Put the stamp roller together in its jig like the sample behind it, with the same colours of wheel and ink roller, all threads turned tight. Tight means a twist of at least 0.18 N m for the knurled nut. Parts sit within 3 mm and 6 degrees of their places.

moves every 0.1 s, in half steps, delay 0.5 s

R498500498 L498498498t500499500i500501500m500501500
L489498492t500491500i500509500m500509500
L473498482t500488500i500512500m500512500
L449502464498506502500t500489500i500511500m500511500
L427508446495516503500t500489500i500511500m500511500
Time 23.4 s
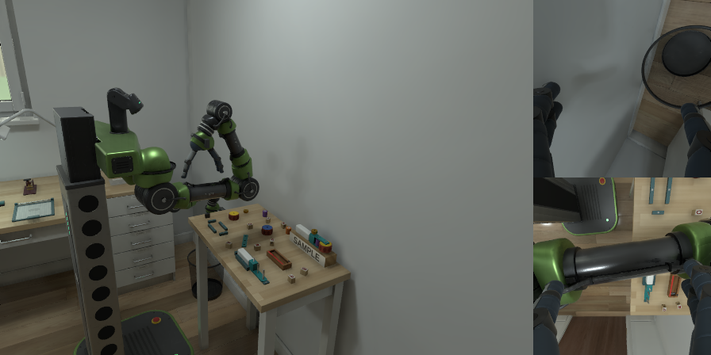C519 R443602552500600500580500560126t500425646i512574647m488574647e480626580 L430750745526588540426545450126t500575645i512426647m488426647e378684662

L420520427491540509500t500489500i500511500m500511500
L422536413485568516500t500489500i500511500m500511500
L430550404482590522500t500489500i500511500m500511500
L435558401482604527500t500489500i500511500m500511500
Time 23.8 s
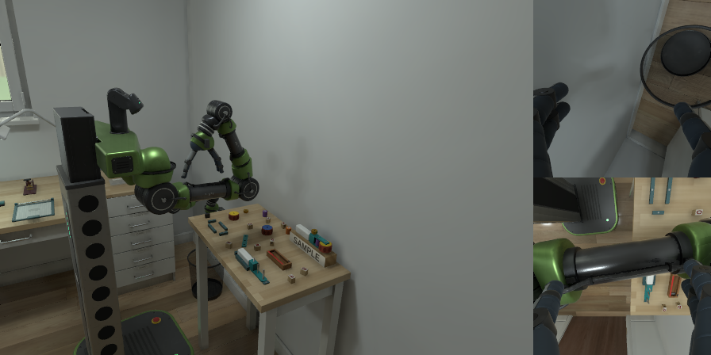C519 R443602552500600500580500560126t500425646i512574647m488574647e480627581 L427750744526588539426545450109t500564646i512438647m488438647e376687660

L439560399485608532500t500489500i500511500m500511500
L441560398489610535500t500489500i500511500m500511500
L443560396494610538500t500489500i500512500m500512500
L443560398498610536500t500488500i500512500m500512500
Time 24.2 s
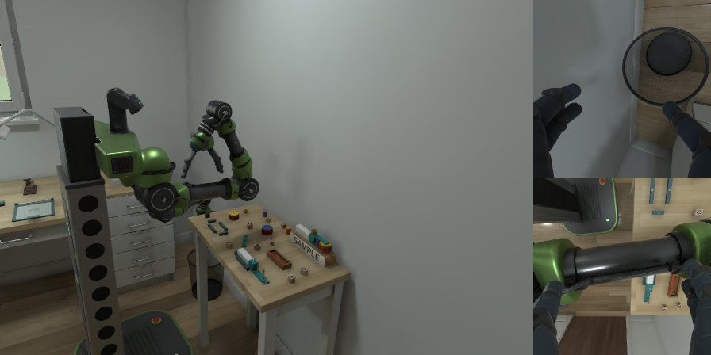C519 R443602552500600500580500560126t500425646i512574647m488574647e480627581 L415756729530593523409535477079t500549646i512452647m488452647e367696650

L448556403503604535500t500495499i500504499m500504499
L453552414506592529500t500485496i500511497m500511497
L461542427506576523500t500495499i500504499m500504499
L470532443507558517500t500487496i500510498m500510498
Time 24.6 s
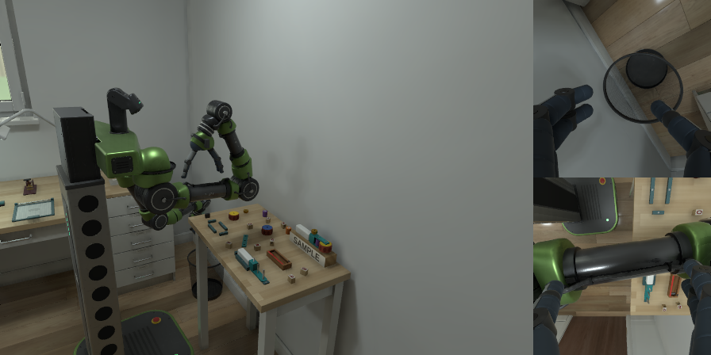C519 R443602552500600500580500560126t500425646i512574647m488574647e480627581 L406766714520598502407518530053t500536646i512466647m488466647e361702639

L480520462506540511500t500503501i500498501m500498501
Lt500505502
Li500496502m500496502
hold
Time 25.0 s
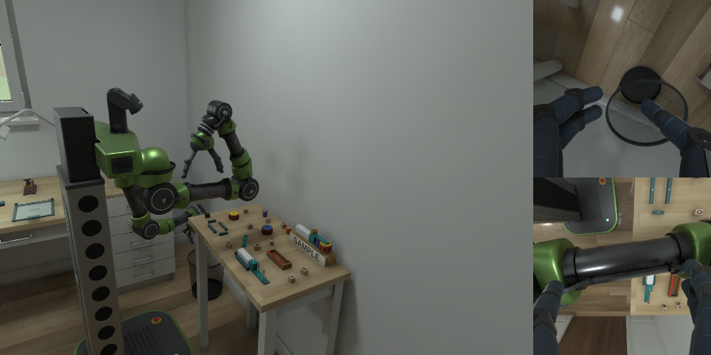C519 R443602552500600500580500560126t500425646i512574647m488574647e480627581 L398774700504600498430504571032t500524644i512474645m488474645e353706625

hold
hold
hold
hold
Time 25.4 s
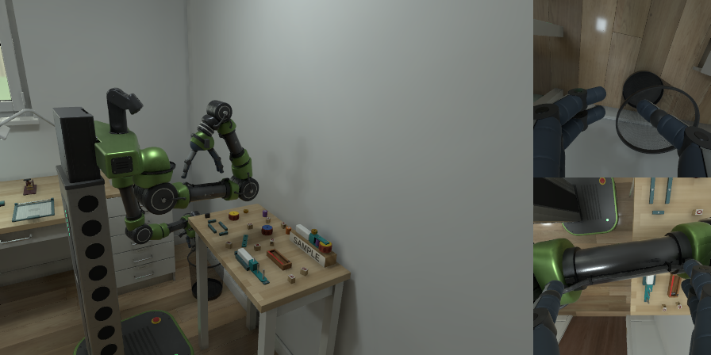C519 R443602552500600500580500560126t500425646i512574647m488574647e480627581 L396776697500600500440500580037t500527645i512473646m488473646e349708619

L498498498
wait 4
R498496498 L500496500
R498492498e500496498 L500492500e504492503
R498484498e500488498 L500484500e504486503
R498476498e500480498 L500476498e504476503
R498468498e500472500 L498468498e502468502
R498458498e500462500 L498458498e502458502
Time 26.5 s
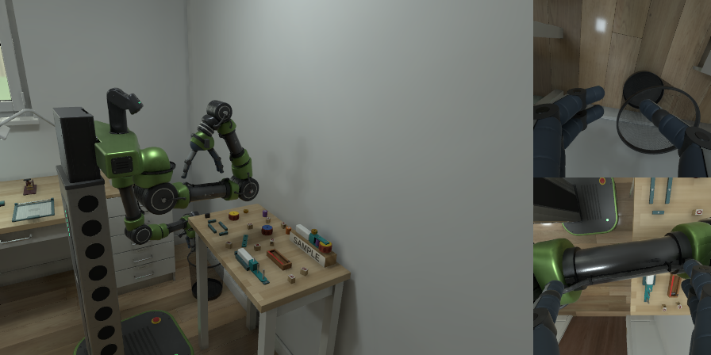C519 R443602552500600500580500560126t500425646i512574647m488574647e480627581 L396776697500600500440500580038t500528646i512473647m488473647e349708619

R498450498e500454500 L498450500e502450502
R498442498e500446500 L500440500e504444503
R498434498e500438500 L500432500e502442502
R498430498e502432500 L500428500e502440502
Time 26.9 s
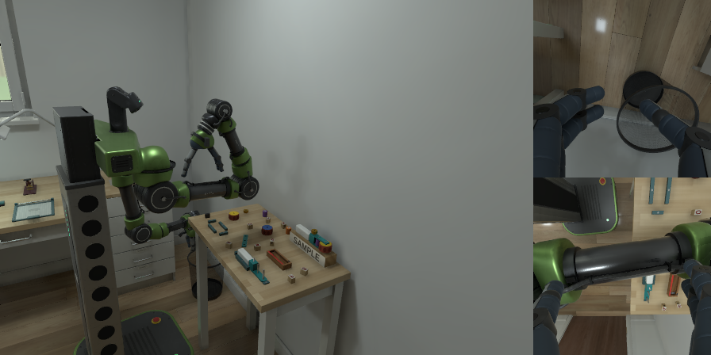C519 R443600552500600500580500560126t500425646i512574647m488574647e480624580 L396773697500600500440500580038t500528646i512473647m488473647e349705619

R498430498e500434500 L498430498e502440502
R498436498e500440500 L498436498e502440502
R498438500e500440500 L498436498e502440502
R498440500e500442500 L500438500e504440503
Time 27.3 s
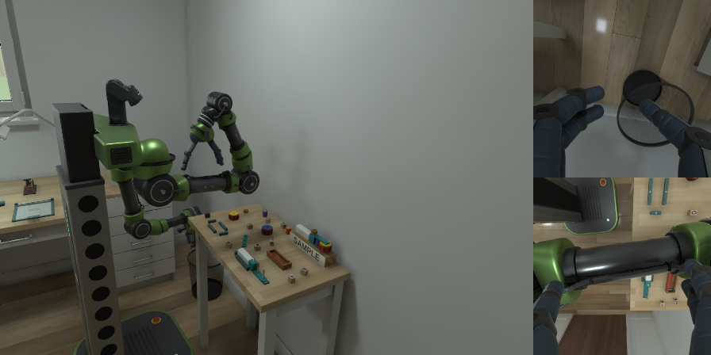C519 R443592552500600500580500560126t500425646i512574647m488574647e480615581 L396766697500600500440500580038t500528646i512473647m488473647e349697619

R498438500e500442500 L500438500e504440503
R498442498e500444500 L500442500e504440503
R498440498e500444498 L500440500e504440503
R498440498e500442498 L498438498e502440502
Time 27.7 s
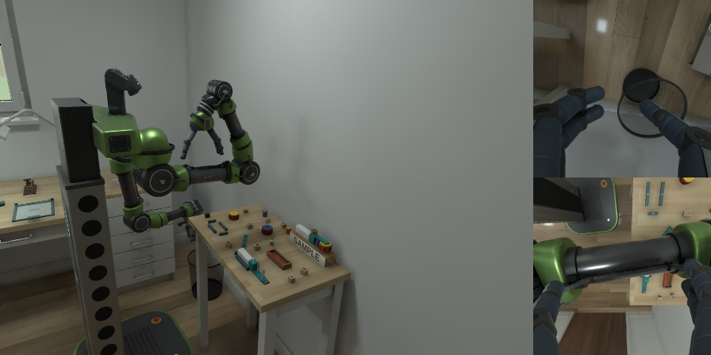C519 R443580552500600500580500560126t500425646i512574647m488574647e480605581 L396754697500600500440500580038t500528646i512473647m488473647e349688619

R498440498e500444498 L498438498e502440502
R498438498e500442500 L498438498e502440502
R498440498e500444500 L500440500e504440503
R498442498e500444500 L500442500e504440503
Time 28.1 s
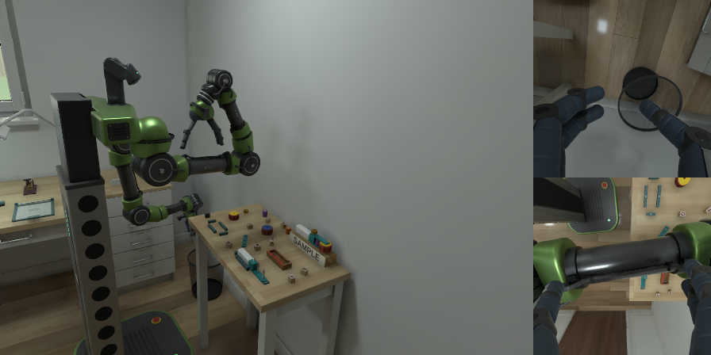C519 R443572552500600500580500560126t500425646i512574647m488574647e480596581 L396746697500600500440500580038t500528646i512473647m488473647e349679619

R498440498e500442500 L500438500e504440503
R498440498e500444500 L498440498e502440502
R498440498e500444500 L498440498e502440502
R498442498e500446500 L498442498e504440503
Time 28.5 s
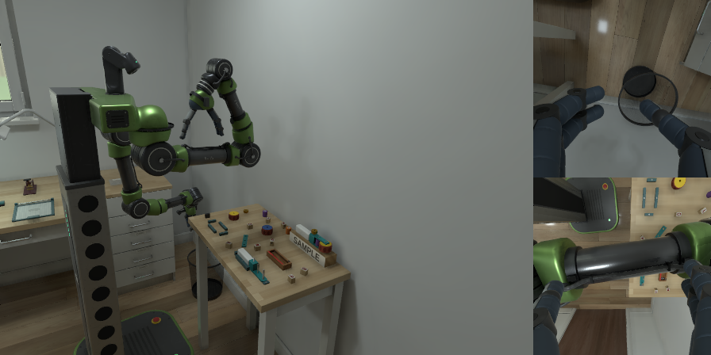C519 R443562552500600500580500560126t500425646i512574647m488574647e480586581 L396735697500600500440500580038t500528646i512473647m488473647e349669619

R498440498e500442500 L498438500e504440503
R498440498e500444500 L500438500e504440503
R498440498e500444500 L500440500e504440503
R498440498e500442500 L500440498e504440503
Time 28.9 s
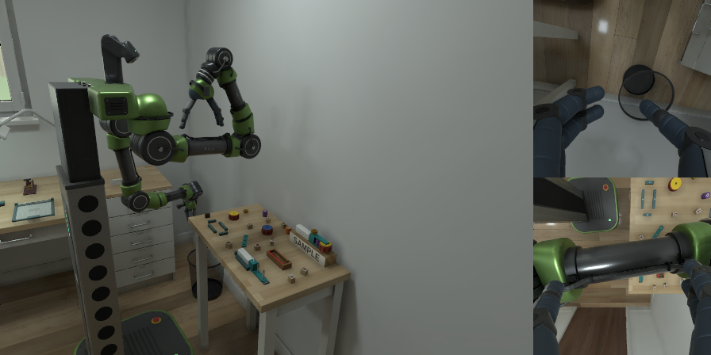C519 R443554552500600500580500560126t500425646i512574647m488574647e480577581 L396727697500600500440500580038t500528646i512473647m488473647e349660619

R498438498e500442500 L498438498e502440502
R498440498e500442500 L498438498e502440502
R498440498e500442500 L498438498e502440502
R498440498e500442500 L498438500e504440503
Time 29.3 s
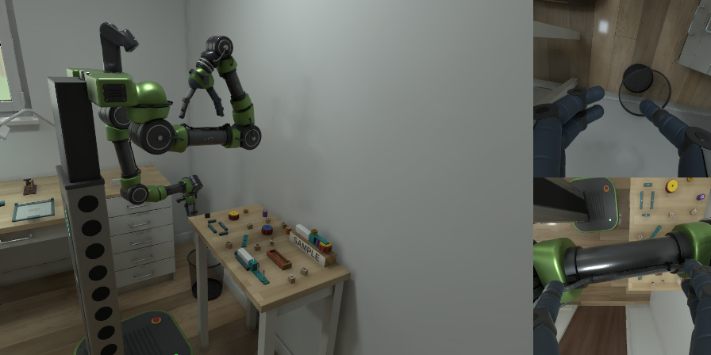C519 R443545552500600500580500560126t500425646i512574647m488574647e480568581 L396718697500600500440500580038t500528646i512473647m488473647e349651619

R498440498e500442500 L498438500e504440503
R498440498e500442500 L498440500e504440503
R496442497e500444500 L500440498e504440503
R496440497e500444500 L500440498e504440503
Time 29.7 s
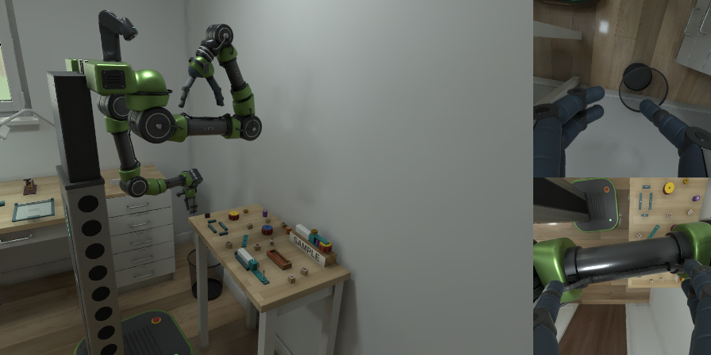C519 R443535552500600500580500560126t500425646i512574647m488574647e480559581 L396709697500600500440500580038t500528646i512473647m488473647e349642619

R496440497e500444500 L500440498e504440503
R498440498e500444500 L498440500e504440503
R498440498e500444500 L498440500e504440503
R498440498e500444500 L498438500e504440503
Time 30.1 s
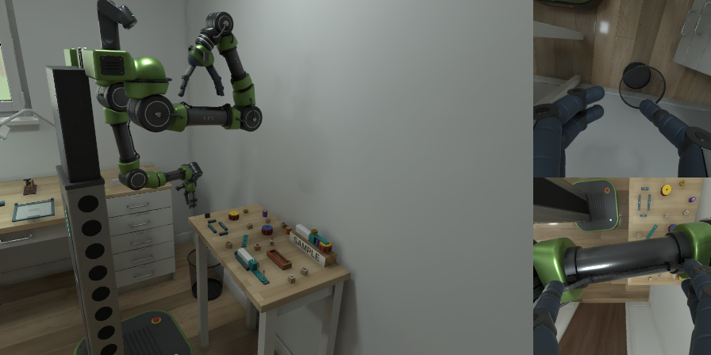C519 R443526552500600500580500560126t500425646i512574647m488574647e480550581 L396700697500600500440500580038t500528646i512473647m488473647e349633619

R498440498e500442500 L498438498e504440503
R498442498e500444500 L498440498e504440503
R498446498e500450498 L498446498e504440503
R498454498e498458498 L498454498e505442505
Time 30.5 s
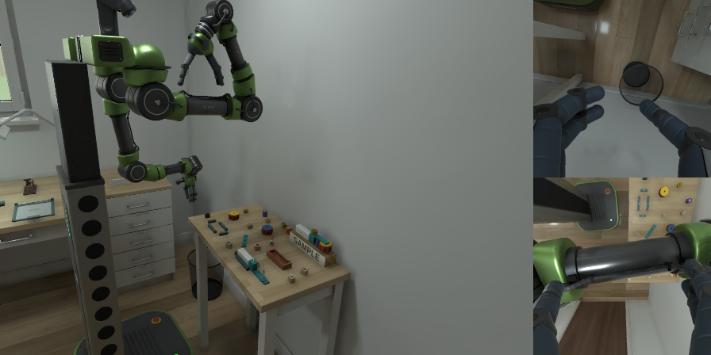C519 R443516552500600500580500560126t500425646i512574647m488574647e480541581 L396690697500600500440500580038t500528646i512473647m488473647e349624619

R498462498e498466498 L498462498e505452505
R498472498 L500472498e503466505
R498482498 L500480500e503480505
L500488500
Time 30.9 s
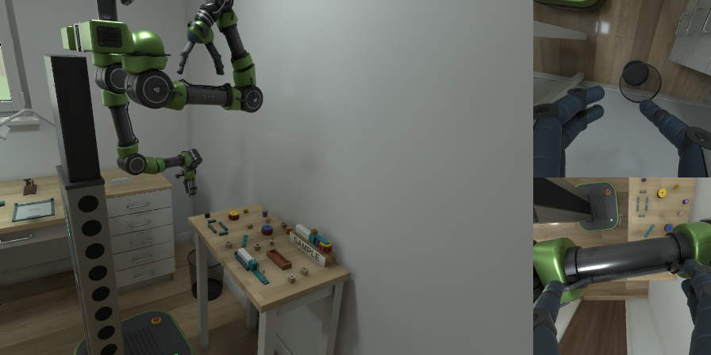C519 R443508552500600500580500560126t500425646i512574647m488574647e480532581 L396682697500600500440500580038t500528646i512473647m488473647e349614619

hold
R496496497
hold
hold
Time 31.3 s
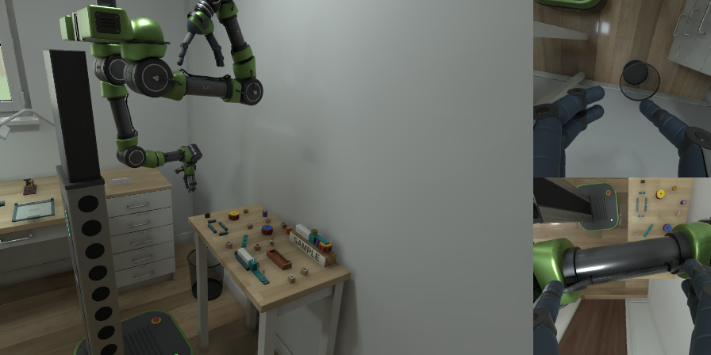C519 R443503552500600500580500560126t500425646i512574647m488574647e480527580 L396676697500600500440500580038t500528646i512473647m488473647e349608619

L498498498
hold
R498494498 L498494498
R498482498e500486498 L498482498e504484503
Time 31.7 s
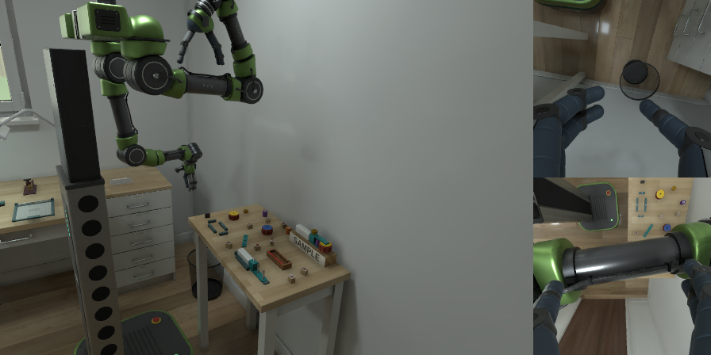C519 R443502552500600500580500560126t500425646i512574647m488574647e480527581 L396676697500600500440500580038t500528646i512473647m488473647e349608619

R498464498e500468498 L498464498e504466503
R498446498e500448498 L498444498e504450503
R497434495e502436500 L498432498e504442503
R497432495e502434500 L498430498e504440503
R496436497e500440500 L498436500e503440505
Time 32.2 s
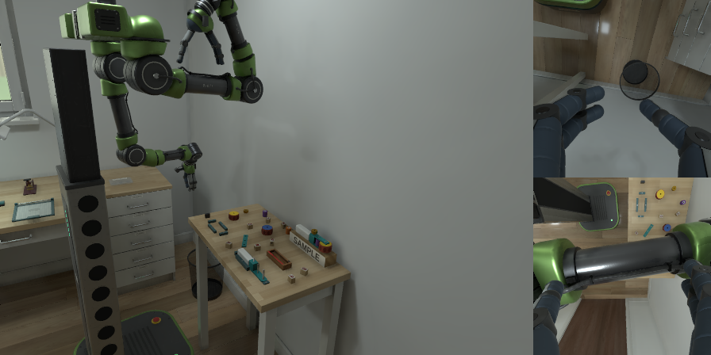C519 R443501552500600500580500560126t500425646i512574647m488574647e480526581 L396674697500600500440500580038t500528646i512473647m488473647e349608619

R498450498e498454498 L498450500e505440505
hold
hold
L498494498
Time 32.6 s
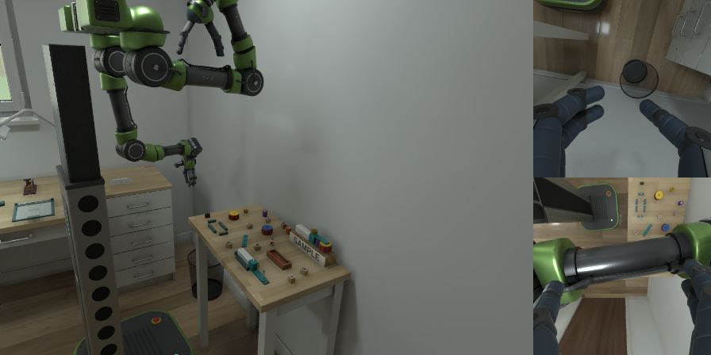C519 R443491552500600500580500560126t500425646i512574647m488574647e480517581 L396665697500600500440500580038t500528646i512473647m488473647e349600619

hold
hold
hold
hold
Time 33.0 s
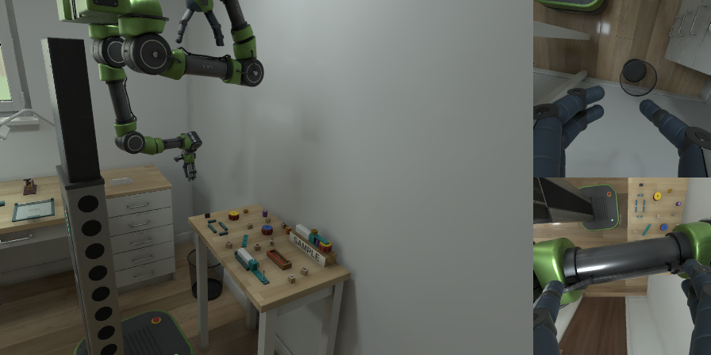C519 R443486552500600500580500560126t500425646i512574647m488574647e480511580 L396660697500600500440500580038t500528646i512473647m488473647e349592619

B501496496
R498498498 B503486484
B505473468
B507459452
L510492487502500502500 B509448440
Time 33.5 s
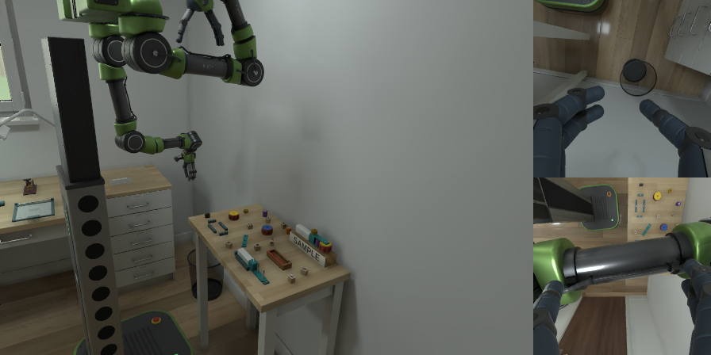C519 R443486552500600500580500560126t500425646i512574647m488574647e480511580 L396660697500600500440500580038t500528646i512473647m488473647e349592619

B510441432
B510438428
L496498500 B509438428
B508442433
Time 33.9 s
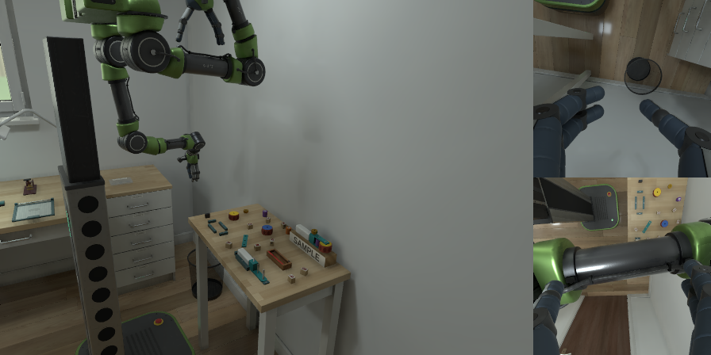C519 R448486541501600499585500553126t500425646i512574647m488574647e489511563 L413661688501600499446501584038t500528646i512473647m488473647e361592613

B507450442
B506461453
B505473467
L498502507 B503487484
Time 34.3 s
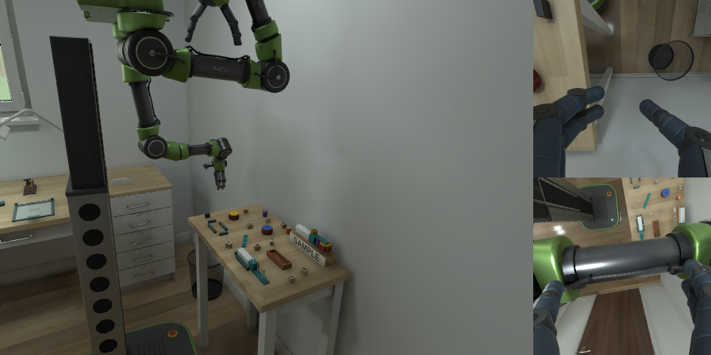C519 R464487501499600500594500535126t500425646i512574647m488574647e505511519 L458660654500600500464500593038t500528646i512473647m488473647e390592593

hold
hold
hold
hold
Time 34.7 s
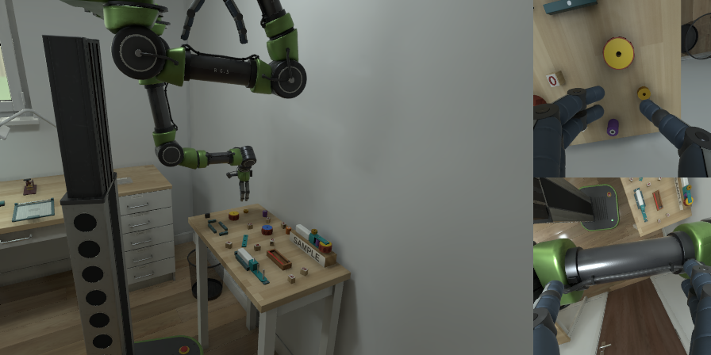C519 R466486476500600501597500522126t500425646i512574647m488574647e511511488 L481659628500600501477499597038t500528646i512473647m488473647e407592576

hold
hold
hold
hold
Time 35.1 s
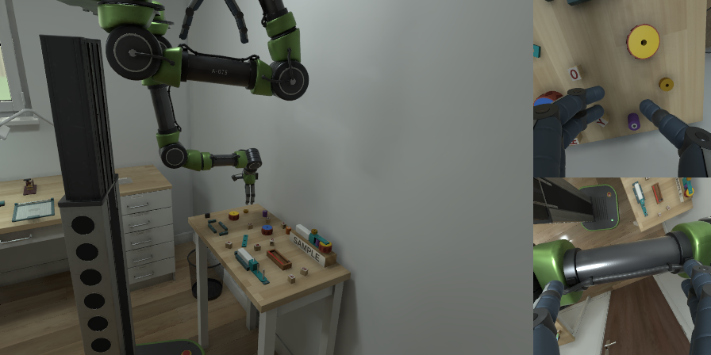C519 R466486476500600500598500521126t500425646i512574647m488574647e511511486 L483660627500600500478500598038t500528646i512473647m488473647e408592575

hold
hold
hold
hold
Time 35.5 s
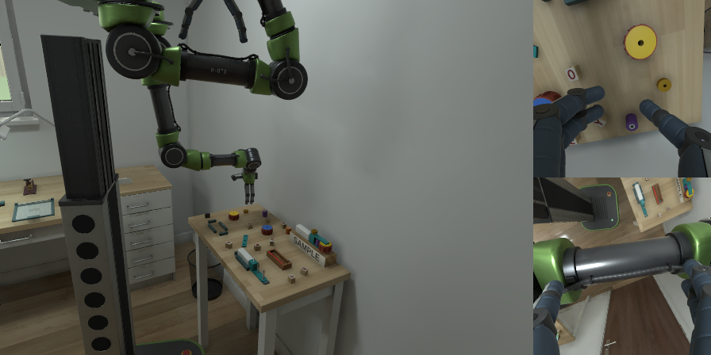C519 R466486474500600500598500521126t500425646i512574647m488574647e511511485 L483660626500600500478500598038t500528646i512473647m488473647e408592575

hold
L517508508
L535520521
L563536541
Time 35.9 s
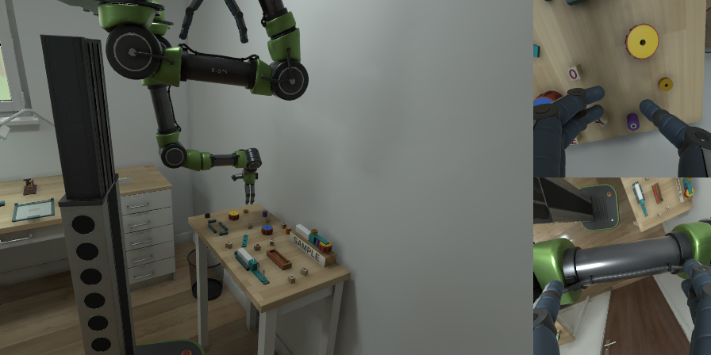C519 R466486475500600500598500521126t500425646i512574647m488574647e511511485 L483660626500600500478500598038t500528646i512473647m488473647e408592575

L581550552
L591562560
L591566558
L571564545
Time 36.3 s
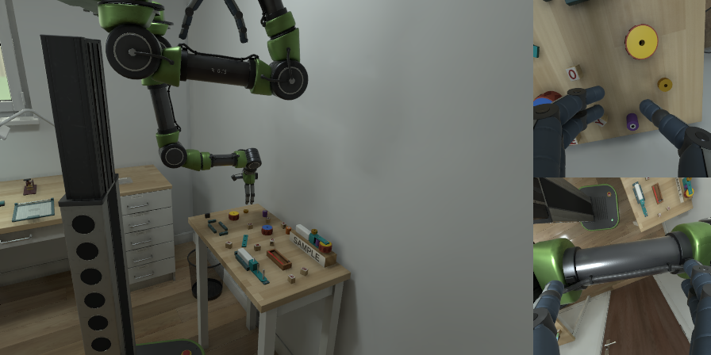C519 R466486474500600500598500521126t500425646i512574647m488574647e511511485 L485661627500600500478500598038t500528646i512473647m488473647e411592576

L547558528
L520552513
L507542502
L499528498
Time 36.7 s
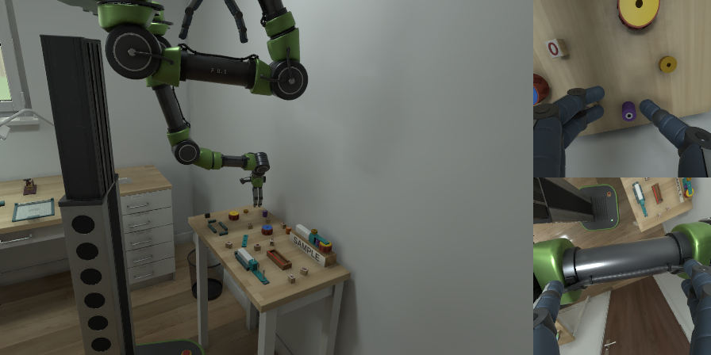C519 R466486475500600500598500521126t500425646i512574647m488574647e511511485 L497669634500600500478500598038t500528646i512473647m488473647e428587584

hold
L498504499
hold
hold
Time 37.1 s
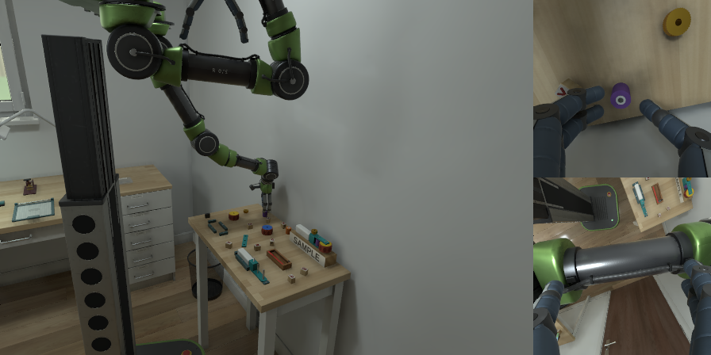C519 R466486475500600500598500521126t500425646i512574647m488574647e511511485 L505678639500600500478500598038t500528646i512473647m488473647e440580590

hold
hold
hold
hold
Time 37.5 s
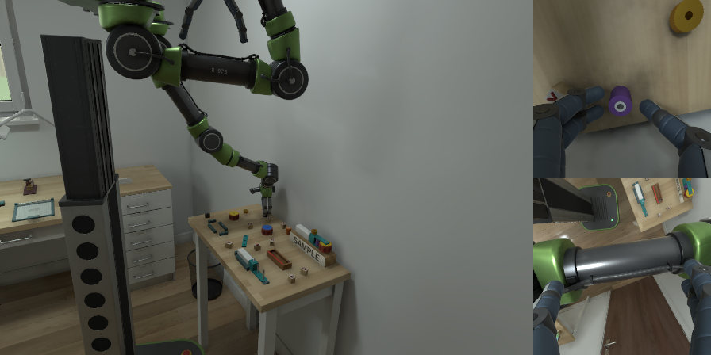C519 R466486475500600500598500521126t500425646i512574647m488574647e511511485 L505681639500600500478500598038t500528646i512473647m488473647e441579591

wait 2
L496496499t500495500i500506500m500506500
hold
Lt500495500i500506500m500506500
L498498499t500495500i500506500m500506500
Lt500495500i500506500m500506500
Lt500495500i500506500m500506500
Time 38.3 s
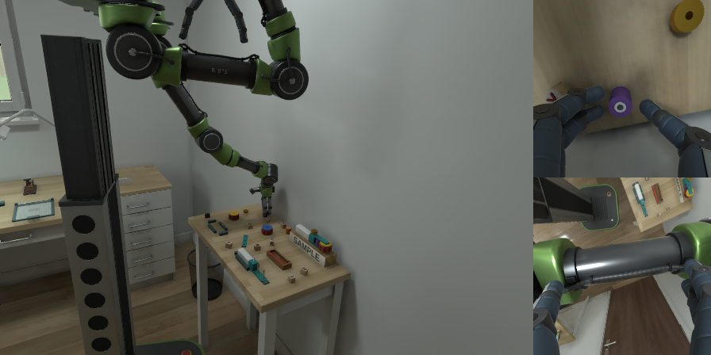C519 R466486475500600500598500521126t500425646i512574647m488574647e511511485 L505681639500600500478500598036t500527646i512474647m488474647e441579591

Lt500495500i500506500m500506500
Lt500499500i500506500m500506500
Lt500496498i500503498m500503498
Lt500491496i500505497m500505497
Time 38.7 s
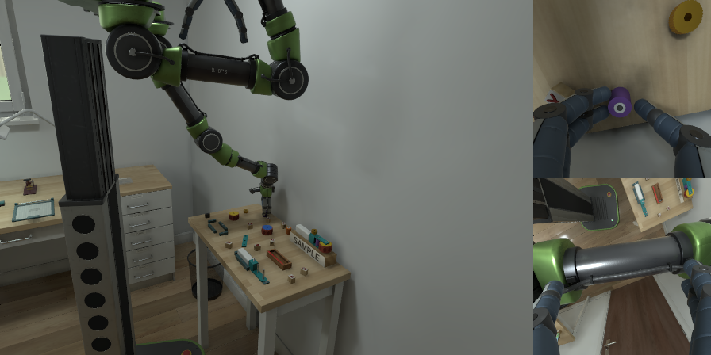C519 R466486475500600500598500521126t500425646i512574647m488574647e511511485 L504681639500600500478500598020t500520646i512482647m488482647e441580590

Lt500487495i500507497m500507497
Lt500489496i500508497m500508497
L498488499
L498474499
L497450497
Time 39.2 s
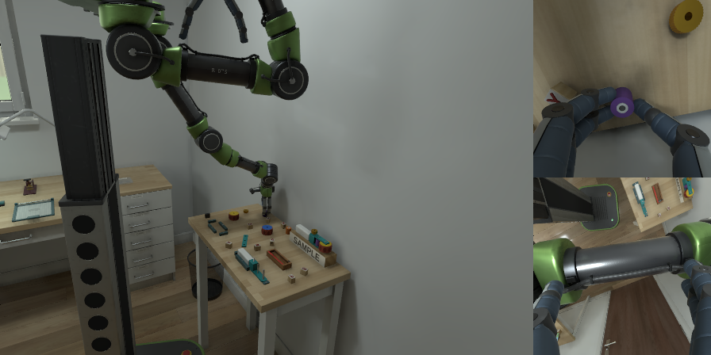C519 R466486475500600500598500521126t500425646i512574647m488574647e511511485 L504681639500600500478500598016t500518645i512485647m488485647e441580590

L498424492500502500500
L498414469500506500500
L497422430500514500500
L495444393500522500500
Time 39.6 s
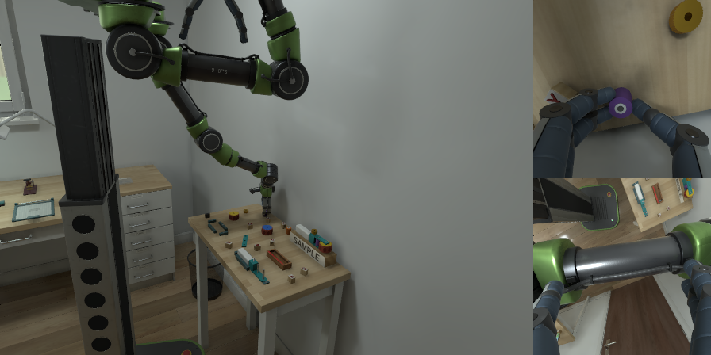C519 R466486475500600500598500521126t500425646i512574647m488574647e511511485 L504679639500600500478500598015t500517645i512484647m488484647e440580590

L494466367500530500500
L494480352500532500500
L493488348500534500500
L495490348498534501500
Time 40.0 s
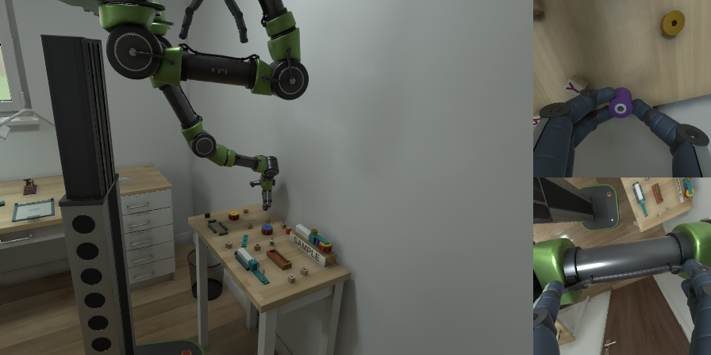C519 R466486475500600500598500521126t500425646i512574647m488574647e511511485 L505669636500600500481500598015t500517645i512484647m488484647e432585585

L495492348498534501500
L495494348498534501500
L495496348498534501500
L495498348498534501500
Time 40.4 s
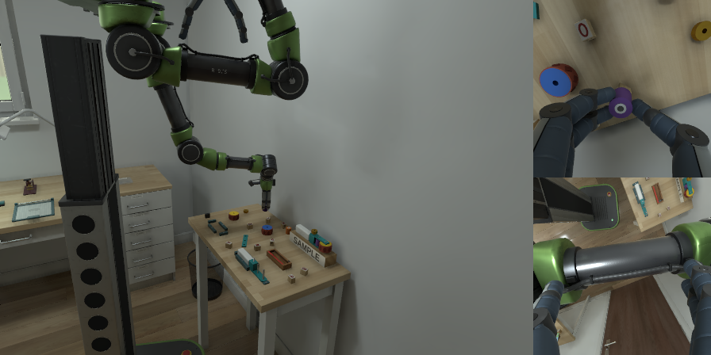C519 R466486475500600500598500521126t500425646i512574647m488574647e511511485 L504664615500600501497499600015t500517645i512484647m488484647e422589576

L495500348498534501500
L493500348498534501500
L495500348498534501500
L495502348498534499500
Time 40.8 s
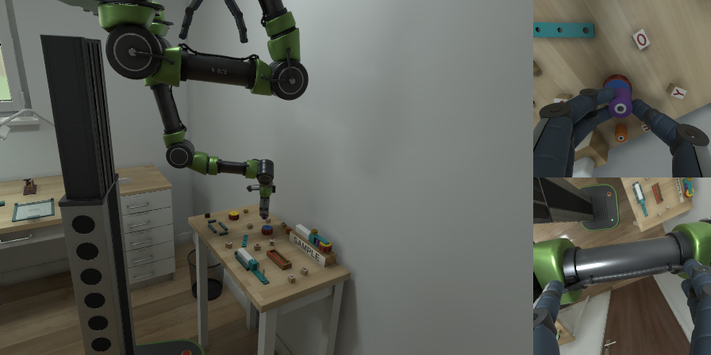C519 R466486475500600500598500521126t500425646i512574647m488574647e511511485 L504663591500600501515499599015t500517645i512484647m488484647e416591571

L495502348498534499500
L495504348500534500500
L495504348500534500500
L494504352498532501500
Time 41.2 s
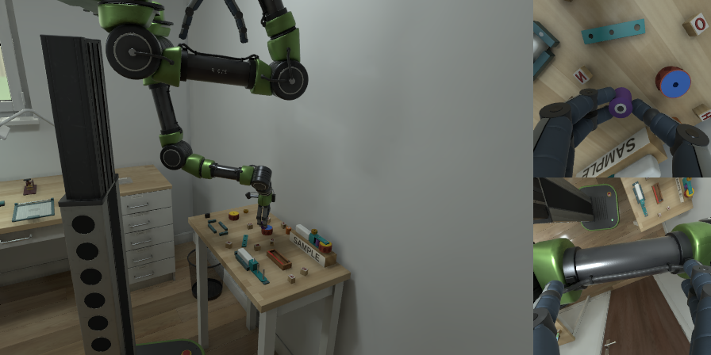C519 R466486475500600500598500521126t500425646i512574647m488574647e511511485 L503663568500600501532500595015t500517645i512484647m488484647e414591567

L494504360498530501500
L495504377498526501500
L497502399498522501500
L497502428498516501500
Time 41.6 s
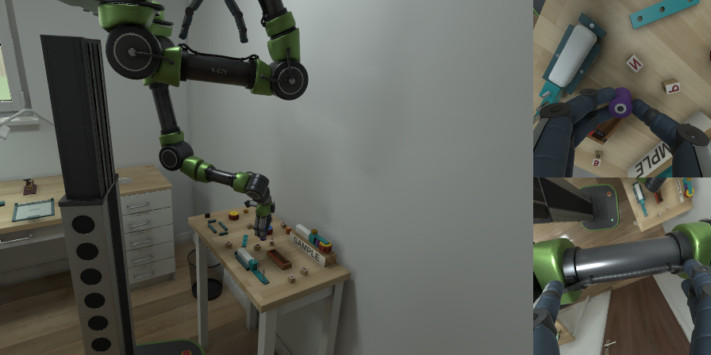C519 R466486475500600500598500521126t500425646i512574647m488574647e511511485 L503664542500600501551499586015t500517645i512484647m488484647e416591562

L497500459
hold
hold
hold
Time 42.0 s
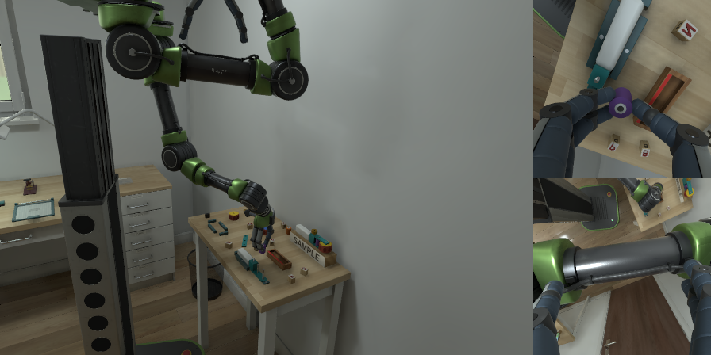C519 R466486474500600500598500521126t500425646i512574647m488574647e511511485 L502665525500600501561500579015t500517645i512484647m488484647e421589555

hold
hold
hold
hold
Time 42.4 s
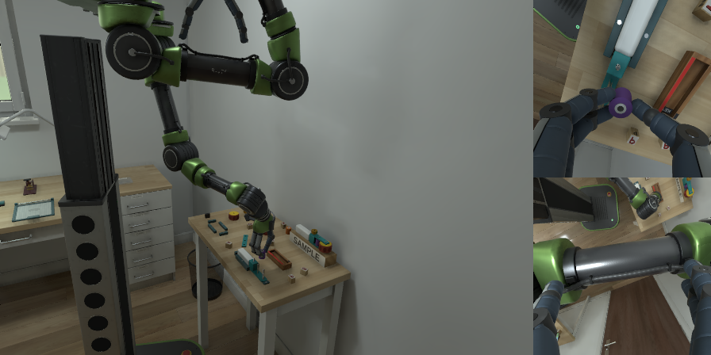C519 R466486474500600500598500521126t500425646i512574647m488574647e511511485 L502665519500600500565500576015t500517645i512484647m488484647e422588553

L499500502
hold
hold
L499498502
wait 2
L490506493498500501500
L481514484496500501500
L478520481495500504500
L481522483
L487520489
L492518494
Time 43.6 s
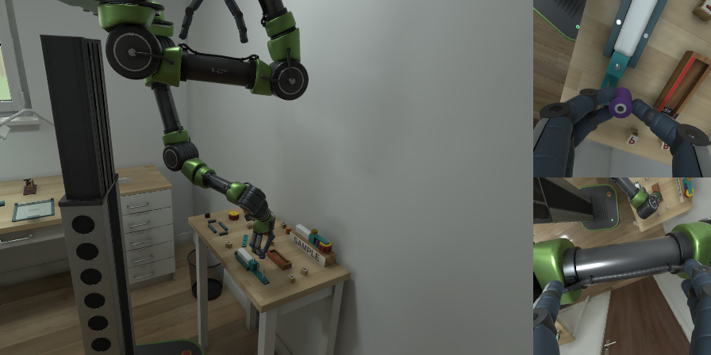C519 R466486474500600500598500521126t500425646i512574647m488574647e511511485 L503665520500600500565500576015t500517645i512484647m488484647e422588553

L495518497t500491497i500509496m500509496
L498516499
hold
hold
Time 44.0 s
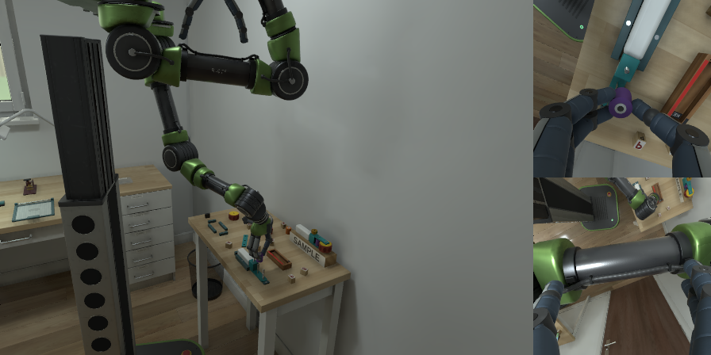C519 R466486474500600500598500521126t500425646i512574647m488574647e511511485 L500668517498600498564503576015t500517645i512484647m488484647e422588553

hold
hold
L499512502
L499526502
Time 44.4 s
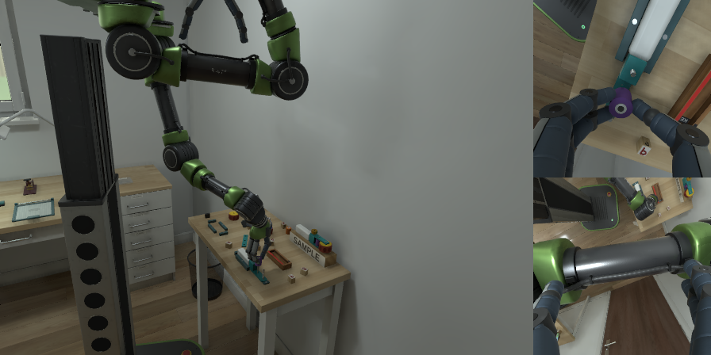C519 R466486474500600500598500521126t500425646i512574647m488574647e511511485 L499671516498600498564503576015t500517645i512485646m488485646e422588552

L499536502
L498538501
L498532501
L498524501
L498514501
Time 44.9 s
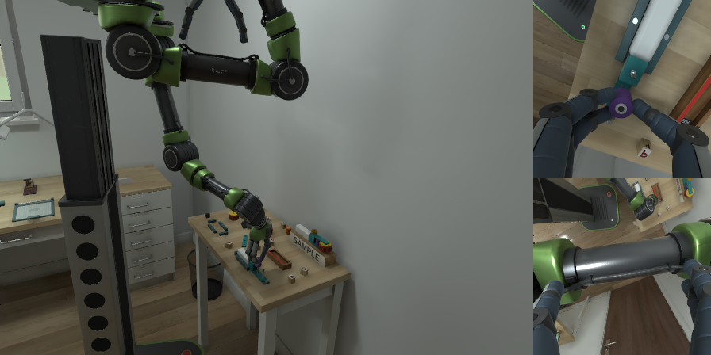C519 R466486474500600500598500521126t500425646i512574647m488574647e511511485 L499672516498600498564503576015t500517645i512485646m488485646e423587552

hold
hold
hold
hold
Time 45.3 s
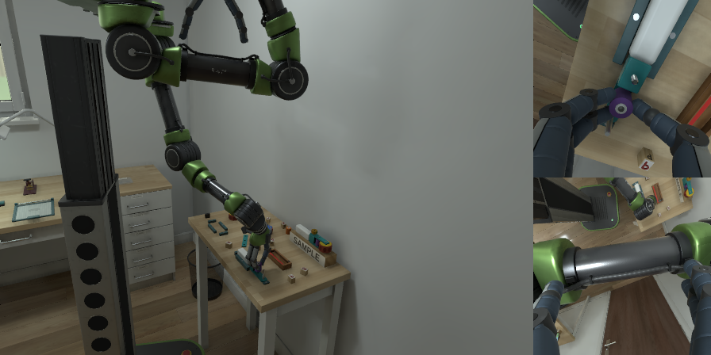C519 R466486474500600500598500521126t500425646i512574647m488574647e511511485 L499678516498600498564503576015t500517645i512485646m488485646e425586550

Lt500495499i500504499m500504499
L498496501t500499500i500501500m500501500
Lt500501500i500498500m500498500
L498492501t500503500i500497500m500497500
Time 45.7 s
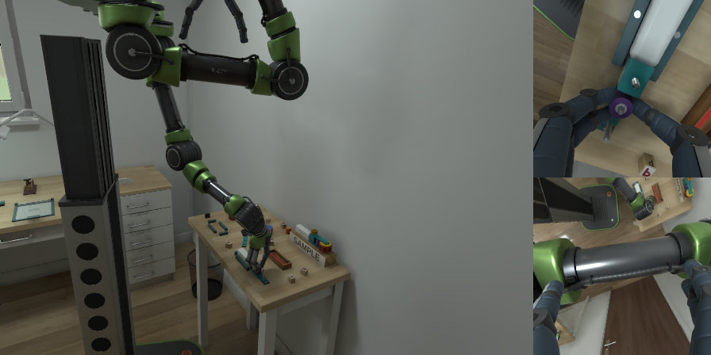C519 R466486474500600500598500521126t500425646i512574647m488574647e511511485 L499680516498600497564503576016t500518645i512485646m488485646e426586550

L496474501t500504500i500496500m500496500
L495452505t500508500i500492500m500492500
L491434525500494500500t500515500i500484500m500484500
L484428554500488500500t500520500i500478500m500478500
L475444590500478500500t500516500
L465464622500470500500
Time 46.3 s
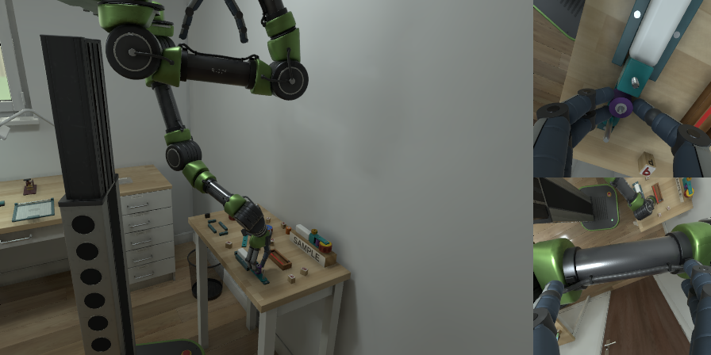C519 R466486474500600500598500521126t500425646i512574647m488574647e511511485 L499679516498600498564503576022t500521645i512482646m488482646e425586550

L460482640502464499500
L458490649502462499500
L459494651502460499500
L457498651502460499500
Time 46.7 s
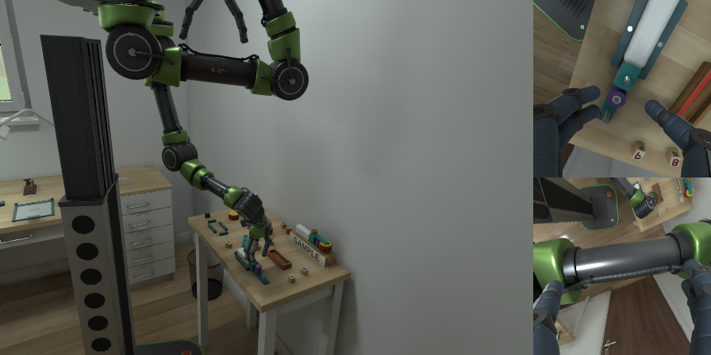C519 R466486474500600500598500521126t500425646i512574647m488574647e511511485 L498669522498600497561503579060t500540646i512462647m488462647e419589556

L457500651502460499500
L456502649504460499500
L456502649504460499500
L458504649504462499500
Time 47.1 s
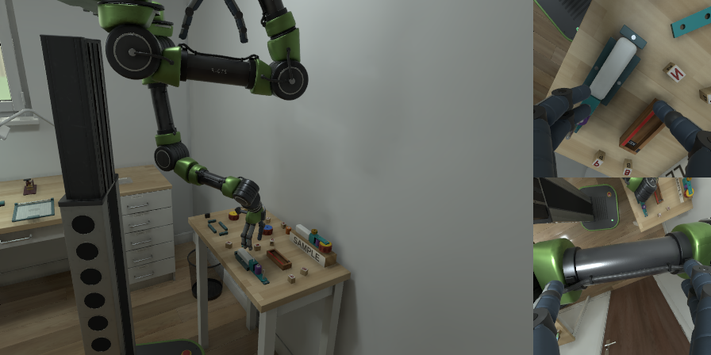C519 R466486475500600500598500521126t500425646i512574647m488574647e511511485 L492666544499600497544503590068t500543646i512458646m488458646e408592565

L459504651502462499500
L459506651502462499500
L459506651502460501500
L456508649504460501500
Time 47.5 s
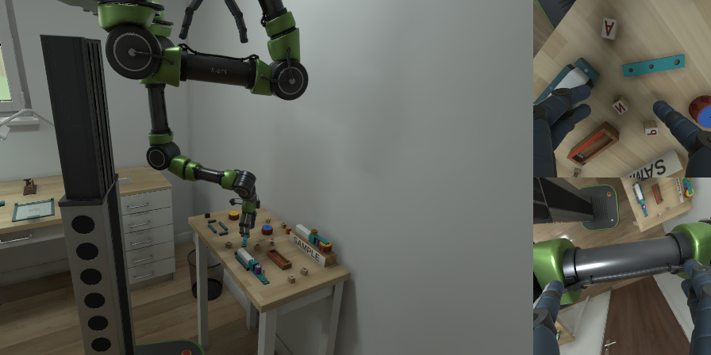C519 R466486475500600500598500521126t500425646i512574647m488574647e511511485 L486667567500600498524502597068t500543646i512458646m488458646e399593570

L458508649504460501500
L458508649504462501500
L461508642502464501500
L464508632502466501500
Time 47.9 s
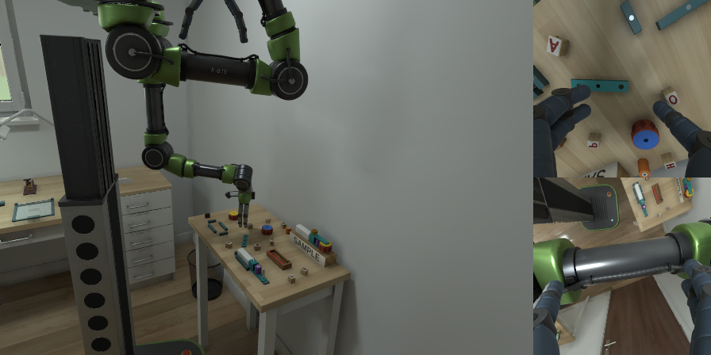C519 R466486475500600500598500521126t500425646i512574647m488574647e511511485 L480667590500600498504502600068t500543646i512458646m488458646e395593570

L470508610502470499500
L477506587504476499500
L484504554
L492500529
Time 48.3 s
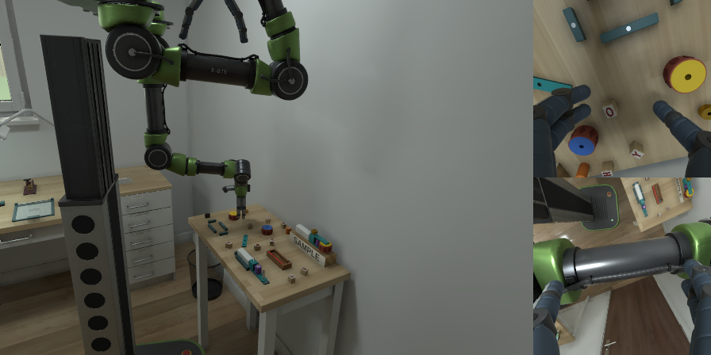C519 R466486475500600500598500521126t500425646i512574647m488574647e511511485 L474669613500600499483501599068t500543646i512458646m488458646e397593570

hold
hold
hold
hold
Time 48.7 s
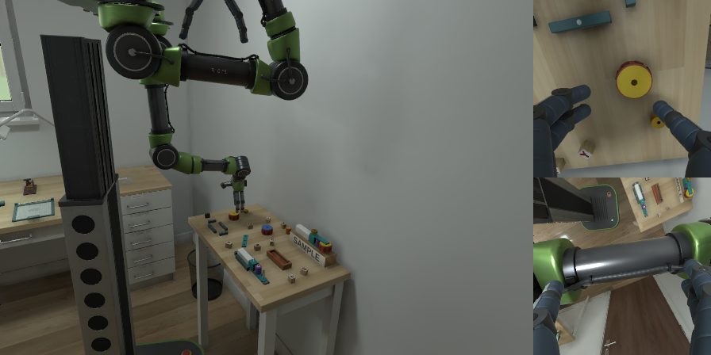C519 R466486475500600500598500521126t500425646i512574647m488574647e511511485 L470670629501600500469501595068t500543646i512458646m488458646e401593572

hold
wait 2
L499498496
hold
hold
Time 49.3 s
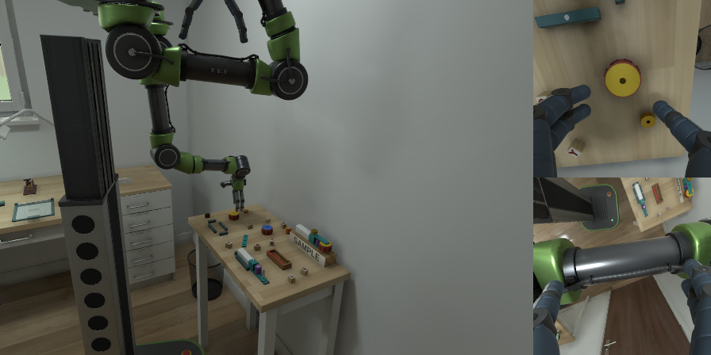C519 R466486475500600500598500521126t500425646i512574647m488574647e511511485 L470670630500600500469500595068t500543646i512458646m488458646e402593572

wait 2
L484516496
L476532494
L471546494
L478550496
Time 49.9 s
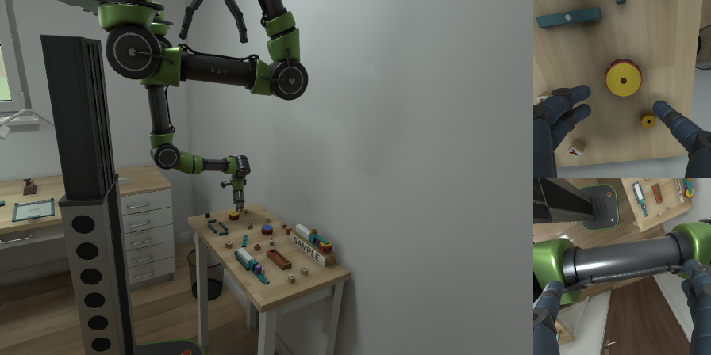C519 R466486475500600500598500521126t500425646i512574647m488574647e511511485 L470670629500600500469500595068t500543646i512458646m488458646e401593572

L487548497
L493542498
L498530499
hold
hold
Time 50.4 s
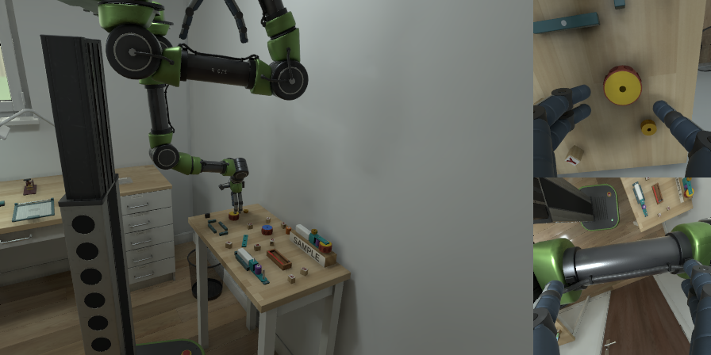C519 R466486475500600500598500521126t500425646i512574647m488574647e511511485 L467676629500600500469500595068t500543646i512458646m488458646e400593572

hold
hold
Lt500496500i500504500m500504500
Lt500495500i500505500m500505500
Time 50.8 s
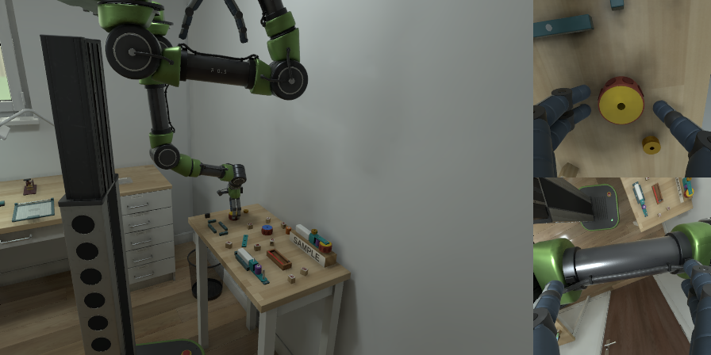C519 R466486475500600500598500521126t500425646i512574647m488574647e511511485 L466681628500600500468500595068t500543646i512458646m488458646e401593572

Lt500495500i500505500m500505500
Lt500495500i500505500m500505500
Lt500495500i500505500m500505500
Lt500495500i500505500m500505500
Lt500495500i500505500m500505500
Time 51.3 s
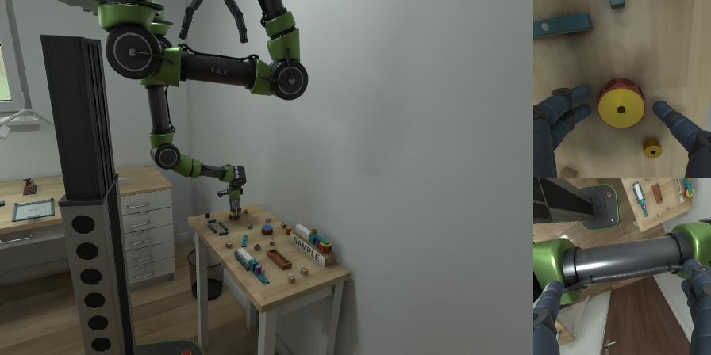C519 R466486475500600500598500521126t500425646i512574647m488574647e511511485 L466682628500600500469500595065t500541646i512460646m488460646e402593572

Lt500495500i500505500m500505500
Lt500495500i500505500m500505500
Lt500499500i500501500m500501500
Lt500495498i500503499m500503499
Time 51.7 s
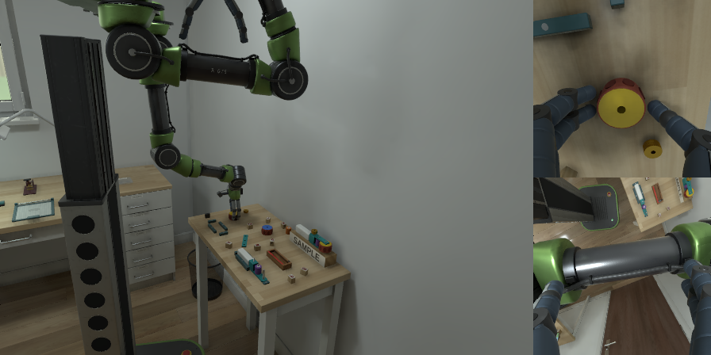C519 R466486475500600500598500521126t500425646i512574647m488574647e511511485 L466682628500600500469500595053t500535646i512465647m488465647e402593572

Lt500490497i500506498m500506498
L498496499t500488497i500509498m500508498
L498484499
L498466499m500509499
L499440496
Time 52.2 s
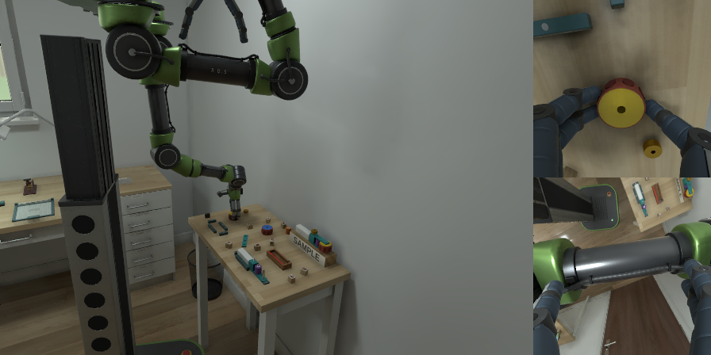C519 R466486475500600500598500521126t500425646i512574647m488574647e511511485 L466682628500600500469500595046t500532646i512469647m488469647e402593572

L503420489498502501500
L513420457498510501500
L524432423498520501500
L531456389500528500500
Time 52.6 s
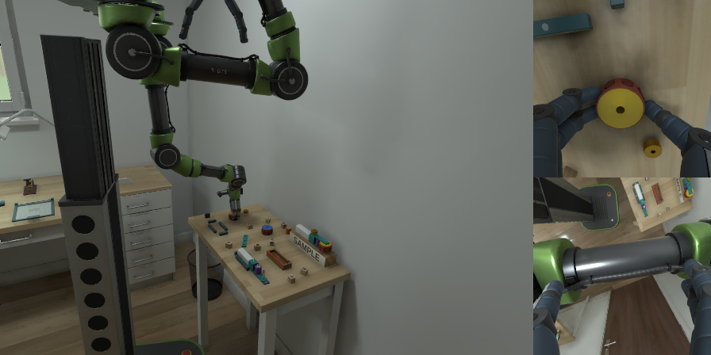C519 R466486475500600500598500521126t500425646i512574647m488574647e511511485 L466681628500600500469500595044t500530645i512469646m488469646e401593572

L539472373500534500500
L540484362500536500500
L544488359500536500500
L543492357498536501500
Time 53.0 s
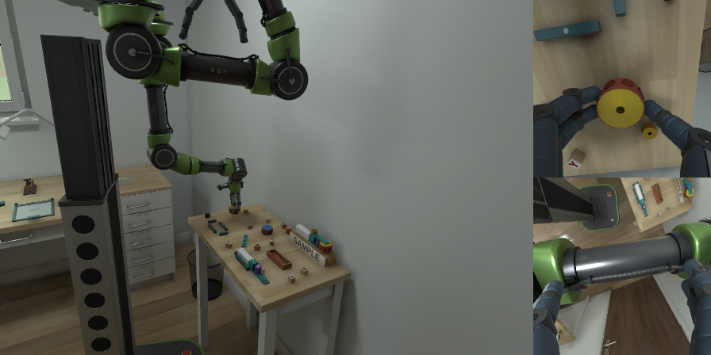C519 R466486475500600500598500521126t500425646i512574647m488574647e511511485 L468669624500600500472500596044t500530645i512469646m488469647e397593570

L543494357498536499500
L543494357498536499500
L543496357498536499500
L543496357498536501500
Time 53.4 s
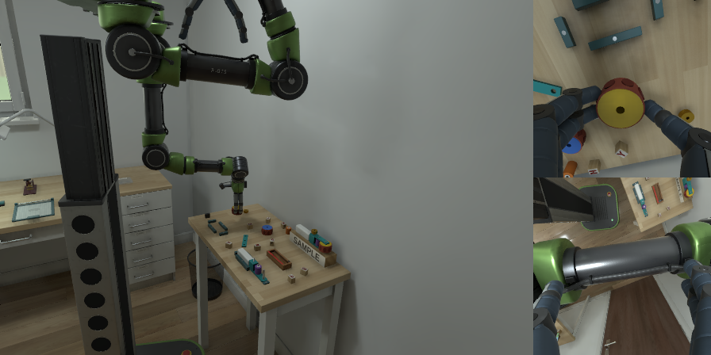C519 R466486475500600500598500521126t500425646i512574647m488574647e511511485 L473665607500600501488499599044t500530645i512469646m488469647e393593569

L543498357498536501500
L543500357498536501500
L545500357498536499500
L543500357498536499500
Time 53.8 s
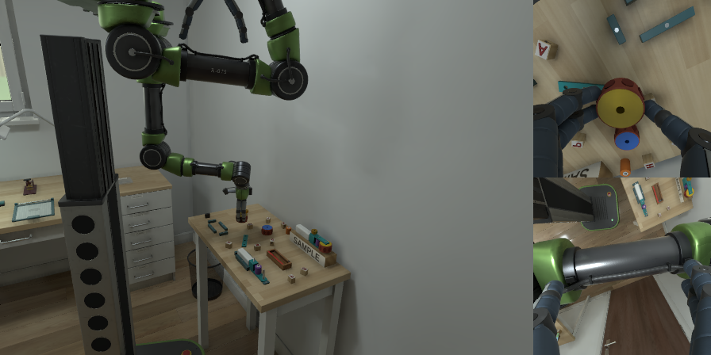C519 R466486475500600500598500521126t500425646i512574647m488574647e511511485 L480664585500600501507499600044t500530645i512469646m488469647e394593570

L543500357498538499500
L543502357498538501500
L544502359498536501500
L544502359500536500500
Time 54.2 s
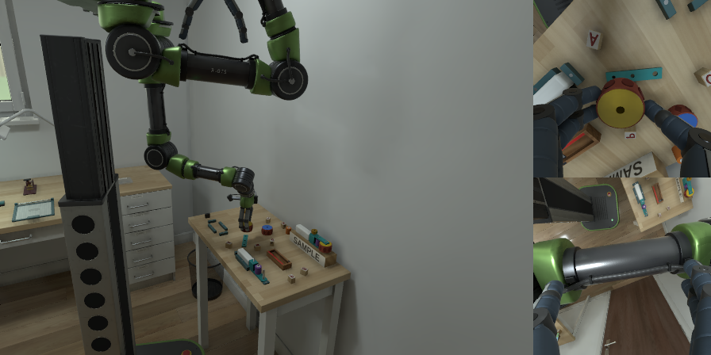C519 R466486475500600500598500521126t500425646i512574647m488574647e511511485 L487664563500600501526500597044t500530645i512469646m488469647e402593569

L542502360499536498500
L540502366499534498500
L535502378498532499500
L530500398498526501500
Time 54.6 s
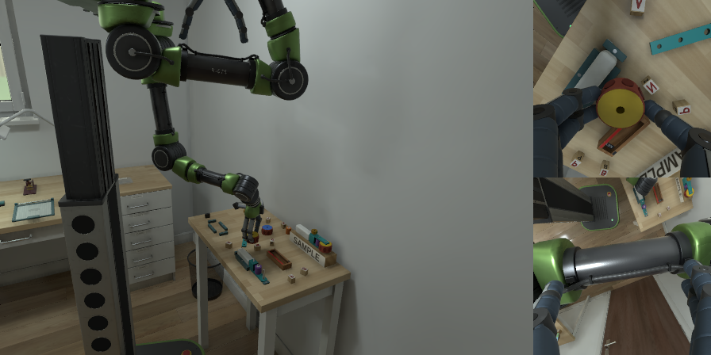C519 R466486475500600500598500521126t500425646i512574647m488574647e511511485 L494665542500600500544500590044t500530645i512469646m488469647e412591563

L522500421498520501500
L513498451
L506498476
hold
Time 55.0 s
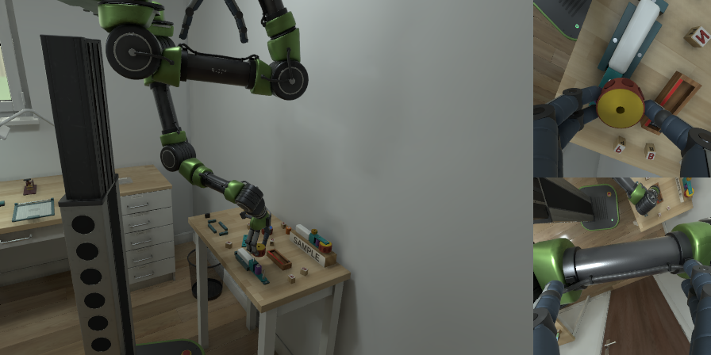C519 R466486474500600500598500521126t500425646i512574647m488574647e511511485 L502665518500600501562499579044t500530645i512469646m488469647e422588552

L500498500498502499500
hold
hold
hold
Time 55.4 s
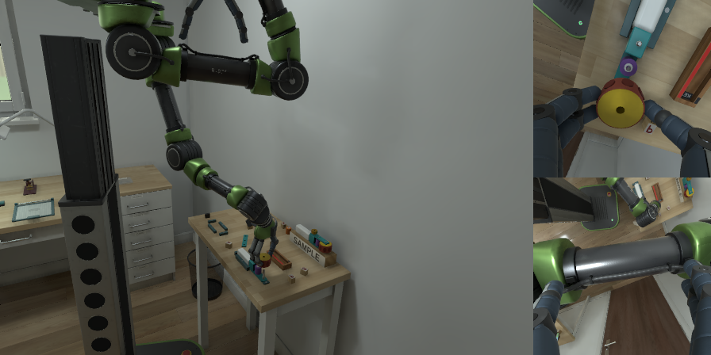C519 R466486474500600500598500521126t500425646i512574647m488574647e511511485 L505666508500600500568500573044t500530645i512469646m488469647e427585546

hold
hold
L497498503
hold
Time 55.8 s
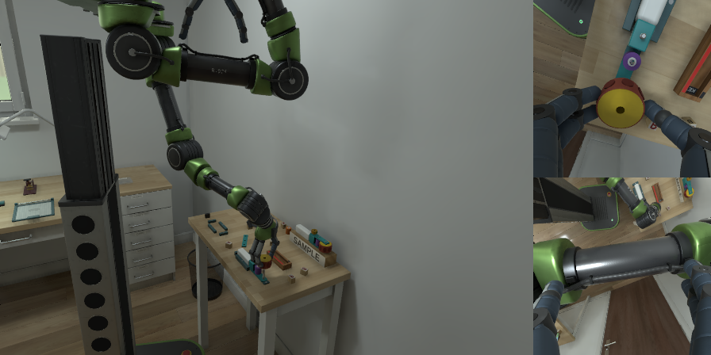C519 R466486474500600500598500521126t500425646i512574647m488574647e511511485 L505666507500600499569500573044t500530645i512469646m488469647e427585546

hold
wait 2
L499512502498500501500
L499526502496500501500
L499530502
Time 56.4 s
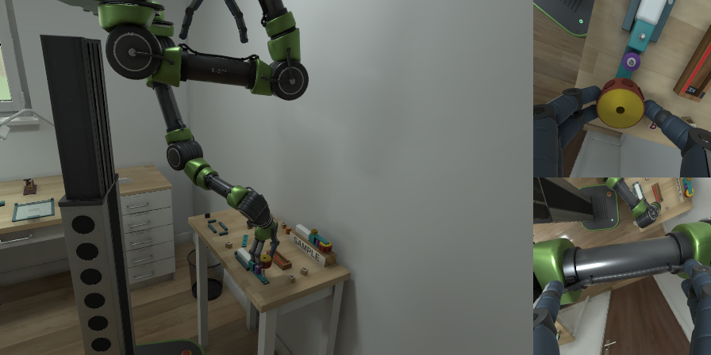C519 R466486474500600500598500521126t500425646i512574647m488574647e511511485 L505666508500600499569500573044t500530645i512469646m488469647e427585547

L498528501
L498522501t500491498m500510497
L498520501499500498500
hold
hold
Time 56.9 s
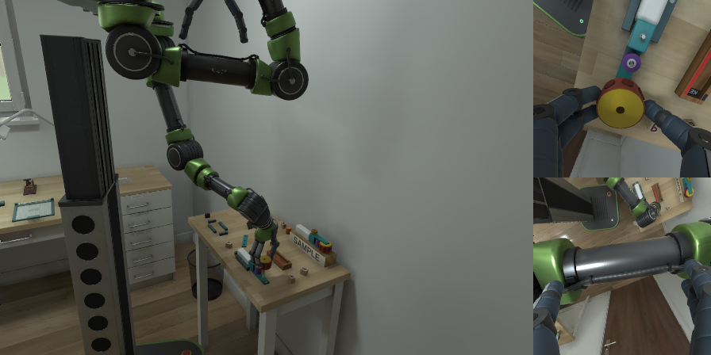C519 R466486474500600500598500521126t500425646i512574647m488574647e511511485 L505669508500600498569502573044t500530645i512469646m488469647e428585546

hold
hold
L496512501
L496526501
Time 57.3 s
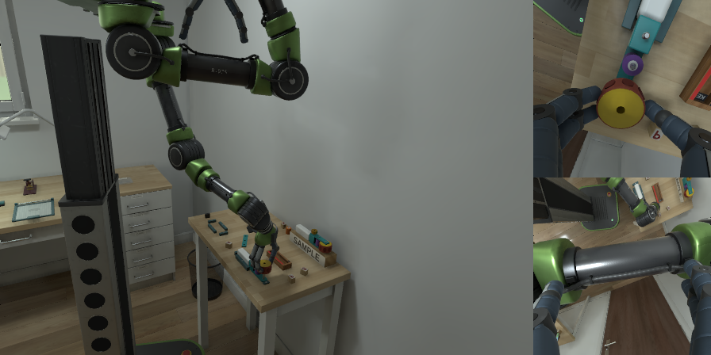C519 R466486474500600500598500521126t500425646i512574647m488574647e511511485 L505672508500600498569502573044t500531645i512469646m488470646e429584546

L496536501
L498538501
L498532501
L498524501
hold
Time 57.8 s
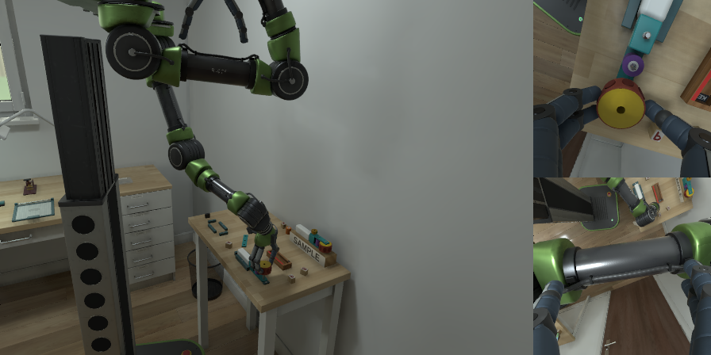C519 R466486474500600500598500521126t500425646i512574647m488574647e511511485 L505673508500600498569501573044t500531645i512469646m488470646e429584545

hold
hold
hold
Lt500493499i500506499m500506499
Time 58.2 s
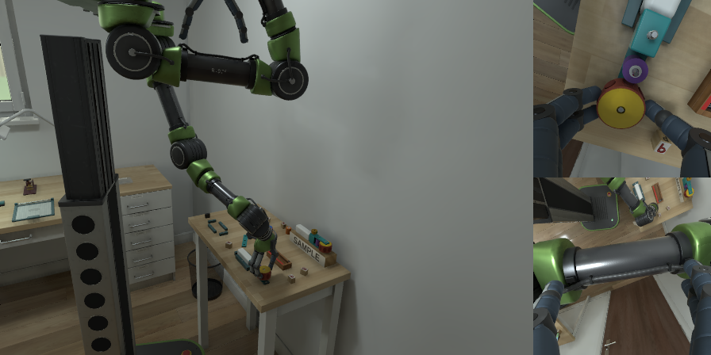C519 R466486474500600500598500521126t500425646i512574647m488574647e511511485 L505679508500600498569502573044t500531645i512469646m488470646e432582543

Lt500497500i500502500m500502500
L499496502t500501500i500499500m500499500
L499492502t500502500i500498500m500498500
L499474502t500503500i500497500m500497500
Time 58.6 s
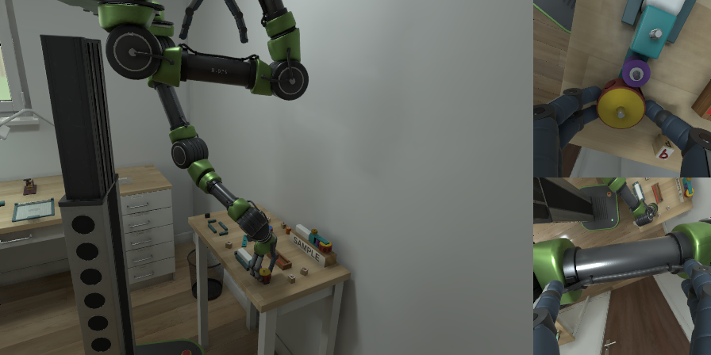C519 R466486474500600500598500521126t500425646i512574647m488574647e511511485 L505680508500600498569501573044t500531645i512469646m488470646e433582543

L498456501t500504500i500496500m500496500
L496442501t500506500i500494500m500494500
L496442501
L496456501t500504500
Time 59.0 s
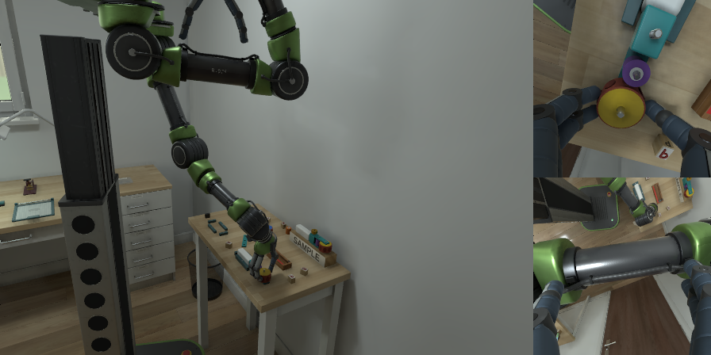C519 R466486474500600500598500521126t500425646i512574647m488574647e511511485 L505680508500600498569501573048t500533645i512468646m488468646e433582543

L497474503m500498500
hold
hold
hold
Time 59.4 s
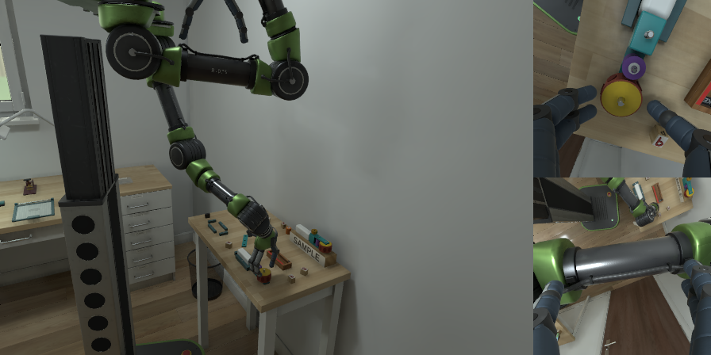C519 R466486474500600500598500521126t500425646i512574647m488574647e511511485 L505673508501600497569501573058t500538645i512463646m488463646e429584545

L498498501
Li500499500
Lt500505502i500494502m500494502
Lt500516503i500483503m500484503
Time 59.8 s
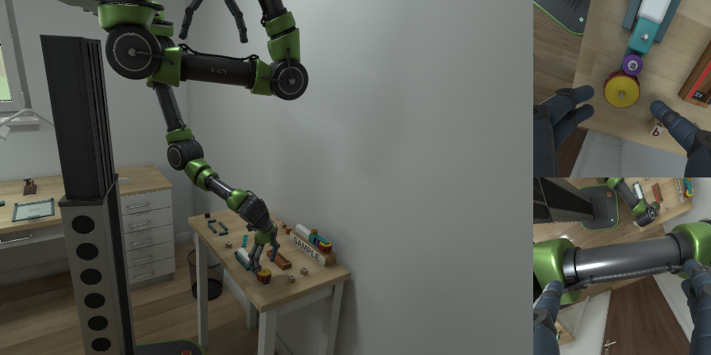C519 R466486474500600500598500521126t500425646i512574647m488574647e511511485 L505670508500600498569502573061t500540645i512462646m488461646e428585546

Lt500526502i500474502m500477502
Lt500525499i500475499m500472498
Lt500518498i500480497m500479497
Lt500511497
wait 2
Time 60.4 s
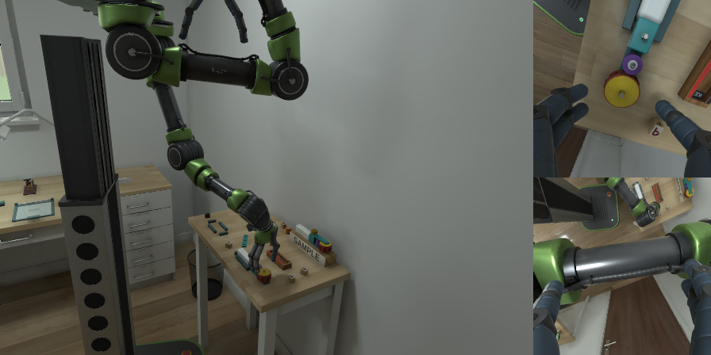C519 R466486474500600500598500521126t500425646i512574647m488574647e511511485 L505670508500600498569501573092t500555648i512446650m488447649e428585546

L497490503502486499500t500496500i500504500m500504500
L496482507504472499500t500487500i500512500m500512500
L492480517502452499500m500512500
L489486528500434500500t500489500i500510500m500511500
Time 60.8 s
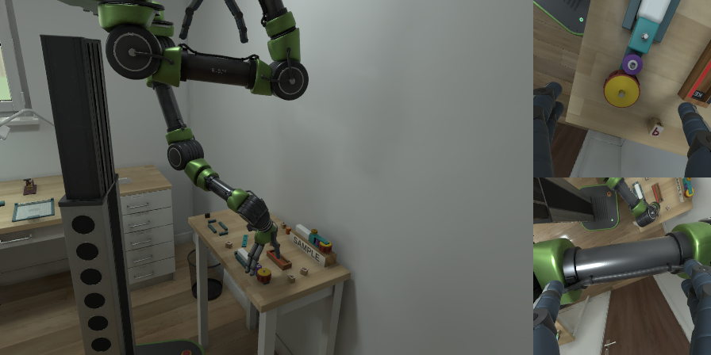C519 R466486474500600500598500521126t500425646i512574647m488574647e511511485 L505670508500600498569501573126t500574646i512426647m488427647e428585546

L484494540498416501500t500488500i500510500m500511500
L482498549498400501500t500488500i500510500m500511500
L480500553496390501500t500489500i500510500m500511500
L478498556496382499500t500489496i500510499m500511497
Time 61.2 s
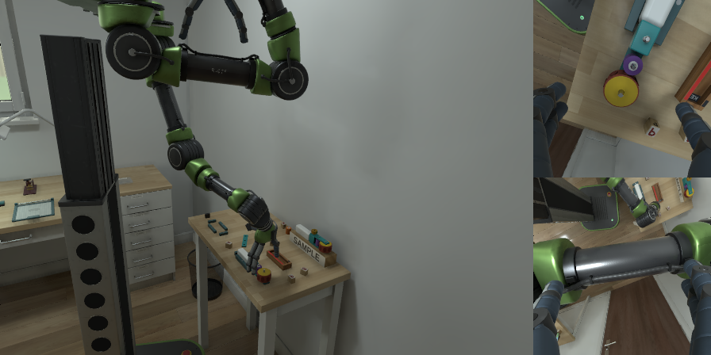C519 R466486474500600500598500521126t500425646i512574647m488574647e511511485 L504668509501600499560500580110t500564646i512437647m488437647e429584546

L478498556496378499500t500488491i500511496m500511493
L478498556495376497500t500487486i500511492m500513488
L478500556493374496500t500488488i500513485m500513487
L480502553492374494500t500489492i500512487m500511490
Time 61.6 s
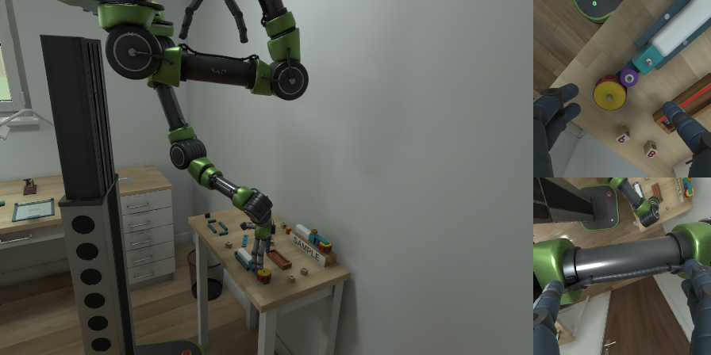C519 R466486474500600500598500521126t500425646i512574647m488574647e511511485 L502668516502600497508502600082t500549645i512449647m488451647e432583546

L483502552489374491500t500489497i500510492m500510495
L485502552489372491500t500491499i500510498m500509499
L483502552490372494500i500506500m500505500
L480502553492372502500t500496500i500505500m500505500
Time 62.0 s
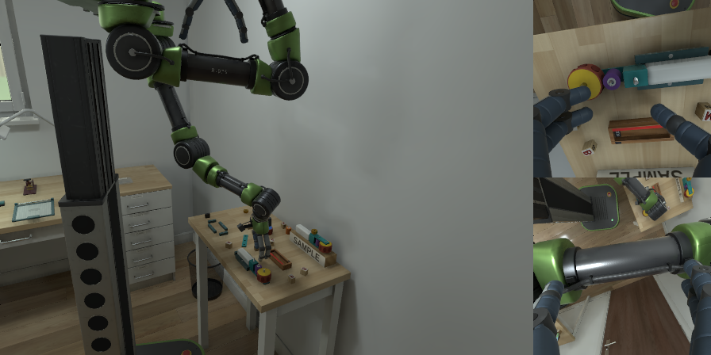C519 R466486474500600500598500521126t500425646i512574647m488574647e511511485 L500668523505600497453506588052t500535633i512463639m488466635e433583550

L476502555495372512500t500499499i500501499m500501499
L474502557495374518500t500496498i500503499m500503499
L476504556495376520500t500499500i500501500m500501500
L478504556497378518500t500496499i500503499m500502499
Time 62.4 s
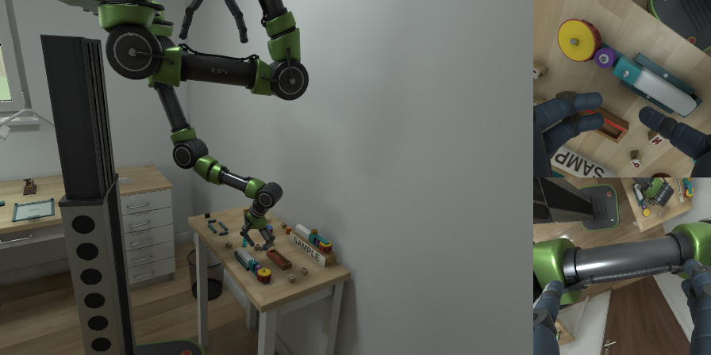C519 R466486474500600500598500521126t500425646i512574647m488574647e511511485 L497668532513599497406513530029t500523630i512476631m488477631e429586557

L480506553497378513500t500495498i500504499m500504499
L480506553498378509500t500501500i500502500m500500501
L477506552497376505500t500503501m500499501
L477506552498376501500
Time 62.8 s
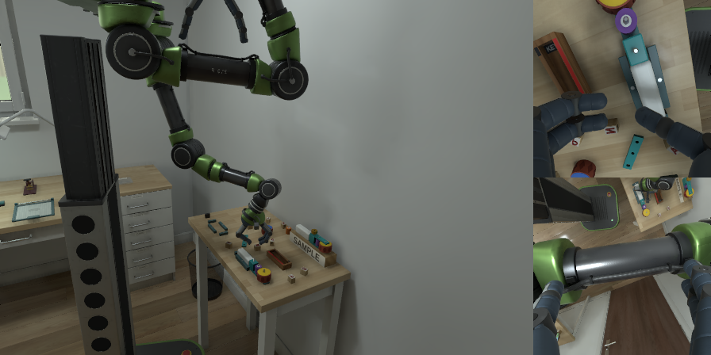C519 R466486474500600500598500521126t500425646i512574647m488574647e511511485 L494669539507600501404507473024t500520629i512478630m488480630e426588563

L479506552498374499500
L480508553499374498500
L480508553499374498500
L479508552500376500500
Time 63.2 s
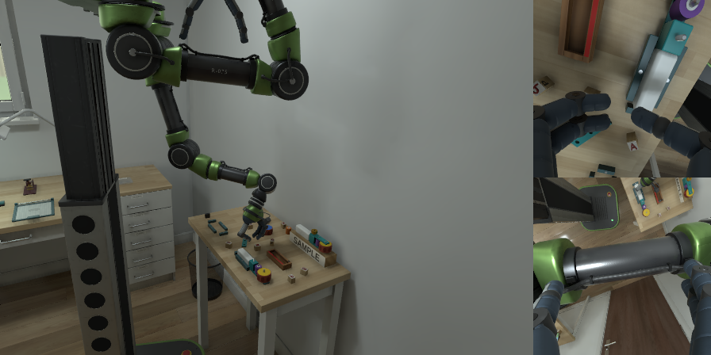C519 R466486475500600500598500521126t500425646i512574647m488574647e511511485 L491670549499600501447501415022t500520629i512480630m488481630e419590568

L479508552499376498500
L479508552501376498500
L479510552501376498500
L479510552501378498500
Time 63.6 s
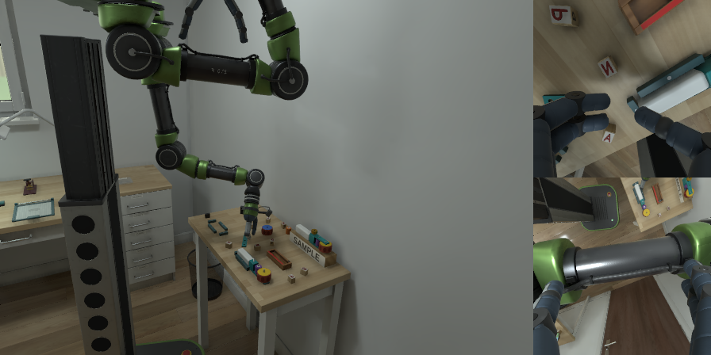C519 R466486475500600500598500521126t500425646i512574647m488574647e511511485 L488671556499600501503501400023t500521629i512480630m488480631e405592570

L482508547499388498500
L485506542499400496500
L488504532499420496500
L492504523501440498500
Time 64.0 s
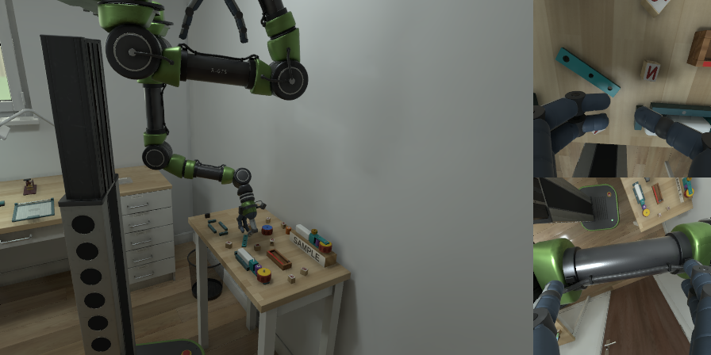C519 R466486475500600500598500521126t500425646i512574647m488574647e511511485 L485673564499600500564501423023t500521629i512480630m488480631e392593570

L496502514502462499500
L495500505502480499500
hold
hold
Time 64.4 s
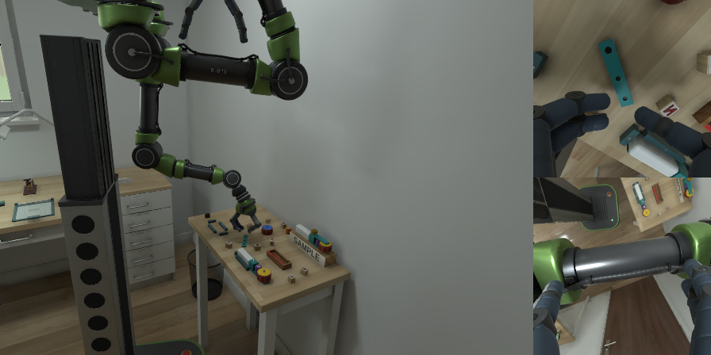C519 R466486475500600500598500521126t500425646i512574647m488574647e511511485 L483674571499600499595500469023t500521629i512480630m488480631e384592569

hold
hold
hold
L500500500
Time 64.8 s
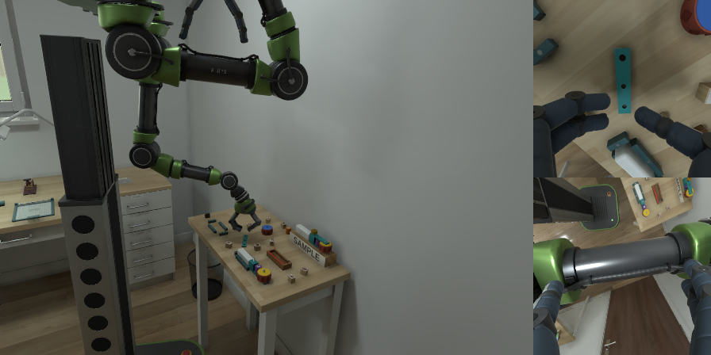C519 R466486475500600500598500521126t500425646i512574647m488574647e511511485 L483674573500600500599500485023t500521629i512480630m488480631e383592569

L499506504500496500500
L501518512500490500500
L502532520500484500500
L501544525500480500500
L500550523500482500500
L500546515500486500500
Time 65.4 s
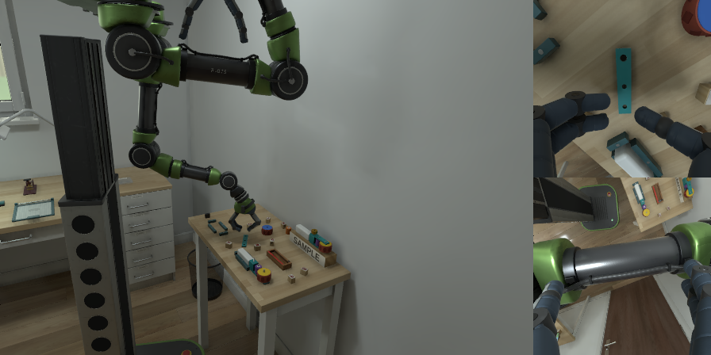C519 R466486475500600500598500521126t500425646i512574647m488574647e511511485 L483675573500600500599500485023t500521629i512480630m488480631e383592569

L500540508
L499536502
L498528501
hold
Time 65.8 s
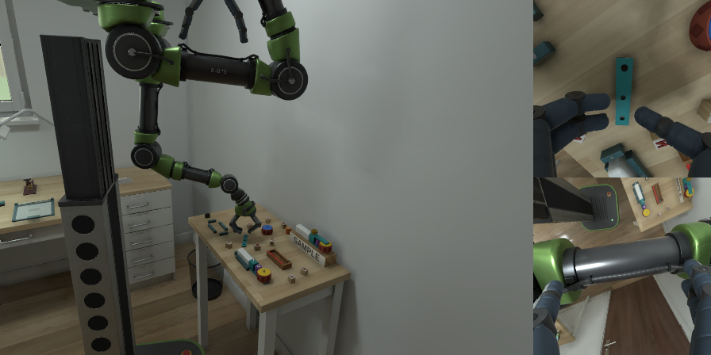C519 R466486475500600500598500521126t500425646i512574647m488574647e511511485 L483680576500600500600500495023t500521629i512480630m488480631e386592569

hold
hold
hold
hold
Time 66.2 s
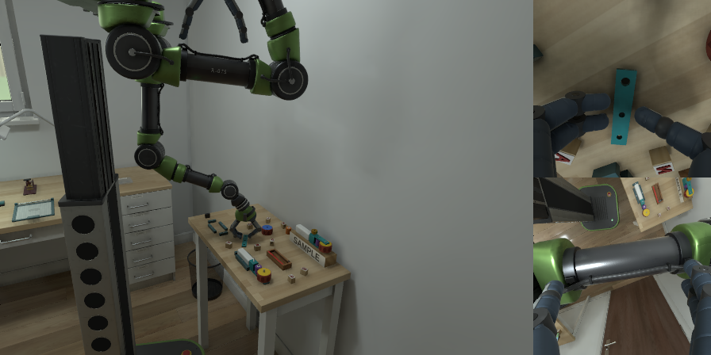C519 R466486475500600500598500521126t500425646i512574647m488574647e511511485 L483687577500600500600500498023t500521629i512480630m488480631e388592569

hold
hold
L498500499
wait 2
Lt500496500i500505500m500505500
hold
Lt500496500i500505500m500505500
Lt500496500i500505500m500505500
Lt500496500i500505500m500505500
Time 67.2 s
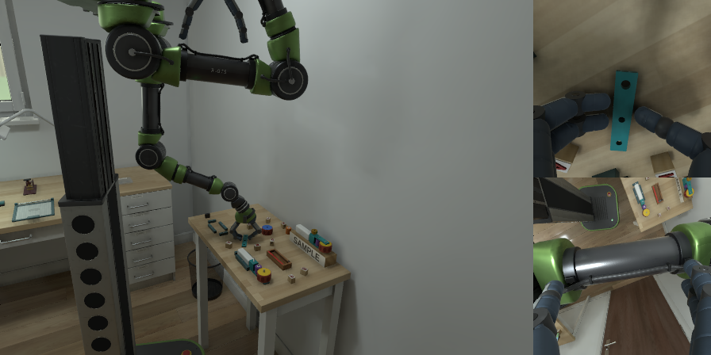C519 R466486475500600500598500521126t500425646i512574647m488574647e511511485 L483688577500600500600500498023t500521629i512480630m488480631e389592569

Lt500496500i500505500m500505500
Lt500499500i500501499m500501499
Lt500498498i500502498m500502498
L498498499
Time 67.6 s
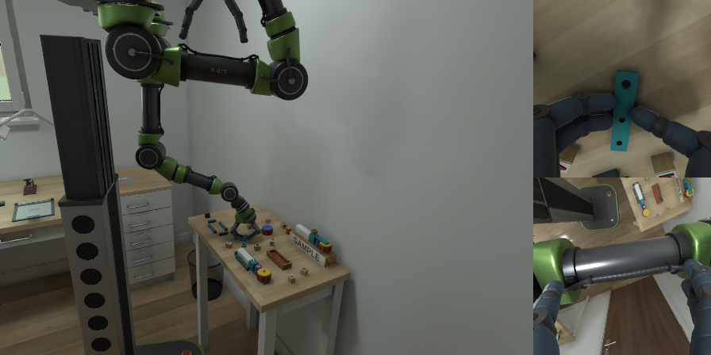C519 R466486475500600500598500521126t500425646i512574647m488574647e511511485 L483688577500600500600500498012t500516629i512486631m488486631e389592569

L498490499t500496499i500503499m500503499
L498480499
L500470500t500496499
L500456500
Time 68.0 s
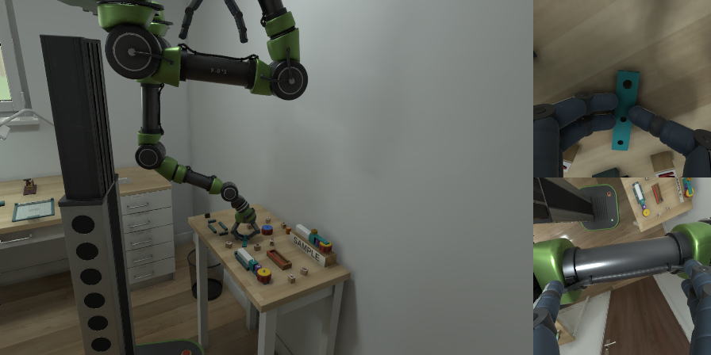C519 R466486475500600500598500521126t500425646i512574647m488574647e511511485 L483687577500600500600500498010t500515629i512487631m488487631e389592569

L499436498500504500500
L501428489500512500500
L504432478500526500500
L511448457500550500500
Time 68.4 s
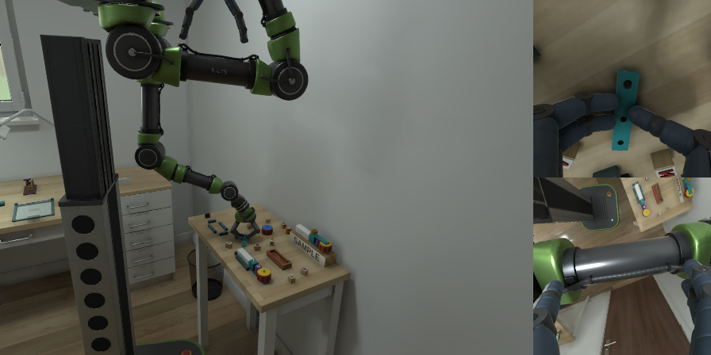C519 R466486475500600500598500521126t500425646i512574647m488574647e511511485 L483685577500600500600500498010t500515630i512487631m488487631e388592569

L519466434500580500500
L526478416500606500500
L531484404500620500500
L534488397498626501500
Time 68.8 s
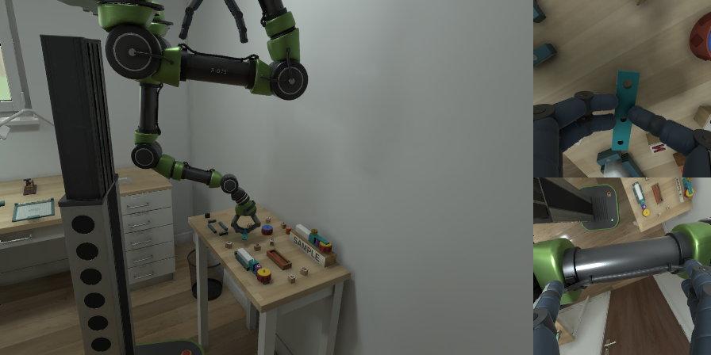C519 R466486475500600500598500521126t500425646i512574647m488574647e511511485 L484675575500600500600500490010t500515630i512487631m488487631e384592569

L535490395498628499500
L533492393496630501500
L533494395496630501500
L533496395496630501500
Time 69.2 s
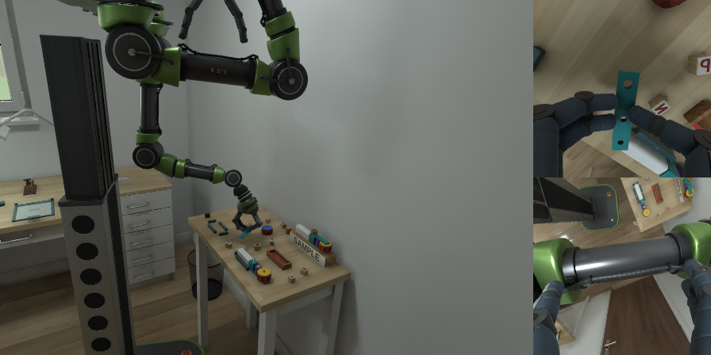C519 R466486475500600500598500521126t500425646i512574647m488574647e511511485 L487672565499600501586501448010t500515630i512487631m488487631e389592570

L533500395498630501500
L531502396498630501500
L531502396498628501500
L528502401499622502500
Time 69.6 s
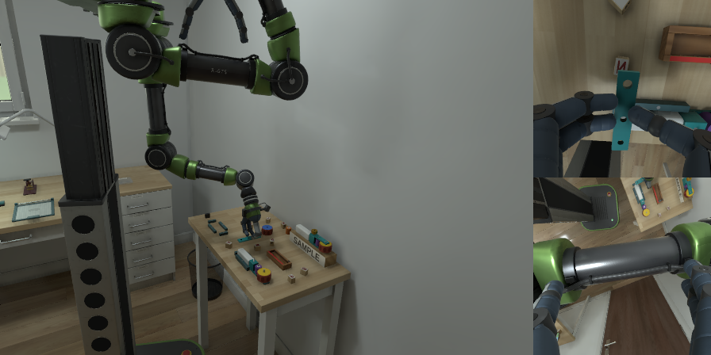C519 R466486475500600500598500521126t500425646i512574647m488574647e511511485 L493670547500600501526501403010t500515630i512487631m488487631e402593570

L527502410499610502500
L520502422499594502500
L514500440498574501500
L509498458498552501500
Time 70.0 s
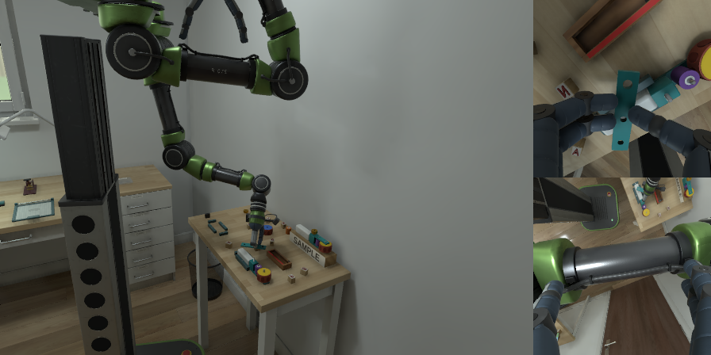C519 R466486475500600500598500521126t500425646i512574647m488574647e511511485 L497671533500600501466501406010t500515630i512487631m488487631e422589565

hold
hold
hold
Lt500496497
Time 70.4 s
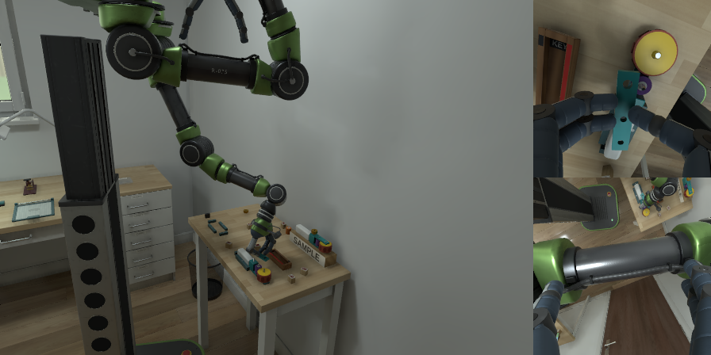C519 R466486474500600500598500521126t500425646i512574647m488574647e511511485 L502672519500600501420500440010t500515630i512487631m488487631e439582556

hold
hold
L495502491
L493506481
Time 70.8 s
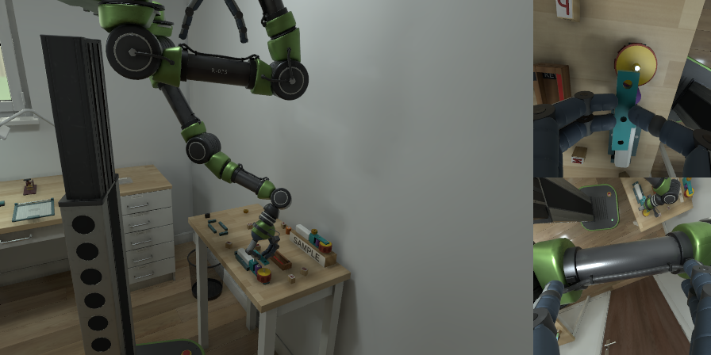C519 R466486474500600500598500521126t500425646i512574647m488574647e511511485 L502672517500600500415500447010t500515630i512487631m488487631e443579553

L492508477
L492510479
hold
L498504492
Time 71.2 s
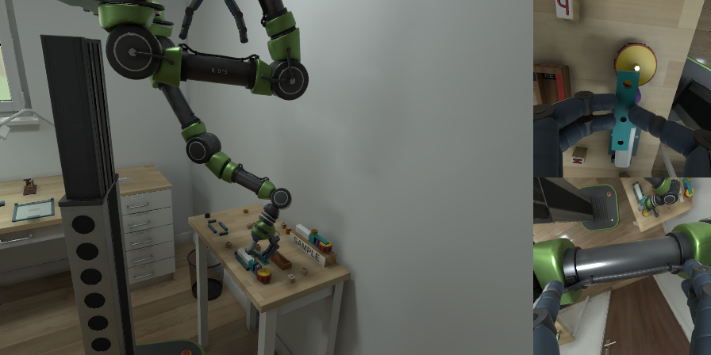C519 R466486474500600500598500521126t500425646i512574647m488574647e511511485 L502672517500600500415500447010t500515629i512487631m488487631e443579553

hold
hold
hold
hold
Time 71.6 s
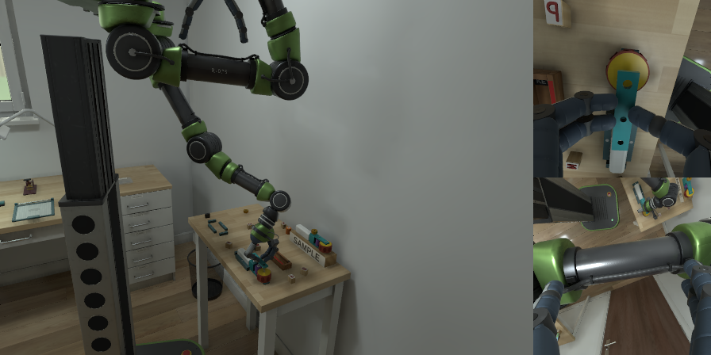C519 R466486474500600500598500521126t500425646i512574647m488574647e511511485 L501673514500600500415500447010t500515629i512487631m488487631e445578551

hold
hold
L497498503
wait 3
L496502501
L496506501
L496512501
L496516501
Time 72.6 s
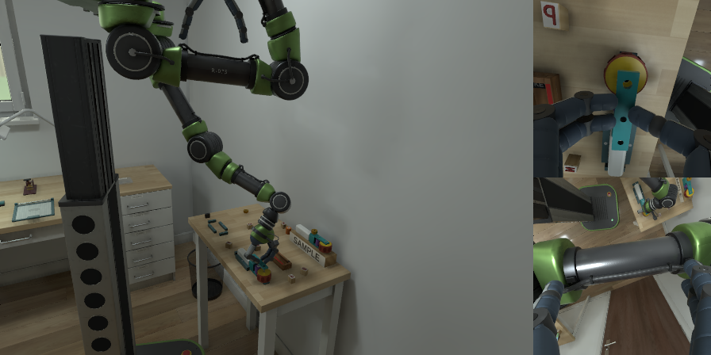C519 R466486474500600500598500521126t500425646i512574647m488574647e511511485 L501674514500600500415500447010t500515629i512487631m488487631e445578551

L497518503
L497518503
hold
hold
hold
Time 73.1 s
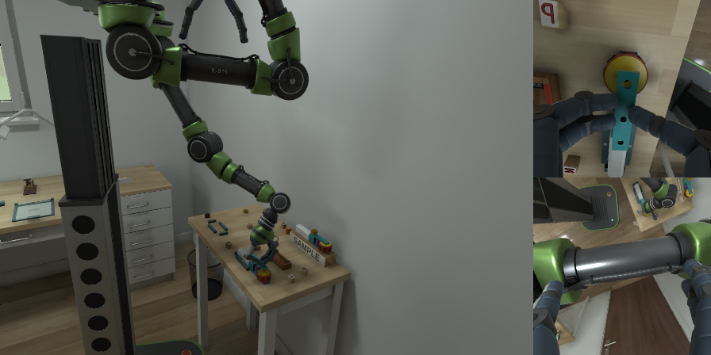C519 R466486474500600500598500521126t500425646i512574647m488574647e511511485 L501675514500600500415500447010t500515629i512487631m488487631e446577551

hold
L498498501
hold
hold
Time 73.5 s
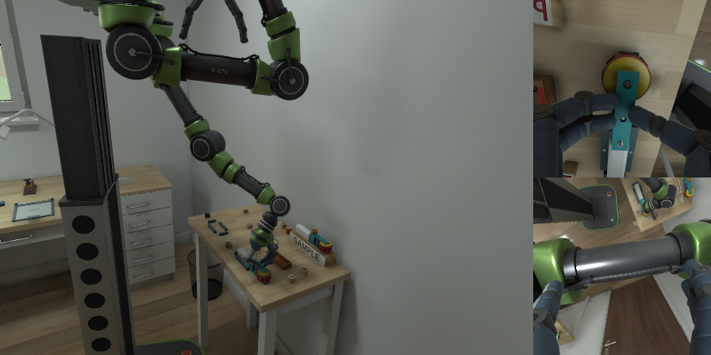C519 R466486474500600500598500521126t500425646i512574647m488574647e511511485 L501678514500600500415500447010t500515629i512487631m488487631e448576550

hold
Lt500497498i500502499m500502499
L496496501t500499500i500501500m500501500
Lt500501500i500499500m500499500
L496492501t500502500i500498500m500498500
L498480501t500504500i500496500m500496500
L498464501t500509501i500490500m500490500
L496454501t500508500
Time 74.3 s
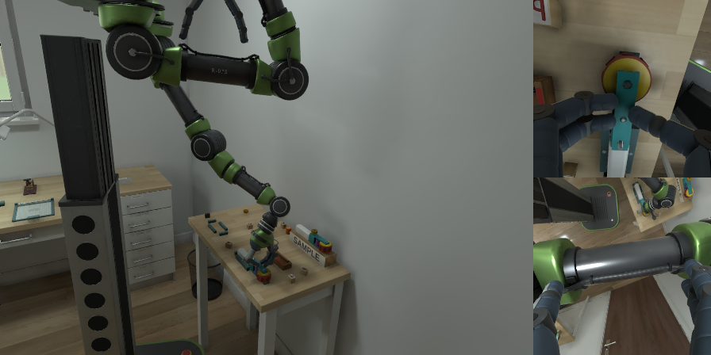C519 R466486474500600500598500521126t500425646i512574647m488574647e511511485 L501678514500600500415500447010t500515629i512487631m488487631e448575550

L496452501m500494499
L496464501t500502500
Li500499499
hold
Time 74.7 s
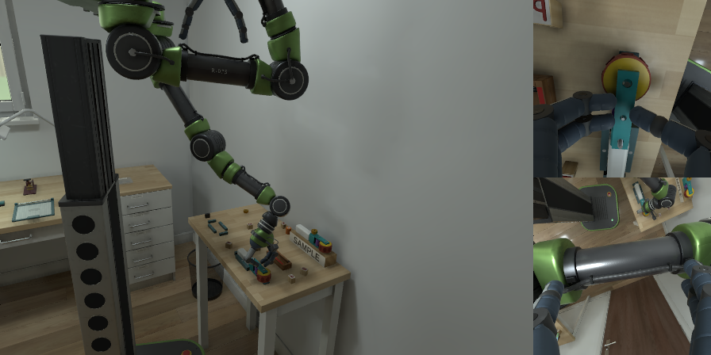C519 R466486474500600500598500521126t500425646i512574647m488574647e511511485 L501677514500600500415500447016t500517629i512485631m488485631e446577551

hold
hold
hold
Lt500506506i500494506m500494506
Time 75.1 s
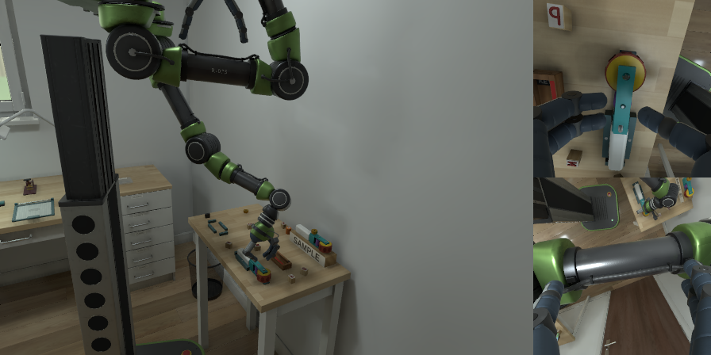C519 R466486474500600500598500521126t500425646i512574647m488574647e511511485 L501670514500600500415500447030t500524629i512477631m488477630e442580552

Lt500522515i500479515m500478515
Lt500539516i500461516m500461516
Lt500540510i500458509m500458509
Lm500471502
Lt500514499i500486499m500486499
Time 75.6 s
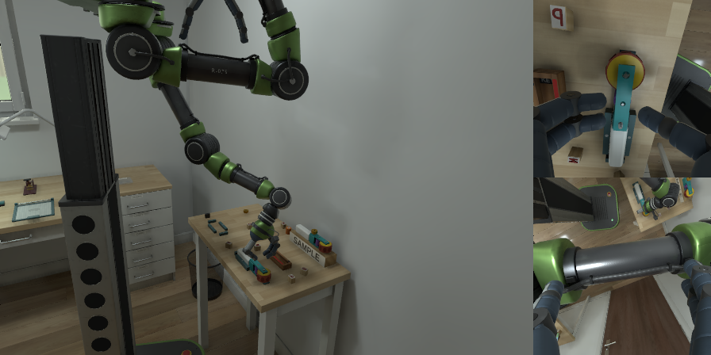C519 R466486474500600500598500521126t500425646i512574647m488574647e511511485 L501670514500600500415500447033t500526631i512476632m488476632e442580552

Lt500506498
Lt500503499
L497496503500498500500t500497499i500504500m500504500
L494488514500494500500t500488500i500512500m500512500
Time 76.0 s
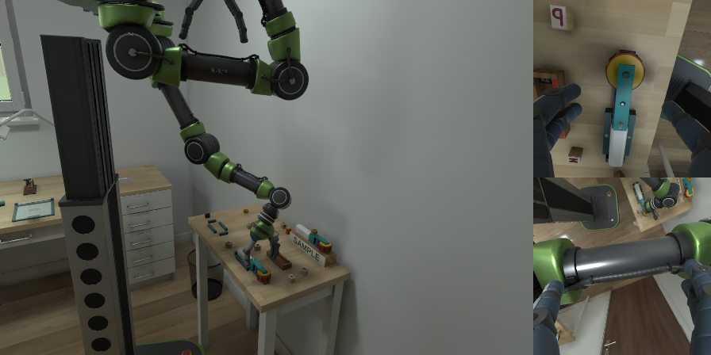C519 R466486474500600500598500521126t500425646i512574647m488574647e511511485 L501670514500600500415500447114t500566647i512434648m488434648e442580552

L490482532500490500500
L485482566500480500500t500489499i500510499m500510499
L479488597500470500500t500489499i500510499m500510499
L475494625500460500500t500489500i500511500m500511500
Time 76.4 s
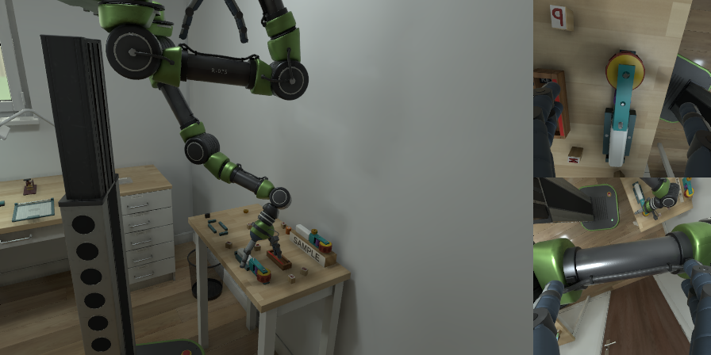C519 R466486474500600500598500521126t500425646i512574647m488574647e511511485 L501670514500600500415500447126t500575646i512426647m488426647e442580552

L470496639500456500500t500488500i500512500m500512500
L468498646500454500500t500487500i500512500m500512500
L469498648500454500500t500488500i500512500m500512500
L469500648502454499500t500488500i500512500m500512500
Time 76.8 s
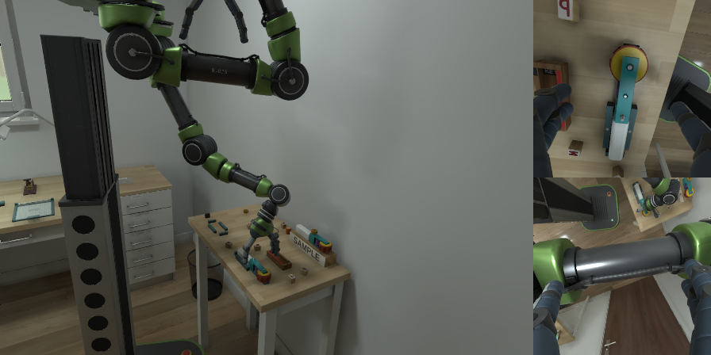C519 R466486474500600500598500521126t500425646i512574647m488574647e511511485 L500668519500600500419500441103t500560645i512440647m488441647e436584557

L468500646502452499500t500488500i500512500m500512500
L468502646502452499500t500488500i500512500m500512500
L470502645502452499500t500498500i500502500m500502500
L471504647502454499500t500495499i500504499m500504499
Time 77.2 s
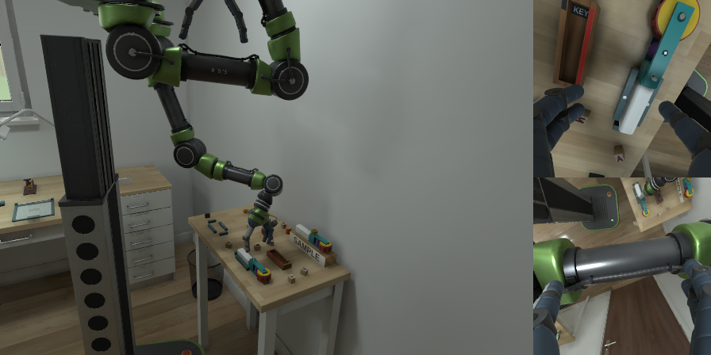C519 R466486475500600500598500521126t500425646i512574647m488574647e511511485 L496667540500600500434499425073t500545645i512455647m488455647e424589567

L469506648502454499500t500499500i500501500m500501500
L469506648502454499500t500496500i500503500m500504500
L468508646500454500500t500498500
L468508646502454499500t500498500m500502500
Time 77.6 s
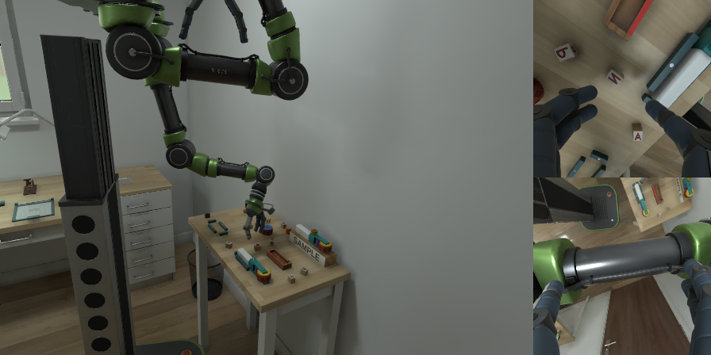C519 R466486475500600500598500521126t500425646i512574647m488574647e511511485 L491667565500600499458499409045t500531646i512468647m488469647e415591572

L470508645502454499500t500495499i500504499m500504499
L471508647502452501500t500499500i500501500m500501500
L471508647502452501500t500501500i500501500
L471510647502452501500
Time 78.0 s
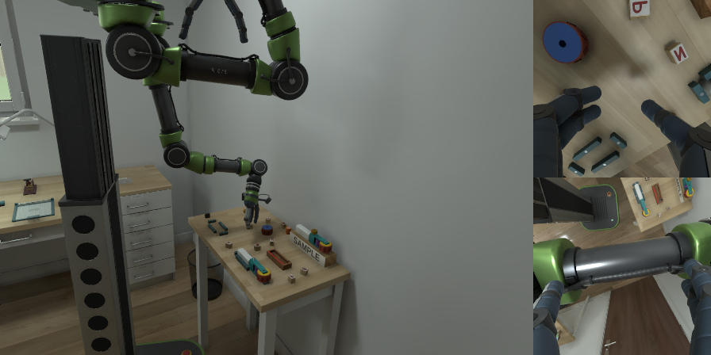C519 R466486475500600500598500521126t500425646i512574647m488574647e511511485 L488668585500600499479499402041t500529645i512470646m488471647e412592576

L469510643502454499500
L470510637502456499500
L471508626502460499500
L476506606500466500500
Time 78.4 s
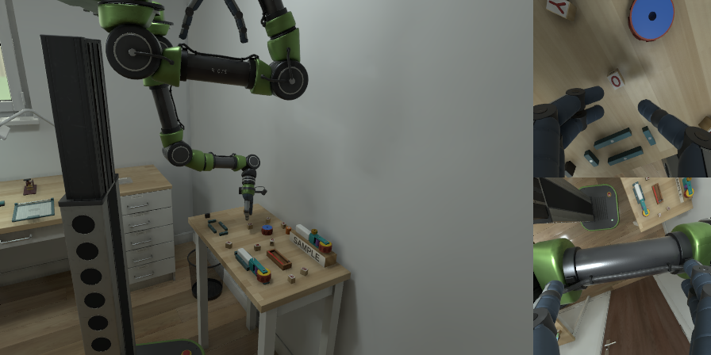C519 R466486475500600500598500521126t500425646i512574647m488574647e511511485 L483670608500600499504499400036t500526645i512472646m488473646e413591581

L481504582502474499500
L487502551
L492500525502492501500
L496498509
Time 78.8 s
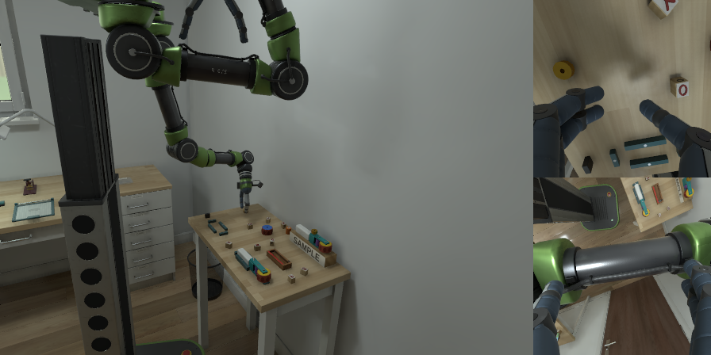C519 R466486475500600500598500521126t500425646i512574647m488574647e511511485 L478672632500600499531499405038t500528645i512472646m488473646e416589590

hold
hold
hold
hold
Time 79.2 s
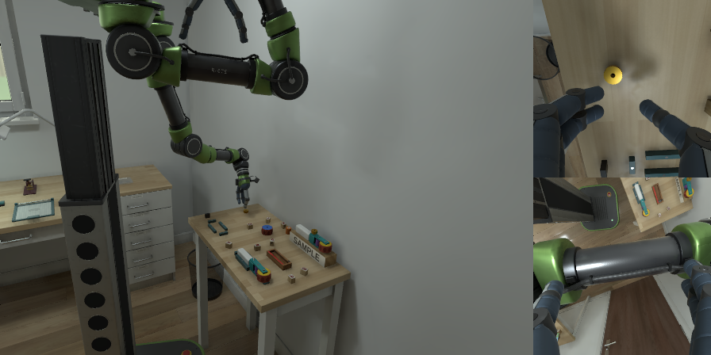C519 R466486475500600500598500521126t500425646i512574647m488574647e511511485 L476673643500600500541499409038t500528645i512472646m488473646e418587596

hold
L499498496
hold
hold
L499498496
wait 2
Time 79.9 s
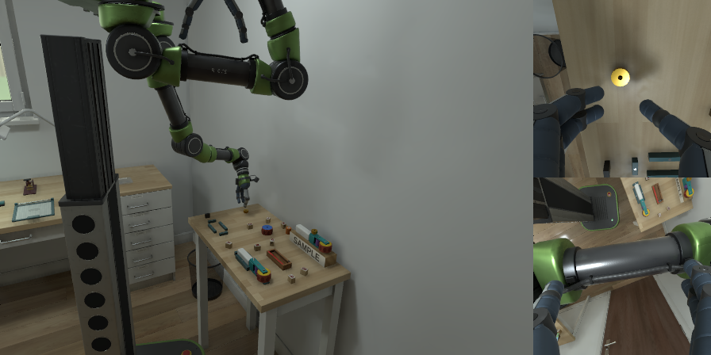C519 R466486475500600500598500521126t500425646i512574647m488574647e511511485 L476673644500600500542500409038t500528645i512472646m488473646e418587596

L510514506
L518530512
L523544514499500498500
L520550513
L513548509
L505542505
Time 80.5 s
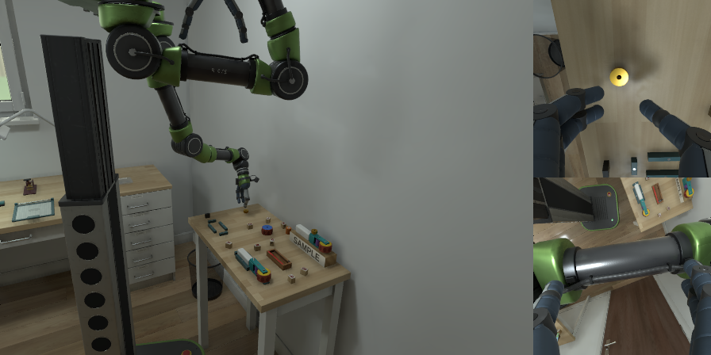C519 R466486475500600500598500521126t500425646i512574647m488574647e511511485 L476673643500600500542500409038t500528645i512472646m488473646e418587596

L500528500
hold
hold
hold
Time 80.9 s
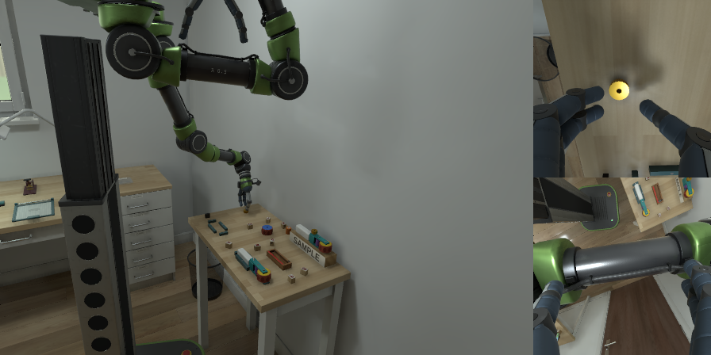C519 R466486475500600500598500521126t500425646i512574647m488574647e511511485 L480679645500600500542500409038t500528645i512472646m488473646e424583603

hold
hold
Lt500496500i500504500m500505500
hold
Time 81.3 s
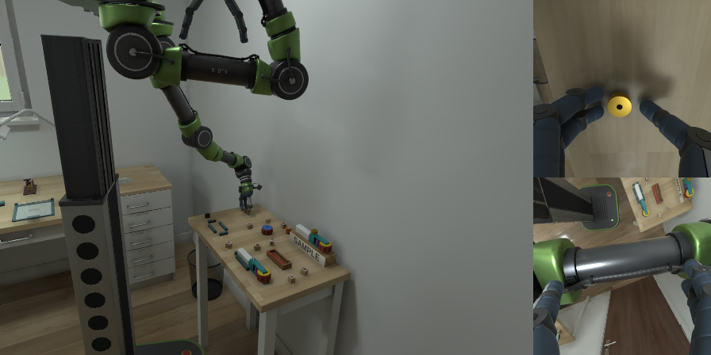C519 R466486475500600500598500521126t500425646i512574647m488574647e511511485 L480684646500600500542500409038t500528645i512472646m488473646e427581606

Lt500496500i500504500m500505500
Lt500496500i500504500m500505500
Lt500496500i500504500m500505500
Lt500496500i500504500m500505500
Lt500496500i500504500m500505500
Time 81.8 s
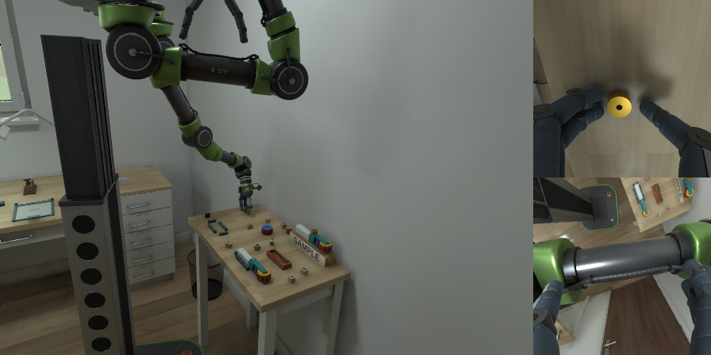C519 R466486475500600500598500521126t500425646i512574647m488574647e511511485 L480684646500600500542500409034t500526645i512474646m488475646e427581606

Lt500496500i500504500m500505500
Lt500501500i500504500m500501500
Li500504500
Li500504500
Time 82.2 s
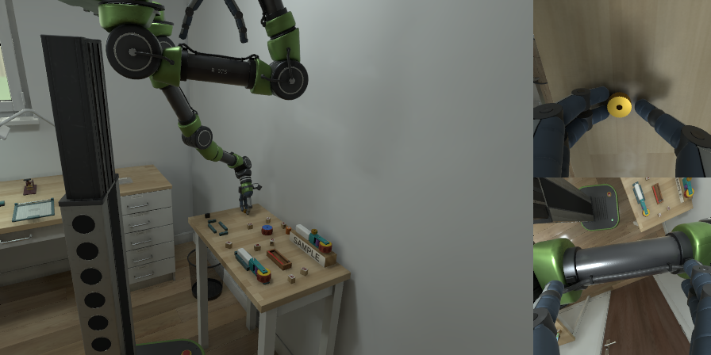C519 R466486475500600500598500521126t500425646i512574647m488574647e511511485 L480684646500600500542500409024t500521645i512479646m488481647e427581606

Lt500497499i500501500m500502499
Lt500492498i500503499m500506498
hold
L498490499t500493498i500504498m500506498
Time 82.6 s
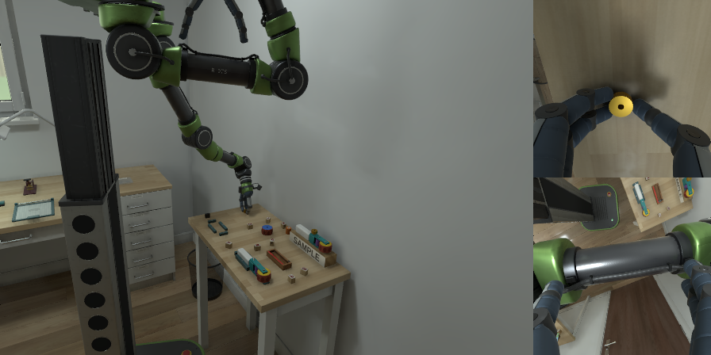C519 R466486475500600500598500521126t500425646i512574647m488574647e511511485 L480684646500600500542500409020t500520645i512483646m488483647e427581606

L498472499t500492498i500506498m500507498
L498448494
L499420490500498500500i500506498
L502412462500496500500
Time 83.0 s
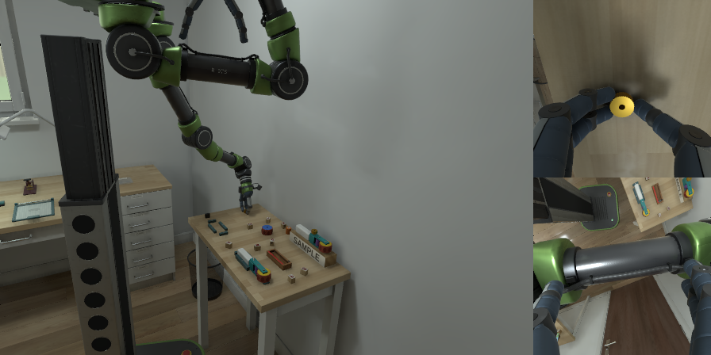C519 R466486475500600500598500521126t500425646i512574647m488574647e511511485 L480684646500600500542500409018t500519645i512484647m488484646e427581606

L505424422500490500500t500492497m500508497
L508446381500486500500t500491496i500508497m500509497
L512468356500482500500t500490496i500509497m500510497
L513480345500482500500t500489496m500511496
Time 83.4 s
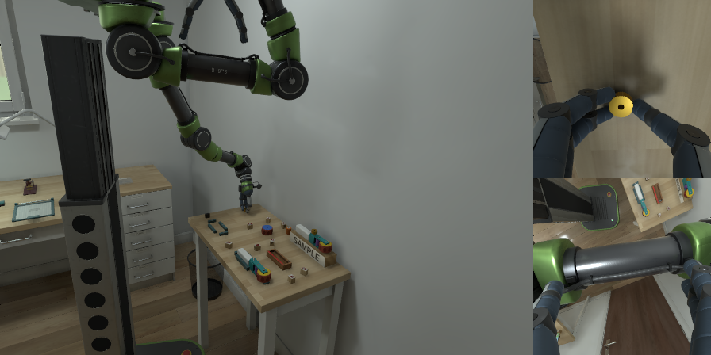C519 R466486475500600500598500521126t500425646i512574647m488574647e511511485 L480680646501600500542500409017t500518645i512484646m488484646e423583602

L514486342500482500500
L514490340498482501500
L514492340498480499500
L514494340498480499500
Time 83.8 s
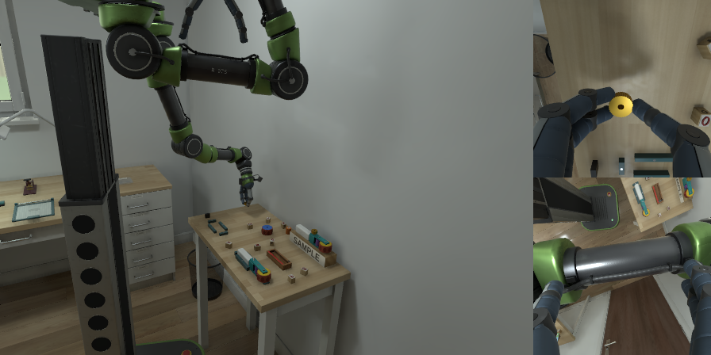C519 R466486475500600500598500521126t500425646i512574647m488574647e511511485 L481669635500600500546500411016t500518645i512484646m488484646e415590588

L512496341499480498500
L512496343499480498500
L512498343499480498500
L514500342498480499500
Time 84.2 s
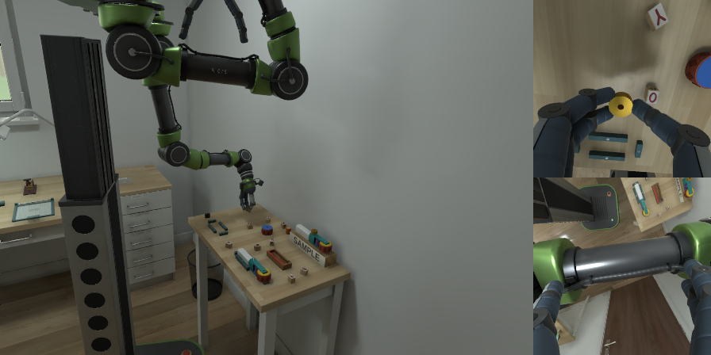C519 R466486475500600500598500521126t500425646i512574647m488574647e511511485 L484667611500600501555501416016t500518644i512484646m488485646e404592575

L514502340498482499500
L514502342498482499500
L514502340499482498500
L514502342499480498500
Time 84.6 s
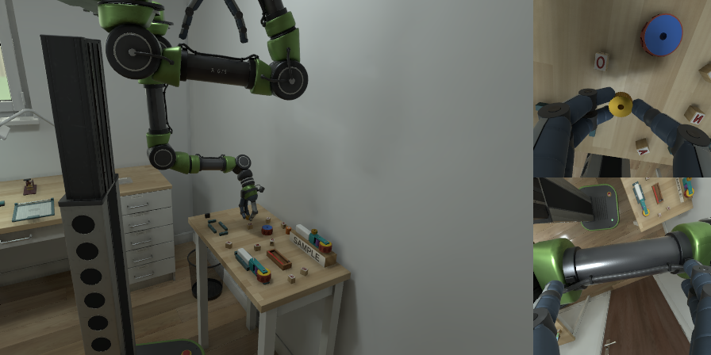C519 R466486475500600500598500521126t500425646i512574647m488574647e511511485 L487667584500600501564501423016t500518644i512484646m488485646e395593569

L514502340499480498500
L515504344498480499500
L513504353498482499500
L512502370498484499500
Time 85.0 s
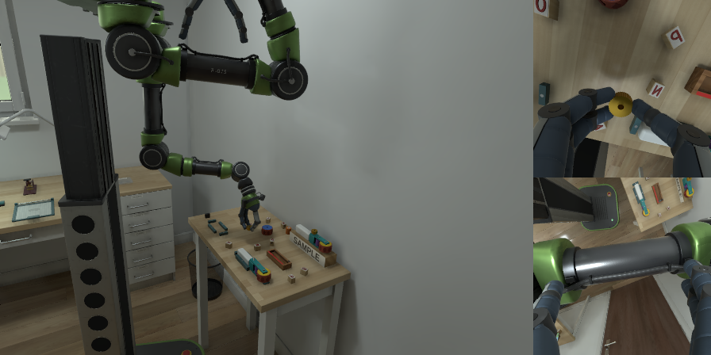C519 R466486475500600500598500521126t500425646i512574647m488574647e511511485 L489667562500600500571501429016t500518644i512484646m488485646e392593570

L507502392498488499500
L506500424498492499500
L502500456t500494498i500507497m500507497
hold
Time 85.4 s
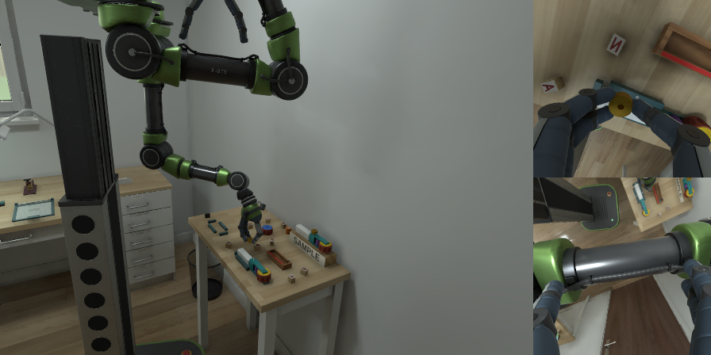C519 R466486475500600500598500521126t500425646i512574647m488574647e511511485 L491668539500600501578501437016t500518644i512484646m488485646e397593570

hold
Li500506498m500507498
hold
hold
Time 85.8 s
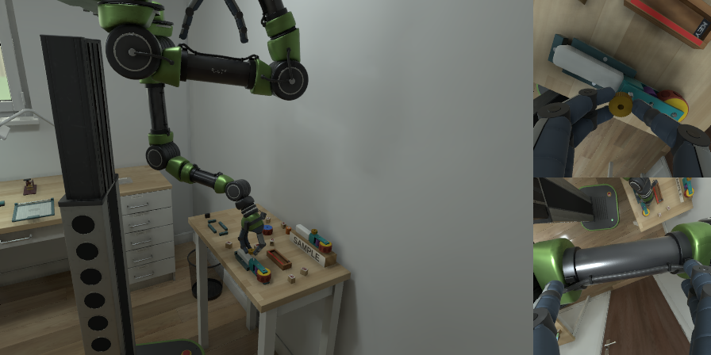C519 R466486474500600500598500521126t500425646i512574647m488574647e511511485 L493668522500600500582500442016t500518645i512484646m488485646e402593568

hold
hold
hold
L499498502
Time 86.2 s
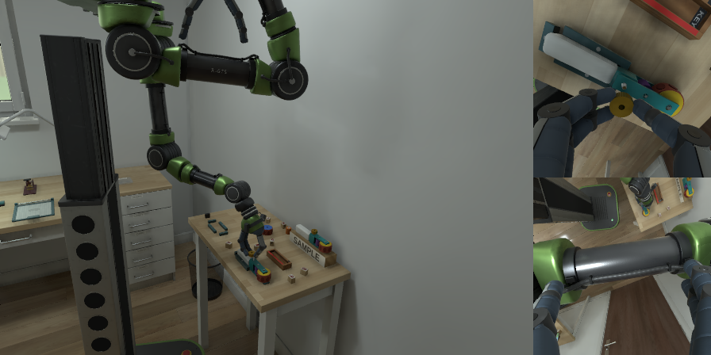C519 R466486475500600500598500521126t500425646i512574647m488574647e511511485 L493668521500600500582500443017t500519645i512484646m488485646e402593568

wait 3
L506506507500498500500
L512512513499498502500
L514516515
L509516510
L504516505
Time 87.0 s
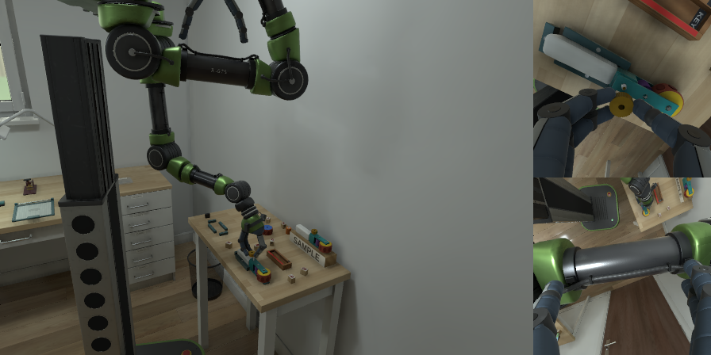C519 R466486474500600500598500521126t500425646i512574647m488574647e511511485 L493668521500600500582500443017t500519645i512484646m488485646e402593568

L501516502
hold
L498506501
hold
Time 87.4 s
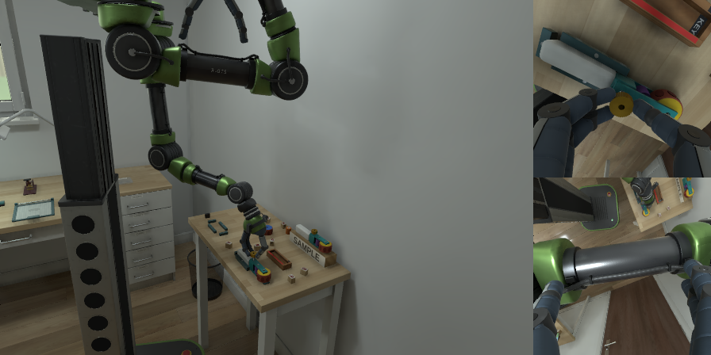C519 R466486474500600500598500521126t500425646i512574647m488574647e511511485 L495670523499600499582500443017t500519645i512484646m488485646e404592567

hold
L498500501500532500500
L498500501502568499500
L498500501502606499500
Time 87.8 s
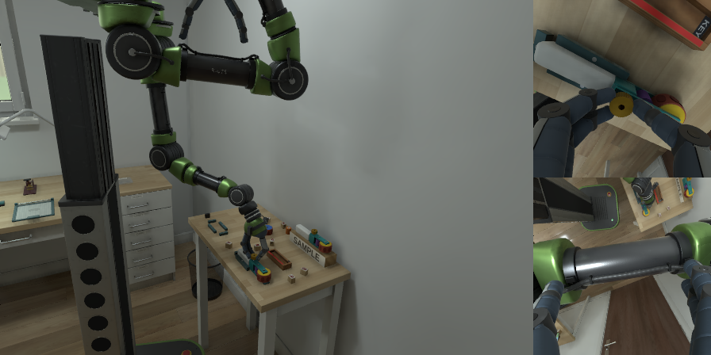C519 R466486474500600500598500521126t500425646i512574647m488574647e511511485 L495673523499600499582500443017t500519645i512484646m488485646e405592567

L498500501500630500500t500491497i500507498m500508497
L498500499498644501500t500489497m500509497
L499498498496652501500t500488496i500508497
L499498498496656501500
L500498500496660501500t500489496m500509496
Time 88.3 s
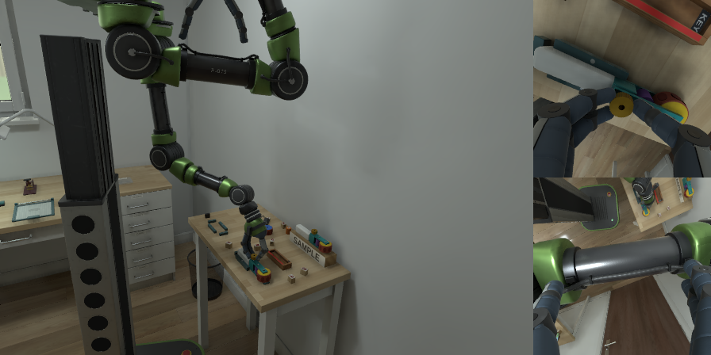C519 R466486474500600500598500521126t500425646i512574647m488574647e511511485 L495673523499600501565501424017t500519645i512485646m488485646e407592567

L498498501498660501500
L498498501499660502500
L498500499501658502500
L498498499501658504500
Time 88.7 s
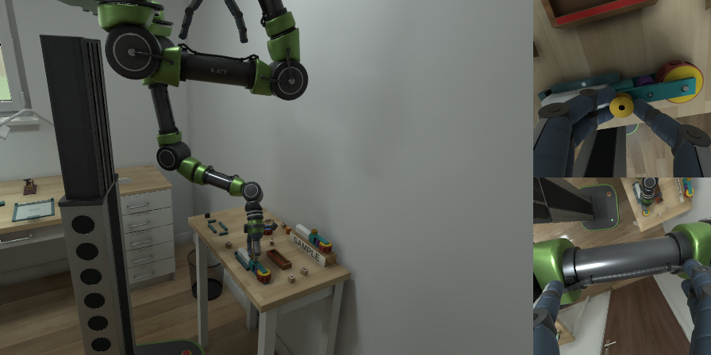C519 R466486474500600500598500521126t500425646i512574647m488574647e511511485 L495673523499600502504502400016t500518645i512485646m488485646e417590564

L498498499501658502500
L498498501502660501500
L496498501502660501500
L496498501502660501500
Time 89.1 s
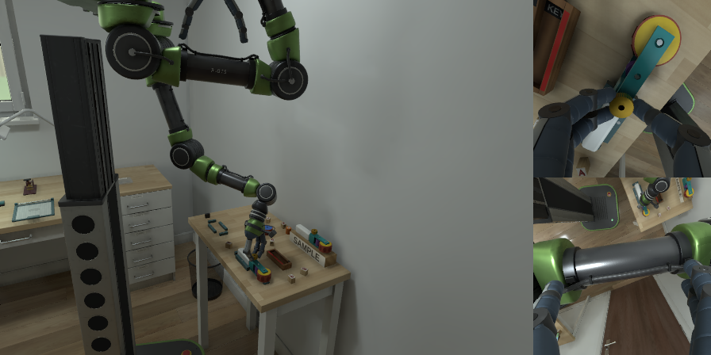C519 R466486475500600500598500521126t500425646i512574647m488574647e511511485 L495673523501600501422502438016t500518645i512485646m488485646e431586559

L498498501504658501500
L498498501504658501500
L498498501504660499500
L498498501504660499500
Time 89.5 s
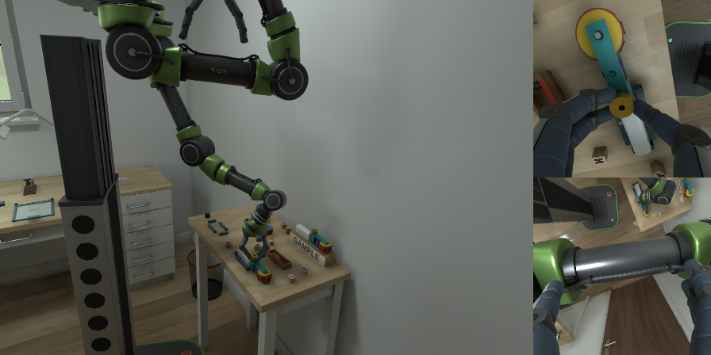C519 R466486474500600500598500521126t500425646i512574647m488574647e511511485 L495673523502600500400502506016t500519645i512485646m488485646e439581552

L498498501504660499500
L498498501503660497500
L499498502503660497500
L499500502501660498500
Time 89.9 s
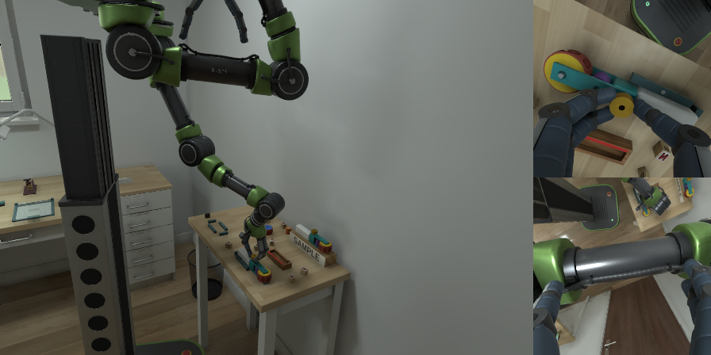C519 R466486474500600500598500521126t500425646i512574647m488574647e511511485 L495673523501600499437502578016t500519645i512485646m488485646e435582548

L499500502501660498500
L497498503501660496500
L497498503501654496500
L496498501499648496500
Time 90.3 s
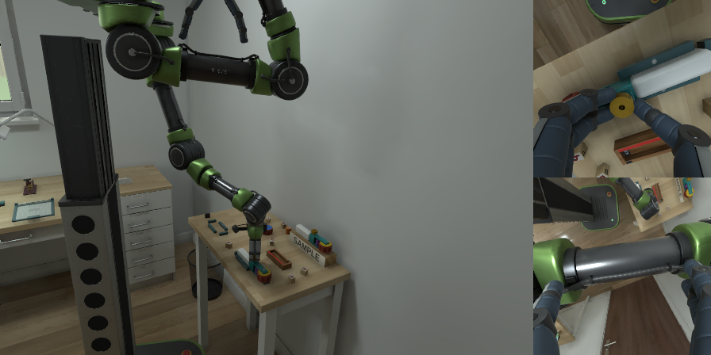C519 R466486474500600500598500521126t500425646i512574647m488574647e511511485 L495673523500600498516502599016t500519645i512485646m488486645e423588553

L499498502499638496500
L501498502498626494500
L502498501498598494500
L502498501498562494500
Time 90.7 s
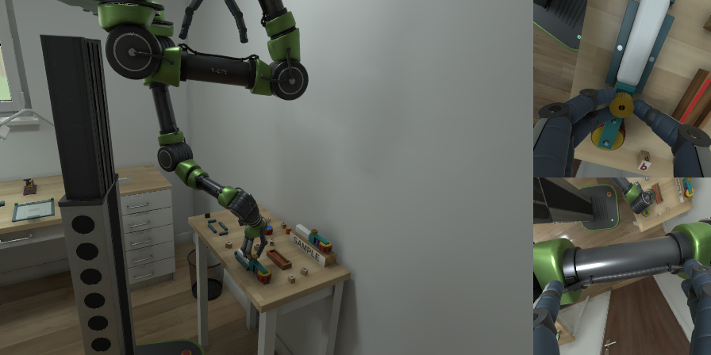C519 R466486474500600500598500521126t500425646i512574647m488574647e511511485 L495673523498600499584502554016t500519645i512485646m488486645e411591561

hold
Lt500491497i500506498m500507498
Lt500493498i500505499m500506499
hold
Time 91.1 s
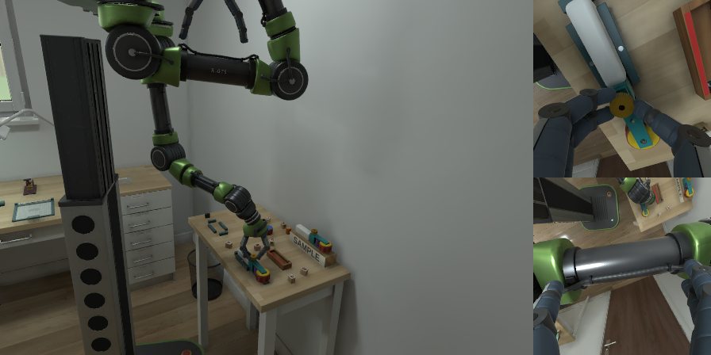C519 R466486474500600500598500521126t500425646i512574647m488574647e511511485 L495673523498600500598502478016t500519645i512485646m488485645e405592566

Li500505498
Lt500497499i500503499m500503499
L498498501t500501500i500500499m500500499
Lt500502500i500499500m500498500
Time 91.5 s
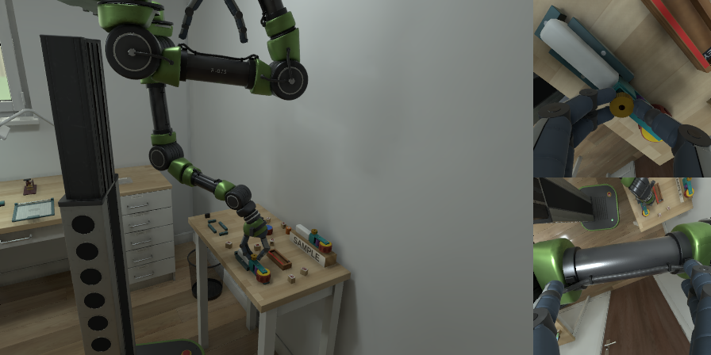C519 R466486474500600500598500521126t500425646i512574647m488574647e511511485 L495673523499600500594500466017t500519645i512485646m488485646e405592567

L500496500t500503500i500497500m500497500
L502494501502480499500t500503500i500496500m500496500
L501494502502448499500i500497500m500497500
L498496501502412499500t500500499
L498498501499386498500t500501500i500498500m500497500
L500498500499368498500i500497500
L502498501501356498500
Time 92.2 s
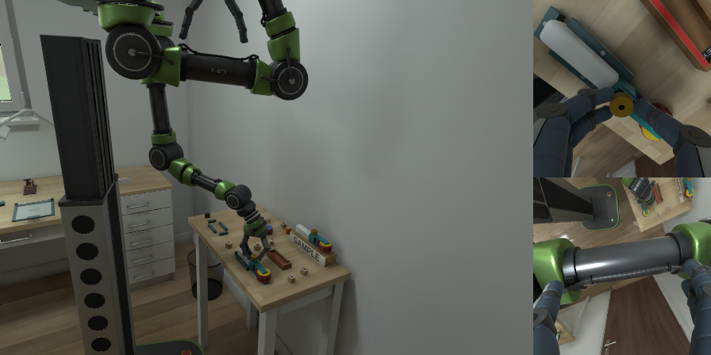C519 R466486475500600500598500521126t500425646i512574647m488574647e511511485 L495673523499600500594500467023t500522645i512481646m488482646e405592567

L502496501501348498500t500501501i500498501
L502496501501342498500m500499500
L501496502501340498500
L498496501502340499500
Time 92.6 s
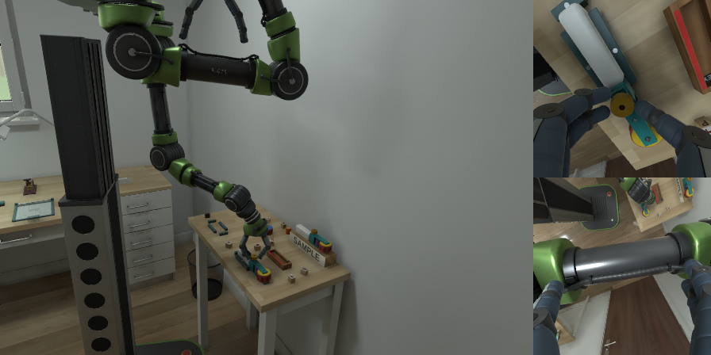C519 R466486474500600500598500521126t500425646i512574647m488574647e511511485 L495673523498600500598502518027t500523645i512479646m488478646e407592564

L496496501502340501500
L496496501502342501500
L496496501501342502500
L497498503501342502500
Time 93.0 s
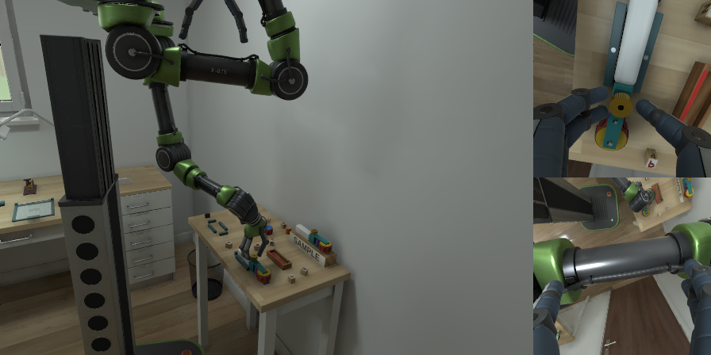C519 R466486474500600500598500521126t500425646i512574647m488574647e511511485 L495672523499600499563501577030t500524646i512477647m488477646e418589556

L495498504501340502500
L497498503501340502500
L496496501501340502500
L496496501499340502500
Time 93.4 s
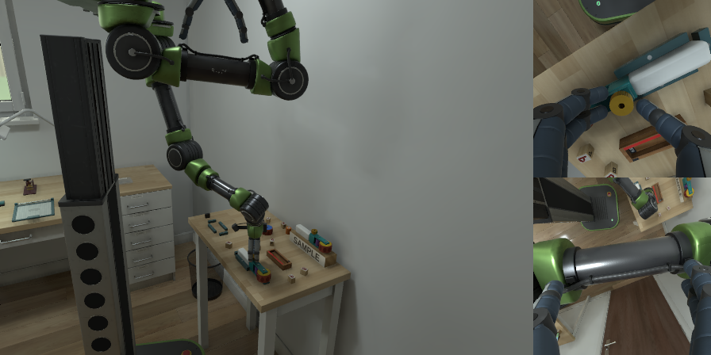C519 R466486474500600500598500521126t500425646i512574647m488574647e511511485 L495672523501600499474501597030t500524646i512477647m488477646e431584549

L496496501499340502500
L494498502499342502500
L496498501499342502500
L496498499499342502500
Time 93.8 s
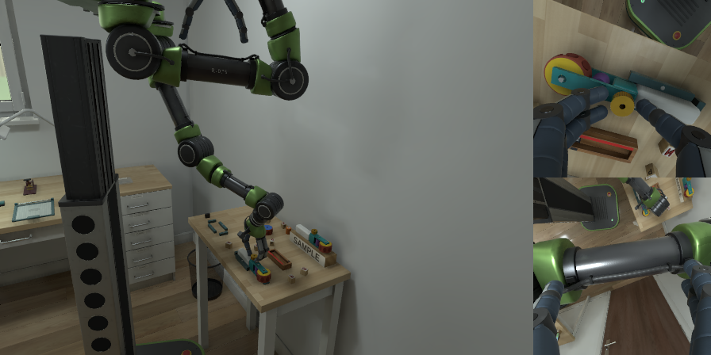C519 R466486474500600500598500521126t500425646i512574647m488574647e511511485 L495672523501600500416501554030t500524646i512477647m488477646e439581550

L496498499498340501500
L498498499498340501500
L496498499498340499500
L498498501498340499500
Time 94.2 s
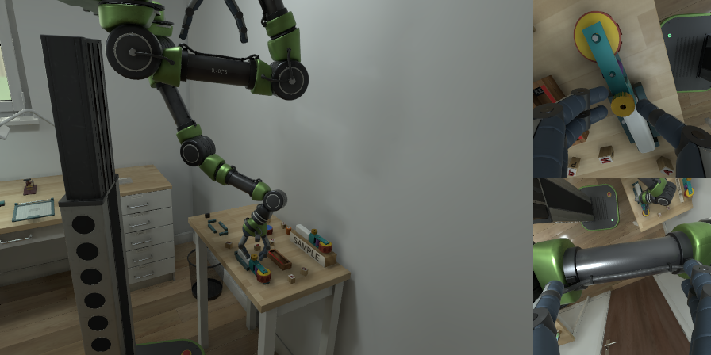C519 R466486474500600500598500521126t500425646i512574647m488574647e511511485 L495672523501600501407501463030t500524646i512477647m488477646e435584557

L498498501498342499500
L498498501498348499500
L500498500497356497500
L499500498499368496500
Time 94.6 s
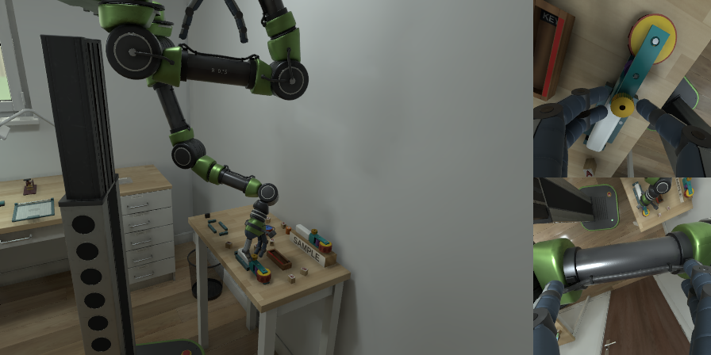C519 R466486474500600500598500521126t500425646i512574647m488574647e511511485 L495672523500600501457501410030t500524646i512477647m488477646e422589563

L501500498499384496500
L501500496497418497500
L501500496497452497500
hold
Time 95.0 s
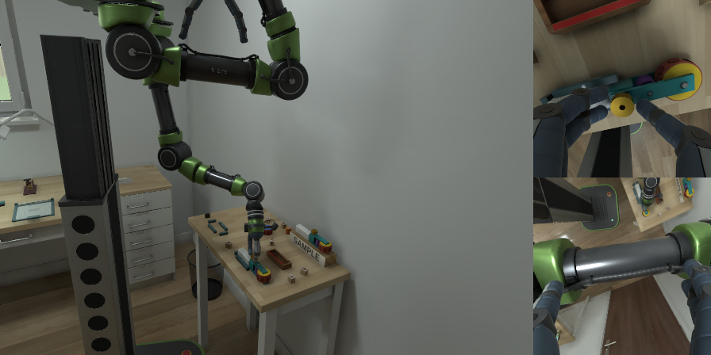C519 R466486475500600500598500521126t500425646i512574647m488574647e511511485 L495672523499600501537502407030t500524646i512477647m488477646e409592566

hold
hold
hold
Lt500495500i500505500m500504500
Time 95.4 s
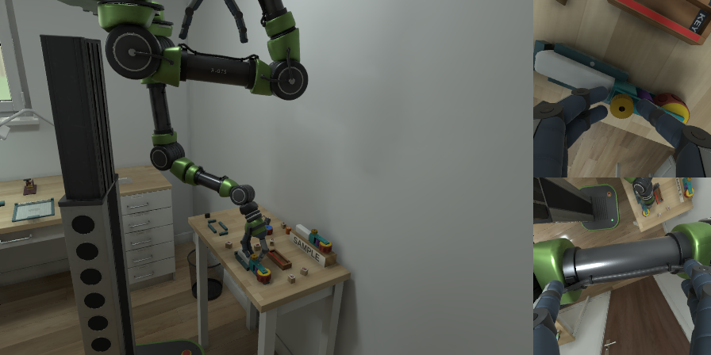C519 R466486474500600500598500521126t500425646i512574647m488574647e511511485 L495673523499600500582501443030t500524646i512477647m488477646e405592567

Li500506500
Lt500495500i500506500m500505500
L498498501t500495500i500506500m500505500
Lt500495500i500506500m500505500
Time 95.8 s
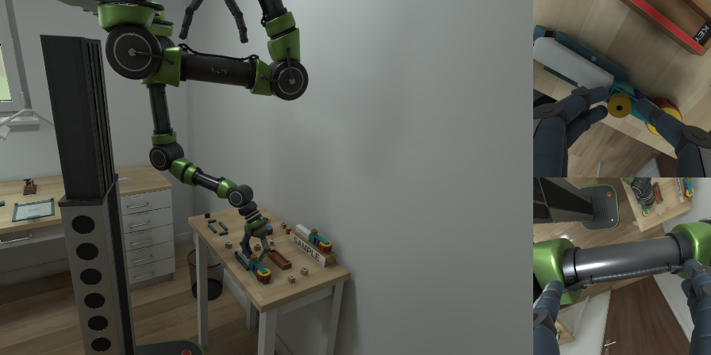C519 R466486474500600500598500521126t500425646i512574647m488574647e511511485 L496673523500600500585500448030t500524646i512477647m488477646e405592567

Lt500498499i500503499m500501500
Lt500493497i500506497m500505498
Lt500488495i500509496m500508497
L498498501500506500500t500487494i500510496m500510496
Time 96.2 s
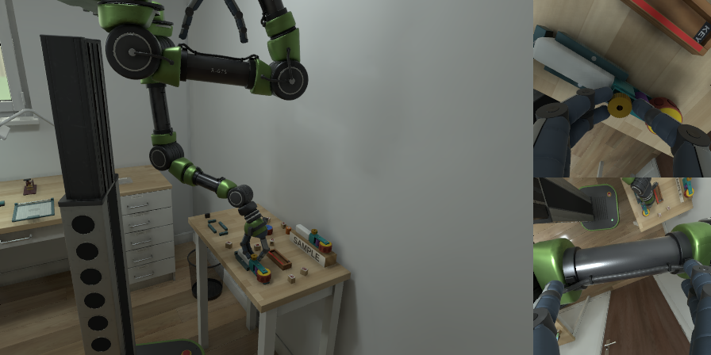C519 R466486475500600500598500521126t500425646i512574647m488574647e511511485 L496673523500600500585500448018t500518646i512483648m488482647e405592567

L496498499500532500500t500487495i500510497
L496498499500566500500
L496498499500598500500m500510497
L498498499500620500500
L498498499498636501500
L498498499498648499500
L496498499496656499500
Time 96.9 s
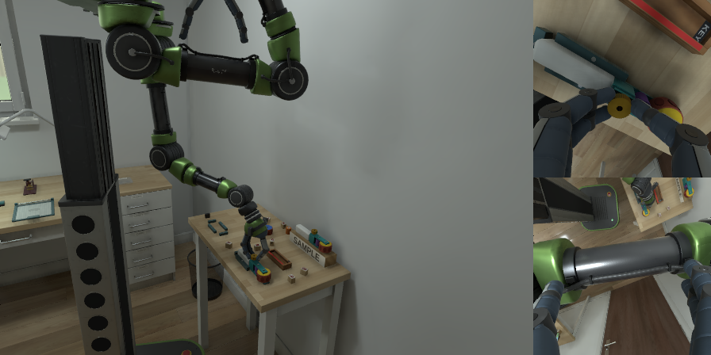C519 R466486474500600500598500521126t500425646i512574647m488574647e511511485 L495673523500600500581500442016t500516645i512484647m488482646e405592567

L496498499496660501500
L494498500499660502500
L494498500499660502500
L494498500501660502500
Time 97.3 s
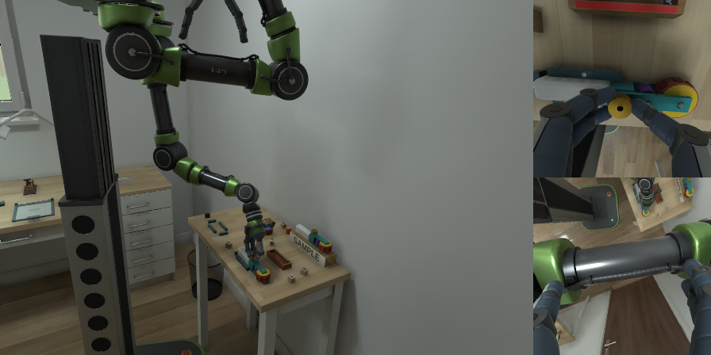C519 R466486474500600500598500521126t500425646i512574647m488574647e511511485 L495673523500600502523502403016t500517645i512485647m488483646e413591565

L494498502501660504500
L494498502501660504500
L495498504503660503500
L495498504503660503500
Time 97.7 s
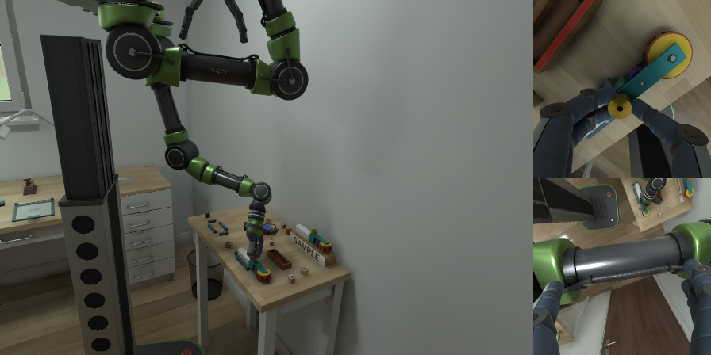C519 R466486475500600500598500521126t500425646i512574647m488574647e511511485 L495673523501600501452501412016t500517645i512485647m488483646e426588561

L495498504502660501500
L495498505502660501500
L497498505502660501500
L498498507504660501500
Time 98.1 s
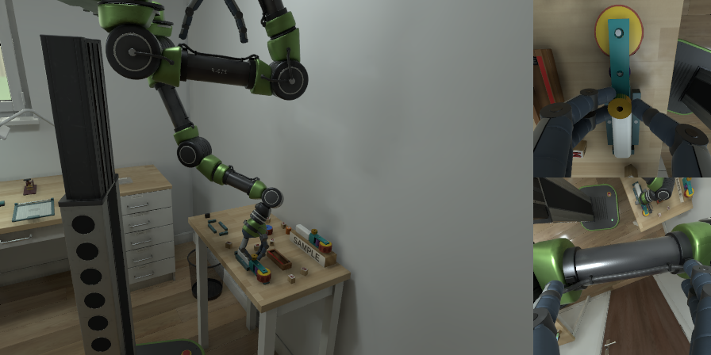C519 R466486474500600500598500521126t500425646i512574647m488574647e511511486 L495673523501600500403501478016t500517645i512485647m488483646e437583554

L499498504504662499500
L499498504504662499500
L499498504503662497500
L501498504503660497500
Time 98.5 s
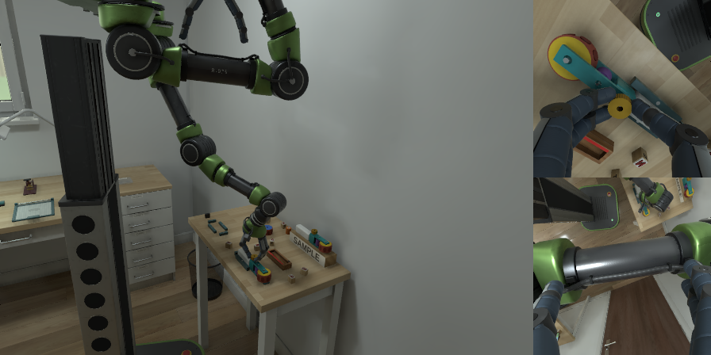C519 R466486474500600500598500521126t500425646i512574647m488574647e511511485 L494673523501600498418502558016t500517645i512485647m488483646e437581549

L501498502503660497500
L501498502503660497500
L500498500501662498500
L500498500501658496500
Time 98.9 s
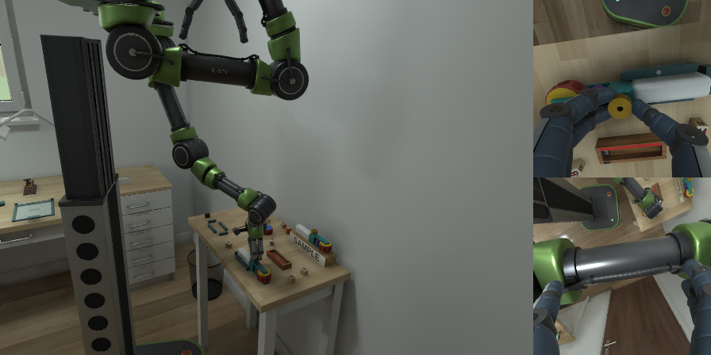C519 R466486474500600500598500521126t500425646i512574647m488574647e511511485 L495673523499600498499502600016t500517645i512485647m488483646e427586551

L500498500499650496500
L500498500498640494500
L500498500498630494500
L502498501498606494500
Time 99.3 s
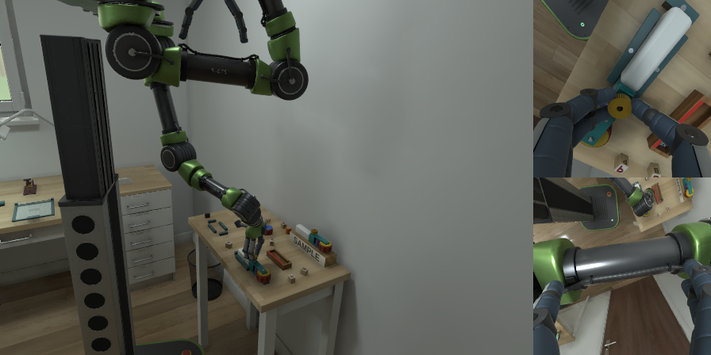C519 R466486474500600500598500521126t500425646i512574647m488574647e511511485 L495673523498600500574502567016t500517645i512485647m488483646e415590558

L502498501498570494500
hold
Lt500488496m500511496
hold
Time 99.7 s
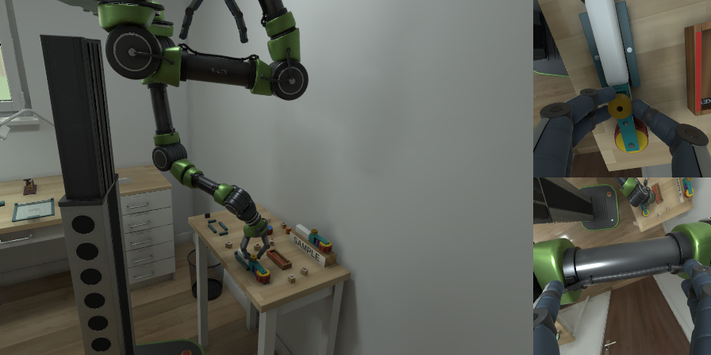C519 R466486474500600500598500521126t500425646i512574647m488574647e511511485 L495673523498600500600502496016t500517645i512485647m488483646e406592565

hold
hold
Lt500493498i500505498m500506498
L498496499500500500500t500499500i500501500m500501500
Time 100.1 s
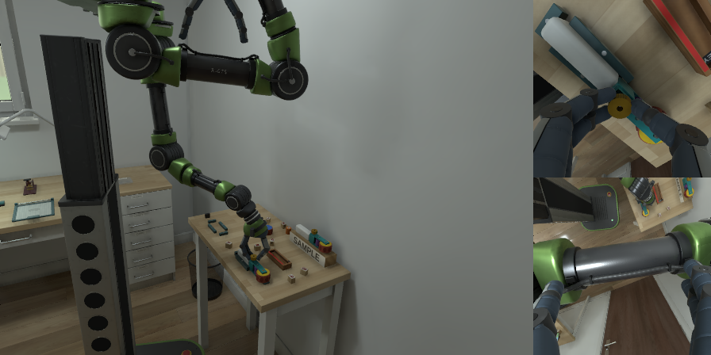C519 R466486474500600500598500521126t500425646i512574647m488574647e511511485 L495673523500600500595500467016t500517645i512485647m488483646e405592567

Lt500501500i500499500m500499500
L498494499500494500500t500502500i500498500m500497500
L498494501500468500500t500503500i500496500m500496500
L496494501500434500500t500505500i500493500m500495500
L496496501500402500500
L498498501500380500500m500499500
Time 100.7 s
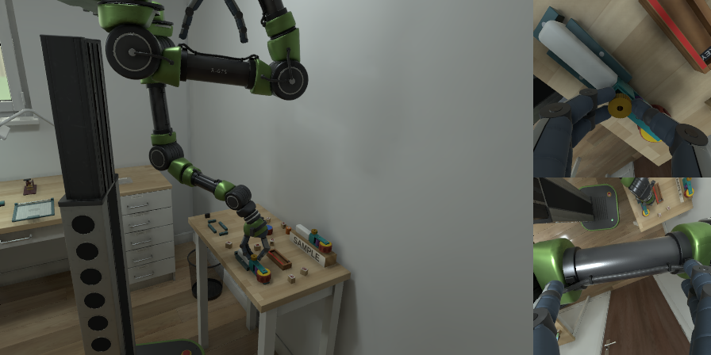C519 R466486474500600500598500521126t500425646i512574647m488574647e511511485 L495673523500600500594500467018t500518646i512483647m488482647e405592567

L500498500499364498500i500499500
L502498501501352498500
L502496501501344498500
L502496501501340498500
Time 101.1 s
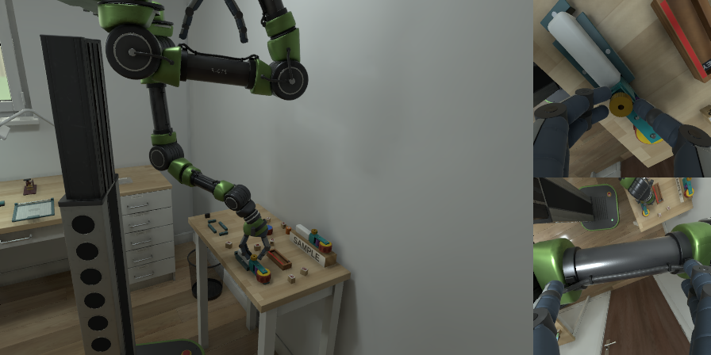C519 R466486475500600500598500521126t500425646i512574647m488574647e511511485 L495672523499600500600501499029t500523646i512477647m488477647e405592566

L500496500502340499500
L498496501502340499500
L496496501502340501500
L495496504502342501500
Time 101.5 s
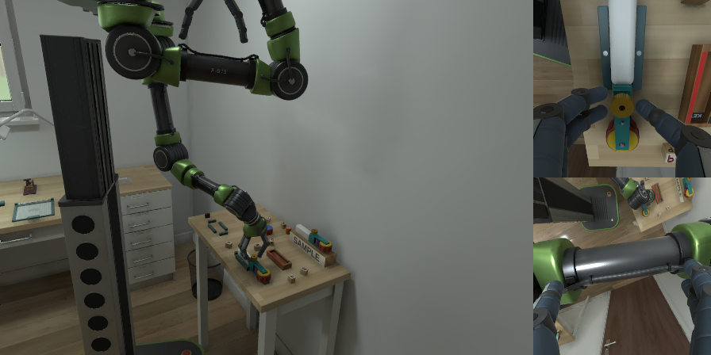C519 R466486474500600500598500521126t500425646i512574647m488574647e511511485 L495673523499600499579501561030t500524646i512476647m488477647e413591560

L495498504501342502500
L495498504501342502500
L496498501501340502500
L496496501501340502500
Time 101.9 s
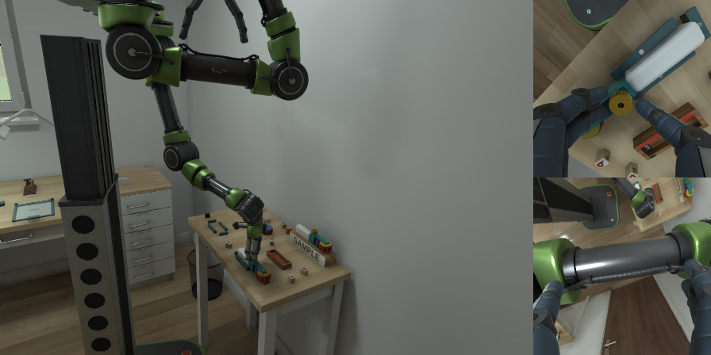C519 R466486474500600500598500521126t500425646i512574647m488574647e511511485 L495672523501600499496501600030t500524646i512476647m488477647e426586551

L496496501499340502500
L496496501499342502500
L496498501499342502500
L496498501499342502500
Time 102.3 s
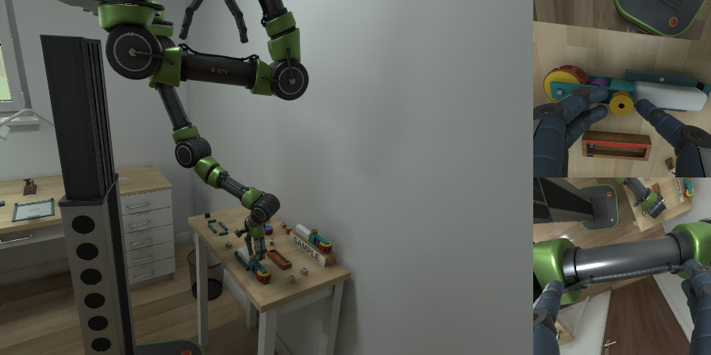C519 R466486474500600500598500521126t500425646i512574647m488574647e511511485 L495672523501600500430501571030t500524646i512476647m488477647e437582549

L496498501498340501500
L496498499498340501500
L496498499498340501500
L498496499498340501500
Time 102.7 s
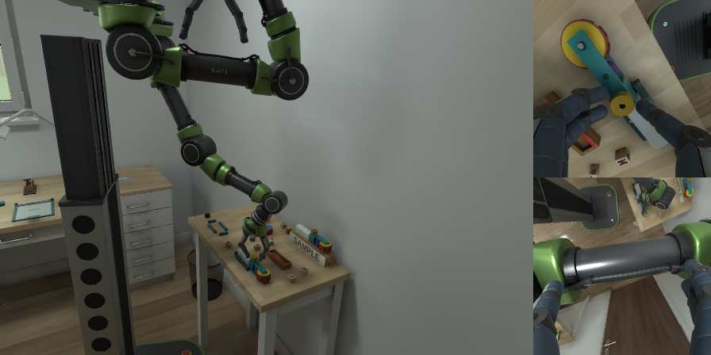C519 R466486474500600500598500521126t500425646i512574647m488574647e511511485 L495672523501600500400501495030t500524646i512476647m488477647e438582554

L498498501498340501500
L498498501498342499500
L498498501498346499500
L498498501499352496500
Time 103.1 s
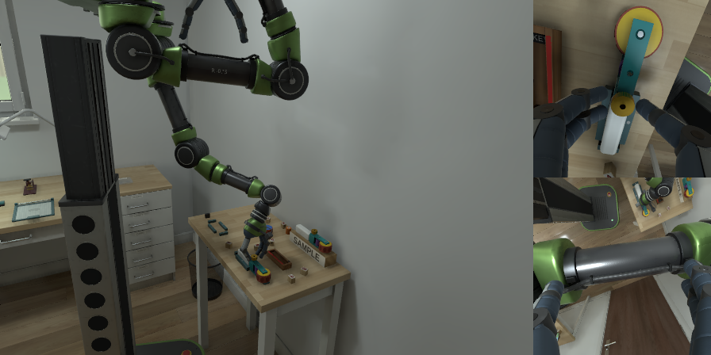C519 R466486474500600500598500521126t500425646i512574647m488574647e511511485 L495672523501600501437501422030t500524646i512476647m488477647e428587561

L499498498499360496500
L499500498499372496500
L501500496497396497500
L501500496497432497500
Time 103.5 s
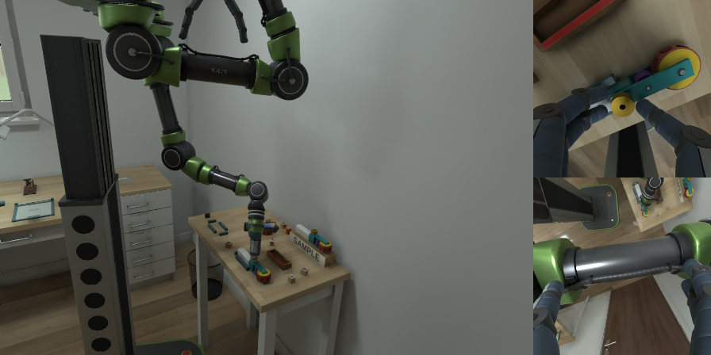C519 R466486474500600500598500521126t500425646i512574647m488574647e511511485 L495672523499600501526502403030t500524646i512476647m488477647e414591565

hold
hold
hold
hold
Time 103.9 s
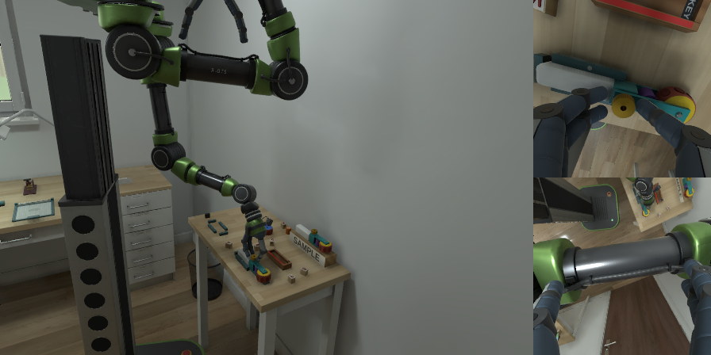C519 R466486475500600500598500521126t500425646i512574647m488574647e511511485 L495673523499600501576502435030t500524646i512476647m488477647e406592567

hold
Lt500494500i500506500m500505500
hold
Lt500494500i500507500m500506500
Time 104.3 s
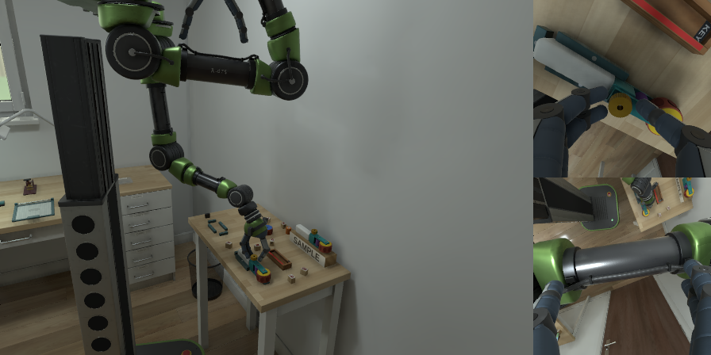C519 R466486474500600500598500521126t500425646i512574647m488574647e511511485 L495673523500600500585500448030t500524646i512476647m488477647e405592567

Lt500494500i500507500m500506500
Lt500499500i500507500m500501500
Lt500496499i500503499m500503499
Lt500491496i500506497m500507497
Lt500489495i500507496m500509497
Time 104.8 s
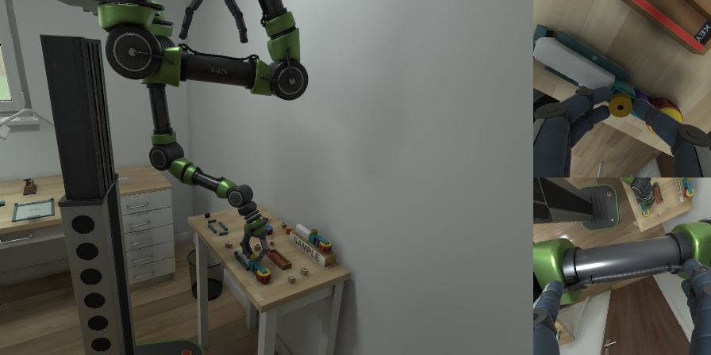C519 R466486474500600500598500521126t500425646i512574647m488574647e511511485 L495673523500600500585500448020t500519646i512482647m488481647e405592567

L498498501500514500500m500508497
L498498501500544500500i500508497
L498498501500580500500
L498498499500608500500
L498498499499628498500t500489496i500509497m500508497
L497498497498642499500t500487496m500509497
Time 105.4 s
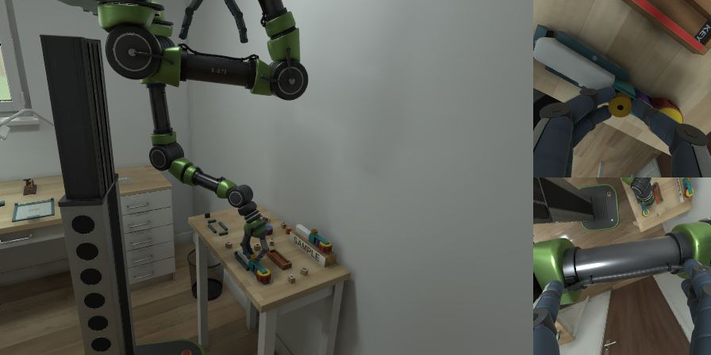C519 R466486474500600500598500521126t500425646i512574647m488574647e511511485 L495673523500600500585500447017t500517645i512484647m488482647e405592567

L497498497498652499500t500486495i500510497m500510497
L497498497496656501500
L497498497499660502500i500510496
L498498499499660502500
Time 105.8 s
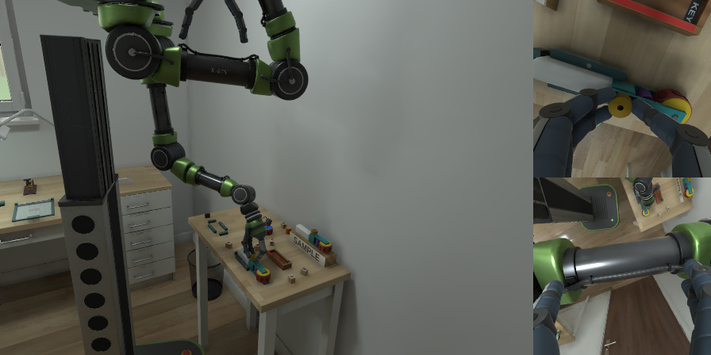C519 R466486474500600500598500521126t500425646i512574647m488574647e511511485 L495673523499600502551502414016t500518645i512485647m488483646e409592566

L496498499499660502500
L496498499499660502500
L494498500501660504500
L496498501503660503500
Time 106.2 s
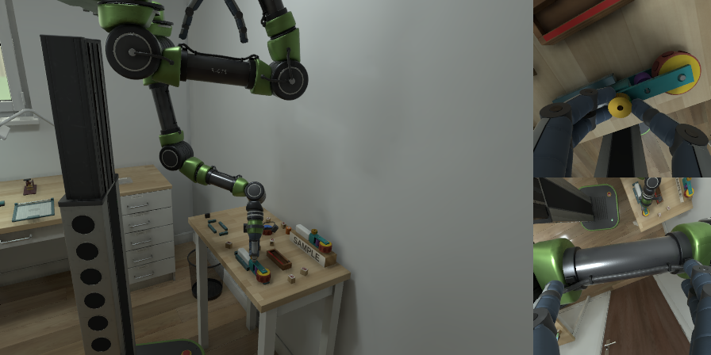C519 R466486474500600500598500521126t500425646i512574647m488574647e511511485 L495673523501600501484502401016t500517645i512484647m488483647e420590563

L494498502503660503500
L495498504502660501500
L497498503502660501500
L497498503502660501500
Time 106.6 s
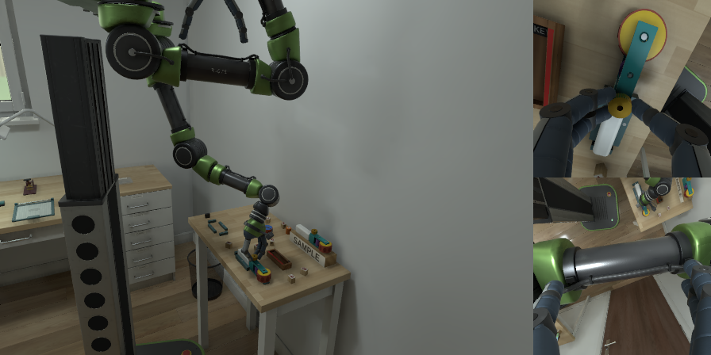C519 R466486475500600500598500521126t500425646i512574647m488574647e511511485 L495673522502600500410501456016t500517645i512485647m488483647e434585557

L497498503504660501500
L499498502504660499500
L499498502504660499500
L501498502504662499500
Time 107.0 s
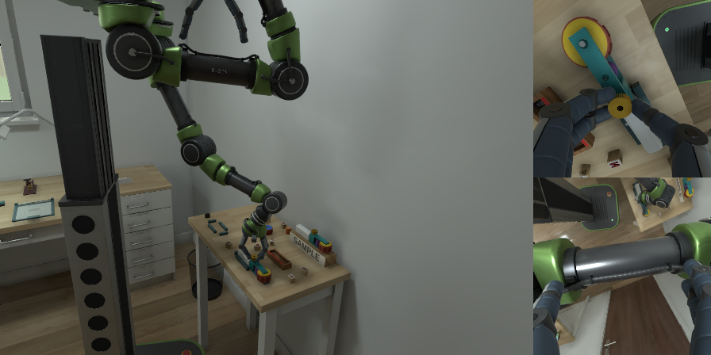C519 R466486474500600500598500521126t500425646i512574647m488574647e511511485 L495673523501600499407501538016t500517645i512485646m488483647e439581550

L501498502503662497500
L501498502501662498500
L501498502501662498500
L501498502501662498500
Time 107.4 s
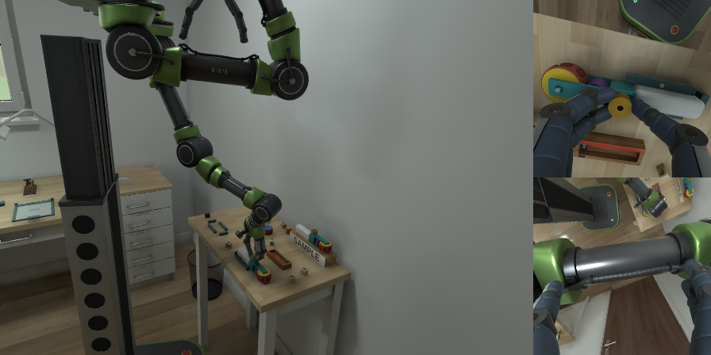C519 R466486474500600500598500521126t500425646i512574647m488574647e511511485 L494673523500600499456501590016t500517645i512485646m488483646e432584549

L501498502501660496500
L501498502501654496500
L500498500498648494500
L500498500498636494500
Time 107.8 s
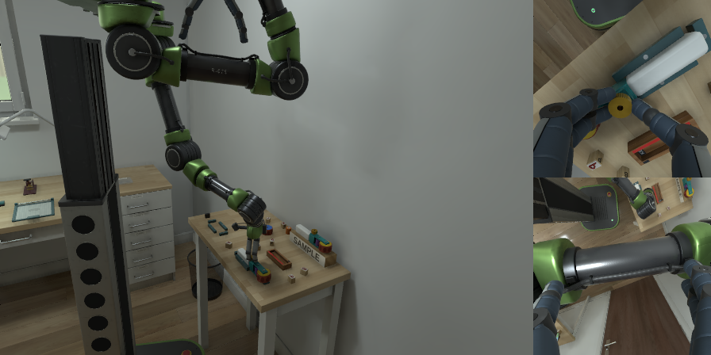C519 R466486474500600500598500521126t500425646i512574647m488574647e511511485 L495673523499600499538502592016t500517645i512485646m488483647e420589555

L501498502498624494500
L502498501498592494500
hold
hold
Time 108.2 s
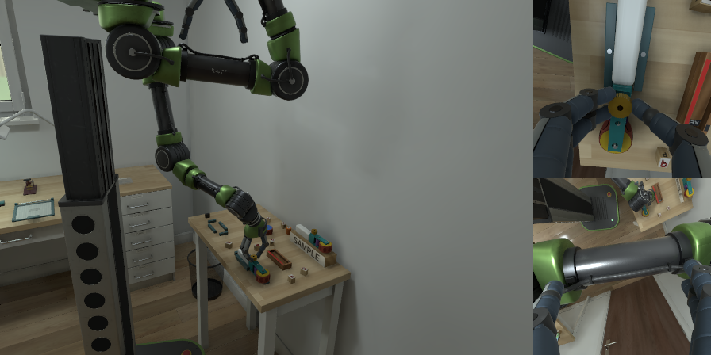C519 R466486474500600500598500521126t500425646i512574647m488574647e511511485 L495673523497600500594502534016t500517645i512485646m488483647e409592563

hold
hold
hold
Lt500489496i500509497m500509497
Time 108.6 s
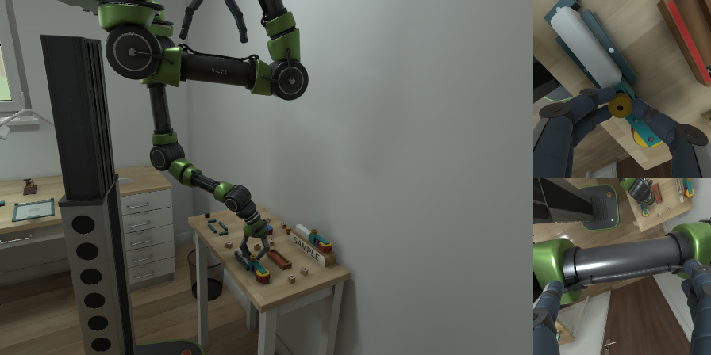C519 R466486474500600500598500521126t500425646i512574647m488574647e511511485 L495673523499600501596501473016t500517645i512484646m488483647e405592566

L498496501t500495499i500504499m500504499
L498494499t500501500i500499500m500499500
L498494499500496500500t500502500i500498500m500498500
L498494499500468500500t500503500i500497500m500497500
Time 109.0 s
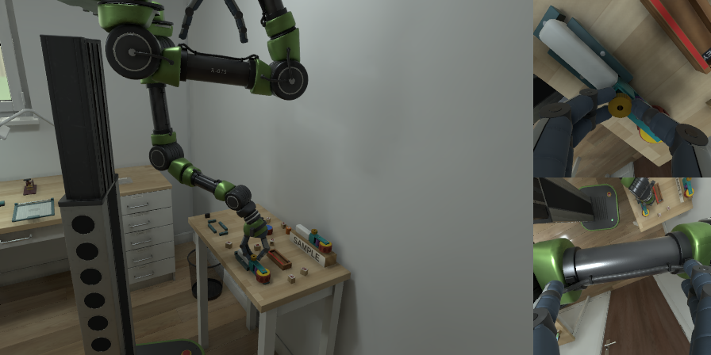C519 R466486474500600500598500521126t500425646i512574647m488574647e511511485 L495673523500600500594500467016t500517645i512484647m488483647e405592566

L496494501500434500500t500503500i500496500m500496500
L496496501500402500500t500505500i500495500m500496500
L498498501502380499500
L500498500501364498500
L502498501501352498500
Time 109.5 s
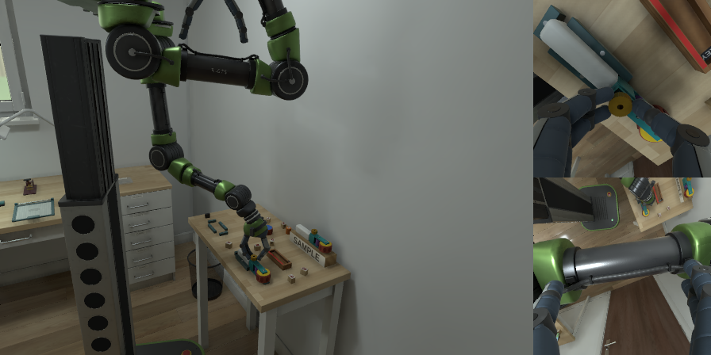C519 R466486475500600500598500521126t500425646i512574647m488574647e511511485 L495673523500600500595500470021t500520646i512482647m488481647e405592566

L502496501501344496500
L502496501501342498500
L498496501501340498500
L498496501502340499500
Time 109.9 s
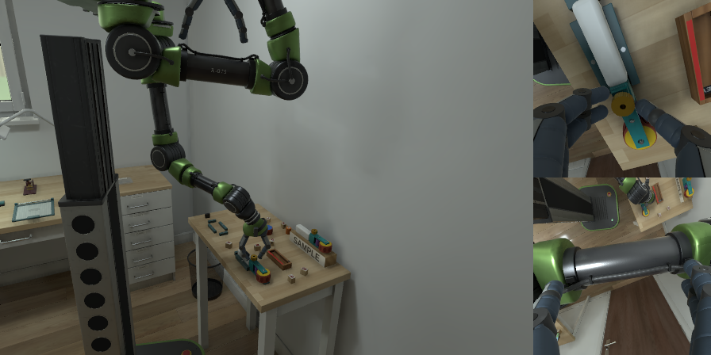C519 R466486475500600500598500521126t500425646i512574647m488574647e511511485 L494673523498600500597502525030t500524646i512477647m488477647e408592563

L496498501502340501500
L497498503501342502500
L495498504501342502500
L495496504501342502500
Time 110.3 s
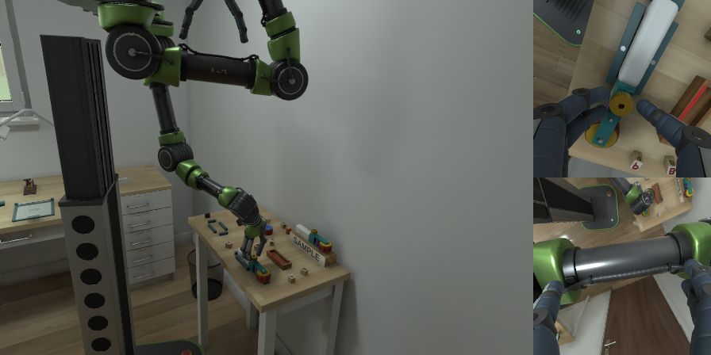C519 R466486474500600500598500521126t500425646i512574647m488574647e511511485 L495672523500600499547501588030t500525646i512477647m488477647e419589555

L496496501501340502500
L496496501501340502500
L496496501501340502500
L496496501499342502500
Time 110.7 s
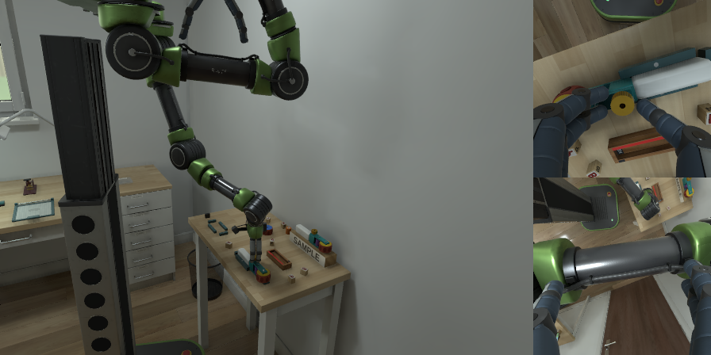C519 R466486474500600500598500521126t500425646i512574647m488574647e511511485 L495673523501600499456501590030t500525646i512477647m488477647e432584549

L496498501499342502500
L496498501498342501500
L496498501498340501500
L496498499498340501500
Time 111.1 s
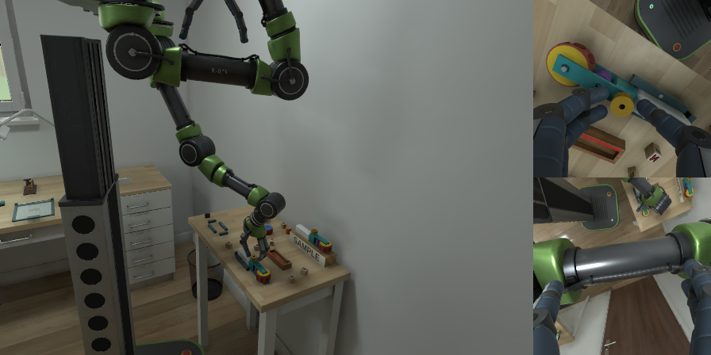C519 R466486474500600500598500521126t500425646i512574647m488574647e511511485 L495672523501600500403501526030t500525646i512477647m488477647e439581550

L496498499498340501500
L498498499498340501500
L498498501498340501500
L498498501498342499500
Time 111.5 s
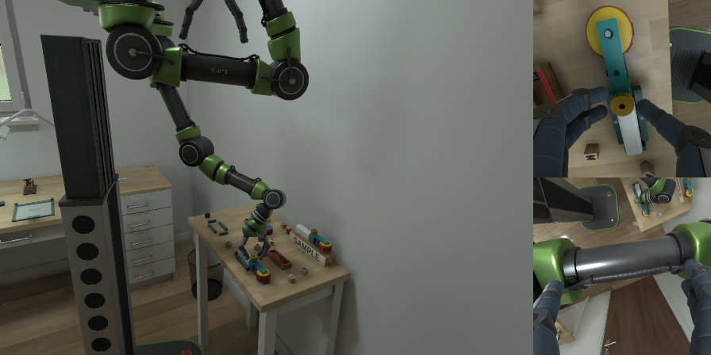C519 R466486474500600500598500521126t500425646i512574647m488574647e511511485 L495672523501600501411502455030t500525646i512477647m488477647e434585557

L498498501498346499500
L498498499497352497500
L499498498497360497500
L499500498499372496500
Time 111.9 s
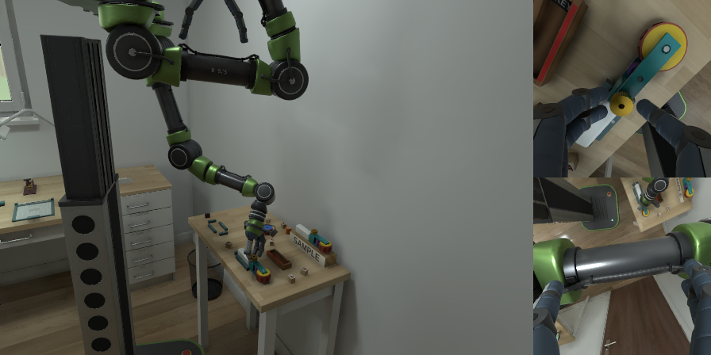C519 R466486474500600500598500521126t500425646i512574647m488574647e511511485 L495672523500600502485502401030t500525646i512477647m488477647e421590563

L501500498497396497500
L501500496496432495500
hold
L499498498499486498500
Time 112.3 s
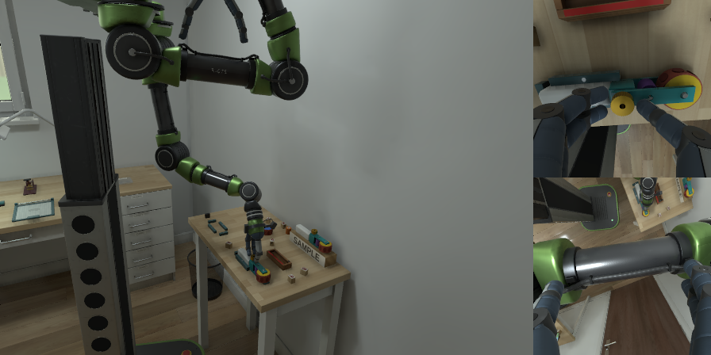C519 R466486475500600500598500521126t500425646i512574647m488574647e511511485 L495673523499600501552502415030t500525646i512477647m488477647e408592566

hold
hold
hold
hold
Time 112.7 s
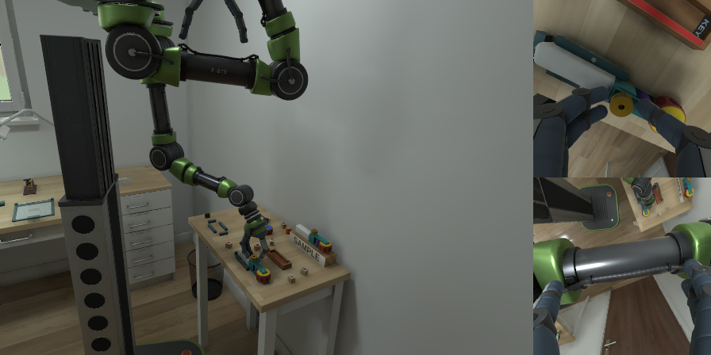C519 R466486474500600500598500521126t500425646i512574647m488574647e511511485 L495673523500600500585500447030t500525646i512477647m488477647e405592567

Lt500495500i500506500m500506500
hold
Lt500495500i500506500m500506500
Lt500494500i500506500m500506500
Lt500495500i500506500m500506500
Lt500497499i500503499m500503499
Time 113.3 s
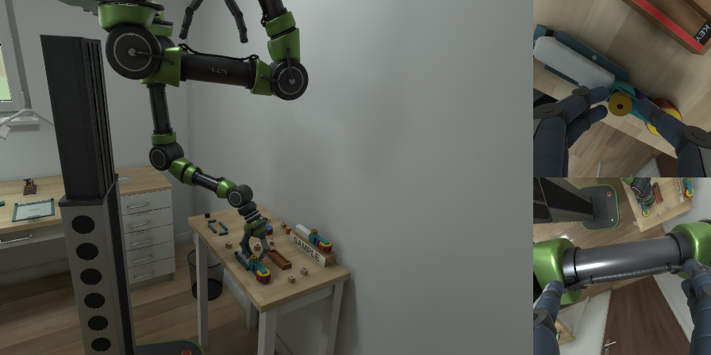C519 R466486474500600500598500521126t500425646i512574647m488574647e511511485 L495673523500600500585500448030t500525646i512477647m488477647e405592567

Lt500493497i500506497m500506497
Lt500488494i500510495m500510495
L498500499500514500500t500487495i500510496m500510496
L496500499500546500500t500487495i500511496m500511496
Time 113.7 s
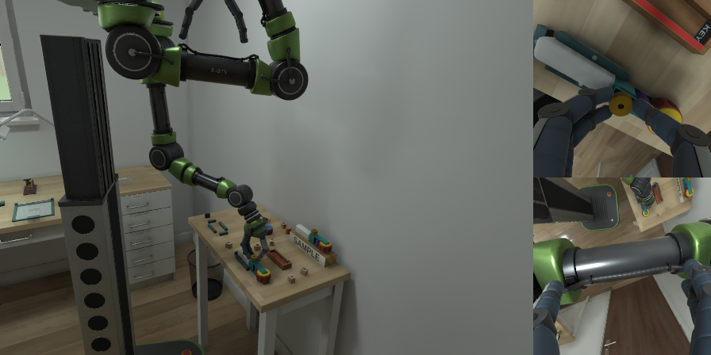C519 R466486475500600500598500521126t500425646i512574647m488574647e511511485 L495673523500600500585500448018t500519646i512483648m488483648e405592567

L496500501500580500500
L496500501500610500500
L498498499500628500500
L498498499498642499500
L498498499498650499500
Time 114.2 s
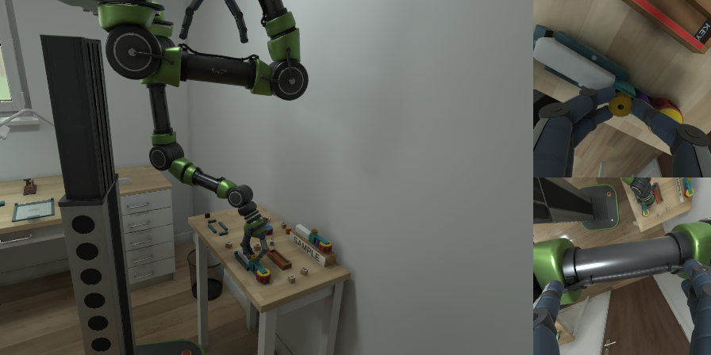C519 R466486474500600500598500521126t500425646i512574647m488574647e511511485 L495673523500600500582500443016t500518645i512484646m488484647e405592567

L498498499498656501500
L498498499498660501500
L496498501499660502500
L496498501499660502500
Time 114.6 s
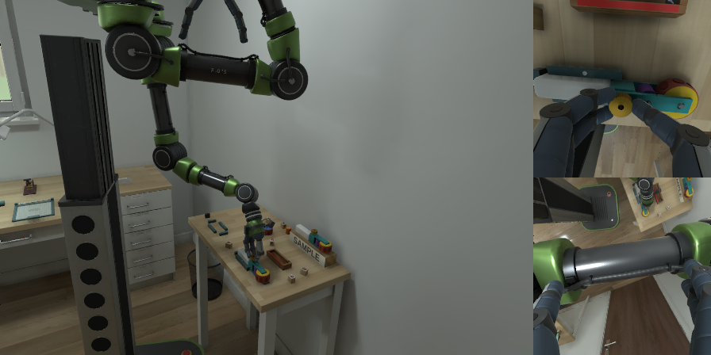C519 R466486474500600500598500521126t500425646i512574647m488574647e511511485 L495673523500600502534502406016t500518645i512485646m488484646e411592566

L496498501501660502500
L496498501501660504500
L497498503503660503500
L497498503503660503500
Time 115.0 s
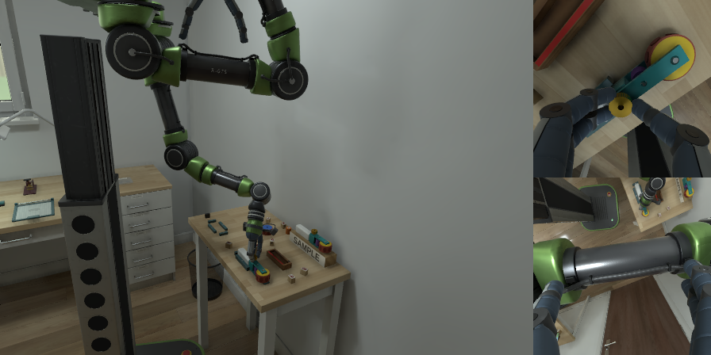C519 R466486475500600500598500521126t500425646i512574647m488574647e511511485 L495673523501600501445501417016t500518645i512485646m488484646e424589562

L497498503502660501500
L497498503502660501500
L497498505502660501500
L497498505504660501500
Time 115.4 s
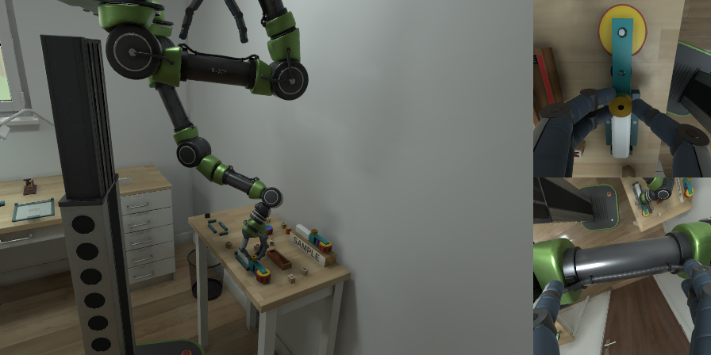C519 R466486474500600500598500521126t500425646i512574647m488574647e511511485 L495673523501600499403501475016t500518645i512485646m488484646e436583555

L499500504504662499500
L499500502504662499500
L499500502503662497500
L501498502503660497500
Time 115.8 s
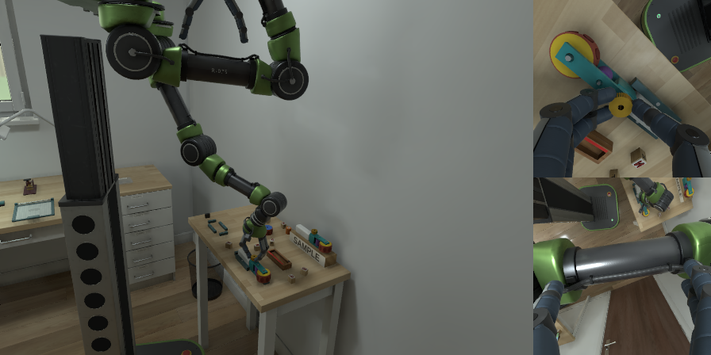C519 R466486474500600500598500521126t500425646i512574647m488574647e511511485 L495673523500600498423501564016t500518645i512485646m488484646e438581549

L501498502503660497500
L501500502501662498500
L501500502501662498500
L500498500501660496500
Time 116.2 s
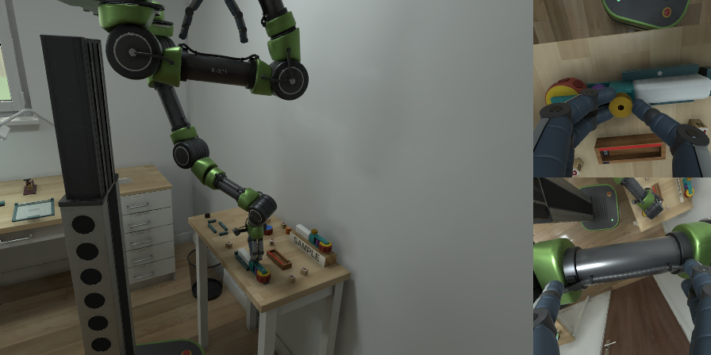C519 R466486474500600500598500521126t500425646i512574647m488574647e511511485 L495673523499600499487501599016t500518645i512485646m488484646e430585550

L500498500501654496500
L500498500501648496500
L500498500499636496500
L502500499498624494500
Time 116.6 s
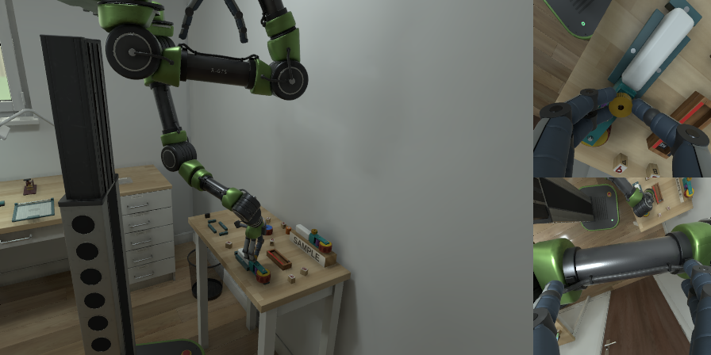C519 R466486474500600500598500521126t500425646i512574647m488574647e511511485 L495673523498600499565502576016t500518645i512485646m488484646e417590557

L502498499496592495500
hold
hold
hold
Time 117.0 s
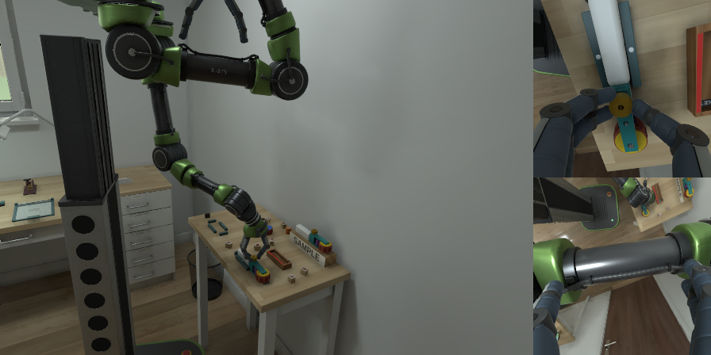C519 R466486475500600500598500521126t500425646i512574647m488574647e511511485 L495673523498600501600502498016t500518645i512485646m488484646e407592564

hold
hold
Lt500489496i500508497m500509497
L498496501t500495499i500503499m500504499
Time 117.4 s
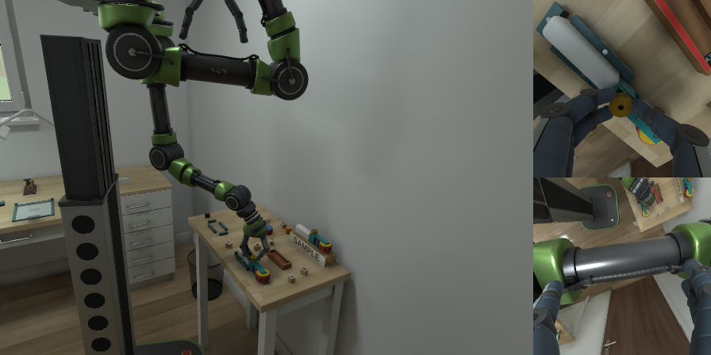C519 R466486475500600500598500521126t500425646i512574647m488574647e511511485 L495673523500600500595500468016t500518645i512485646m488484646e405592566

Lt500501500i500499500m500499500
L498494501500496500500t500502500i500498500m500498500
L499494502500468500500t500503500i500497500m500497500
L499494502500434500500t500504500i500497500m500496500
L498496501500400500500t500505500i500495500m500495500
L498498501502378499500t500503500
L500498500501362498500i500497500
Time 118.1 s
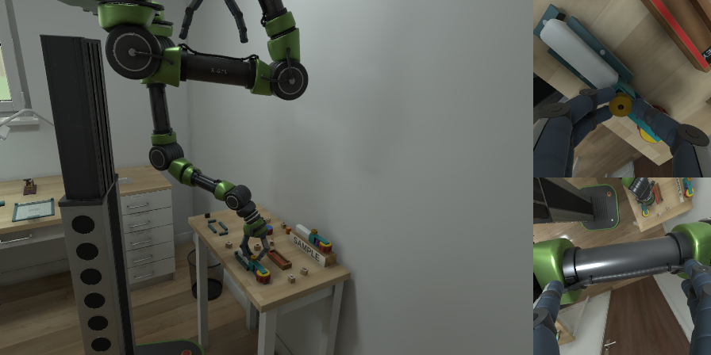C519 R466486474500600500598500521126t500425646i512574647m488574647e511511485 L495673523500600500594500467019t500519645i512483647m488483647e405592567

L501498502501350498500
L502496501501344496500
L502496501501340498500
L500496500502338499500
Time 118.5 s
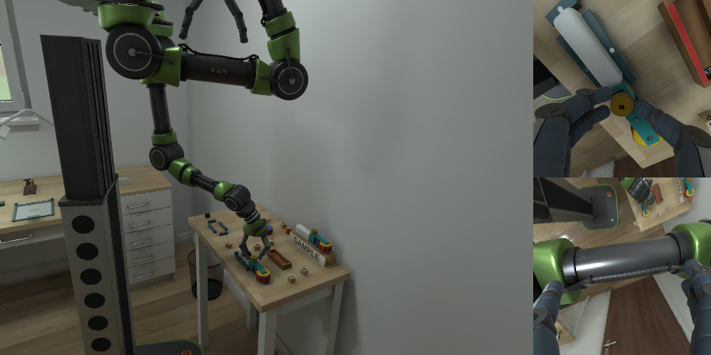C519 R466486475500600500598500521126t500425646i512574647m488574647e511511485 L495672523499600500600501500028t500524645i512479647m488478647e407592565

L498496501502338499500
L496498501502338501500
L495498504502340501500
L495498504501340502500
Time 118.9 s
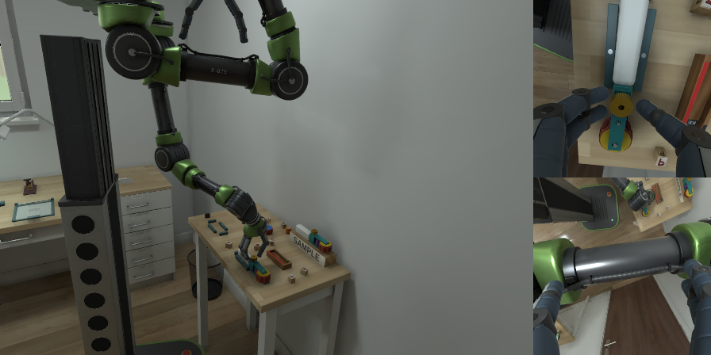C519 R466486474500600500598500521126t500425646i512574647m488574647e511511485 L495673523499600499571501570030t500524645i512477647m488477647e416590557

L495496504501340502500
L496496501501338502500
L496496501501340502500
L496500501501348502500
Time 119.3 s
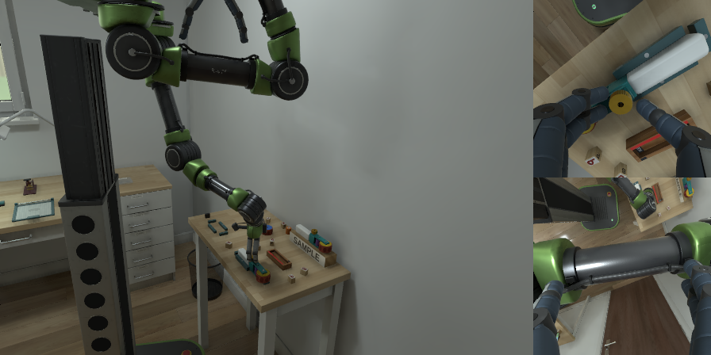C519 R466486474500600500598500521126t500425646i512574647m488574647e511511485 L495673523501600499494501600030t500524645i512477647m488477647e429585550

L496504501499364502500
L496504501499400502500
L496502501499440502500
hold
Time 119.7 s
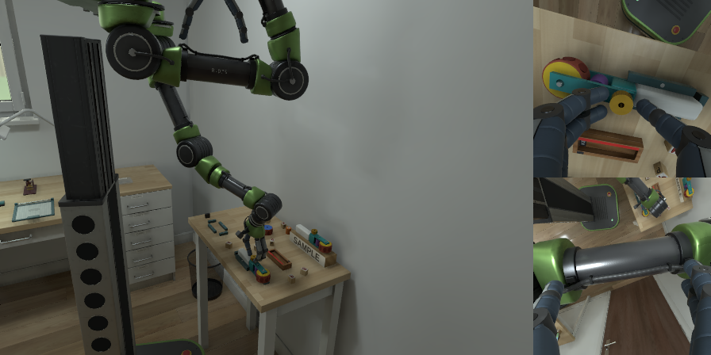C519 R466486474500600500598500521126t500425646i512574647m488574647e511511485 L495673523501600500421501561030t500524645i512477647m488477647e438581549

L498500501500490500500
hold
hold
Lt500498500i500502500m500503500
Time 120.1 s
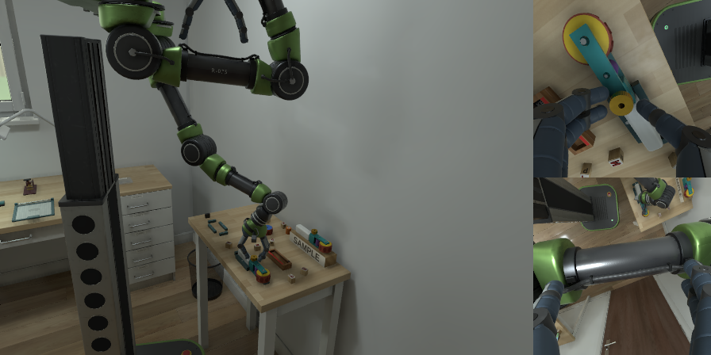C519 R466486474500600500598500521126t500425646i512574647m488574647e511511485 L494673523500600500400500494030t500524645i512477647m488477647e439582553

L496498501t500495500i500505500m500506500
Li500505500
Lt500495500i500505500m500506500
Lt500495500i500505500m500506500
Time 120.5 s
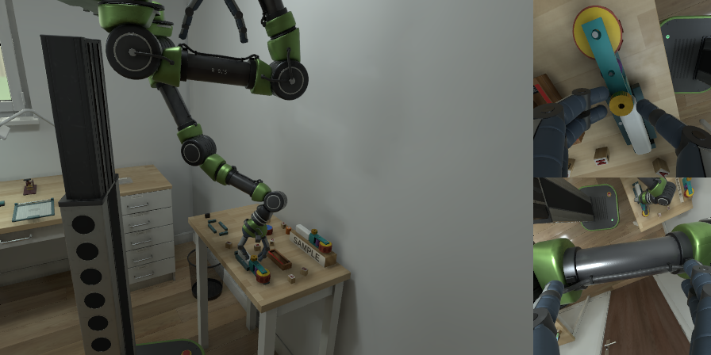C519 R466486474500600500598500521126t500425646i512574647m488574647e511511485 L495673523500600500401500490030t500524645i512477647m488477647e439582554

Lt500500499i500501500m500506500
Lt500498499i500503499m500503499
Lt500486495i500511496m500510496
Lt500478490i500517493m500515493
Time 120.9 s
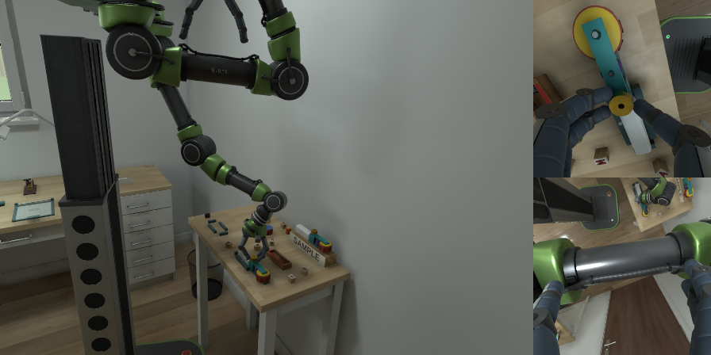C519 R466486474500600500598500521126t500425646i512574647m488574647e511511485 L494673523500600500401500490021t500520646i512481647m488482647e438582554

Lt500479491
Lm500515494
L498498501500518500500i500517493
L498498501500544500500
L500498500500576500500
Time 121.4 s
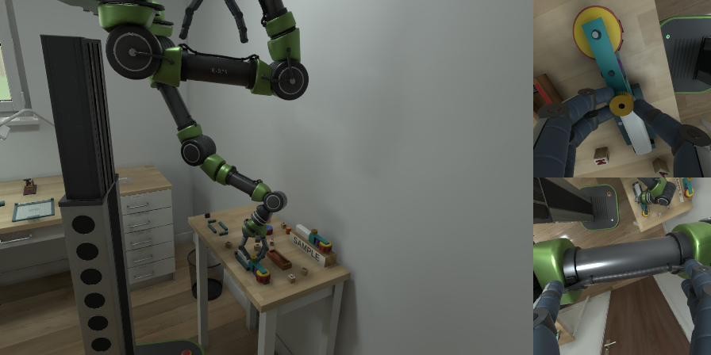C519 R466486474500600500598500521126t500425646i512574647m488574647e511511485 L494673523500600500401500490016t500518645i512483647m488486647e438582554

L500498500500600500500
L500498500500616500500m500515494
L500498500500624500500t500478490i500519492m500517492
L500498500500628500500t500475488i500521491m500519491
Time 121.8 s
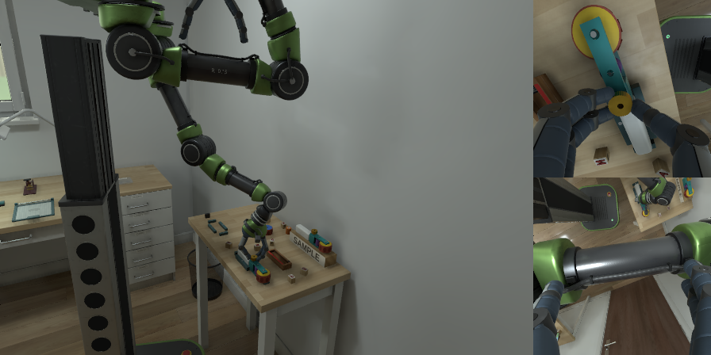C519 R466486474500600500598500521126t500425646i512574647m488574647e511511485 L494673523500600500400500494015t500517644i512483647m488486647e439582553

L500498500502628499500t500474486i500523490m500520490
L499498498502628499500t500474487m500520491
L499498498502628499500m500519491
L499498498502630499500
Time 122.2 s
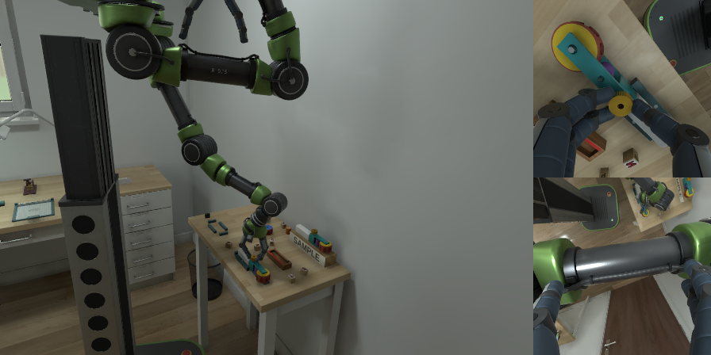C519 R466486474500600500598500521126t500425646i512574647m488574647e511511485 L495673523501600500410501543015t500517644i512484646m488486646e439580549

L499498498502630499500
L498498499501630498500
L498498499501628498500
L498500499501620498500
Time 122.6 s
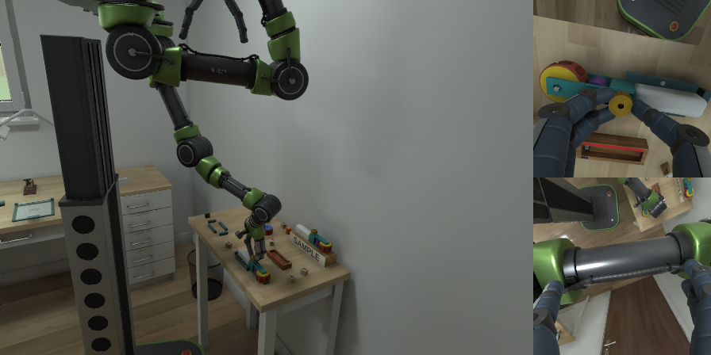C519 R466486474500600500598500521126t500425646i512574647m488574647e511511485 L495674523500600499456501590014t500517644i512484646m488487646e433583548

L498498501501610498500
L498498501501582498500
hold
hold
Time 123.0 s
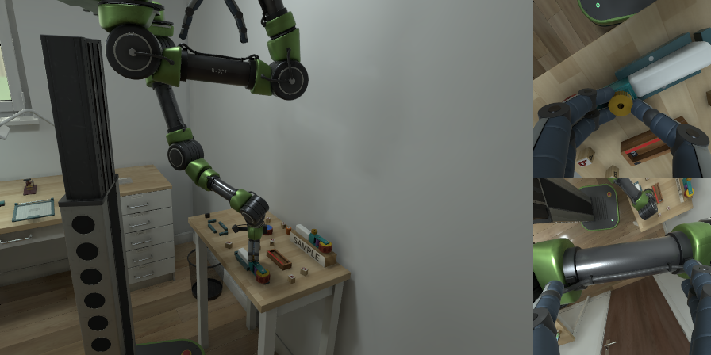C519 R466486474500600500598500521126t500425646i512574647m488574647e511511485 L495674523500600499530501595014t500517644i512483646m488488646e423588552

hold
Li500525488m500516493
Lt500476488i500528487m500512495
hold
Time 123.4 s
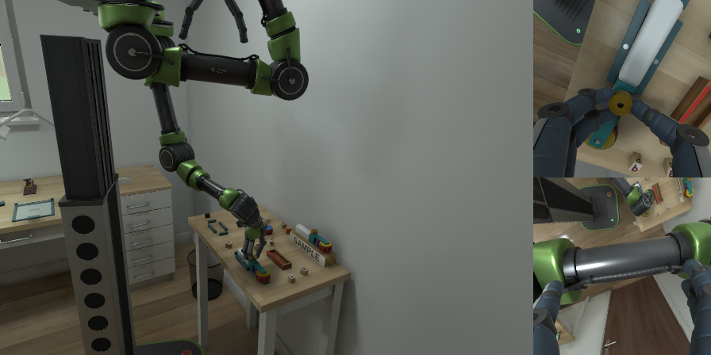C519 R466486474500600500598500521126t500425646i512574647m488574647e511511485 L495674522500600500569500572013t500516644i512483647m488488645e416590557

L495500504500504500500
L495500504500510500500
L495500504500516500500
L497500503500518500500
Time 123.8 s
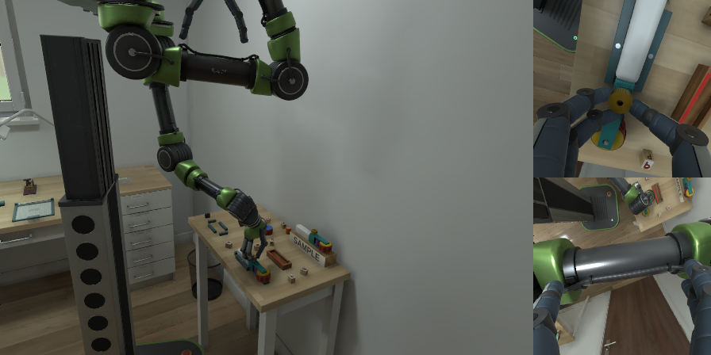C519 R466486474500600500598500521126t500425646i512574647m488574647e511511485 L495673522500600500574500567011t500515644i512481647m488492645e415590558

L497500503500514500500
hold
Li500529486m500509496
hold
hold
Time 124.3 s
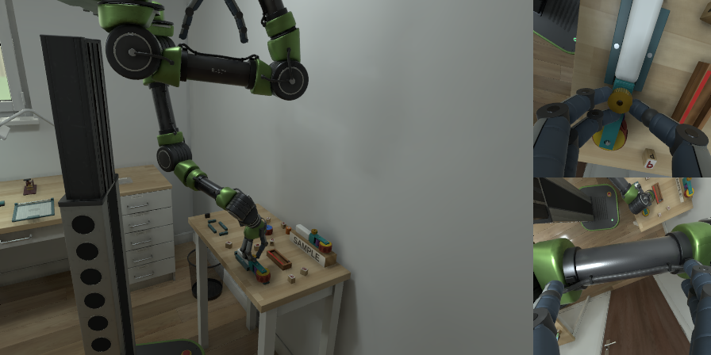C519 R466486474500600500598500521126t500425646i512574647m488574647e511511485 L495673522500600500578500562011t500515644i512481647m488492644e414591558

L495498505t500484493i500520492m500506497
Lt500496499i500505499m500501500
Lt500501500i500499500m500499500
L495494504t500502500i500498500m500498500
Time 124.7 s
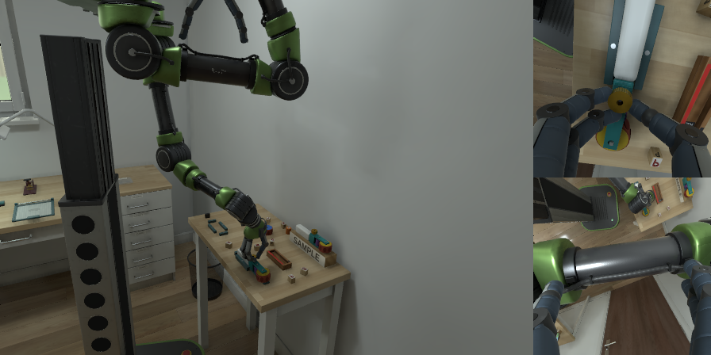C519 R466486474500600500598500521126t500425646i512574647m488574647e511511485 L495673522500600500580500560013t500516644i512480648m488491645e414591559

L495480504t500503500i500497500m500497500
L495462504t500505500i500496499m500493500
L489438499t500515501i500488499m500478501
L484418494t500523501i500482499m500469500
L478408489m500476501
L475408486
L477422486t500504500
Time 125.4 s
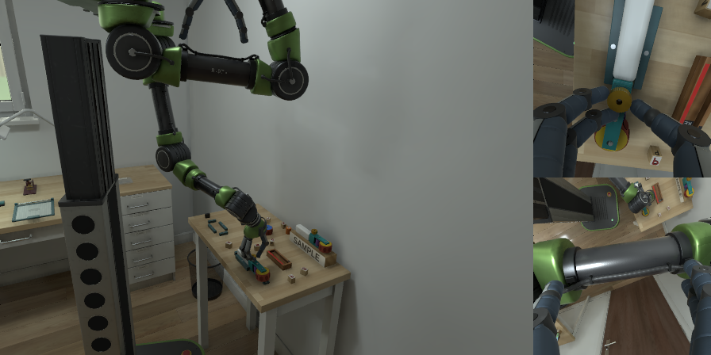C519 R466486474500600500598500521126t500425646i512574647m488574647e511511485 L495671522500600500580500560019t500519644i512477647m488488645e413591559

L482438488m500499500
L488460493
hold
hold
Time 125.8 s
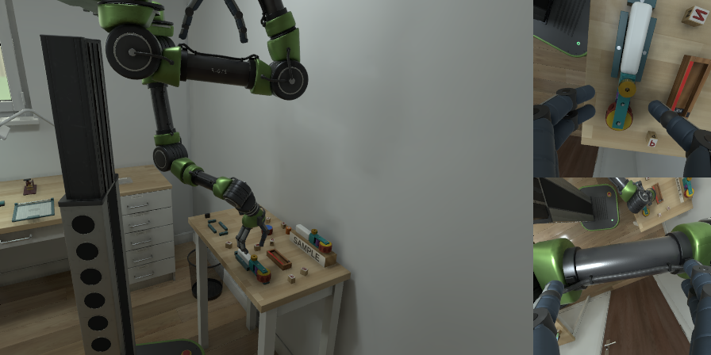C519 R466486475500600500598500521126t500425646i512574647m488574647e511511485 L493658521501600500580499560063t500540645i512460647m488460646e409592562

hold
hold
hold
hold
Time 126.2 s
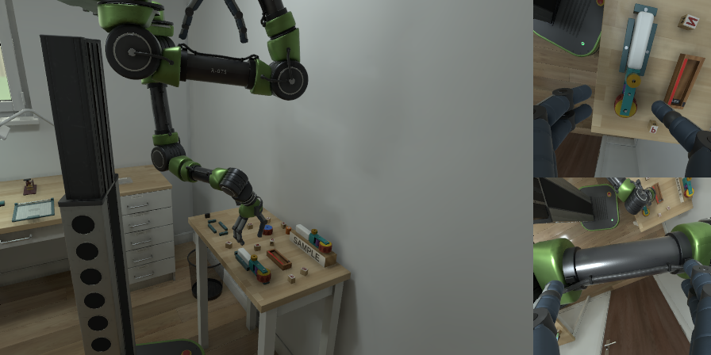C519 R466486474500600500598500521126t500425646i512574647m488574647e511511485 L491651520500600500580500560065t500542645i512459646m488459646e408592562

hold
hold
hold
hold
L498500501500502500500
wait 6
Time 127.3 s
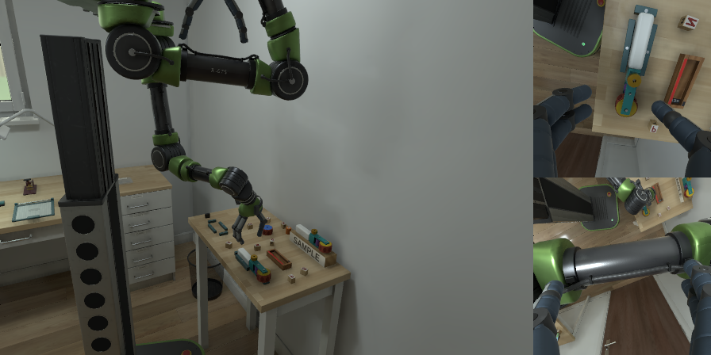C519 R466486474500600500598500521126t500425646i512574647m488574647e511511485 L491651520500600500581500559065t500542645i512459646m488459646e408592562

hold
hold
hold
hold
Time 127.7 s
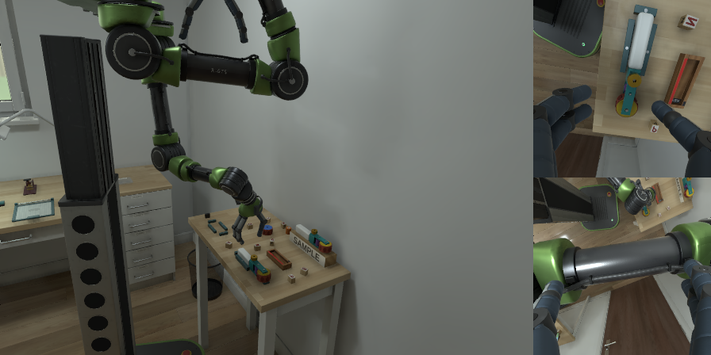C519 R466486474500600500598500521126t500425646i512574647m488574647e511511485 L491651520500600500581500559065t500542645i512459646m488459646e408592562

done
